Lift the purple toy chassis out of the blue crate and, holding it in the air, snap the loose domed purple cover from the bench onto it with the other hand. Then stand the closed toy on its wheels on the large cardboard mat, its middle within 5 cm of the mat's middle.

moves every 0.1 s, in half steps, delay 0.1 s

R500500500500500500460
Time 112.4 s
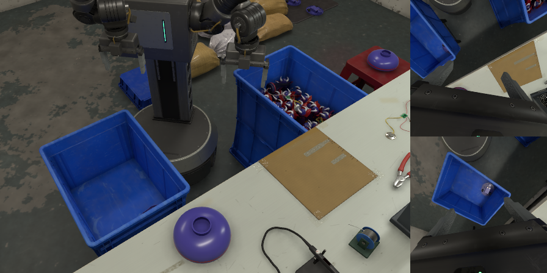C547 R430683492500600500598500483110e390604552 L526681471500600500599500483110e545613532

R487502499503504495460
R469504497509512486460
R443508493517522476460
R422510490525528465460
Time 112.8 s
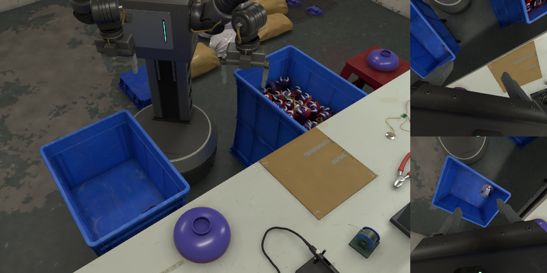C547 R425683492508600505597493475065e380605549 L526681471500600500599500483110e545613532

R411512488528532461468
R409512488529534458500
R409510488529536458500
R410508486529534458500
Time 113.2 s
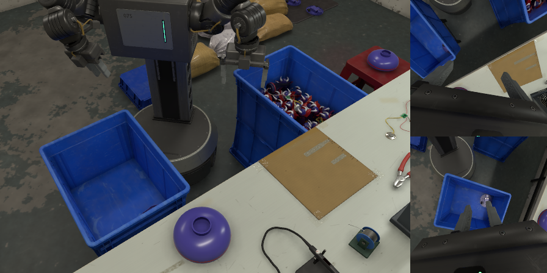C547 R408686489538591518584475451033e349615542 L526681471500600500599500483110e545613532

R408506484530534460500
R408506483530534460500
R408506483528534461500
R410506482527534459500
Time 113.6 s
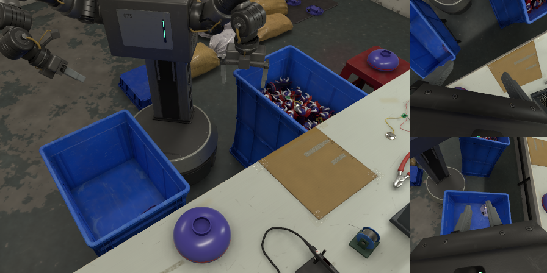C547 R389687486566572522561467428033e323632542 L526681471500600500599500483110e545613532

R418504484524530464500
R435504486520524471500
R461502493512516483500
R485500495
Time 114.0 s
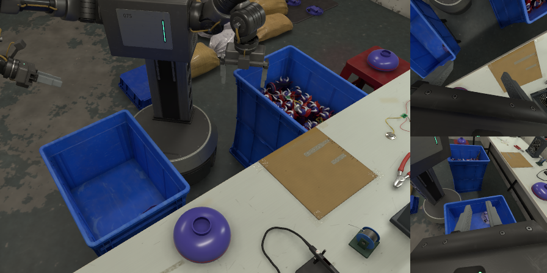C547 R376688483582554518540467414033e308647545 L525681471500600500599500483110e545613532

hold
hold
hold
hold
L500498500
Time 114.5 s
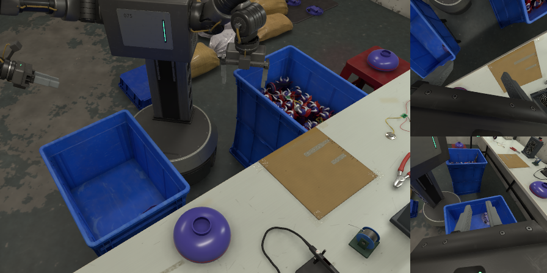C547 R375688483583553518539468414033e307647545 L526681471500600500599500483110e545613532

L504496501499504502500
L511494502497506503500
L517490504493510506500
L524486505491512506500
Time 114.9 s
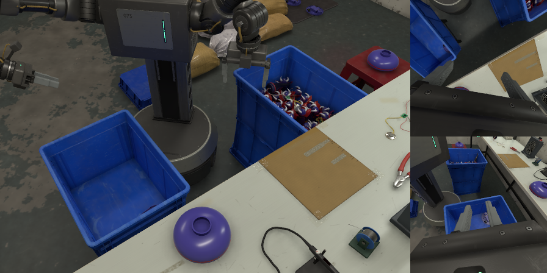C547 R376688483583553518539468414033e307647545 L527680472498600498598501479110e547613534

L530484505490516509500
L534484504488520509500
L536484506484524510500
L539482509482526510500
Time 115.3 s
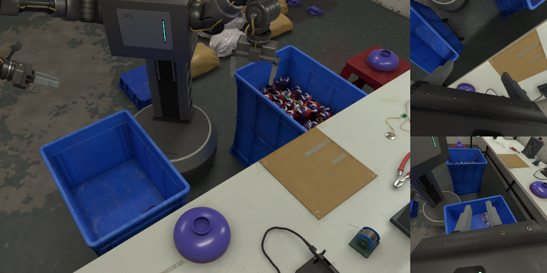C547 R376688483583553518539468414033e307647545 L534677472491599490594505466110e555615541

L543482510480530511500
L543482510476534512500
L543486510474538510500
L543488510469540509500
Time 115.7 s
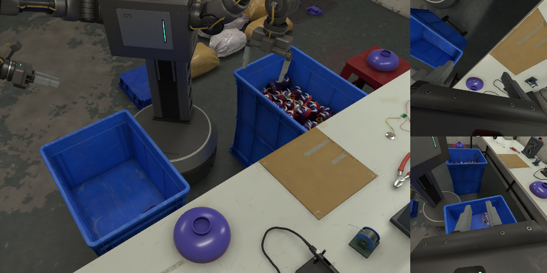C547 R376688483583553518539467414033e307647545 L542674475480595478583505445110e568620551

L542488511466542506500
L540490511464544502500
L535490510461546499500
L533492509458546495500
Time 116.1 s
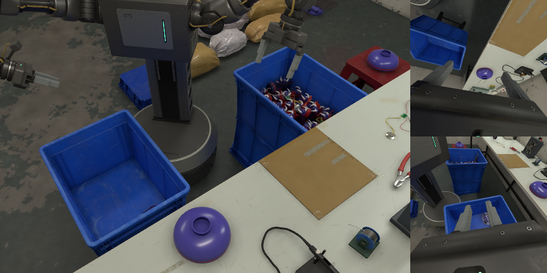C547 R376688483583553518539467414033e307647545 L550672477469588463563490423110e580631562

L530492507455546490500
L526492506453546484500
L521490503452546478500
L515490501449548475500
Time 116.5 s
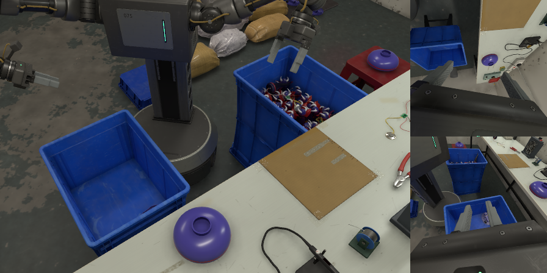C547 R376688483583553518539467414033e307647545 L555670478462577448534460415110e589645570

L508488498448548471500
L503488493445548468500
L495486489444546464500
L484488483444548462500
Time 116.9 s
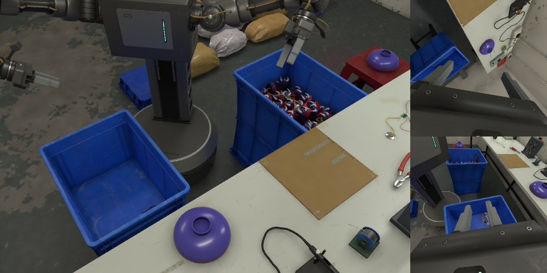C547 R376688483583553518539467414033e307647545 L556668477458563435496427432110e594660572

L468496479446548463500e514580464
L450516469454552470500e508584439
L418546457466556477500e500586412
L384578451482562486500e485582391
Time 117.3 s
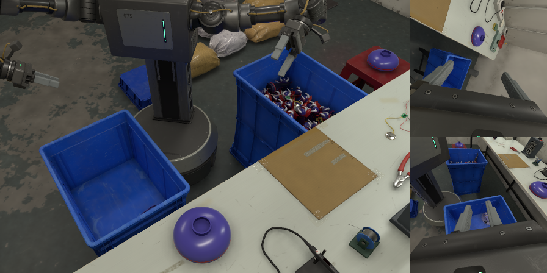C547 R376688483583553518539467414033e307647545 L547671471446552434460415466110e596676561

L352600455499564494500e470574373
L333606463510564498500e456556363
L327606473514562499500e443542363
L329602478516558498500e430532366
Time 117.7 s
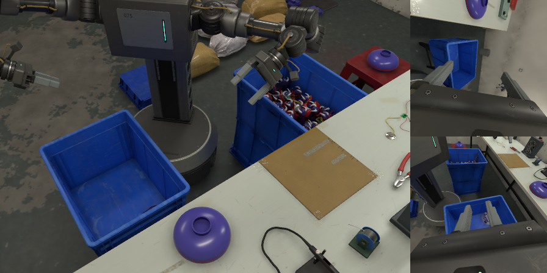C547 R376688483583553518539468414033e307647545 L516691463425555464447417484110e588688535

L331598480516554496500e417520372
L336596483515548492500e403514377
L341598486512544489500e395506385
L350598490507538484500e391498396
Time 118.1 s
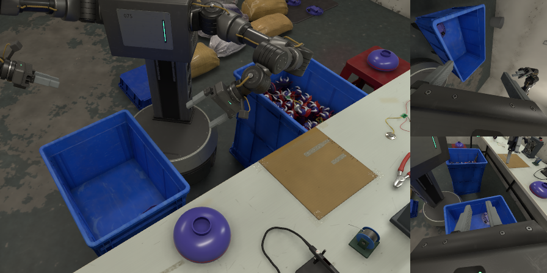C547 R376688483583553518539468414033e307647545 L483710459420561497440420496110e570691510

R500500502 L359598496504536481500e386490406
L373594503501534477500e382484419
L386592506498534476500e378480428
L399590509494532475500e382478441
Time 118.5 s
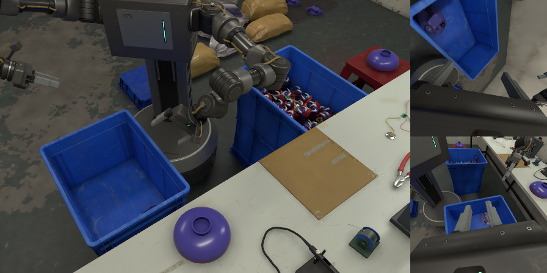C547 R376688483583553518539467414033e307647545 L457729460432571517430430512110e546688493

L416586509491530471500e382474452
L430580508489528470500e384468461
L444574505485528471500e389466473
L455564500483526471500e393468482
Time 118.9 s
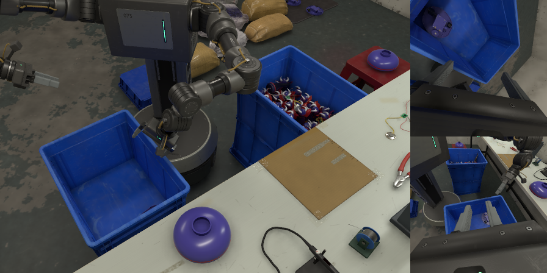C547 R376688483583553518539467414033e307647545 L442746461452584524422446532110e523682485

L468556495483524471500e399468489
L475548489481524472500e404468494
L482540486481522474500e413474498
L488530482480520476500e418474503
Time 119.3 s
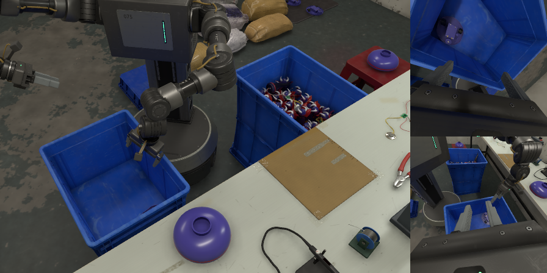C547 R376688483583553518539468414033e307647546 L436756459472594519421466551110e504676483

L493524479480518476500e423476506
L496516476480518478500e434474509
L497510478483516481500e441478510
L499506478484514483500e449484510
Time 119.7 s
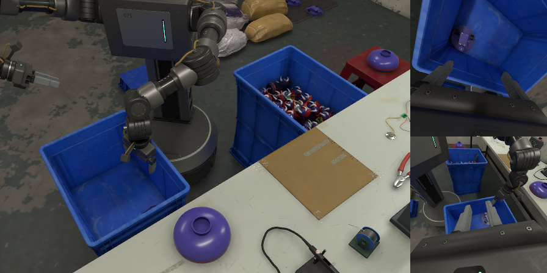C547 R376688483583553518539468414033e307647545 L435759455489599510424485563110e490672484

L497502480486512485500e455484510
L500500482489510488500
L498498484489508490500
L499498488492504494500
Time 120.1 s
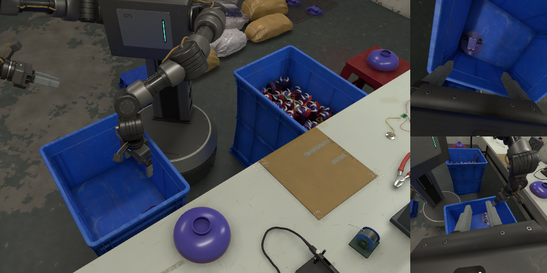C547 R376688483583553518539467414033e307647545 L435760451498600502428497570110e482669486

L501498494495502495500
L501500496
hold
L500500500
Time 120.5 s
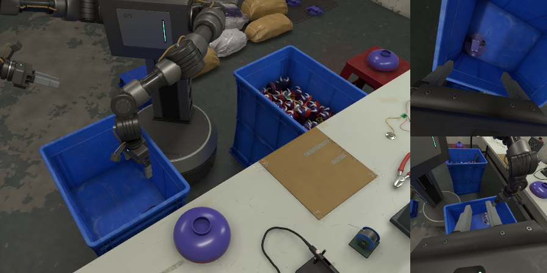C547 R376688483583553518539467414033e307647545 L435759450500600500429500570110e480669487

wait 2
L500500500
R500508500e500510498 L500508500e500504500
R500520500e500522498 L500520500e500516500
R500534500e500534500 L500532500e500532500
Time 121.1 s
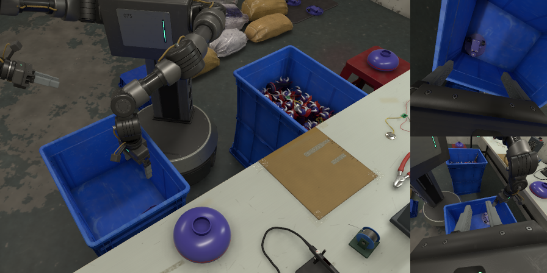C547 R376689483583553518539467414033e307649545 L435760450500600500429500570110e480670487

R500544500e500542500 L500544500e500544500
R500554500e500548498 L500554500e500552500
R500552500e500548498 L500552500e500548500
R500548500e500546500 L500548500e500546500
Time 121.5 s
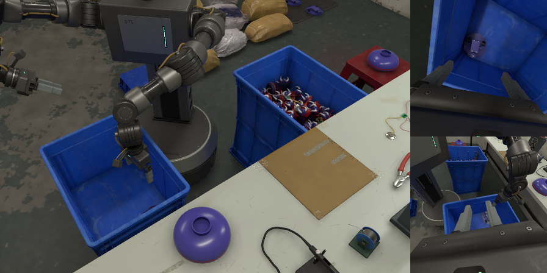C547 R376698483583553518539468414033e307658545 L435770450500600500429500570110e480680487

R500546502e500546500 L500546500e500546500
R500542502e500544500 L500542502e500544500
R500544500e500544500 L500544502e500544500
R500544500e502544500 L500544500e500544500
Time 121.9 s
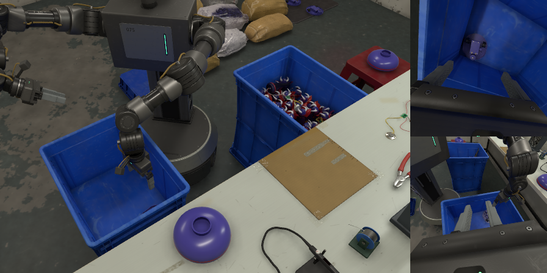C547 R376707483583553518539467414033e307667545 L435779450500600500429500570110e480688487

R500546500e500546500 L500546500e500546500
R502544500e500546500 L500544500e500544500
R500544500e500546500 L500544500e502546500
R500544502e500544500 L500544500e500546500
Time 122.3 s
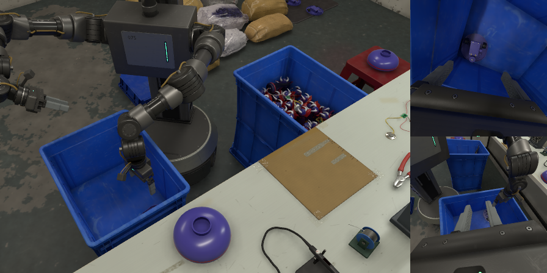C547 R376716483583553518539467414033e307676545 L435788450500600500429500570110e480697487

R500542502e500544500 L500544500e500544500
R500540500e502542500 L500540500e500540500
R500538500e502542500 L500538500e502540500
R500532500e502538501 L500532500e502536501
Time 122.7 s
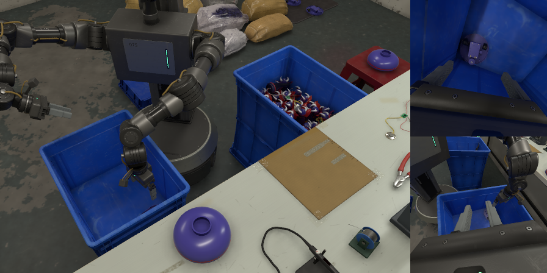C547 R375725483583553518539468414033e307684545 L435796450500600500429500570110e480706487

R502520500e502528501 L500520500e502524501
Re502514500
hold
hold
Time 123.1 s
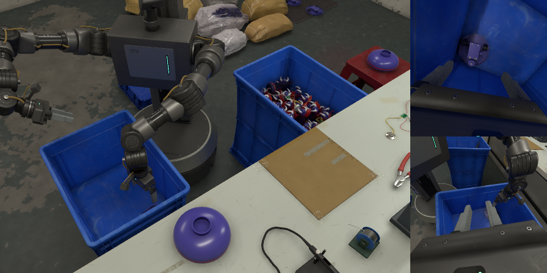C547 R376728483583553518539467414033e307688545 L435800450500600500429500570110e480709487

hold
hold
L504526501500502500478
L506554501
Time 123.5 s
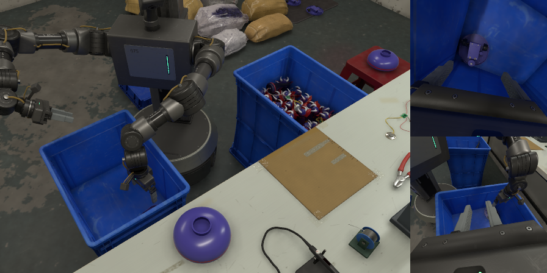C547 R376728483583553518539467414033e307688545 L435800450500600500429500570110e480710487

R500502500 L511588502
L513606501
L515618503
L513618501
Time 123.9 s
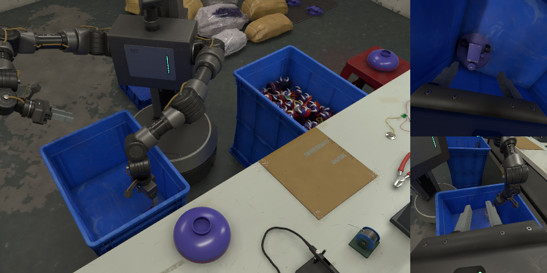C547 R376728483583553518539467414033e307688545 L437817450500600500429500571088e480723485

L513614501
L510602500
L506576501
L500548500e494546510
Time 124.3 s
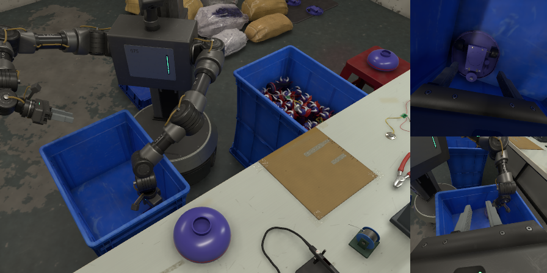C547 R376728483583553518539467414033e307688545 L439839451500600500429500571088e478738487

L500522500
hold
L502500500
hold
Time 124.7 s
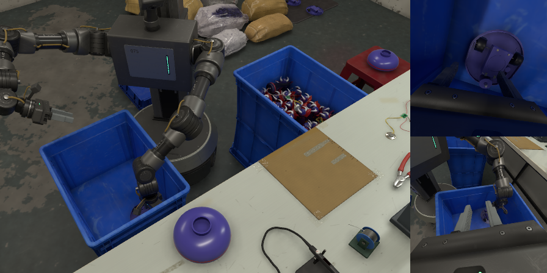C547 R376728483583553518539468414033e307688545 L439843451500600500429500571088e477741487

hold
L490500509500504500500
L477500516500510500500
L461498526500516500500
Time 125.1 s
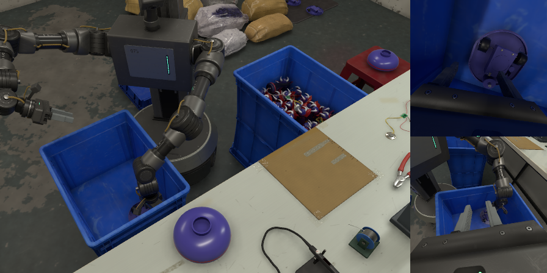C547 R376728483583553518539468414033e307688545 L438843452500600500431500572088e476741488

L455498529500520500500
L458500530500518500500
L468500522500514500500
L482500512
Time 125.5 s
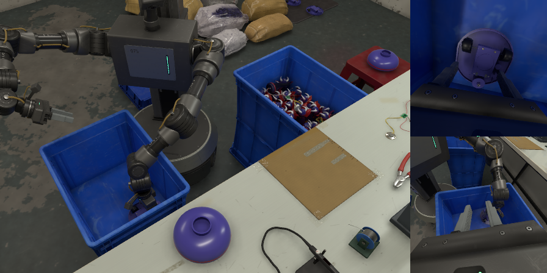C547 R376728483583553518539467414033e307688545 L430843457500600500440500580088e471741489

hold
hold
L498506500
L495512503
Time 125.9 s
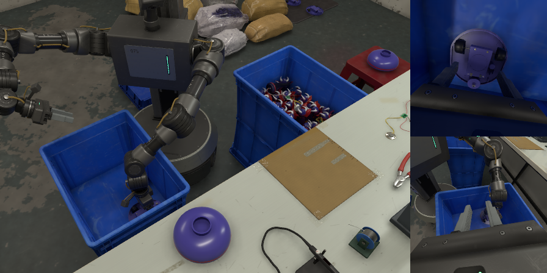C547 R376728483583553518539467414033e307688545 L429843458500600500441500581088e470741490

L493520506500498500500
L493526506
L495528503
L496526501500498500500
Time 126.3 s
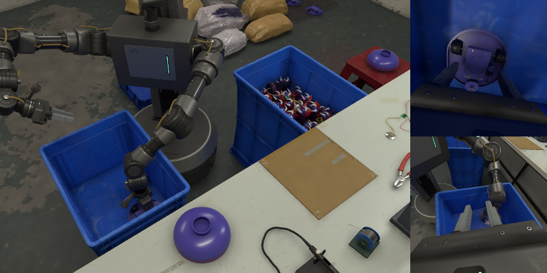C547 R376728483583553518539467414033e307688545 L427848459500600500441500580088e468745491

L498522500e494526512
L498514500e498522509
L500508502
hold
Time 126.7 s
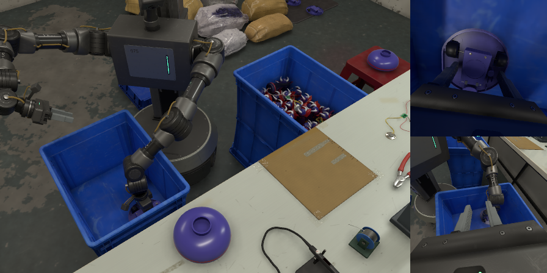C547 R376728483583553518539467414033e307688545 L427851459500600500440500580088e467749493

L500500500
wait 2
L500500500500500500460
L500500500500500500460
L500500500500500500460
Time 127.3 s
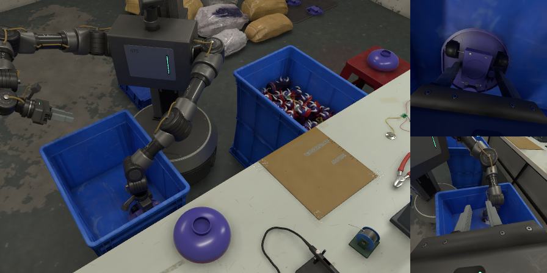C547 R376728483583553518539467414033e307688545 L427852459500600500440500580070e467749493

L500500500500500500460
L500500500500500502490
L500500500500500500490
L500500500500500500490
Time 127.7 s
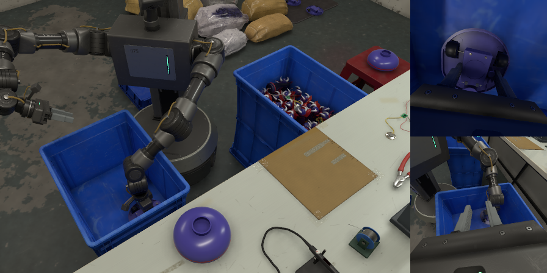C547 R376728483583553518539467414033e307688545 L427852459500600500440500580069e467749493

hold
hold
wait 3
R511502493503502495500 L500484500
R522506487506506492500 L500466500
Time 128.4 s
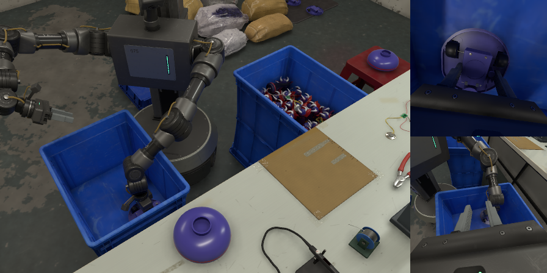C547 R376728483583553518539467414033e307689545 L427852459500600500440500580069e467749493

R534514478509510488500 L500438498500502500500
R543514472509512486500 L500420498500504500500
R548516466510514483500 L500400498500510500500
R548516466512514483500 L504390499502514500500
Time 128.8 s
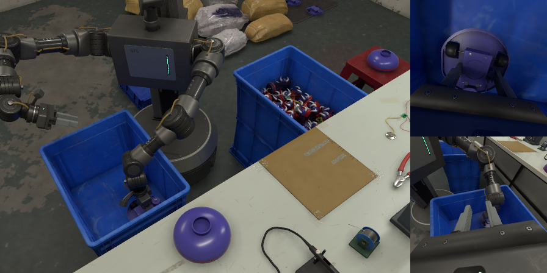C547 R383731478588545515531470410033e307698540 L427839459500600500441500581069e472737489

R548518466512514483500 L506378499502520500500
R548516468510514483500 L506374501502524500500
R548516468510516483500 L506372501500526500500
R546518469510516483500 L506372501500526500500
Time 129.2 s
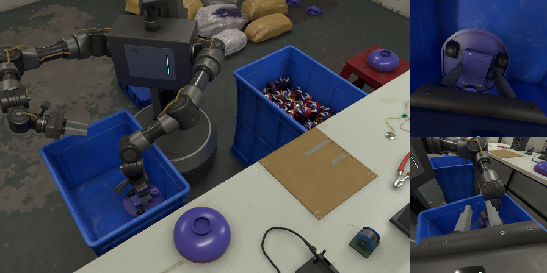C547 R392734471594534510519475405033e308710535 L428816458500600500453500588069e477719486

R546518467512514483500 L508370500500526500500
R548516466512514483500 L508370500501526498500
R548516466512514483500 L511370502501526498500e507400523
R546516467510516483500 L513374501502528500500e507394531
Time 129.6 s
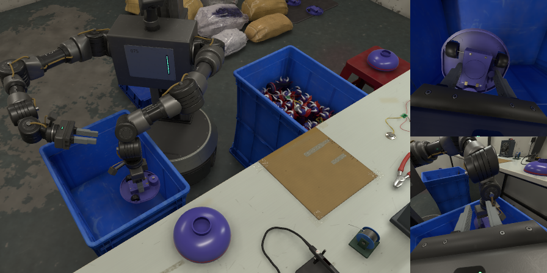C547 R402738465597522503507481402033e311720530 L429790458500600500470500595069e480701489

R546518467510516483500 L525372500500530500500
R546516467510514483500 L535378502500530500500
R548518466510514483500 L548382501500530500500
R545518465510514483500 L558386501500532500500
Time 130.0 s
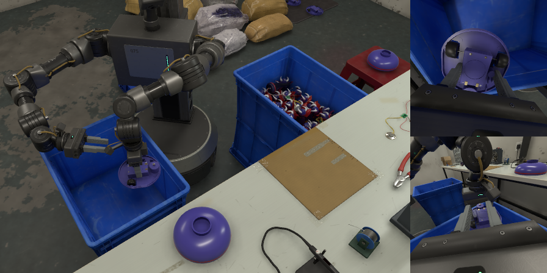C547 R411741458599511495496489401033e316731526 L434766459500600500490500599069e486682495

R546516467510514483500 L568390503500532500500e543412545
R544516467510514483500 L573396504500532500500e542414550
R537514473509512486500 L563414504502526500500
R526510480507510488500 L546440504502520500500
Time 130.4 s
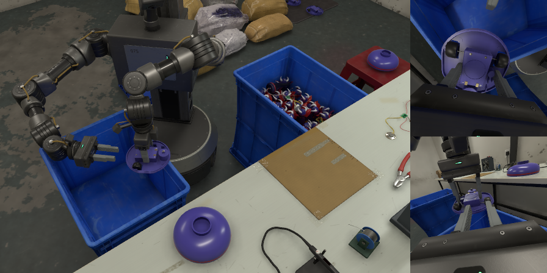C547 R419745451599501486486497401033e322740523 L447745459500600500511500599069e495666504

R514506489 L525468500500512498500
hold
hold
hold
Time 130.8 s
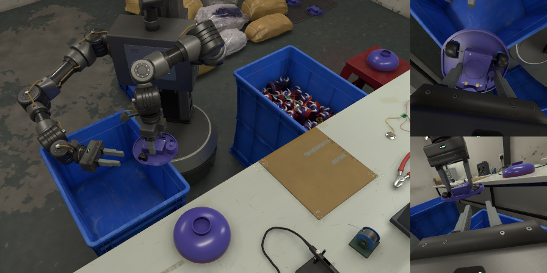C547 R422746449599497483483500401033e323742522 L452739460501600500518500598069e496663506

R500500500
R508500500
R524500496
R542500494500502500500
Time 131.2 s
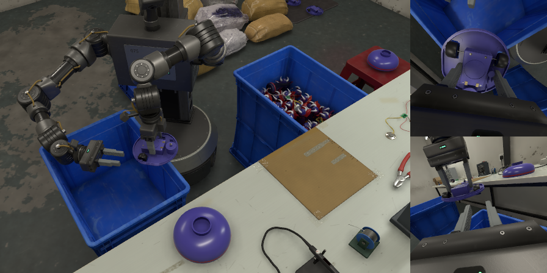C547 R423746449599497483483500401033e324742522 L452739459501600500518500598069e496663506

R557498491
R566498491
R567498488
R565500489
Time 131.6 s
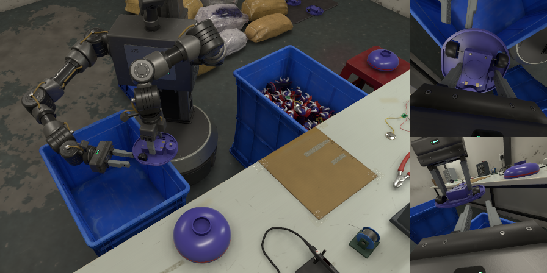C547 R434746447598497482482500402033e332743517 L452739459501600500518500598069e496663506

R563498489
R557496491
R545494491
R530492495
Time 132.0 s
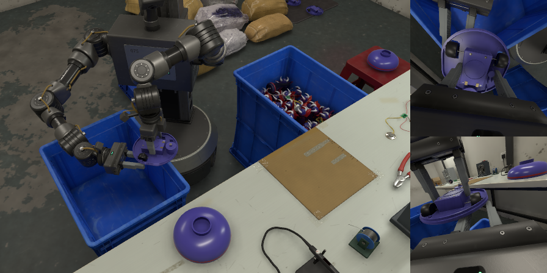C547 R446745445598497482482500402033e341743513 L452739459501600500518500598069e496663506

R516492498
R504492499
hold
hold
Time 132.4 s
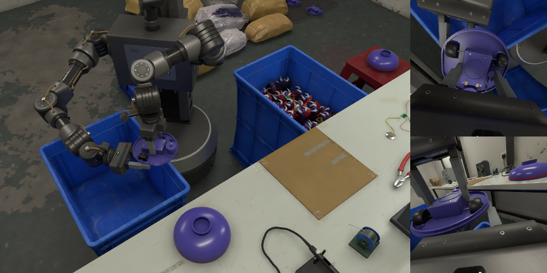C547 R449744445598498482482500402033e343742512 L452739459500600499518501598069e496663506

L500502502502500500500
hold
hold
R502498500500500500467
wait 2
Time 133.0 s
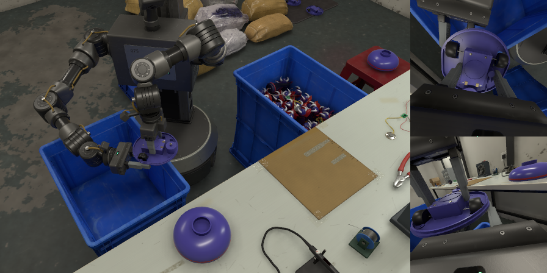C547 R449744445598498482482500402021e343742512 L452739459500600499518501598069e497663506

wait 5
R500496502
hold
hold
L500500500500500500500
hold
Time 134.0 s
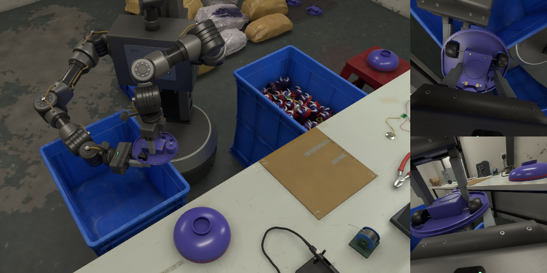C547 R449744445598498482482500402017e343742512 L452738460500600500518500598069e497663506

L500500500
hold
L500502500500500500517
hold
hold
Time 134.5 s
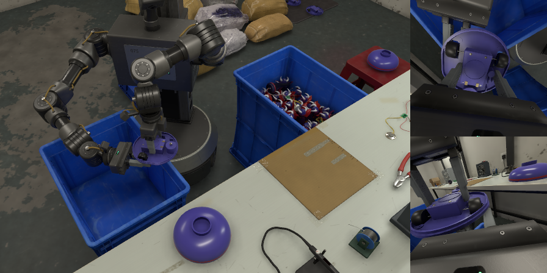C547 R449744445598498482482500402017e343742512 L452738460499600500518500598073e497663506

hold
hold
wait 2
L500492500500500498500
L500480500
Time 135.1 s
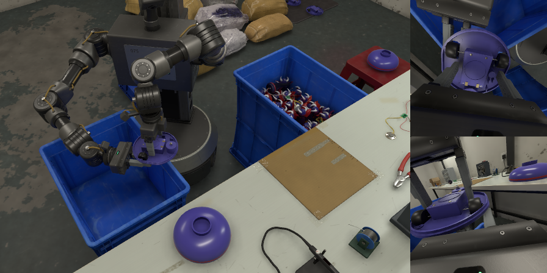C547 R449744445598498482482500402018e343742512 L452739459500600500518500598086e496663506

L503456493500496502500
L508436482499488506500
L517438459495476515500
L524456437491464525500
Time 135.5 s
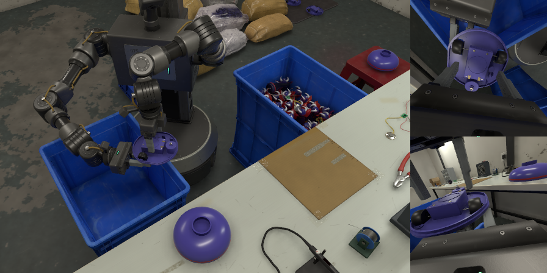C547 R449744445598498482482500402018e343742512 L453729457497600499513501599086e495660509

L533472420491456531500
L535476414491452533500
L531476415491452533500
L532476417489452533500
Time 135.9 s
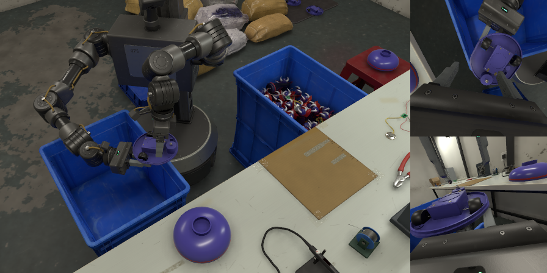C547 R449744445598498482482500402017e343742512 L459723442479597490482506598086e506665505

L533476414489452531500
L537478413487452532500
L535480414484452530500
L539482411482450529500
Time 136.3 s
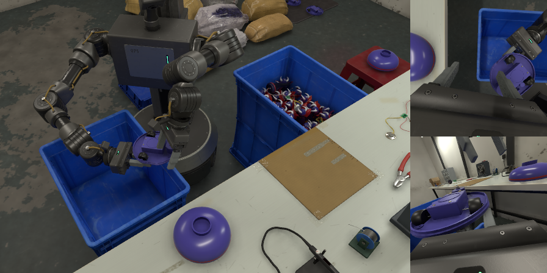C547 R449744445598498482482500402017e343742512 L466719425464590473450506586086e517671501

L539486411480452527500
L538490409477452526500
L540494408474452522500
L542496408472452519500
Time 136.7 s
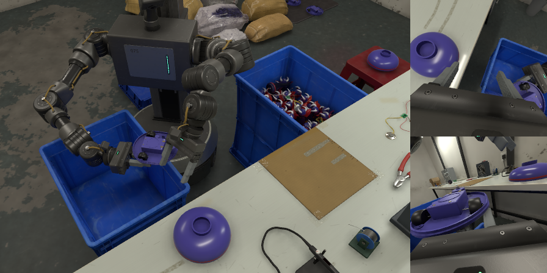C547 R449744445598498482482500402017e343742512 L473717407462578450424504565086e525678498

L543500410469452517500
L543502412469452516500
L544504414468452514500
L546504415468452514500
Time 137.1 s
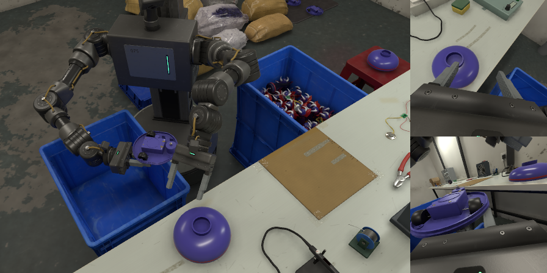C547 R449744445598498482482500402018e343742512 L482717389474562426407504536086e528686495

L538502427472458511500
L530502444478466509500
L517498467487480505500
hold
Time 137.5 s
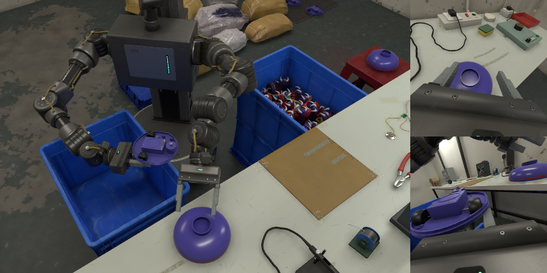C547 R449744445598498482482500402018e343742512 L490718376492547412400500509086e524692491

L500498498498498499500
hold
hold
L504510499
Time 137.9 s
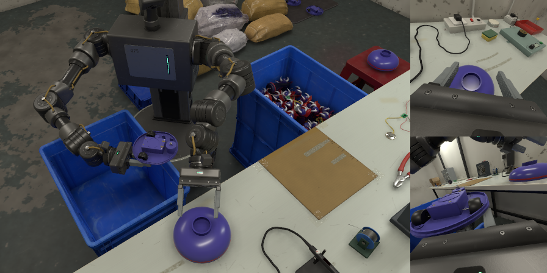C547 R449744445598498482482500402017e343742512 L490718375494546411400501507086e524692491

L508522498
L511538495
L511544495
L508544498
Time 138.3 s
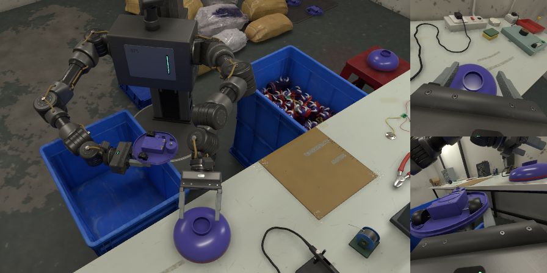C547 R449744445598498482482500402017e343742512 L492723374494546411400501507086e526695491

L504536499
L502530500
L500520500
hold
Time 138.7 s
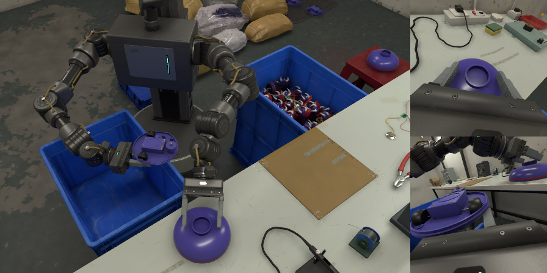C547 R449744445598498482482500402017e343742512 L493730374494546411400501507086e528698490

hold
L500500500
hold
hold
L500498502500500500460
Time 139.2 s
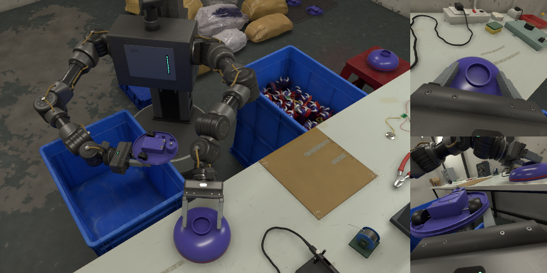C547 R449744445598498482482500402017e343742512 L493731374494546411400501507086e528699490

L500498502500500500460
L500498500500500500460
L500500500
L498500500500500500460
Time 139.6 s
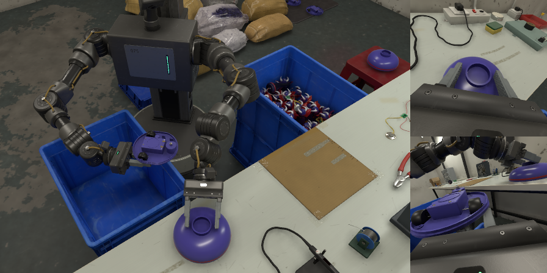C547 R449744445598498482482500402017e343742512 L493730374494546411400501507059e528699490

L500500502500500500460
L500500500500500500490
L500500500500500500490
L500500500500500500490
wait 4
L497486507
L491470516
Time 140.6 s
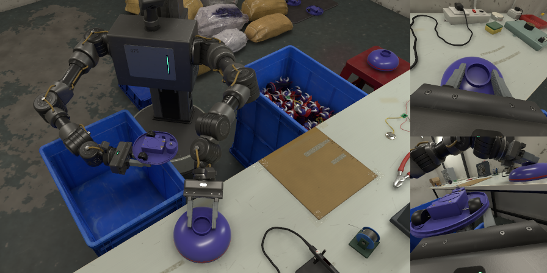C547 R449744445598498482482500402017e343742512 L493730374494546411400501507057e528698490

L482448537498504500500
L469440559500508500500e529454526
L458448584500514500500e542454531
L446462601500518500500e549462536
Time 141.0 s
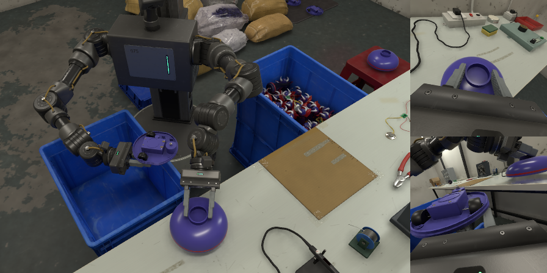C547 R449744445598498482482500402017e343742512 L488721383491545411401501511057e534691495

L442476612500520500500e551472535
L440480615502520500500
L439480617502522500500
L437478617502522501500
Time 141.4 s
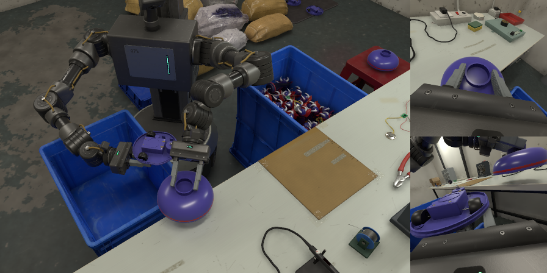C547 R449744445598498482482500402017e343742512 L477716404480545413403501523057e543686501

L439480615502522501500
L439482615502520500500e514470523
L442484612500520500500e507468523
L445488605500518500500e501468520
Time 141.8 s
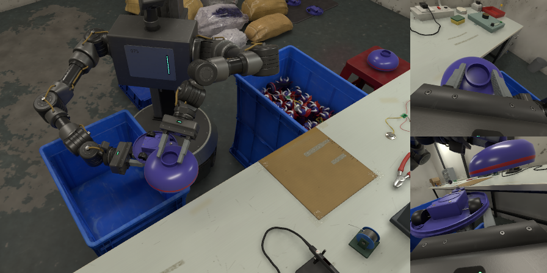C547 R449744445598498482482500402017e343742512 L465712427468545417407501537057e546680506

L450496594502516500500
L454502585502514500500
L459508577502512500500
L465512570500510500500
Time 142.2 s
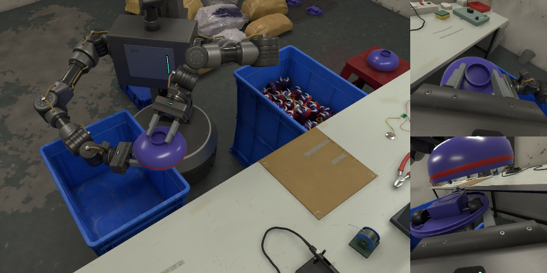C547 R449744445598498482482500402017e343742512 L456712445459545421411500546057e545676508

L472512556500508500500
L479510540
L489504521
hold
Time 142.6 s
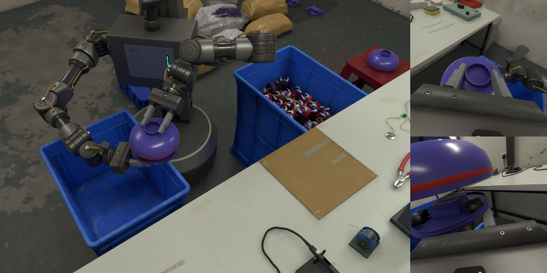C547 R449744445598498482482500402017e343742512 L451714455456545423413500550057e542673508

L499500502
L500500500500502500500
hold
L500500500
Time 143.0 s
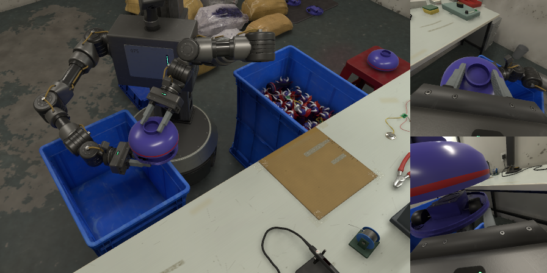C547 R449744445598498482482500402017e343742512 L451714455455545423414501550057e542673508

hold
L500504502
L502514501
L502526500500500502500
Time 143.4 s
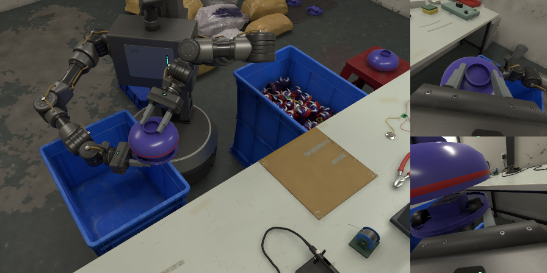C547 R449744445598498482482500402017e343742512 L451714456455545423414500551057e542674508

L502534500e506516490
L502536500e504516491
L500532500e502514489
L500526500e502514489
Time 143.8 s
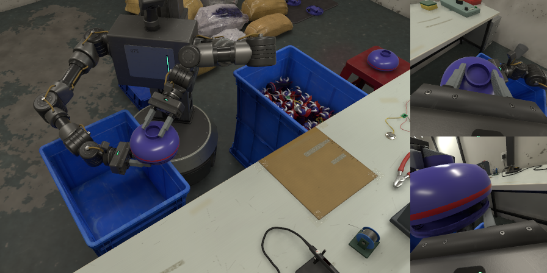C547 R449744445598498482482500402017e343742512 L451721455455545423414500551057e543677506

L500522500e500510492
L500518502
L500516502
hold
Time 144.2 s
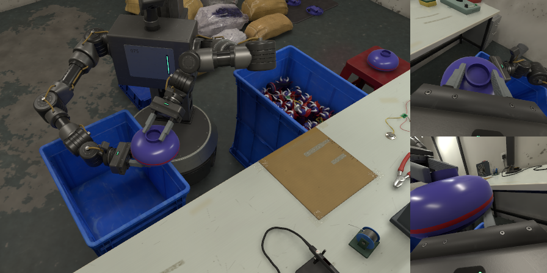C547 R449744445598497482482499402018e343743512 L451725455454544423414499551057e543679505

L500508500501502498500
hold
hold
hold
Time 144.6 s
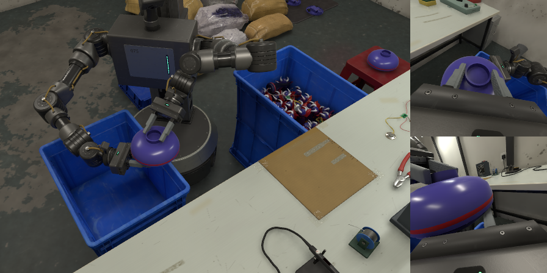C547 R449744445598498482482499402018e343743512 L451725455454544423414498551057e543680505

L498504500
L498500500
L498496500
L498492500
L498492500
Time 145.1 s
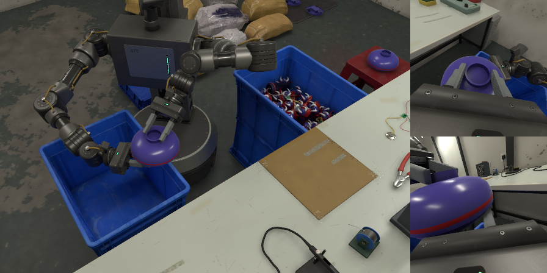C547 R449744445598497482482500402018e343742512 L451724455454545423414499551057e543679505

L498492499
hold
hold
hold
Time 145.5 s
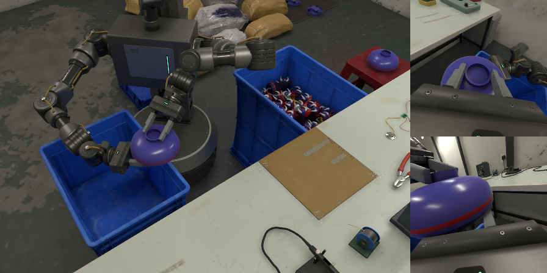C547 R449743445598497482482500402018e343742512 L451724455454546424414499551057e543678505

R500502502500500502518 L500496502
hold
hold
hold
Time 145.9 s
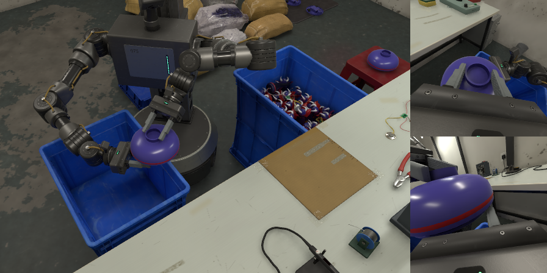C547 R449744445598498482482500402036e343742512 L451723455454545424414499551057e543678505

hold
hold
L500496500
L504484499
L514470499
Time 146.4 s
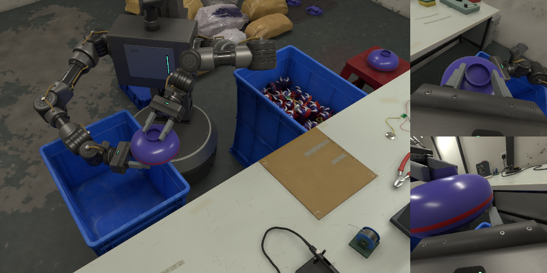C547 R449744445598498482482500402036e343742512 L451722455454545424414499551057e543678506

L540456495500494500500
L569450488500490500500
L599456483498484500500e571500549
L621474480498482500500e580516551
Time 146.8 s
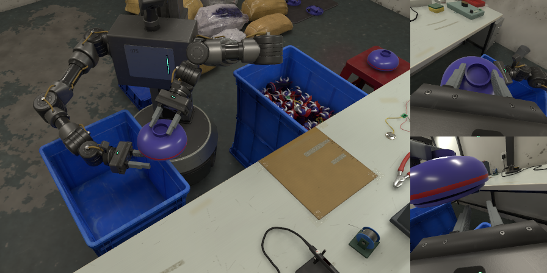C547 R449744445598498482482500402036e343742512 L463714453458545421411499546057e553677512

L630486478500480500500e582528551
L630490478500478500500e577536548
L630494478500478500500e569540548
L629494480500478500500e565542549
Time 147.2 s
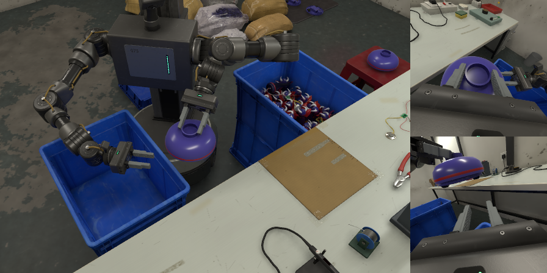C547 R449744445598498482482500402036e343742512 L489712449470545416406499533057e568684523

L631498480500478500500e560544548
L631500480500478498500
L630502478500478498500
L630504478500480498500
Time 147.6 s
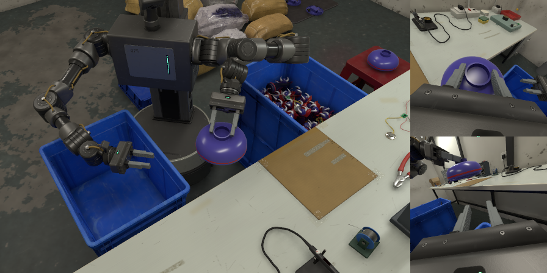C547 R449744445598498482482500402036e343742512 L515712445483545413402500519057e580693532

L631504480500478500500
L633504479500478500500
L629502480500478500500e529536538
L631504480500478498500e524532533
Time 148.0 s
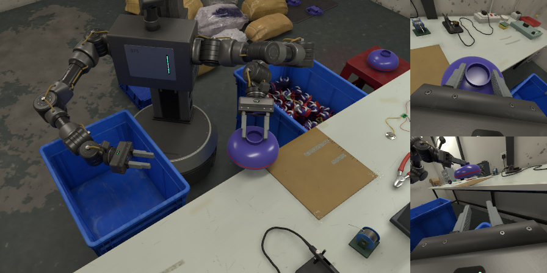C547 R449744445598498482482500402036e343742512 L541713440495546411400500505057e587702539

L631504482498478499500e521534530
L631504482500478498500e519532526
L629504480500478500500e513524520
L627504481500480500500e510520516
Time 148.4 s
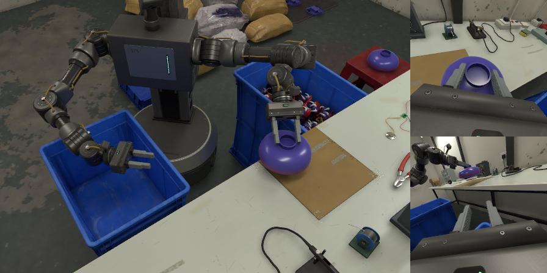C547 R449744445598498482482500402036e343742512 L567714437509546412400501491057e590708544

L613512484500482498500
R500500500 L596520488498486499500
L570530490498490499500
L545536491
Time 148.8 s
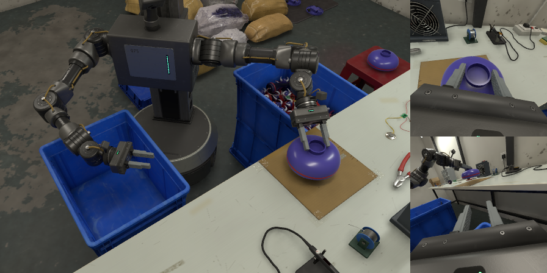C547 R449744445598498482482500402036e343742512 L587719434517546413402501481057e592713547

L526538496500498500500
L514534499
L504524501
L500514500
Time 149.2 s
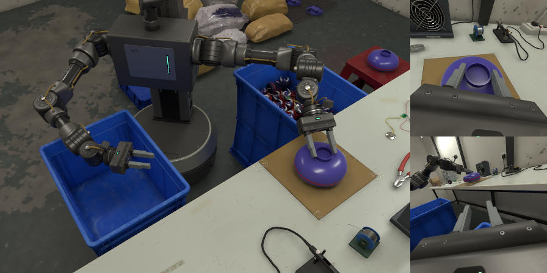C547 R449744445598498482482500402036e343742512 L591725433518546413402501480057e593716549

L498508500
hold
hold
hold
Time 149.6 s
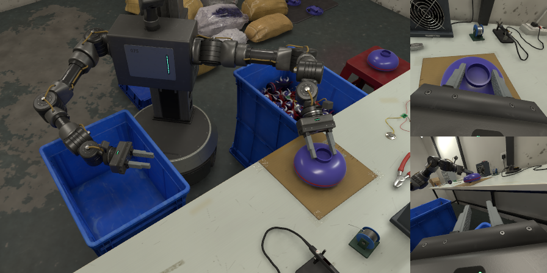C547 R449744445598498482482500402036e343742512 L590726433518545412402500480057e593717549

L500506500
hold
R500502498
hold
hold
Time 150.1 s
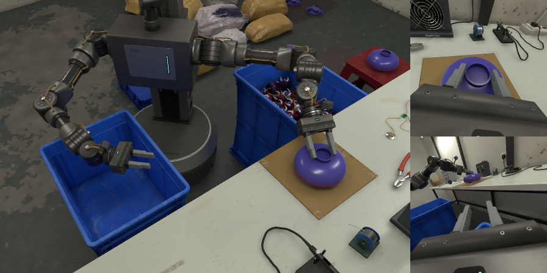C547 R449744445598498482482500402036e343742512 L590726433518545413402500480057e593717549

hold
L500500500500500500500
hold
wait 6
L500498500500500500529
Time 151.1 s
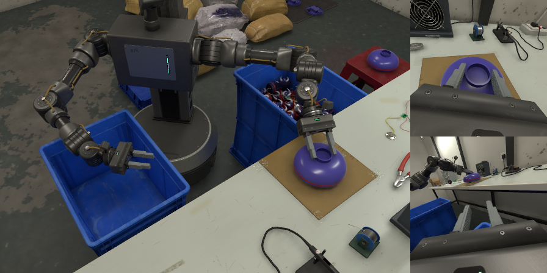C547 R449744445598498482482500402036e343742512 L590726433518545412402500480057e593717549

L500500500
hold
hold
hold
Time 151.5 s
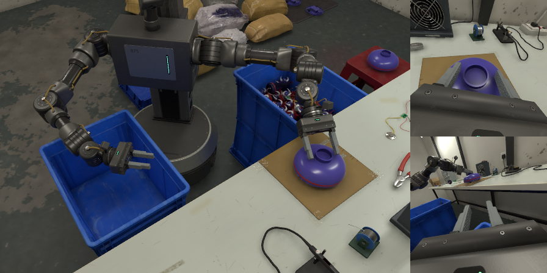C547 R449744445598498482482500402036e343742512 L591726433518545412402500480086e593717549

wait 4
L499492504501500498500
L498480511
L494460528498500499500
L489442550493500497500
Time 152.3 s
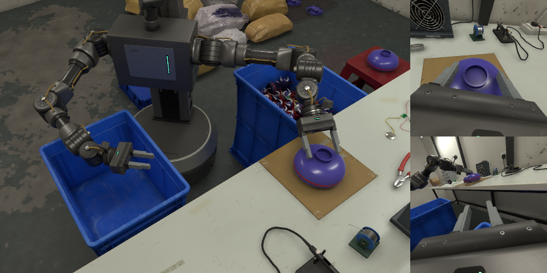C547 R449744445598498482482500402036e343742512 L590723434518545413402501480086e593716549

L484432573489500496500
L480430591485500497500
L482440590485500497500
L486454573487500497500
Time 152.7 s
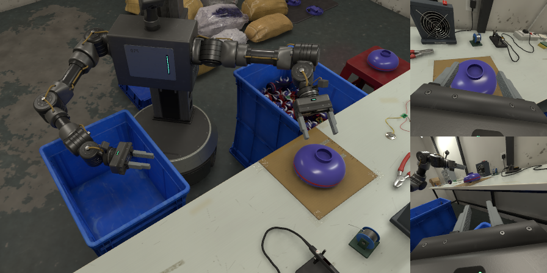C547 R449744445598498482482500402036e343742512 L587710449519537409402501480086e596721557

L490472543
L494488520
R500500500 L497498505500500500500
hold
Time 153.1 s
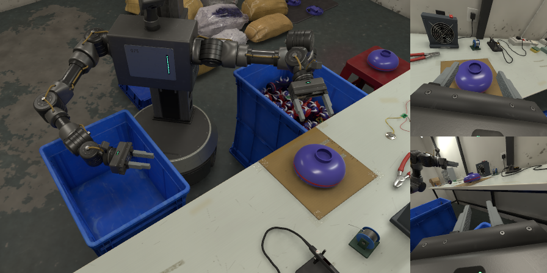C547 R449744445598498482482500402036e343742512 L585705457520533408402501480086e596723558

hold
L503510485500502502500
L507522470503502505500
L513538450506502509500
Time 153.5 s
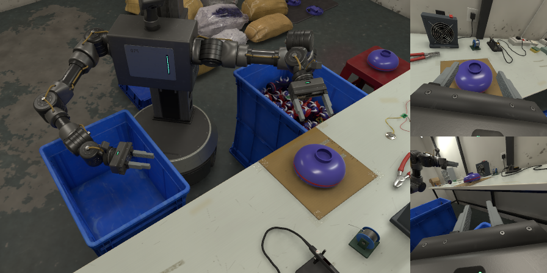C547 R449744445598498482482500402036e343742512 L586707456519533408402501480086e596723558

L517544441507502511500
L518548434507502513500
L518548434507502511500
L515544439506500509500
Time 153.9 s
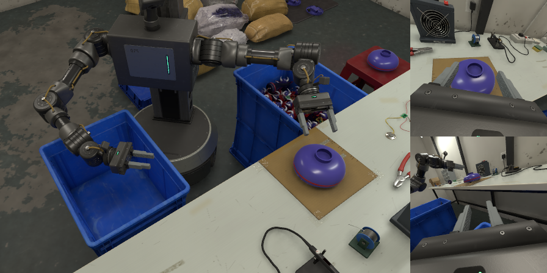C547 R449744445598498482482500402036e343742512 L589715444515539409402494481086e595721555

L511540448503500505500
L508536463
L505534476
L502526489
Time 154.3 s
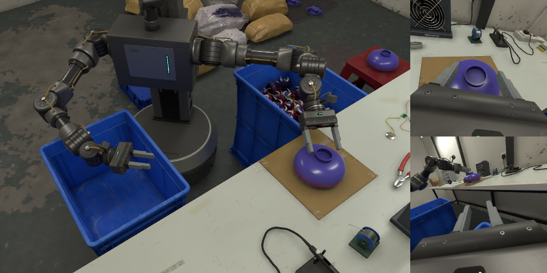C547 R449744445598498482482500402036e343742512 L591723434513542410402491481086e594720552

L501518498
L500510500
hold
hold
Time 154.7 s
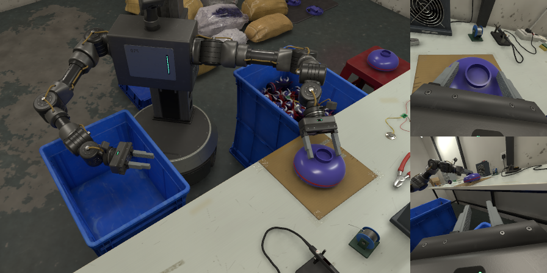C547 R449744445598498482482500402036e343742512 L591727433513542410402491481086e595720552

hold
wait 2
L498498500500500500460
L498498500500500500460
L500498500500500500460
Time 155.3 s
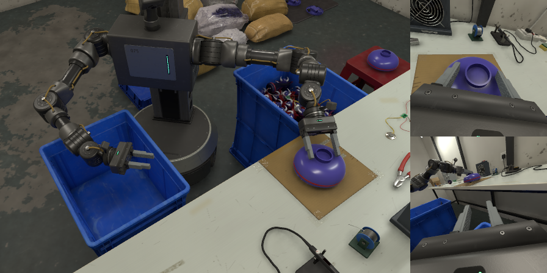C547 R449744445598498482482500402036e343742512 L591727433513541410402491481067e594720552

L500500502500500500460
L500502502500500500490
L500502500500500500490
L500500500500500500490
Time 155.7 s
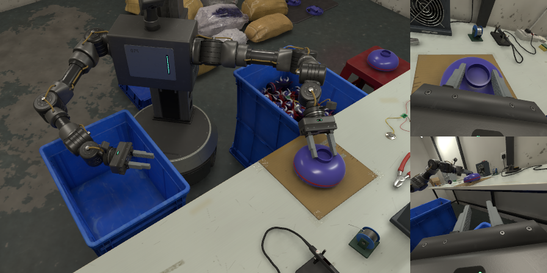C547 R449744445598498482482500402036e343742512 L591727434513541410402491481057e595721552

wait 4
L500494500
L502486501
L502470501501500498500
L502458501503500495500
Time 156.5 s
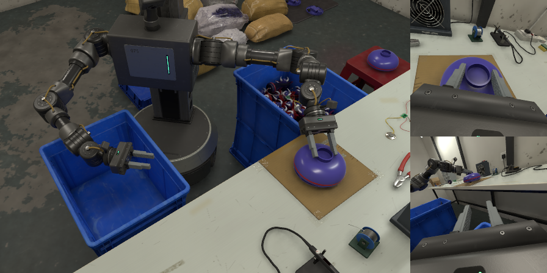C547 R449744445598498482482500402036e343742512 L592724434513541410402491481057e594720552

L500448502504500491500
L500446502506500488500e489462480
L502452501507500488500
L502462501
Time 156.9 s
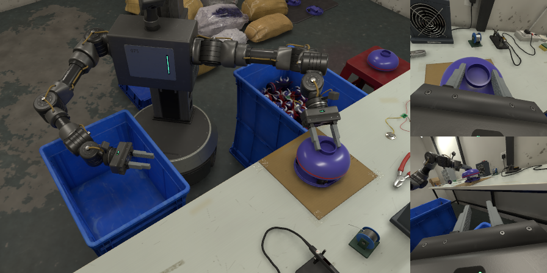C547 R449744445598498482482500402036e343742512 L592714434516544411402499482057e592713548

L500482502503500497500
L500492500501500498500
L500498500
hold
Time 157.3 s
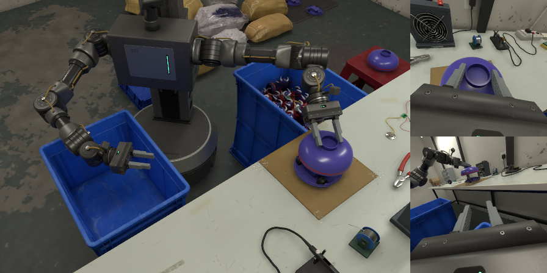C547 R449744445598498482482500402036e343742512 L592712434517545412402501482057e592711546

hold
L474500486500502500500
L446502470500506500500
L410500449500510500500
L392502441500514500500
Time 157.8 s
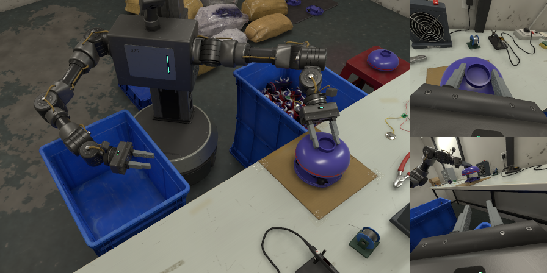C547 R449744445598498482482500402036e343742512 L586712430515545412401501484057e590708542

L380502436500516500500
L378502434500516500500
L378502434498516500500e454462437
L380502436498516500500
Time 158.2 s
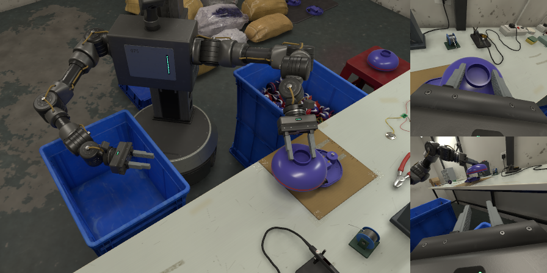C547 R449744445598498482482500402036e343742512 L562713417506545411400501494057e581701530

L387508440500516500500
L397518444500514500500
L415530454500510500500
L434540464498508500500
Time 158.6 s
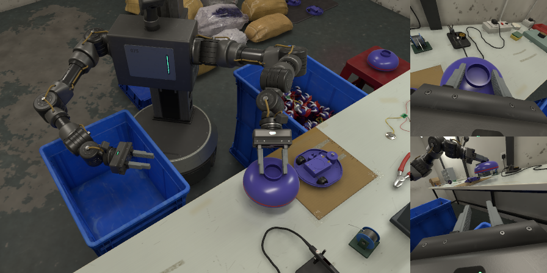C547 R449744445598498482482500402036e343742512 L541715405497545411400501504057e572698518

L451548474498508500500
L461554480
L472550486500504500500
L481542490
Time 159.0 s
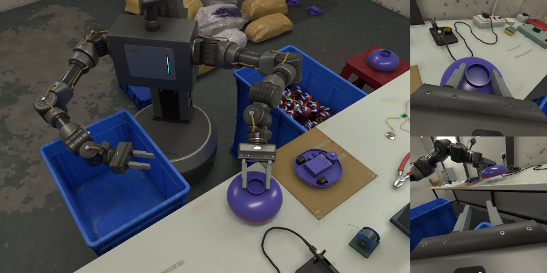C547 R449744445598498482482500402036e343742512 L531725400493545411400501508057e569702514

L491528496500502500500e500506498
L496516499
hold
L500502500
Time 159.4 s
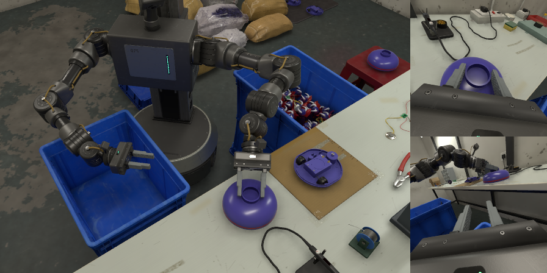C547 R449744445598498482482500402036e343742512 L529730399492544411400501509057e569702513

hold
hold
L500500500500500500519
hold
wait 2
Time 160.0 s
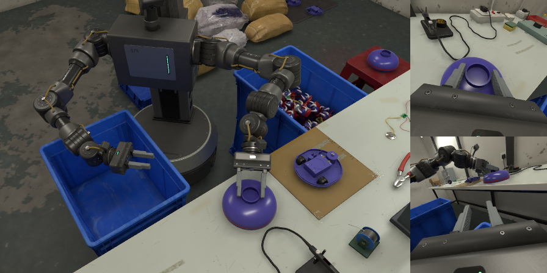C547 R449744445598498482482500402036e343742512 L529730399492545411400500509073e569703513

hold
hold
L500500502
hold
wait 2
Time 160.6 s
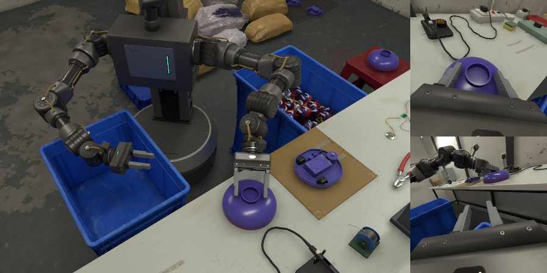C547 R449744445598498482482500402036e343742512 L529731399492544411400500509076e569703513

L500490502
L499476506
L506456517
L517440529500504500500
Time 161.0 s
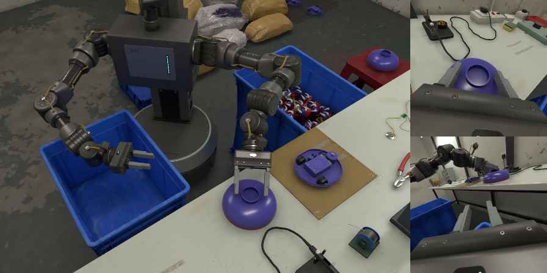C547 R449744445598498482482500402036e343742512 L530726400492544411400500509076e570701514

L543442541500508500500
L570460555502514500500
L593480563502516500500
L603492564502518500500
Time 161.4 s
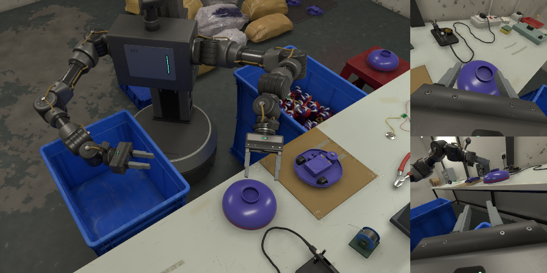C547 R449744445598498482482500402036e343742512 L542718410485545412401501517076e579702525

L606498566502520500500
L604498566500522500500
L606498566500520500500
L606498566502520500500
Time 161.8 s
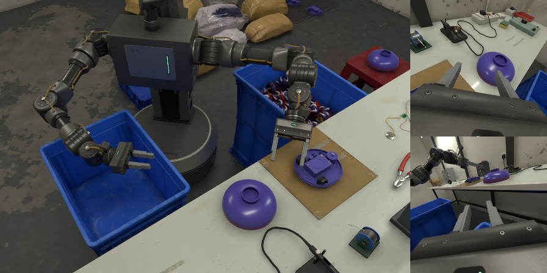C547 R449744445598498482482500402036e343742512 L563718424473545415405501530076e589710539

L603498564502520500500
L604498566502520500500
L601504563502518500500
L596508560502518500500
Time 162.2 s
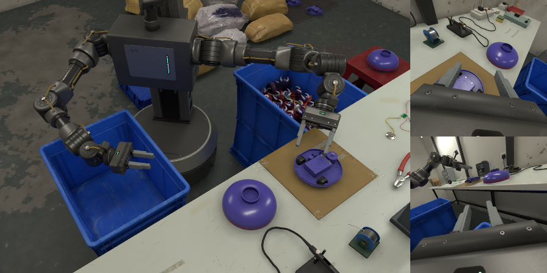C547 R449744445598498482482500402036e343742512 L583718437462546420410501543076e592712545

L588518553502516500500
L579530547502514500500e485460481
L569542539502512500500e482460477
L562550535501510498500e480462474
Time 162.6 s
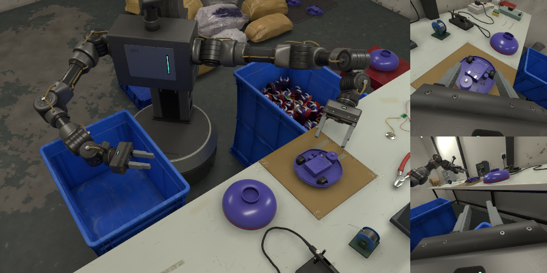C547 R449744445598498482482500402036e343742512 L599723446453546424415500552076e589706543

L552548529501508498500e481472470
L542540521501506498500
L526524513
L512510506
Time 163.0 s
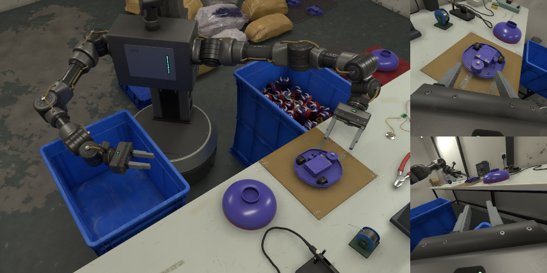C547 R449744445598498482482500402036e343742512 L607731451450547427417501556076e586703538

hold
hold
L498500500
hold
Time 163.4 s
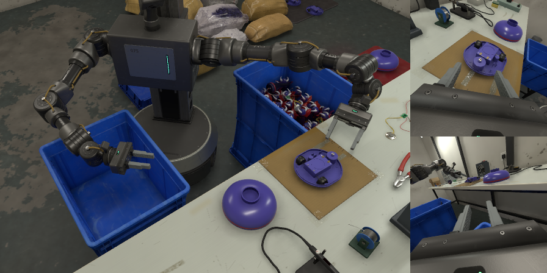C547 R449744445598498482482500402036e343742512 L608731451451547427417500556076e586703538

hold
L500500500500500500473
hold
hold
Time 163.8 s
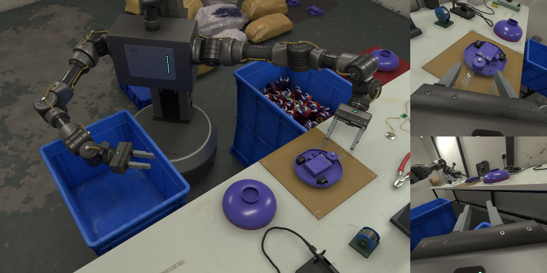C547 R449744445598498482482500402036e343742512 L608731451451547427417500556061e586703538

hold
L498500499
L492506492
L486514483
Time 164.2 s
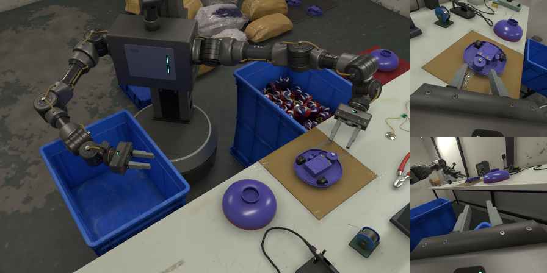C547 R449744445598498482482500402036e343742512 L607732451451547427417500556049e586703538

L480522474500498500500
L476524469
L479520470
L481516474
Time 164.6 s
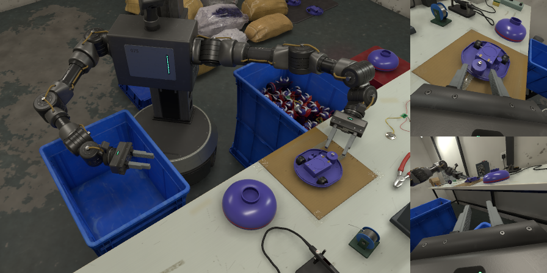C547 R449744445598498482482500402036e343742512 L603736445451547427417500556049e588708539

L485512481
L491508488
L496504493
hold
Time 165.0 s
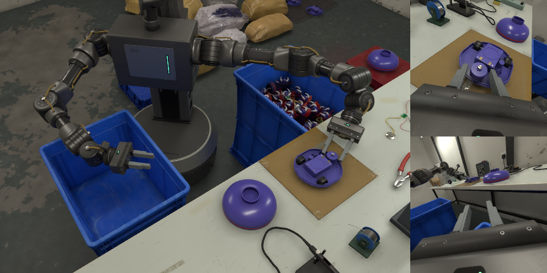C547 R449744445598498482482500402036e343742512 L601738442451547426417500555049e589710539

hold
hold
L498498500500498500460
L498498500500498500460
L500498500500500500460
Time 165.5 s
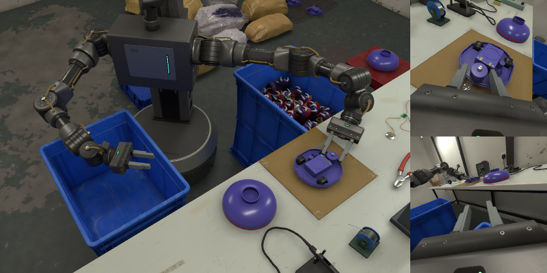C547 R449744445598498482482500402036e343742512 L601738442452547426416500555038e589711540

L500500502500500500462
L500500500
hold
hold
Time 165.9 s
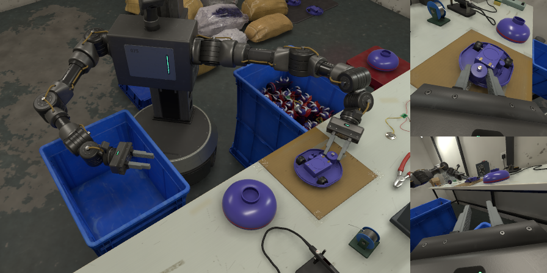C547 R449744445598498482482500402036e343742512 L601738442452547426416500555035e589711540

hold
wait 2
R494500501 L497486505
R490500502 L490472509
R482500504 L477450514498502500500
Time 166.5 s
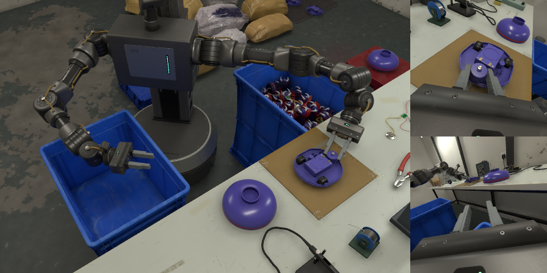C547 R448744445598498482482500402036e342742513 L600736442452547426416500555035e589710541

R479500505 L459442518498504500500
R476502504 L429450521500508502500
R479502505 L400466521500510502500
R476500504 L382482521500512500500
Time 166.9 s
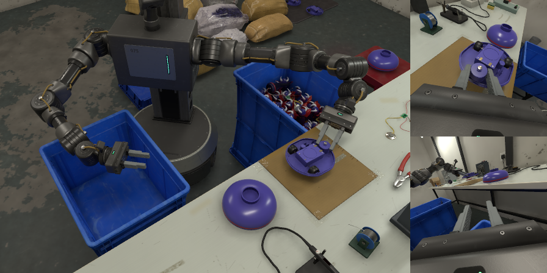C547 R444744446598498482482500402036e339742514 L588727446449547428419500558035e592713547

R476500504 L373490519498514500500
R476500504 L367494519499516502500
R477502505 L369496518500516502500
R477502505 L369498518500516502500
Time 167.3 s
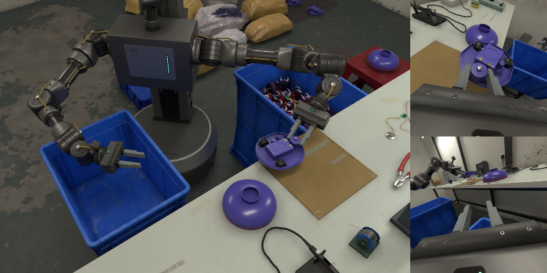C547 R440745446598498482482500402036e335742516 L563725449443547433424501565035e595719553

R479500505 L368498516500518502500
R478502503 L370502514500518502500
R476502504 L369506512500520502500
R476502504500498500500 L369510510498522500500
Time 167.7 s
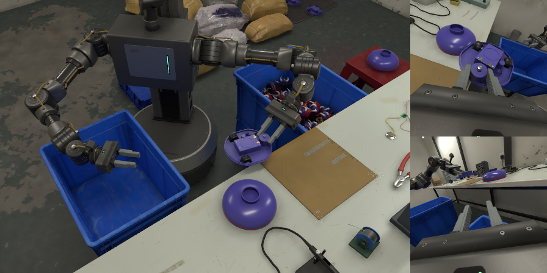C547 R435745447598498482482500402036e332743517 L538726452436547440432500573035e594718551

R476500504 L366514509499524502500e487474470
R478500503 L370518506500524502500
R477502505 L370518506500526502500
R477500505 L369522504500526500500
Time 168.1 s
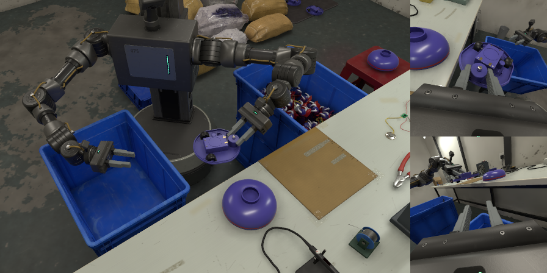C547 R431745448598498483483500402036e329742519 L512729453427547451444501583035e591712543

R476502504 L371522503500526500500
R478500503 L369524504500526502500
R479502505 L371524503500526502500e452466427
R479502505 L371524503500526502500e443470421
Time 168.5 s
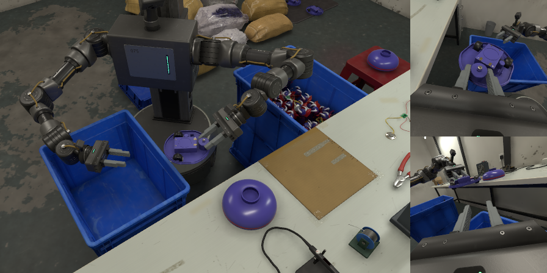C547 R426745449598498483483500402036e326742521 L487733454419547464459500591035e583706529

R476502504 L375522502500526500500e438476420
R480500503 L394520504500522502500e443488431
R486500503 L422514502500516502500
L459508501
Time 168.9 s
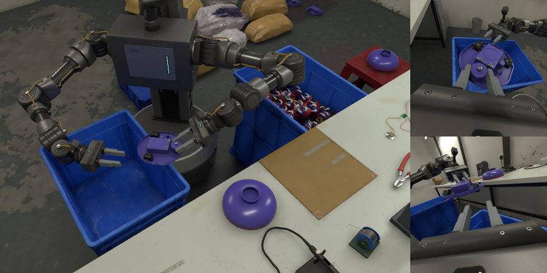C547 R422746449598498483483500402036e323742522 L466737455415547476473500596035e572703516

hold
R500500500 L498500500
hold
hold
R514500499
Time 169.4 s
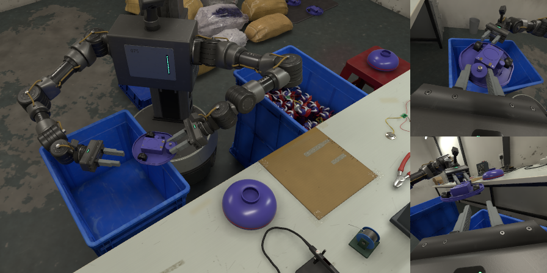C547 R422746449598498483483500402036e323742522 L464737455415547477474500597035e571702515

R532498497
R552498492
R563498489
R568500490
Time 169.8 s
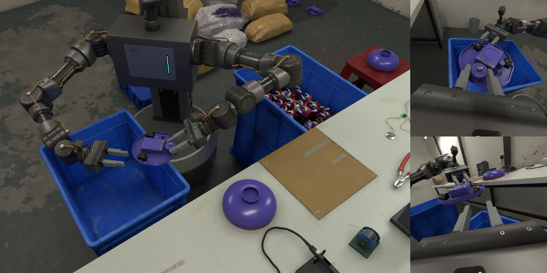C547 R429746448598498483483500401036e329743519 L464737455415547477474500597035e571702515

R566500491
R563498489
R561498490
R553494492
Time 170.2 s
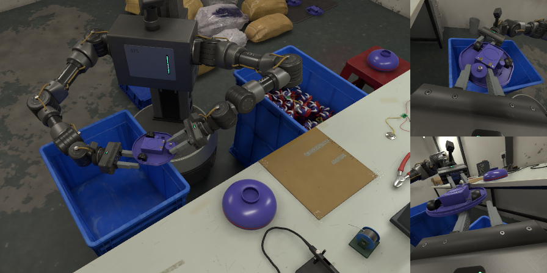C547 R442746446599498483483500401036e339743514 L464737455415547477474500597035e571702515

R539492493
R521490495
R510494498
hold
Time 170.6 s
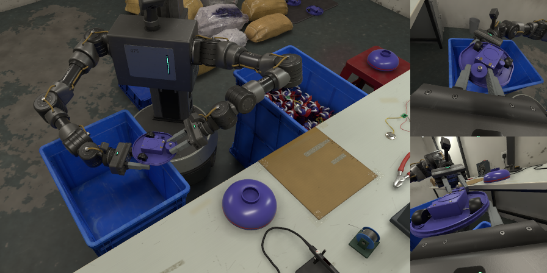C547 R449744445598498483483500401036e343742512 L464737454415547477474500597035e571703515

hold
hold
R500498502500500500464
hold
hold
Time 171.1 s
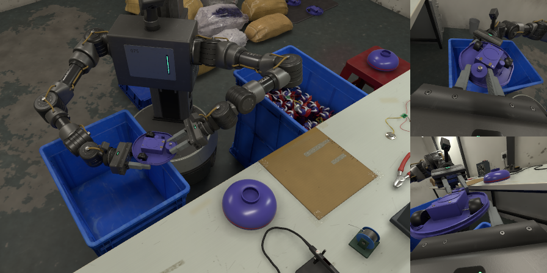C547 R449744445598498483483500401028e343742512 L464737455414546477474500597035e571703515

hold
hold
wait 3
L500500498500500498527
hold
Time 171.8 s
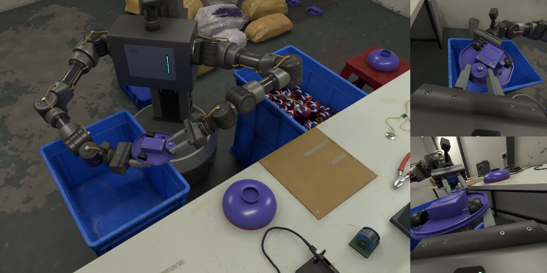C547 R449744445598498482482500402017e343742512 L464737455414547478475500597035e571703515

hold
L498500500
hold
hold
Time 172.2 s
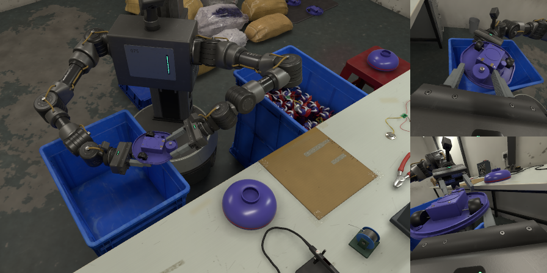C547 R449744445599498484484500401017e343742512 L464737454415547477474500597062e570702515

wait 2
L500492502
L500478502
L507454494500496500500
L520434481500488500500
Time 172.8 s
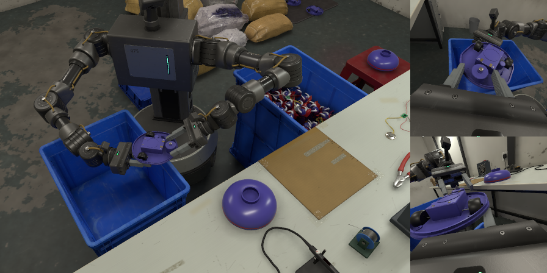C547 R449744445598498483483500401017e343742512 L464735454415547477474500597062e570701515

L546430459500474500500
L576442431499456502500
L598458411499444502500e519488528
L608468401498440500500e514486523
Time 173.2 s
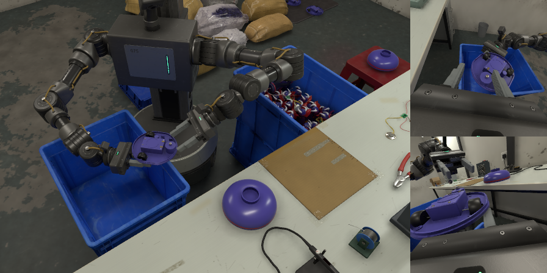C547 R449744445598498483483500402017e343742512 L475723444421546459454500589062e573698520

L609472403500438500500e506484515
L611478402500436500500e497484505
R500498500 L613486404500436500500
L617496403498436499500
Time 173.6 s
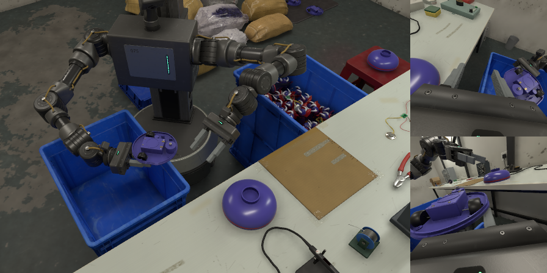C547 R449744445598498483483500402017e343742512 L497718425444546431422500563062e574695522

L615506405498436499500
L617514405498436499500
L604516416500442500500e466488469
L583514435500454500500e466488471
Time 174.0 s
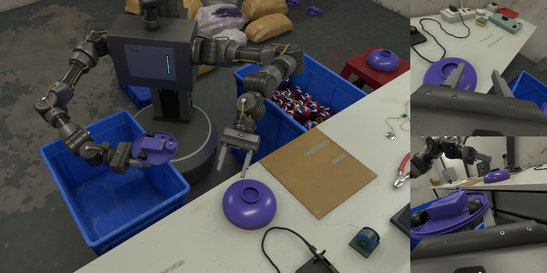C547 R449744445598498483483500402017e343742512 L520719407478545414403500525062e569694517

L554508459500468498500
L526504481
L507502494
hold
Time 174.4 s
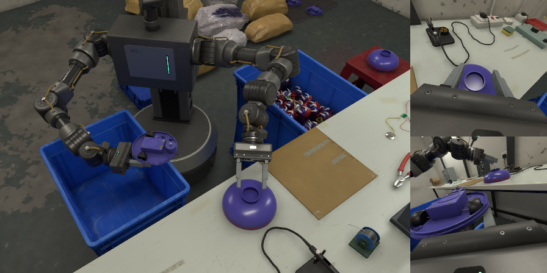C547 R449744445598498483483500401017e343742512 L529720399494546411400501507062e566693514

L498500500498500500500
hold
hold
L500508500500500500524
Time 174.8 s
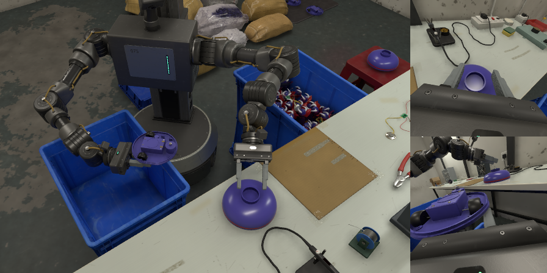C547 R449744445598498483483500401017e343742512 L529720399494545411400500507062e566693514

L498518500
L500530500
L500534500
L500534500
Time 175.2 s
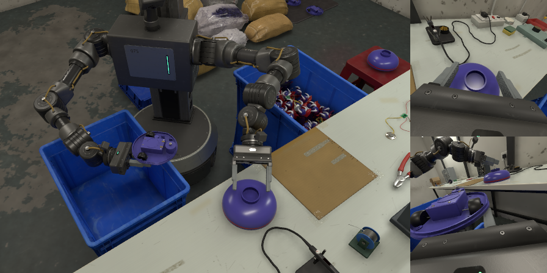C547 R449744445598498483483500402017e343742512 L529724399494545411400500507086e567695514

L500528500
L500522500
L499516502
hold
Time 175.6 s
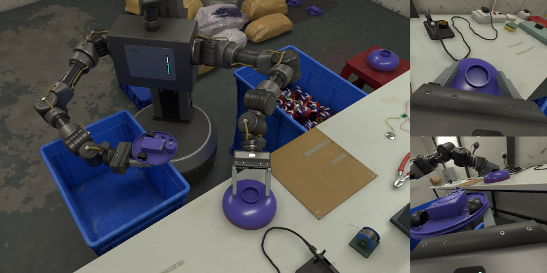C547 R449744445598498483483500401017e343742512 L529730399494545411400500507086e568698514

L500502500
hold
hold
hold
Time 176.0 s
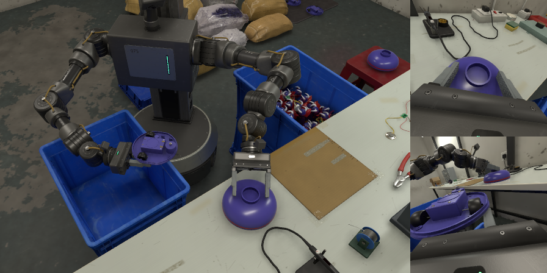C547 R449744445598498483483500401017e343742512 L529731399494545411400500507086e568698514

L499498502500500500460
L499498502500500500460
L500498500500500500460
L500500500500500500460
L500500500500500500460
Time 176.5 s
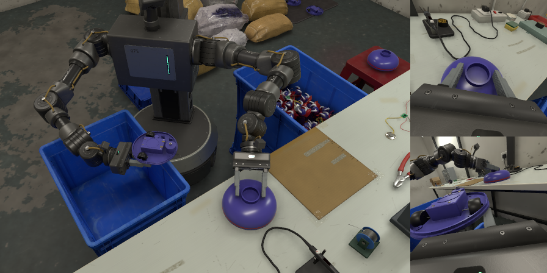C547 R449744445598498483483500401017e343742512 L529730399494545411400500507058e568698514

L500500500500500500490
L500500500500500500490
L500500500500500500490
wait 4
L493486506
L484468512
L463446525500504500500
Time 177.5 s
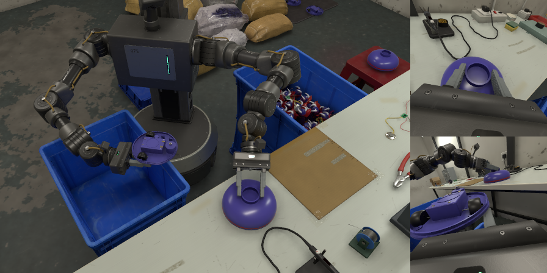C547 R449744445598498483483500401017e343742512 L529729400494545411400500507057e567697514

L442438542500508500500e492462510
L418450560500514500500e493460512
L400466573500516500500
L389478577502520500500
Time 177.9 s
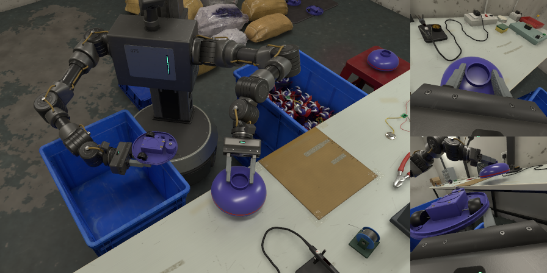C547 R449744445598498483483500401017e343742512 L516719409488545411401500513057e566690516

L389482577502520500500
L387482580500522500500e480468501
L387482580500522500500e475464500
L386482582500522500500e469460497
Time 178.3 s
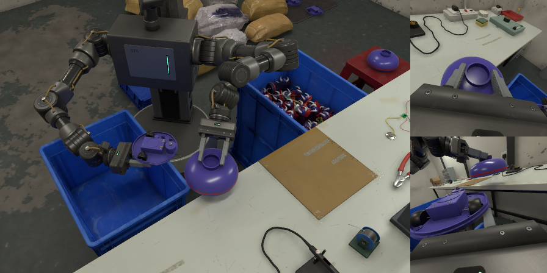C547 R449744445598498483483500401017e343742512 L494715424477545414404501527057e563684516

L389482579502520500500e461460493
L393486576502520500500e457460492
L398488573500518500500e455460492
L409494566500516500500e455464492
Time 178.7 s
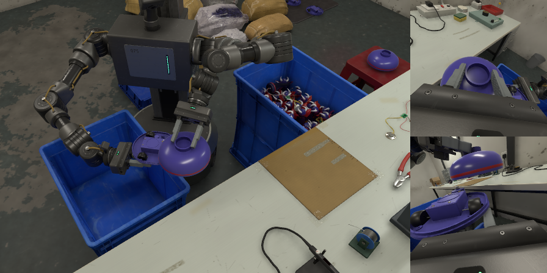C547 R449744445598498483483500401017e343742512 L473712440465545418408501539057e554676515

L418500560500514500500e453468491
L426508552502512500500e455472490
L435512548500510500500e455476490
L447512539500508502500e461482491
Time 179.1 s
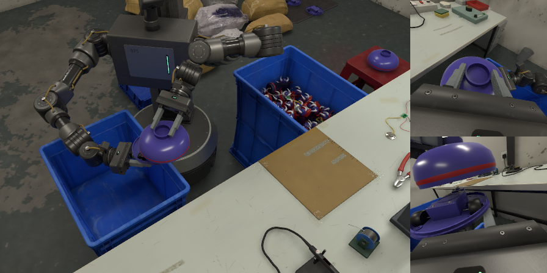C547 R449744445598498483483500401017e343742512 L457713451458546421412501547057e545670513

L462510529500506500500
L479506515
L491502506500502500500
hold
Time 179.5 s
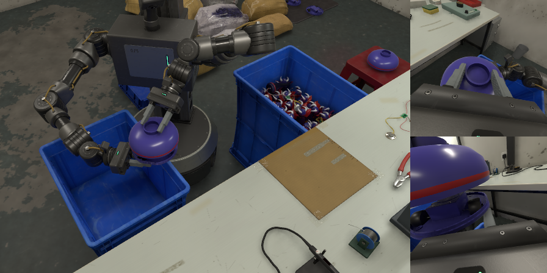C547 R449744445598498483483500401017e343742512 L450715456456545423414501550057e541668512

hold
L502508500500500502500
L504520499
L504532499499500504500
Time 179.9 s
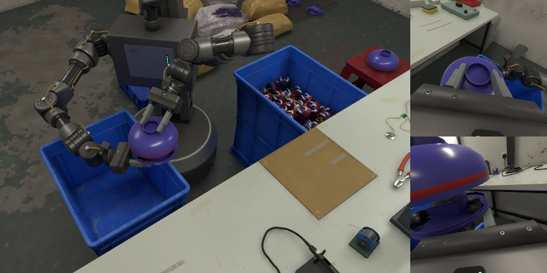C547 R449744445598498483483500401017e343742512 L450715456455545423414500551057e542669511

L504536499
L500534500
L500530500
L499524502
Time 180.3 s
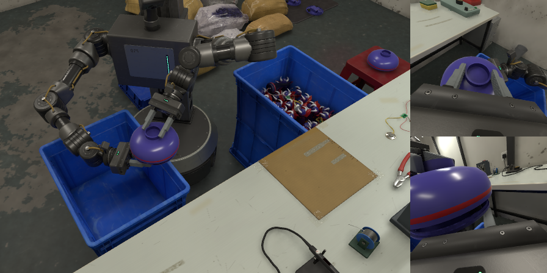C547 R449744445598498483483500402017e343742512 L451722456454544423414499551057e542673508

L500522502
L500518502
L500514500
L500510500
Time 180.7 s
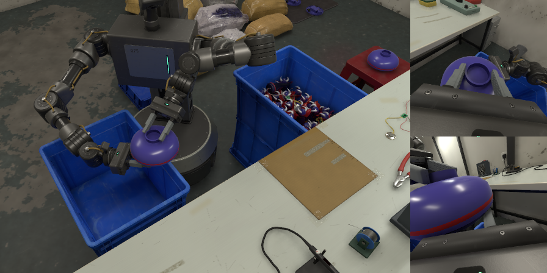C547 R449745445598498483483499401018e343743512 L451725456454543423414498551057e542675507

hold
L500508498
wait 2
L500504500
L500500500
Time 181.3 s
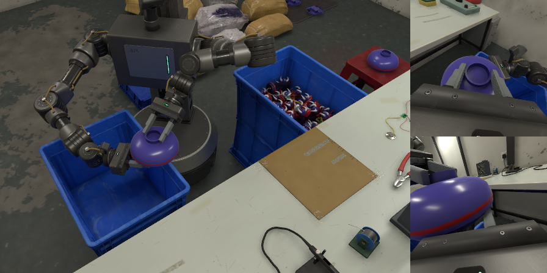C547 R449745445598498483483499402018e343743512 L451726456453543423414498551057e542675507

L500494498
L500492498
L500492498
L500492500
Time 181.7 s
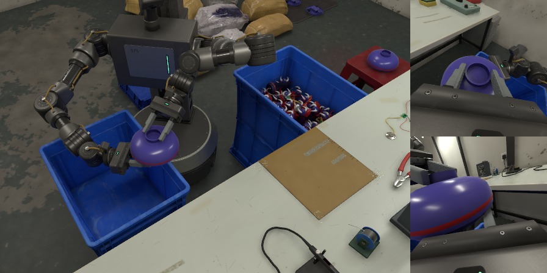C547 R449744445598497483483500402018e343742512 L451724456454544423414498551057e542675507

hold
hold
hold
L500492498
L500488500e504492507
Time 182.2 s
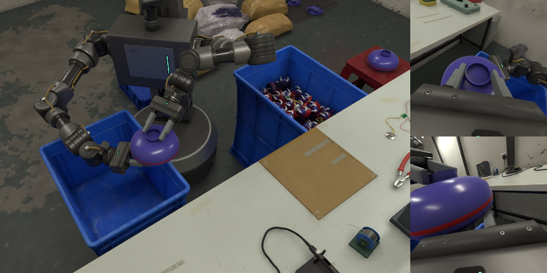C547 R449744445598497483483500402018e343742512 L451724456454545423414499551057e542674508

Le502492508
hold
hold
hold
R500500500500500500500
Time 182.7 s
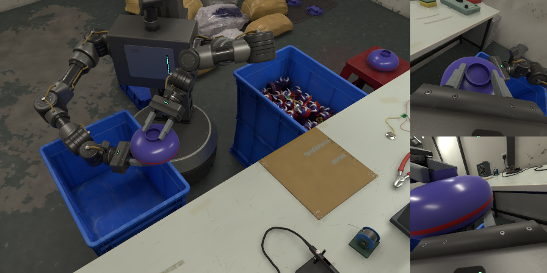C547 R450743445598497483483500401018e343742512 L451723456454545423414499550057e542673508

hold
hold
hold
R500500500
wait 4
R500500500500500500518 L498506500
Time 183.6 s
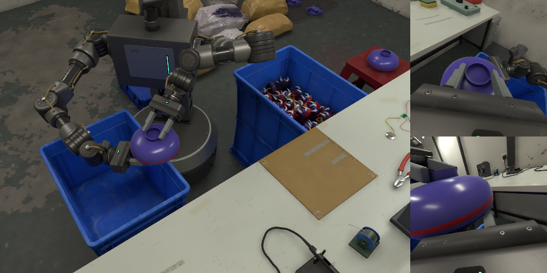C547 R450743445598497483483500401017e343742512 L451723456454544423414499550057e542673509

L498510500
L500510500
L502508500
hold
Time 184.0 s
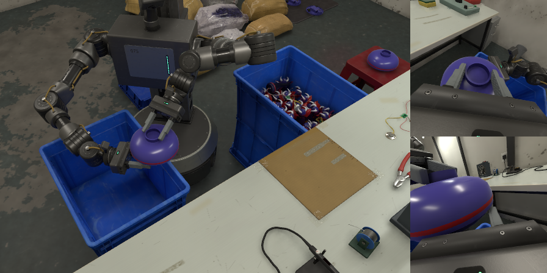C547 R450743445598497483483500401035e343742512 L451724456453543423414498551057e542674508

L502502500
L506490499
L516474496
L539456493500496498500
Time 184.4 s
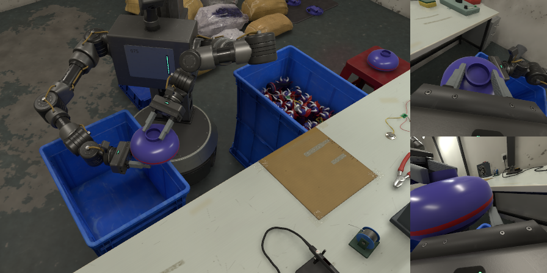C547 R450743445598497483483500401035e343742512 L452722456454544423414499551057e543674509

L567448488500490500500
L599456483500486502500e573506551
L619472481500482502500
L630482478500480500500
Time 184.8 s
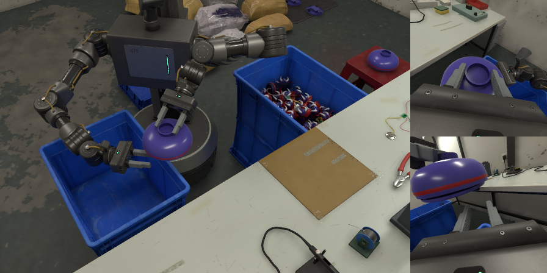C547 R450743445598497483483500401035e343742512 L469714453460544420410498543057e557675518

L630488478500478498500
L632490477500478498500e571538549
L630494478500478500500e567542548
L631496480498478500500e560546548
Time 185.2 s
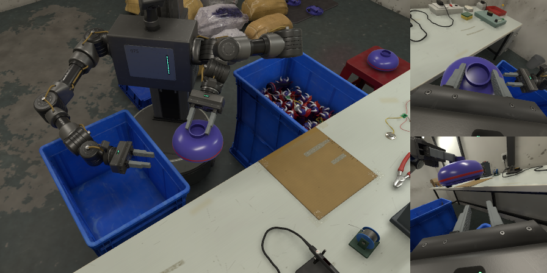C547 R450743445598497483483500401035e343742512 L495712448472544415405499530057e572683528

L631500480500478500500e555552543
L631502480500478498500e549550542
L630502478500478498500e544550539
L631504480500478498500e539550536
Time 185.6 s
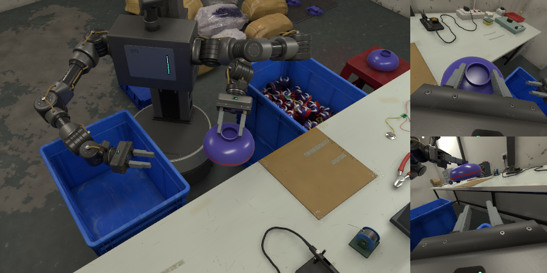C547 R450743445598497483483500401035e343742512 L521712444486544412401499516057e582693536

L631504480500478500500e535548535
L631504480500478500500e530546532
L629504480500478500500e523540528
L629502480500478498500e520536524
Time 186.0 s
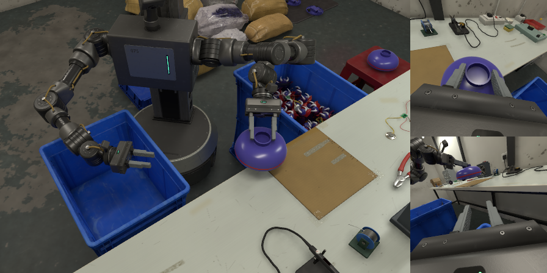C547 R450743445598497483483500401035e343742512 L547714440498545411400499501057e588703543

L631502480500478498500e518534523
L629504482500478498500e512526516
L627506483500478498500e509524514
L613510484498482499500e509522512
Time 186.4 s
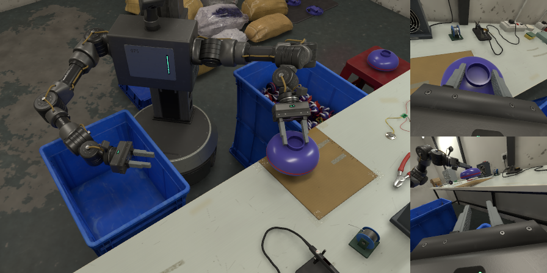C547 R450743445598497483483500401035e343742512 L573715436512545412401501487057e591708546

L597518486498486500500
L570530490500490500500
L546538493
L525538494
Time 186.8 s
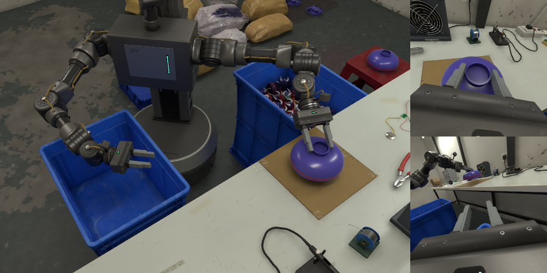C547 R450743445598497483483500401035e343742512 L589721434518545413402501480057e593713548

L514532497
L506522499
L500512502
L498502500
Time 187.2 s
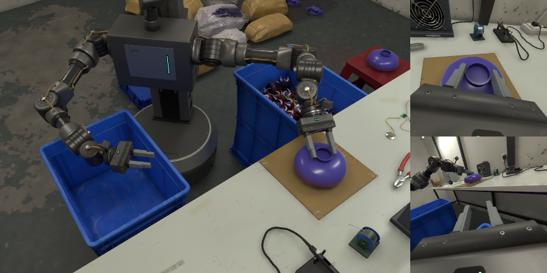C547 R450743445598497483483500401035e343742512 L591726433518545413402500480057e593716550

hold
hold
L500502500500500498500
hold
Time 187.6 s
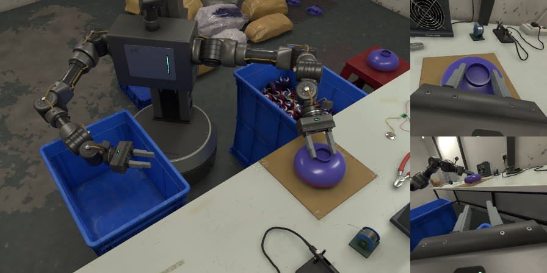C547 R450743445598497483483500401035e343742512 L590726433518545412402500480057e593716550

L500502502500500500500
L502504501499500502500
L503504503497500505500
L505504503497500505500
hold
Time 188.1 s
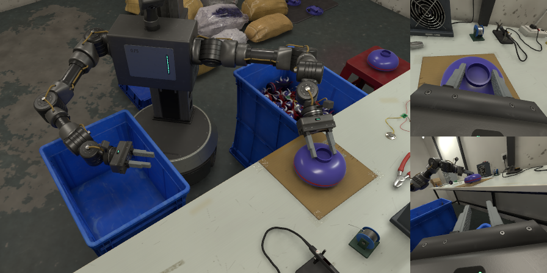C547 R450743445598497483483500401035e343742512 L591726434517544412402497479057e594718551

L502502501
L500502500500500500500
hold
hold
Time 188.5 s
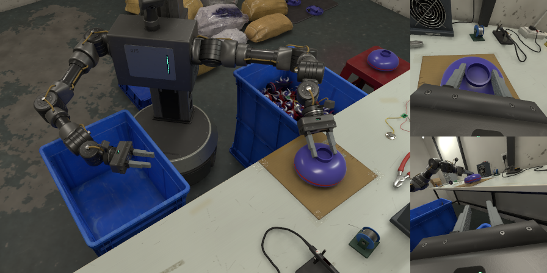C547 R450743445598497483483500401035e343742512 L591726434517543411402496479057e594718551

hold
L500502500500500498529
hold
hold
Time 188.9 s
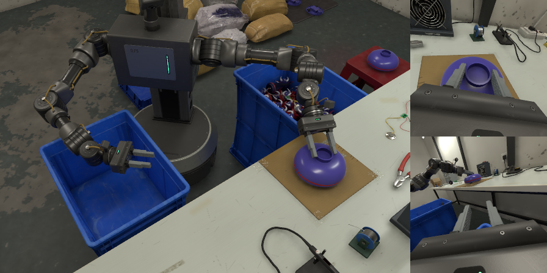C547 R450743445598497483483500401035e343742512 L591726434517543411402496479068e594718551

hold
hold
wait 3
L499486504
L498470511
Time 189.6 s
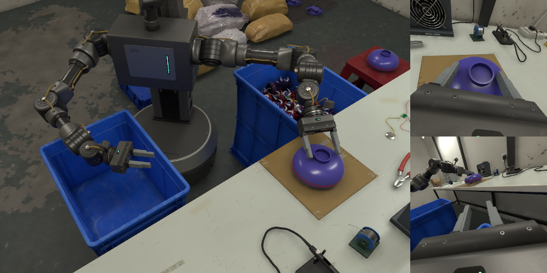C547 R450743445598497483483500401035e343742512 L591726434517543411402496480086e594718551

L493444532498500499500
L489430558493500496500
L485428584488500494500
L483434596486500493500
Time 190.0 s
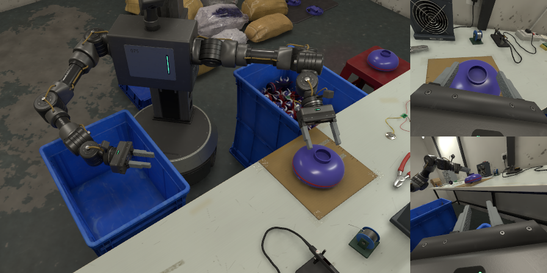C547 R450743445598497483483500401035e343742512 L590715442518540410402497480086e595720555

L484446588488500493500
L489460566492500494500
L494478536495500497500
hold
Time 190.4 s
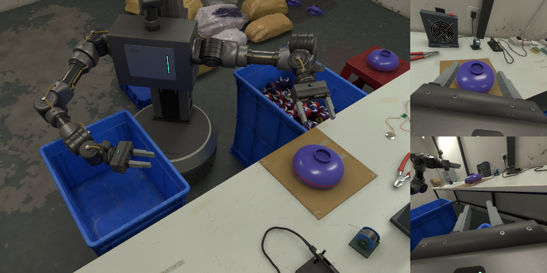C547 R450743445598497483483500401035e343742512 L587706458519532407402500480086e596724559

hold
hold
L498500500
L500506492502500500500
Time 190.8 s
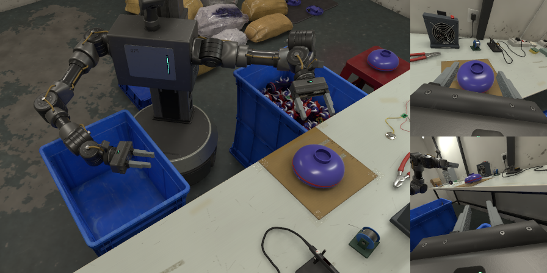C547 R450743445598497483483500401035e343742512 L587705458519532407402500480086e596725559

L501514479503500503500
L505528460506500507500
L507538443506502509500
L509548432509502510500
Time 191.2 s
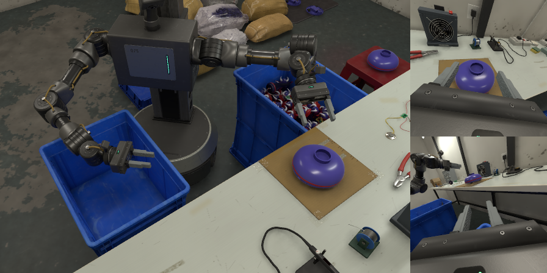C547 R450743445598497483483500401035e343742512 L588710451517536408402497480086e596723557

L508550430509502510500
L507546435507502511500
L509540440504502507500
L508536453
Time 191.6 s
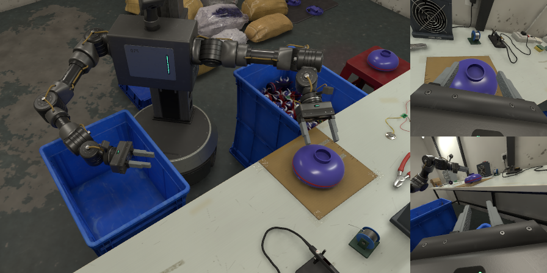C547 R450743445598497483483500401035e343742512 L589720438514541410402491481086e595719553

L507534468
L504532481
L502524491
L500514498
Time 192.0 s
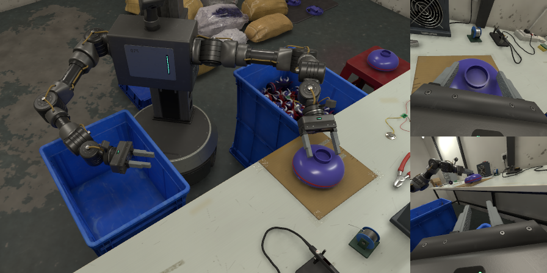C547 R450743445598497483483500401035e343742512 L590726433513541410402491481086e594719552

hold
hold
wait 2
L500500500500500502460
L500500500500500502460
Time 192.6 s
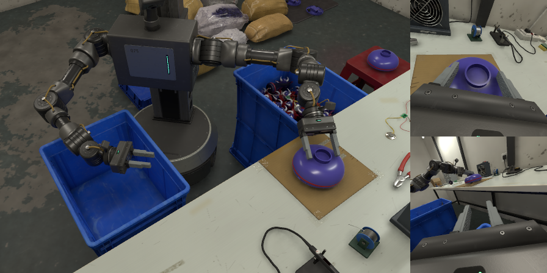C547 R450743445598497483483500401035e343742512 L590727433513541410402491481086e594720552

L500500500500500500460
L499498502500500500460
L499498502500500500460
L500500500500500500490
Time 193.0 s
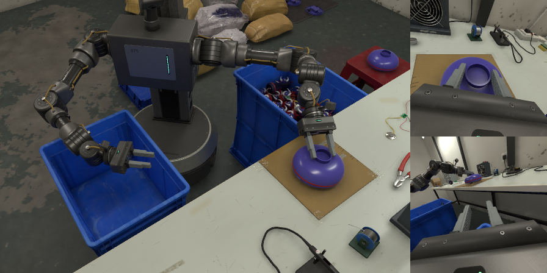C547 R450743445598497483483500401035e343742512 L590727433513541410402490481057e594720552

L500500500500500500490
L500500500500500500490
hold
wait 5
L500492500
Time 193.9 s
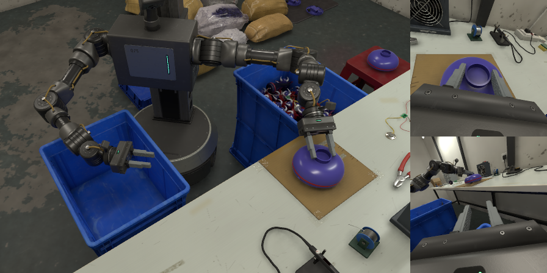C547 R450743445598497483483500401035e343742512 L590727433513541410402490481057e594720552

L500482500
L500466502501500498500
L503456503503500495500
L503446503504500491500
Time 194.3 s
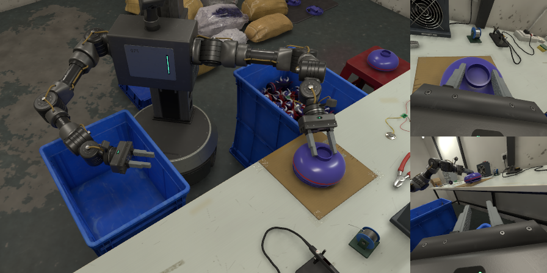C547 R450743445598497483483500401035e343742512 L591721433513542410402492482057e594717550

L502442501506500488500
L500448502508500490500
L500462502506500492500
L500478500
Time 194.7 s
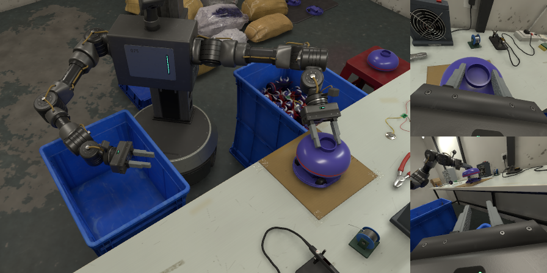C547 R450743445598497483483500401035e343742512 L591712434516545412402499482057e592711546

hold
hold
hold
L474502487
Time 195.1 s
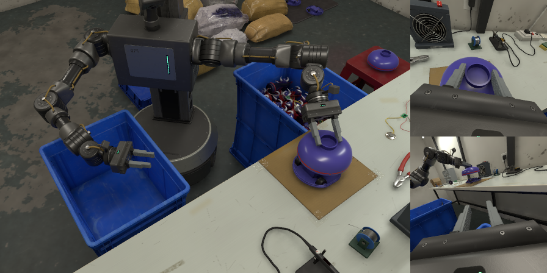C547 R450743445598497483483500401035e343742512 L591711434516545412402500482057e591710546

L446502472500502500500
L412504451500504498500
L394504441
L382506435500504500500e457452438
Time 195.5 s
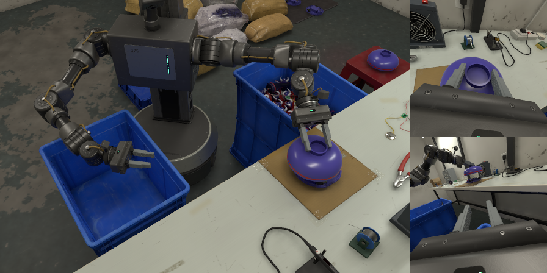C547 R450743445598497483483500401035e343742512 L577712425515545412401500483057e587705538

L380504434500506500500
L382502435500506500500
L385506437500506500500
L391512439
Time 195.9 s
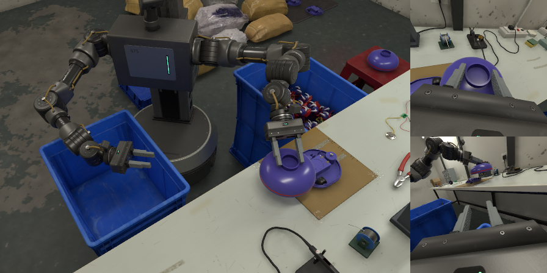C547 R450743445598497483483500401035e343742512 L553712412512545412401500486057e576696524

L399520446500504500500
L418530456500504500500
L435542466e465500463
L453550474498502500500
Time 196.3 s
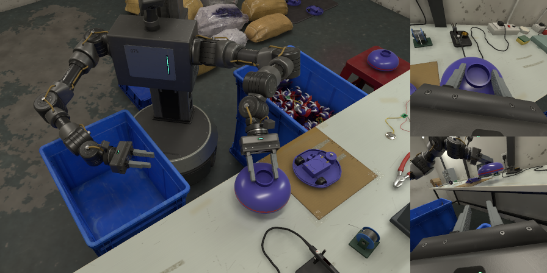C547 R450743445598497483483500401035e343742512 L536718403510545411401500489057e566694514

L460552479498502500500
L472550486500502500500
L481542490
L493528496
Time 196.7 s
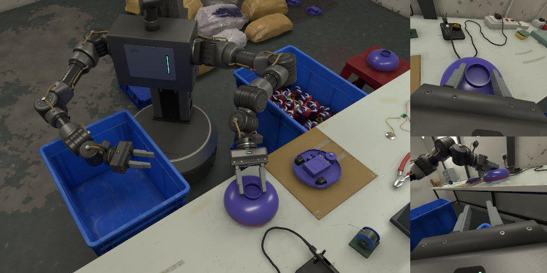C547 R450743445598497483483500401035e343742512 L530728399510545411401500489057e563698509

L496516499
L500508502
hold
hold
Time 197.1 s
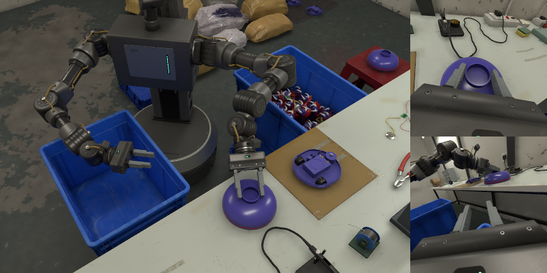C547 R450743445598497483483500401035e343742512 L530730399509545411401500490057e563699509

hold
L500500500500500500519
hold
hold
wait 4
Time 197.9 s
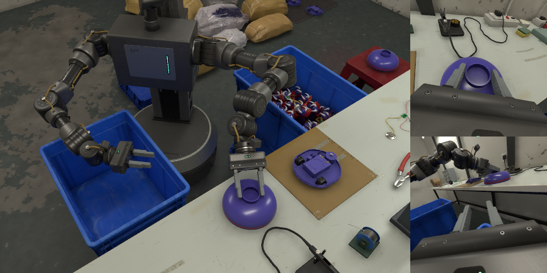C547 R450743445598497483483500401035e343742512 L530730399509545411401500490071e564699509

hold
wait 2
L500498500
L499484504
L500468510500502500500
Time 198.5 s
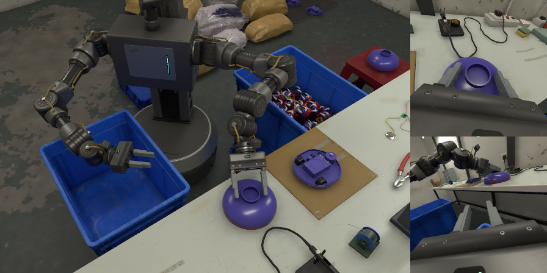C547 R450743445598497483483500401035e343742512 L530730399509545411401500490076e563699509

L508446525500504500500
L525436535500506500500
L555448549502514500500
L582470559502520500500
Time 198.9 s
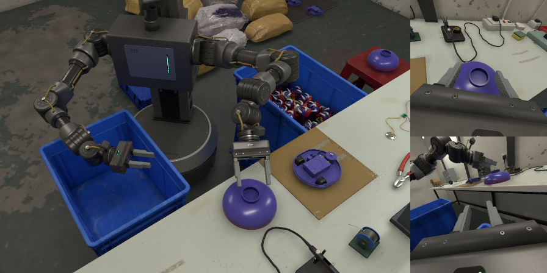C547 R449743445598497483483500401035e343742512 L534719406505545411400500495076e569696516

L601490563500526500500
L605496564500526500500
L605498564500528500500
L601496565502528500500
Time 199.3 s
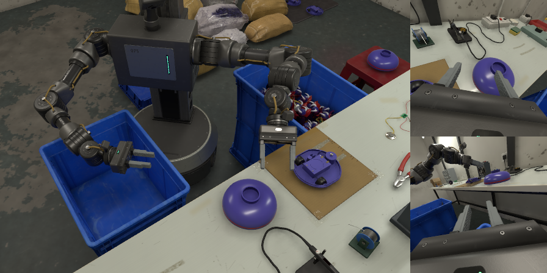C547 R450743445598497483483500401035e343742512 L554718418489545412401500512076e585705533

L604498566502528500500
L604498566502526500500
L606500566500526500500
L603500564500526500500
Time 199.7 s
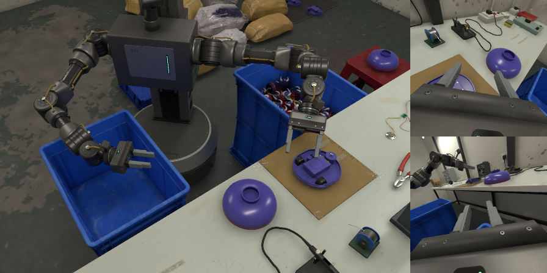C547 R450743445598497483483500401035e343742512 L575717431473546415405500530076e592713545

L598506561502526500500
L593510556502524500500
L582522551501520498500
L572534545501518498500e488468484
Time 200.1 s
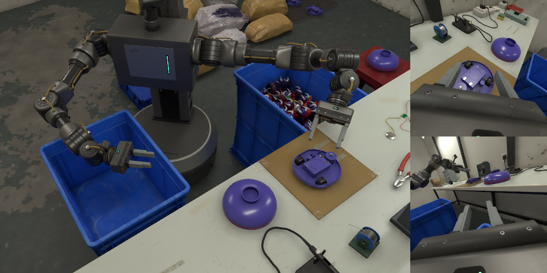C547 R450743445598497483483500401035e343742512 L594720443460546421411500546076e592712546

L562546539502516500500e485462479
L557550534502512500500e481462474
L543544527502508500500e481470472
L531534519501506498500e483480473
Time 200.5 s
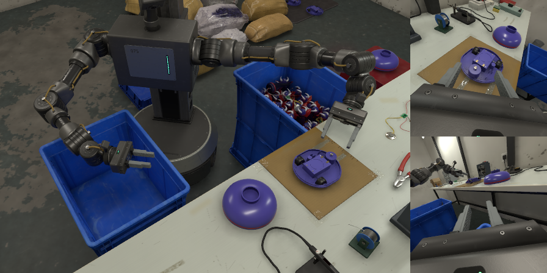C547 R450743445598497483483500401035e343742512 L605729450452546425416500554076e589705542

L517518510e490488482
Le494496491
hold
L500500500
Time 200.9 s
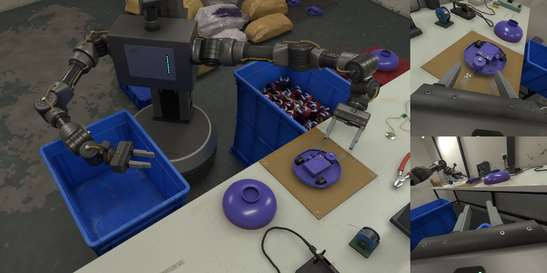C547 R450743445598497483483500401035e343742512 L607731452452547426416501555076e587704540

hold
L500498500500500500473
hold
hold
hold
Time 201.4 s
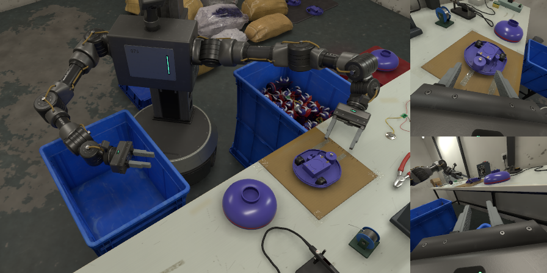C547 R450743445598497483483500401035e343742512 L607731451452547426416500555061e587704539

hold
hold
L495504495
L489510486
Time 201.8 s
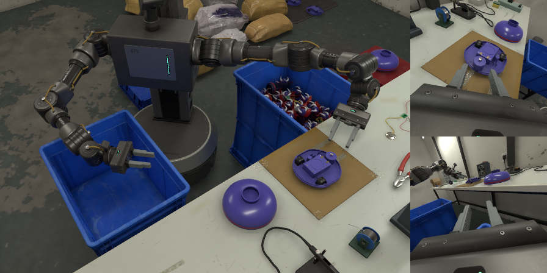C547 R450743445598497483483500401035e343742512 L607731451452547426416501555049e587704539

L482520477
L476526469
L476524467
L479520470
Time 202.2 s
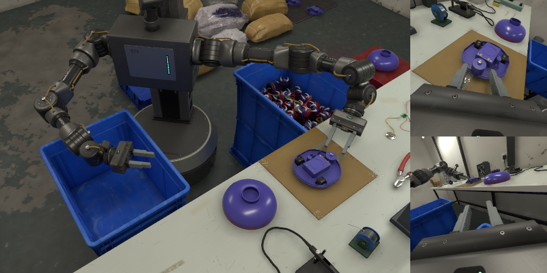C547 R450743445598497483483500401035e343742512 L603736445452547426416500555049e589709541

L484514477
L488510482
L493506489
hold
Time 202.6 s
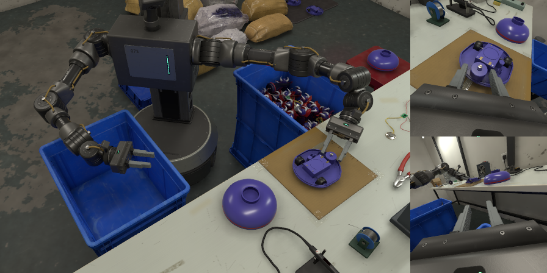C547 R450743445598497483483500401035e343742512 L600738442452547426416500555049e589712540

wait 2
L500498500500500500460
L500498500500500500460
L498498500500500500460
L498500500500500500460
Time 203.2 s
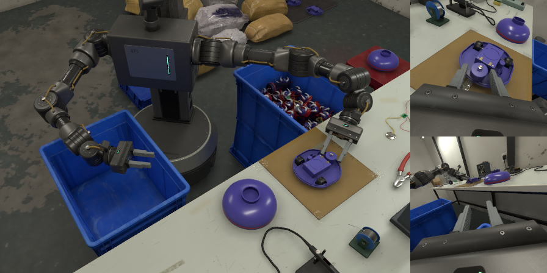C547 R450743445598497483483500401035e343742512 L600738441452547426416500555037e589712541

L500500500500500500490
L500500500500500500490
L500500500500500500490
hold
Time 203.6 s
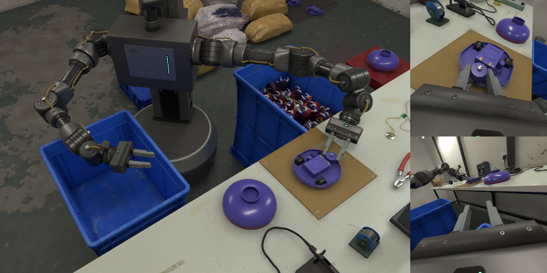C547 R450743445598497483483500401035e343742512 L600738441452547426416500555036e590712541

hold
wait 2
R492504500 L497486505
R486508501 L490470509
R478508503 L473448517
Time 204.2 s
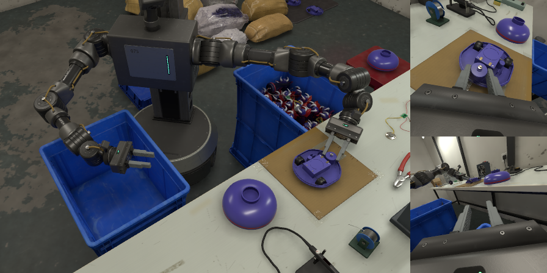C547 R449743445598497483483500401035e342743512 L600737442452547426416500555036e590711541

R476504504 L452438522498504500500
R474502504 L417450523498508500500
R476502504 L386470522500512502500
R474502504 L365484521500516502500
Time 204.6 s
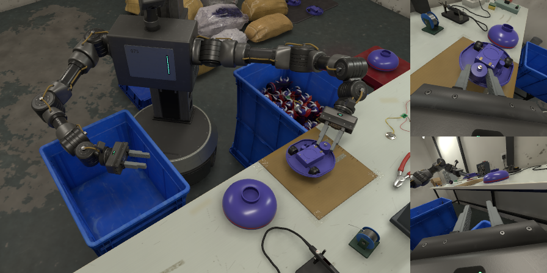C547 R444744446598497483483500401035e339743514 L588727446450547427418501557036e593715549

R474500504 L359490523500518502500
R475500506 L359494521499518502500
R475502506 L361496520499516502500
R474502504 L360500518500518502500
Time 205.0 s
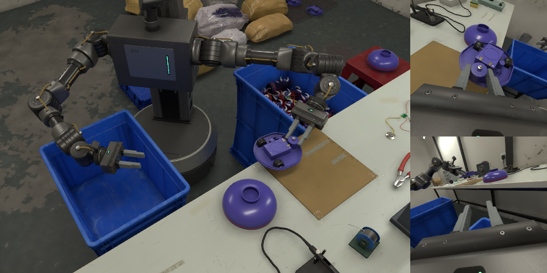C547 R439745446598497483483500402035e335743516 L561725450443547433424501565036e595720553

R476502504 L356502517500520500500
R474500504 L357506513500522500500e492480483
R477502505 L359510510500524502500
R476500504 L360514508500526502500
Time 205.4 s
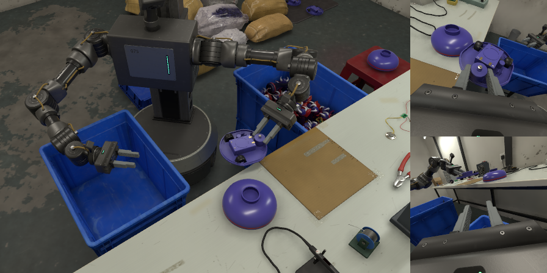C547 R434745447598497483483500402035e331743518 L533726452435547441433501574036e593717549

R474502504 L360522506500526502500
R474502504 L359522504500528502500
R475502506 L360524506500528502500
R476502504 L361524504498528500500e459460430
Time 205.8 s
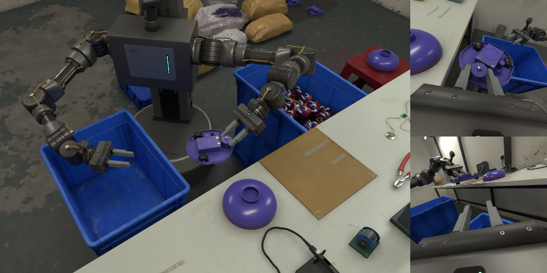C547 R430745448598497483483500401035e328743520 L506730453425547454447500585036e588710538

R476502504 L361526504499528502500
R477500505 L361524504500528502500
R475500506 L365526503502528501500
R478502503 L389520501500522500500
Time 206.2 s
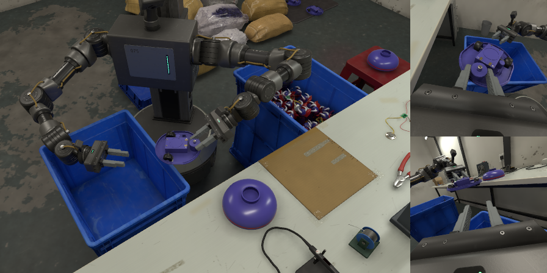C547 R425746449598497483483500401035e325743522 L479735454418547468464500593035e577704522

R484502502 L417514503498518500500
L453508503
L484504500500504502500
hold
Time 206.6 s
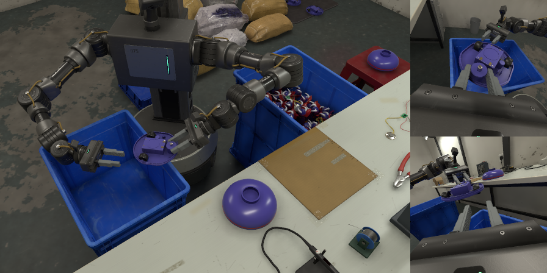C547 R422746449598497483483500401035e323743522 L465737455415547476474501596035e571703515

L500498500
hold
R508498500
R522500497
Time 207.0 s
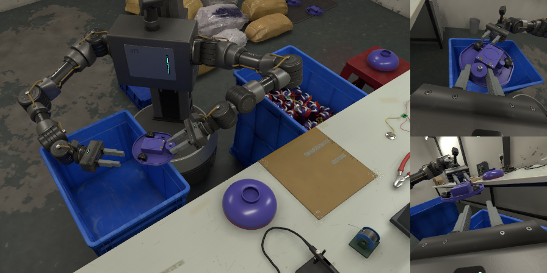C547 R422746449598497483483500401035e324743522 L464737455415547477474501597035e571703515

R542500494
R557500491
R565500489
R567500488
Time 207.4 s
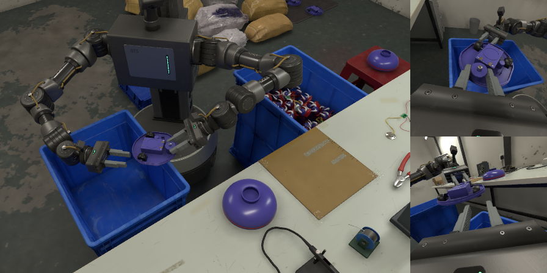C547 R431746448599497483483500401035e331744518 L464737455415547477474501597035e571703515

R563500489
R563498489
R557496491
R548494493
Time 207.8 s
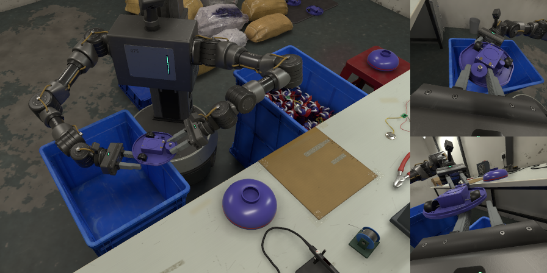C547 R444746445599497483483500401035e340744514 L464737455415547477474501597035e571703515

R530492495
R516492496
R504492499
hold
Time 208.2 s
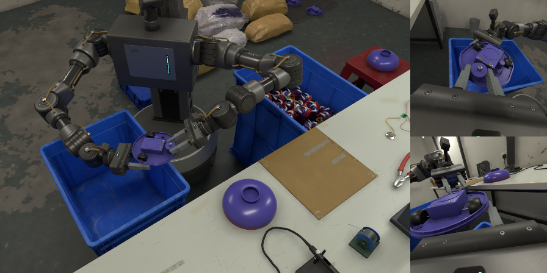C547 R449745444599497483483500401035e344743512 L464737455415547477474501597035e571703515

hold
hold
R500498500500500500465
hold
hold
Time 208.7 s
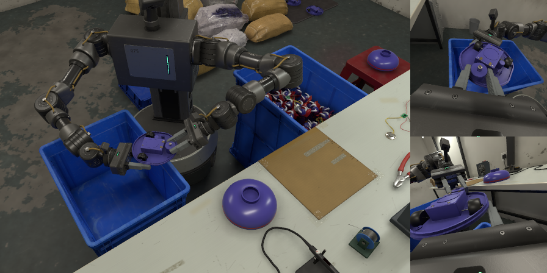C547 R449744445598497483483500401029e343743512 L465737455415546477474501597036e571703515

R500500500
hold
hold
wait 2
L500500500500500500527
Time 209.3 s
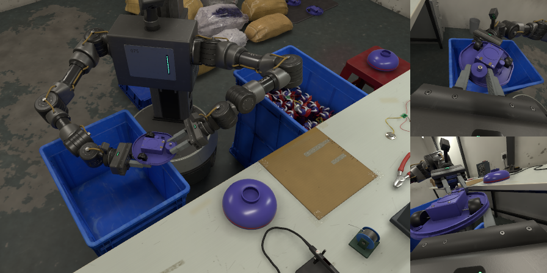C547 R449744444598497483483500401017e344743512 L465737455415547477474501597035e571703515

hold
hold
hold
hold
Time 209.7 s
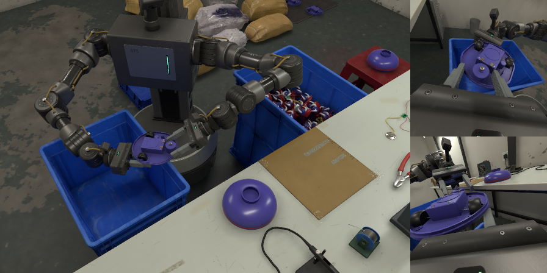C547 R449744445599497484484500401017e344743512 L465737454415547476474501596062e571703515

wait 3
L499492502
L499478502e497484503
L505456497500496500500e498474509
L521434483500488500500
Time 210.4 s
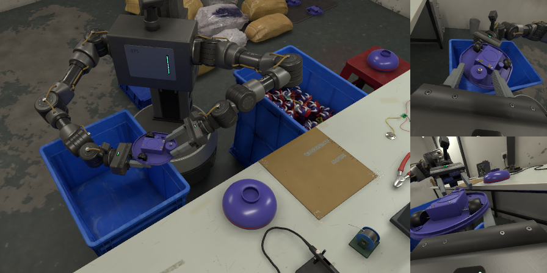C547 R449744444598498483483500401017e344743512 L465733454415547476473501596062e571701516

L546432459500474500500
L576444429500458500500
L598460409500444500500
L607468403500440500500e514486523
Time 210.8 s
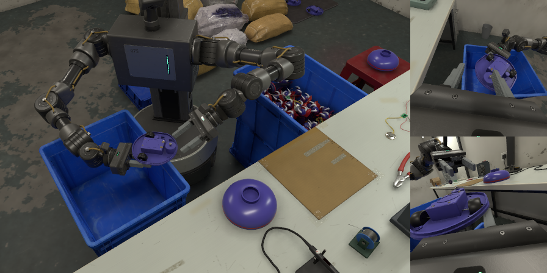C547 R449744444598497483483500401017e344743512 L478722442424547455450500586062e573697520

L611472402498438500500
L611478402498438500500
L615488403500436500500
L615496403500436500500
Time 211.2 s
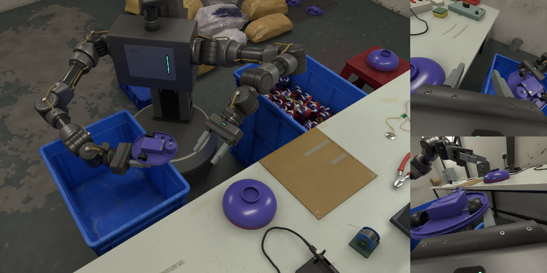C547 R449744444598498483483500401017e344743512 L500718423448546428419500559062e574695522

L617504405498434499500e477484481
L616512407498436499500e471486474
L604516418498442499500e468488470
L585516435500454500500
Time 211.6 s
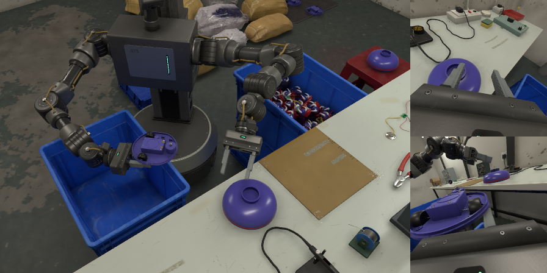C547 R449744444598498483483500402017e344743512 L522719405482545413402500521062e569693517

L554510459500470500500
L525504482500484498500
L507502494500494498500
hold
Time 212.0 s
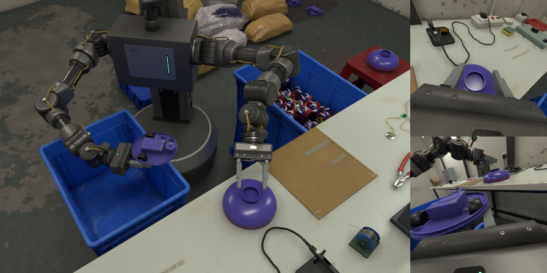C547 R449744445598497483483500401017e344743512 L529720400494546411400501507062e566692515

L500500500
L500502500500500500524
L500508500
L500518500
L500528500
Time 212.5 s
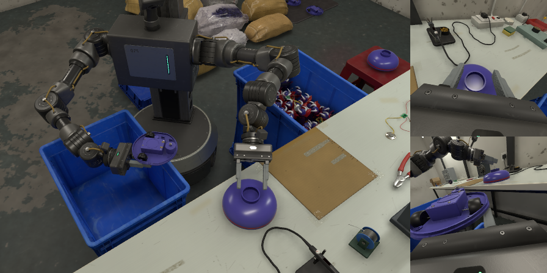C547 R449744445598497483483500401017e344743512 L529721400494546411400500507079e566693514

L500532500
L500532500
L500530500
L500522500
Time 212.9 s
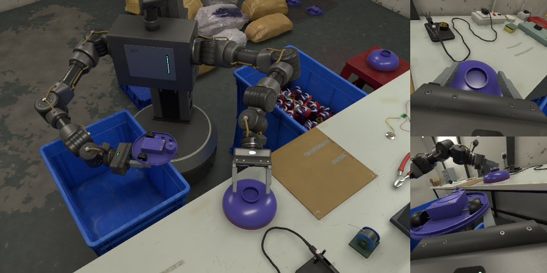C547 R449744444598498483483500401017e344743512 L529728399494546411400500507086e567696514

L500516500
hold
hold
hold
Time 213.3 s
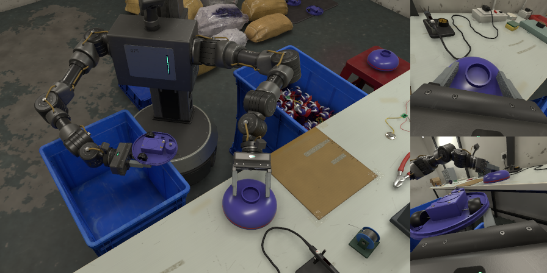C547 R449744444598497483483500401017e344743512 L530731399494546411400500507086e568697514

hold
hold
L500500502500500500460
L499500502500500500460
L500500500500500500460
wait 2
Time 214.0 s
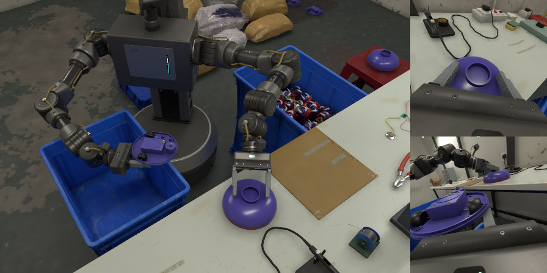C547 R449744444598497483483500401017e344743512 L530731399494546411400500507086e568698514

hold
L499498502500500500460
L500500502500500500460
L500500500500500500490
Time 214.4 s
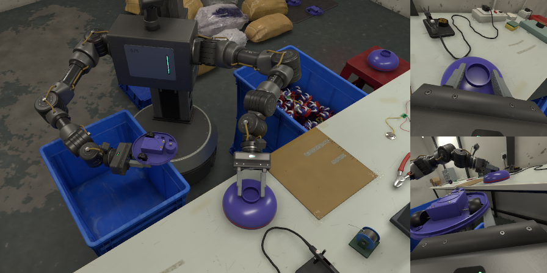C547 R449744444598497483483500401017e344743512 L530730400494546411400500507057e568697514

L500500500500500500490
L500500500500500500490
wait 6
L493486504
L484468512
L463446525500504500500
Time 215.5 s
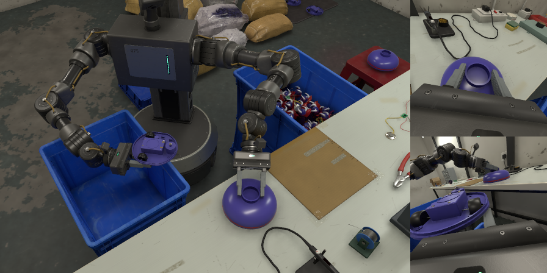C547 R449744444598498483483500401017e344743512 L528728400494546411400500507057e567696514

L440440543500508500500e493462512
L415450559500514500500e493462514
L399466571500518500500e493468512
L390478575500520500500e489472507
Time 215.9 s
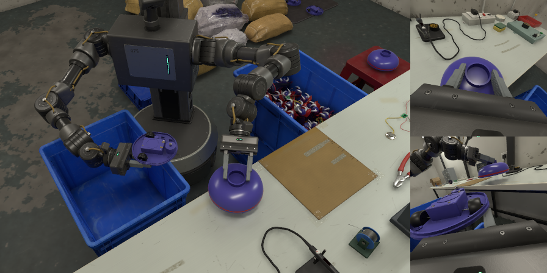C547 R449744445598497483483500401017e344743512 L513719411487545412401500515057e566690516

L389482577500520500500
L387484580500520500500
L387482580500520500500
L385482578502522500500e466460494
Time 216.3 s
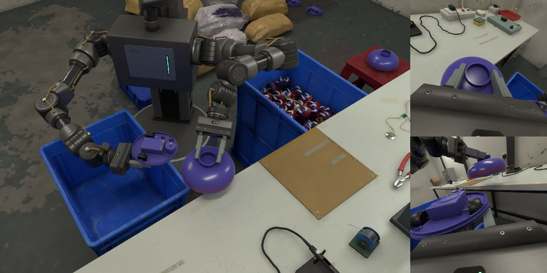C547 R449744444598497483483500401017e344743512 L492715426475545414404501528057e563684516

L385482578502522500500e460456495
L391486577500520500500e455456494
L398490573500518500500e455462492
L406496565500516500500e453464491
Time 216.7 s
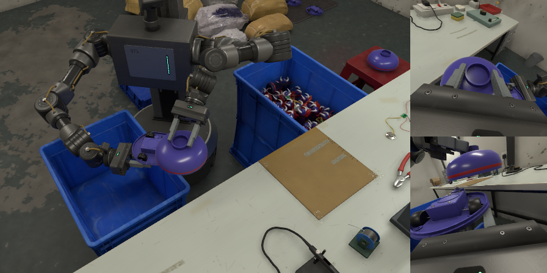C547 R449744444598497483483500401017e344743512 L470712441464545418409501541057e554676515

L417502558502514500500e453468491
L426508552500512500500e452472489
L433510548500510500500
L446512539500508500500
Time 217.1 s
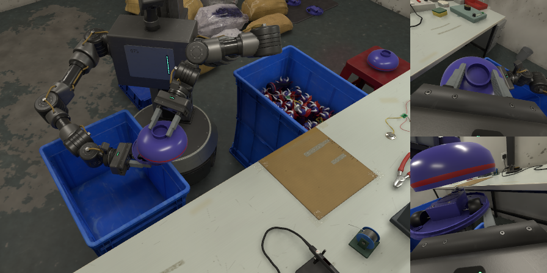C547 R449744445598497483483500401017e344743512 L455713452458545422412501548057e545670513

L461510528500506500500
L481506515
L493502506
hold
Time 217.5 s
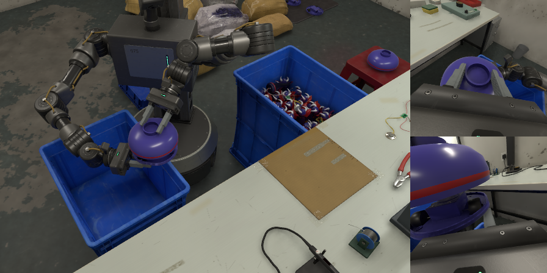C547 R449744444598497483483500401017e344743512 L450715455456545423414501550057e540668512

hold
L500510502500500502500
L501522504499500502500
L503532503
L502536501499502502500
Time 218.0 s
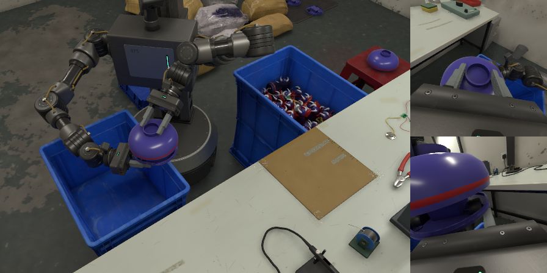C547 R449744444598498483483500401017e344743512 L450719456455544422414500550057e541670510

L500530502
L500522502
hold
L498504500
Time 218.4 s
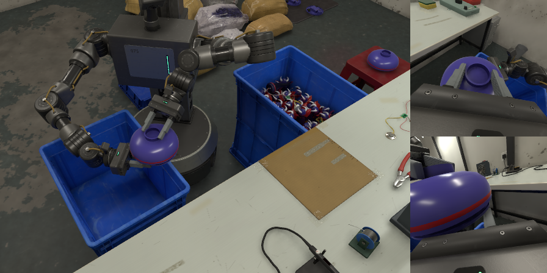C547 R449744444598497483483500401017e344743512 L450723456454544423414499551057e541673508

hold
L500500500
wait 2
L500502500
L500504500
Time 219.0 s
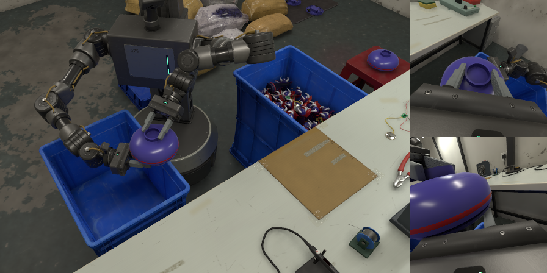C547 R449744444598497483483500401017e344743512 L450723456454544423414500551057e541673508

L500506500
L500506502
hold
L500506500500500498500
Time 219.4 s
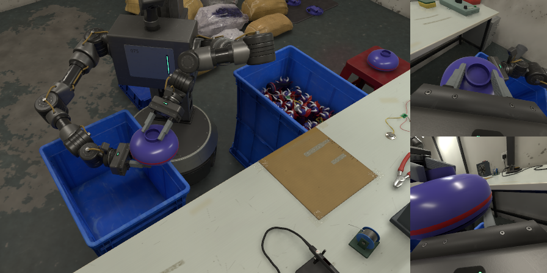C547 R449745445598497483483500401017e344743512 L450724456454543423414499551057e541674508

hold
hold
hold
L502504500500500500500
L504504499500500502500e505500503
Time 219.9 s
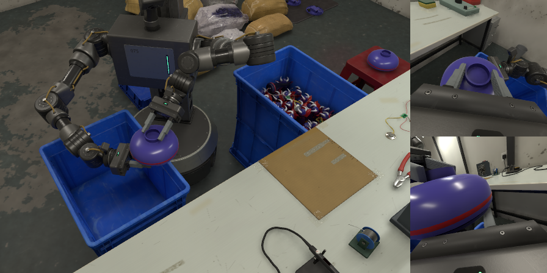C547 R449745444598497483483499401017e344743512 L450724456453543422414499551057e541674507

hold
hold
L500504500502498500500
hold
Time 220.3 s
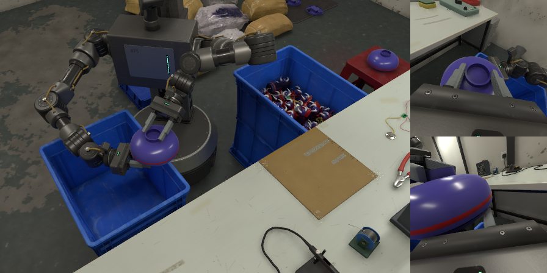C547 R449745444599498483483499401017e344743512 L450724456453542422414498551057e542674508

hold
hold
L500508500
L500512500
L500514500
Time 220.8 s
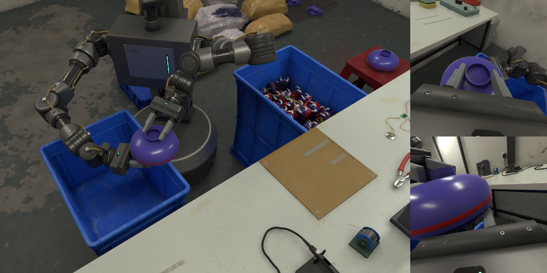C547 R449745445599498483483499401017e344742512 L450725456453542422414498551057e542674508

L502516500
hold
hold
hold
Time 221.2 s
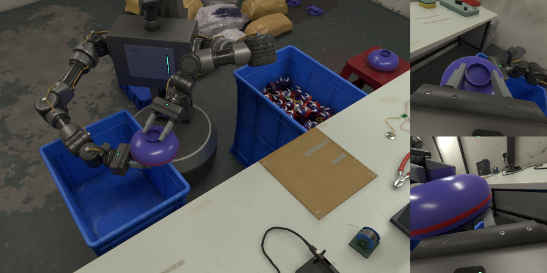C547 R449745444599499483483499401017e344742512 L451725456453541422414498551057e542675507

L500514498
L500516498
L500518498
L501518498
L501518498
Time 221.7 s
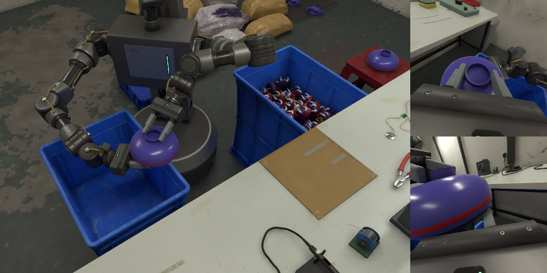C547 R449746444599499483483498401017e344742512 L450726456453541422414498551057e542675507

hold
hold
L500520500
L500522500
L500524500
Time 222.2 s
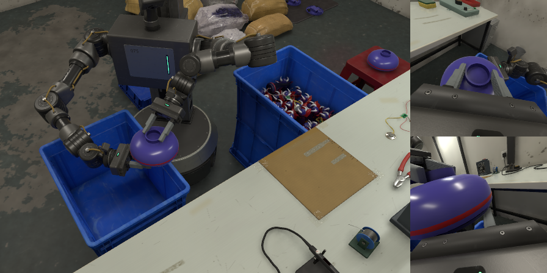C547 R449746444599499483483498401017e344742512 L451726456453540422414497551057e542675507

L501526498505500497500
L501524498
hold
hold
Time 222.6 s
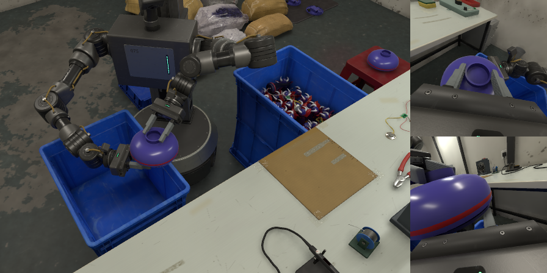C547 R449746444598500483483498402017e343742512 L451727456452540422414497551057e543676507

L500520498
hold
L500518498
L500512498
L500504498
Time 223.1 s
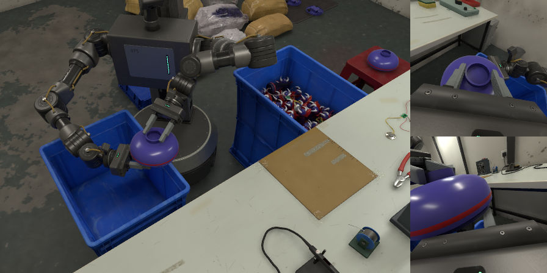C547 R449746444599499483483498402017e343742512 L451726457452540422414497551057e542676507

L501496498
L501490498
L500484498
L500474498
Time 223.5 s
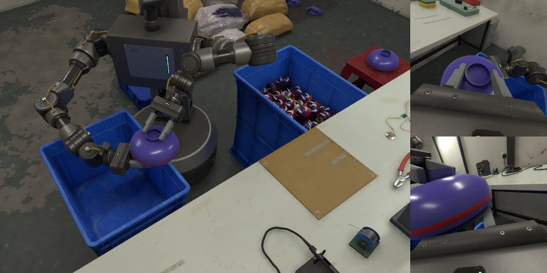C547 R449744444598498483483499402017e344742512 L451724456453542423414498551057e543674508

L498462499500500498500
L500456500499500496500
L500462502
L499474502
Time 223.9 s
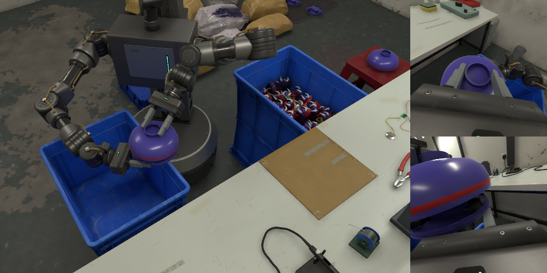C547 R449744445598497483483500401017e344743512 L451717456454543423414499551057e542670511

L498488500500500498500
hold
hold
hold
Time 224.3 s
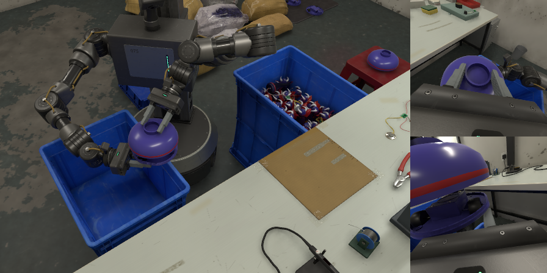C547 R449744444598497483483500401017e344743512 L451715456454544423414500551057e542669512

L502512501e500500500
L502524501
L500532502
L500534500502502500500
L500528500
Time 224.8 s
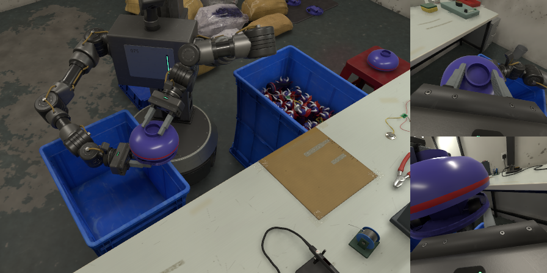C547 R449744444598498483483500401017e344743512 L451720456454544423414500551057e542672510

L500522500
L500514502
L500508500
L500504500
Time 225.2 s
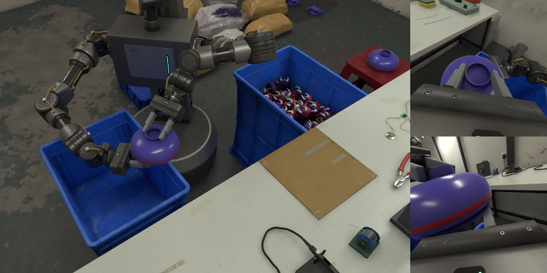C547 R449744444598497483483500401017e344743512 L451724456454544423414500552057e542674508

hold
hold
hold
L502498500502500501500
L501498498505500505500
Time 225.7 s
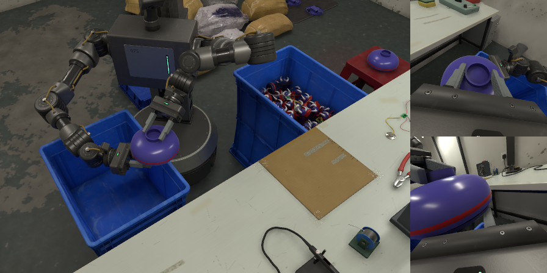C547 R449744444598497483483500401017e344743512 L451724456454544423414500552057e542674508

L501502498
L500506500502500501500
L500506500
hold
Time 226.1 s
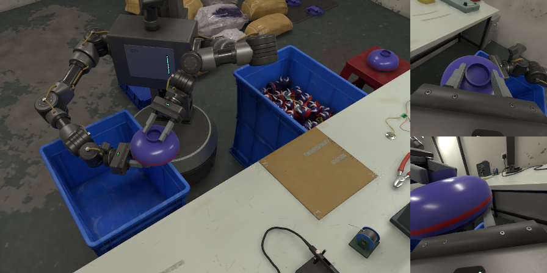C547 R449744444598497483483500401017e344743512 L451725456453545424414497552057e543675508

hold
hold
L500504500
L500510500
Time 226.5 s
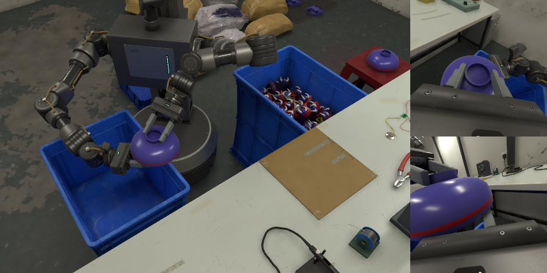C547 R450744445599498483483499401017e344742512 L451725456453546425414497552057e543675508

hold
hold
hold
L500502502
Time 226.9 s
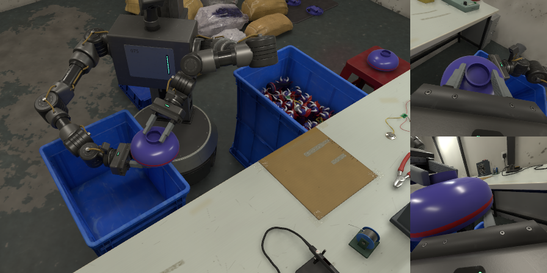C547 R449745445599498483483499401017e344742512 L451726456452545424415497552057e543676507

L502498501
L502494501
L502490501
L500490502
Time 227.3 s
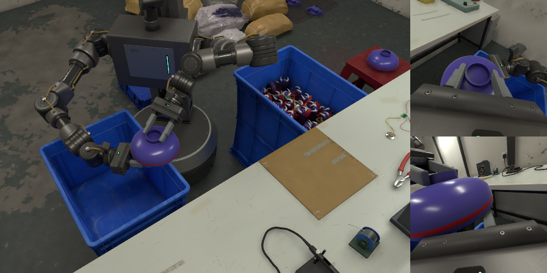C547 R450744445599498483483499401017e344742512 L451725456453545424414497552057e544675508

L500490502
hold
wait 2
R500500500500500500500
hold
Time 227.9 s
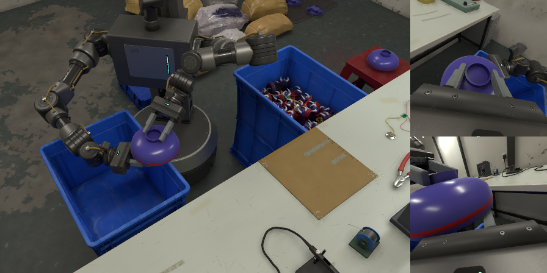C547 R450743445599498483483500401017e344742512 L451725456453546425414497552057e543675508

hold
hold
L500498500
R500500500500500500500
hold
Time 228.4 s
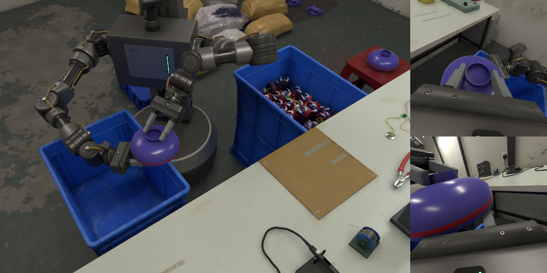C547 R450743445599498483483500401017e344742512 L451724456453546425414497552057e543675508

hold
hold
R500500500500500500518 L500502500
L500506500
L500506502
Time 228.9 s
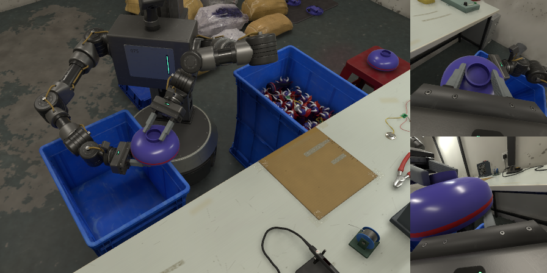C547 R450743445599498483483499401017e344742512 L451724456453546424414497552057e544675508

R500496502
hold
L500500500
L504488499
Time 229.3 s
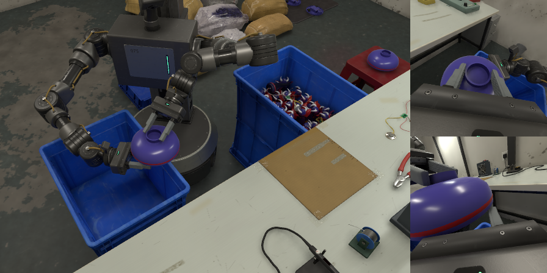C547 R450744445599498483483499401035e344742512 L451725456453545424414497551057e544675508

L514474497502498500500
L537454493500494500500
L567446488500490500500
L601454483500486500500
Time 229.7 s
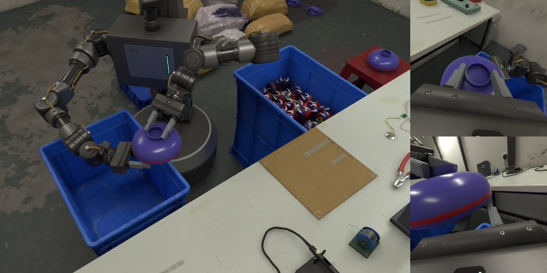C547 R450743445599498483483499401035e344742512 L456719455455546423413497549057e550674513

L621472480500482502500e583518555
L628482478500478500500
L630486478500478500500
L630488478500478498500
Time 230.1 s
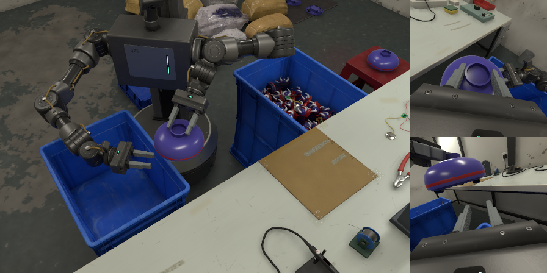C547 R450743445599498483483499401035e344742512 L479713451464546418408496538057e565679523

L632494477500478500500
L630494478500476500500e558542546
L633498479500476498500e554542547
L633500479500478498500e547544542
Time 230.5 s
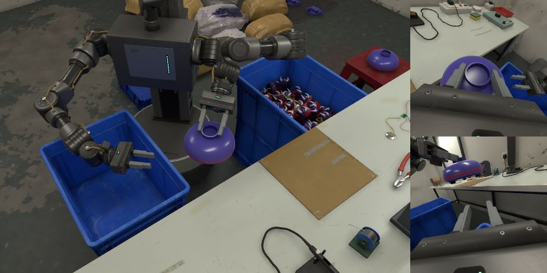C547 R450743445599498483483500401035e344742512 L505712446477546414403496524057e578688532

L633504479501478498500e544548539
L633504479501478498500e537546535
L633504479500476498500e530542532
L631502480500476498500
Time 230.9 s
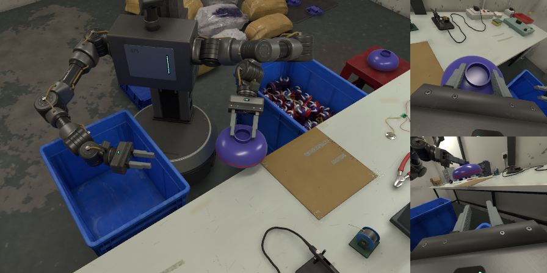C547 R450743445599498483483500401035e344742512 L532713442490547412401498510057e585697539

L633504479500478498500
L633502479501478498500
L633504479500478498500
L629504480500478498500
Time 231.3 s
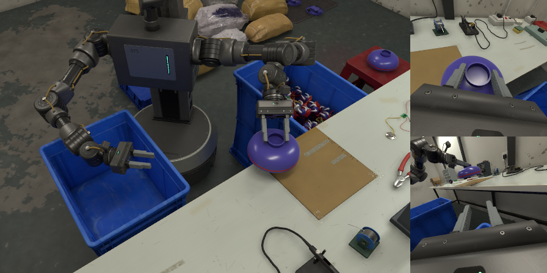C547 R450743445599498483483500401035e344742512 L558714438504548412400499495057e589705544

L627506481500478498500
L613512484500480498500e507512511
L595520486500484498500
L566530491
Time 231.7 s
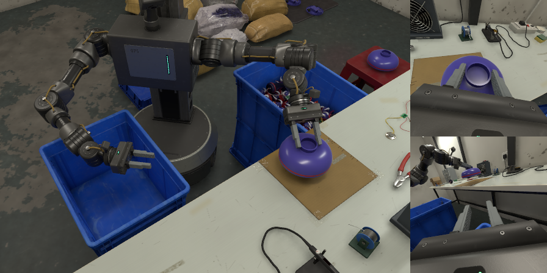C547 R450743445599498483483500401035e344742512 L582717435516548414402500481057e591709546

L544538494500496500500
L524538496
L512530497
L504520499
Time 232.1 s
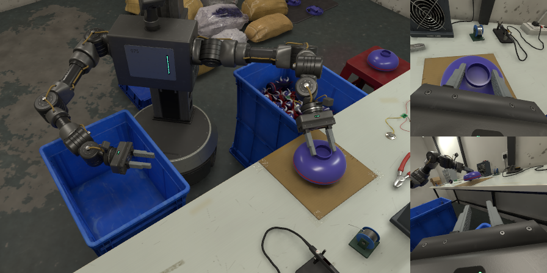C547 R450743445599498483483500401035e344742512 L590724433519548414402500479057e593713548

L500512500
hold
hold
hold
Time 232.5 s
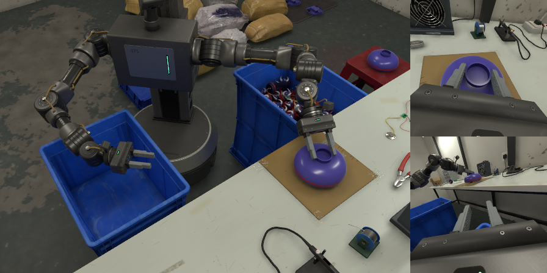C547 R450743445599498483483499401035e344742512 L591726433519548414402500479057e593714548

L500500500500500500529
hold
hold
hold
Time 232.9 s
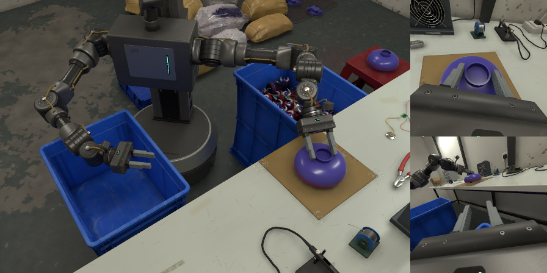C547 R450743445599498483483499401035e344742512 L591726433519548414402500479077e593714548

hold
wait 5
L499498502
L497486507
L495468515
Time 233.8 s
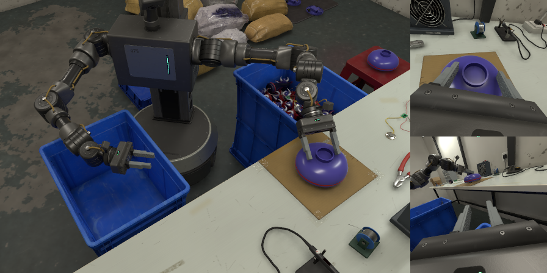C547 R450743445599498483483500401035e344742512 L590726434519548414402500478086e593714548

L492446535496500499500
L487434558491500498500
L482430582487500497500
L481434593485500495500
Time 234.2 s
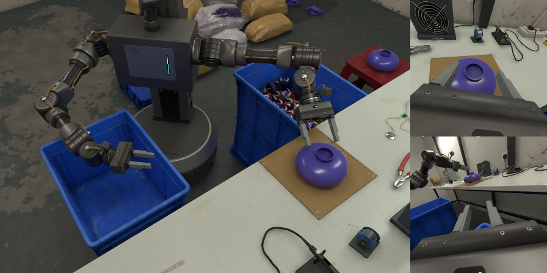C547 R450743445599498483483499401035e344742512 L588714444519543412402500479086e594716552

L483446584485500495500
L488460562489500496500
L491480533494500499500
L495492514
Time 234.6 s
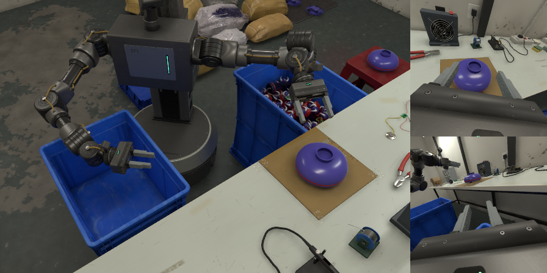C547 R450743445599498483483499401035e344742512 L585706457520535408402500479086e596721557

hold
hold
hold
hold
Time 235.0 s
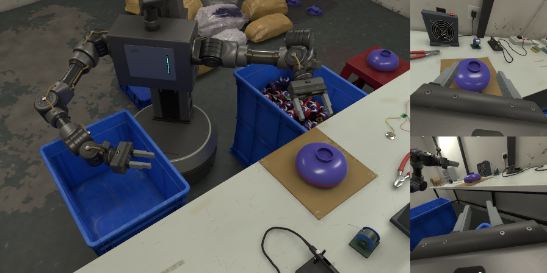C547 R450743445599498483483499401035e344742512 L585705457520535408402500479086e596721557

hold
hold
hold
hold
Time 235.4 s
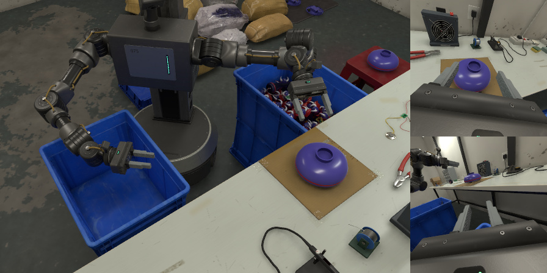C547 R450743445599498483483499401035e344742512 L585706457520535408402500479086e596721557

done
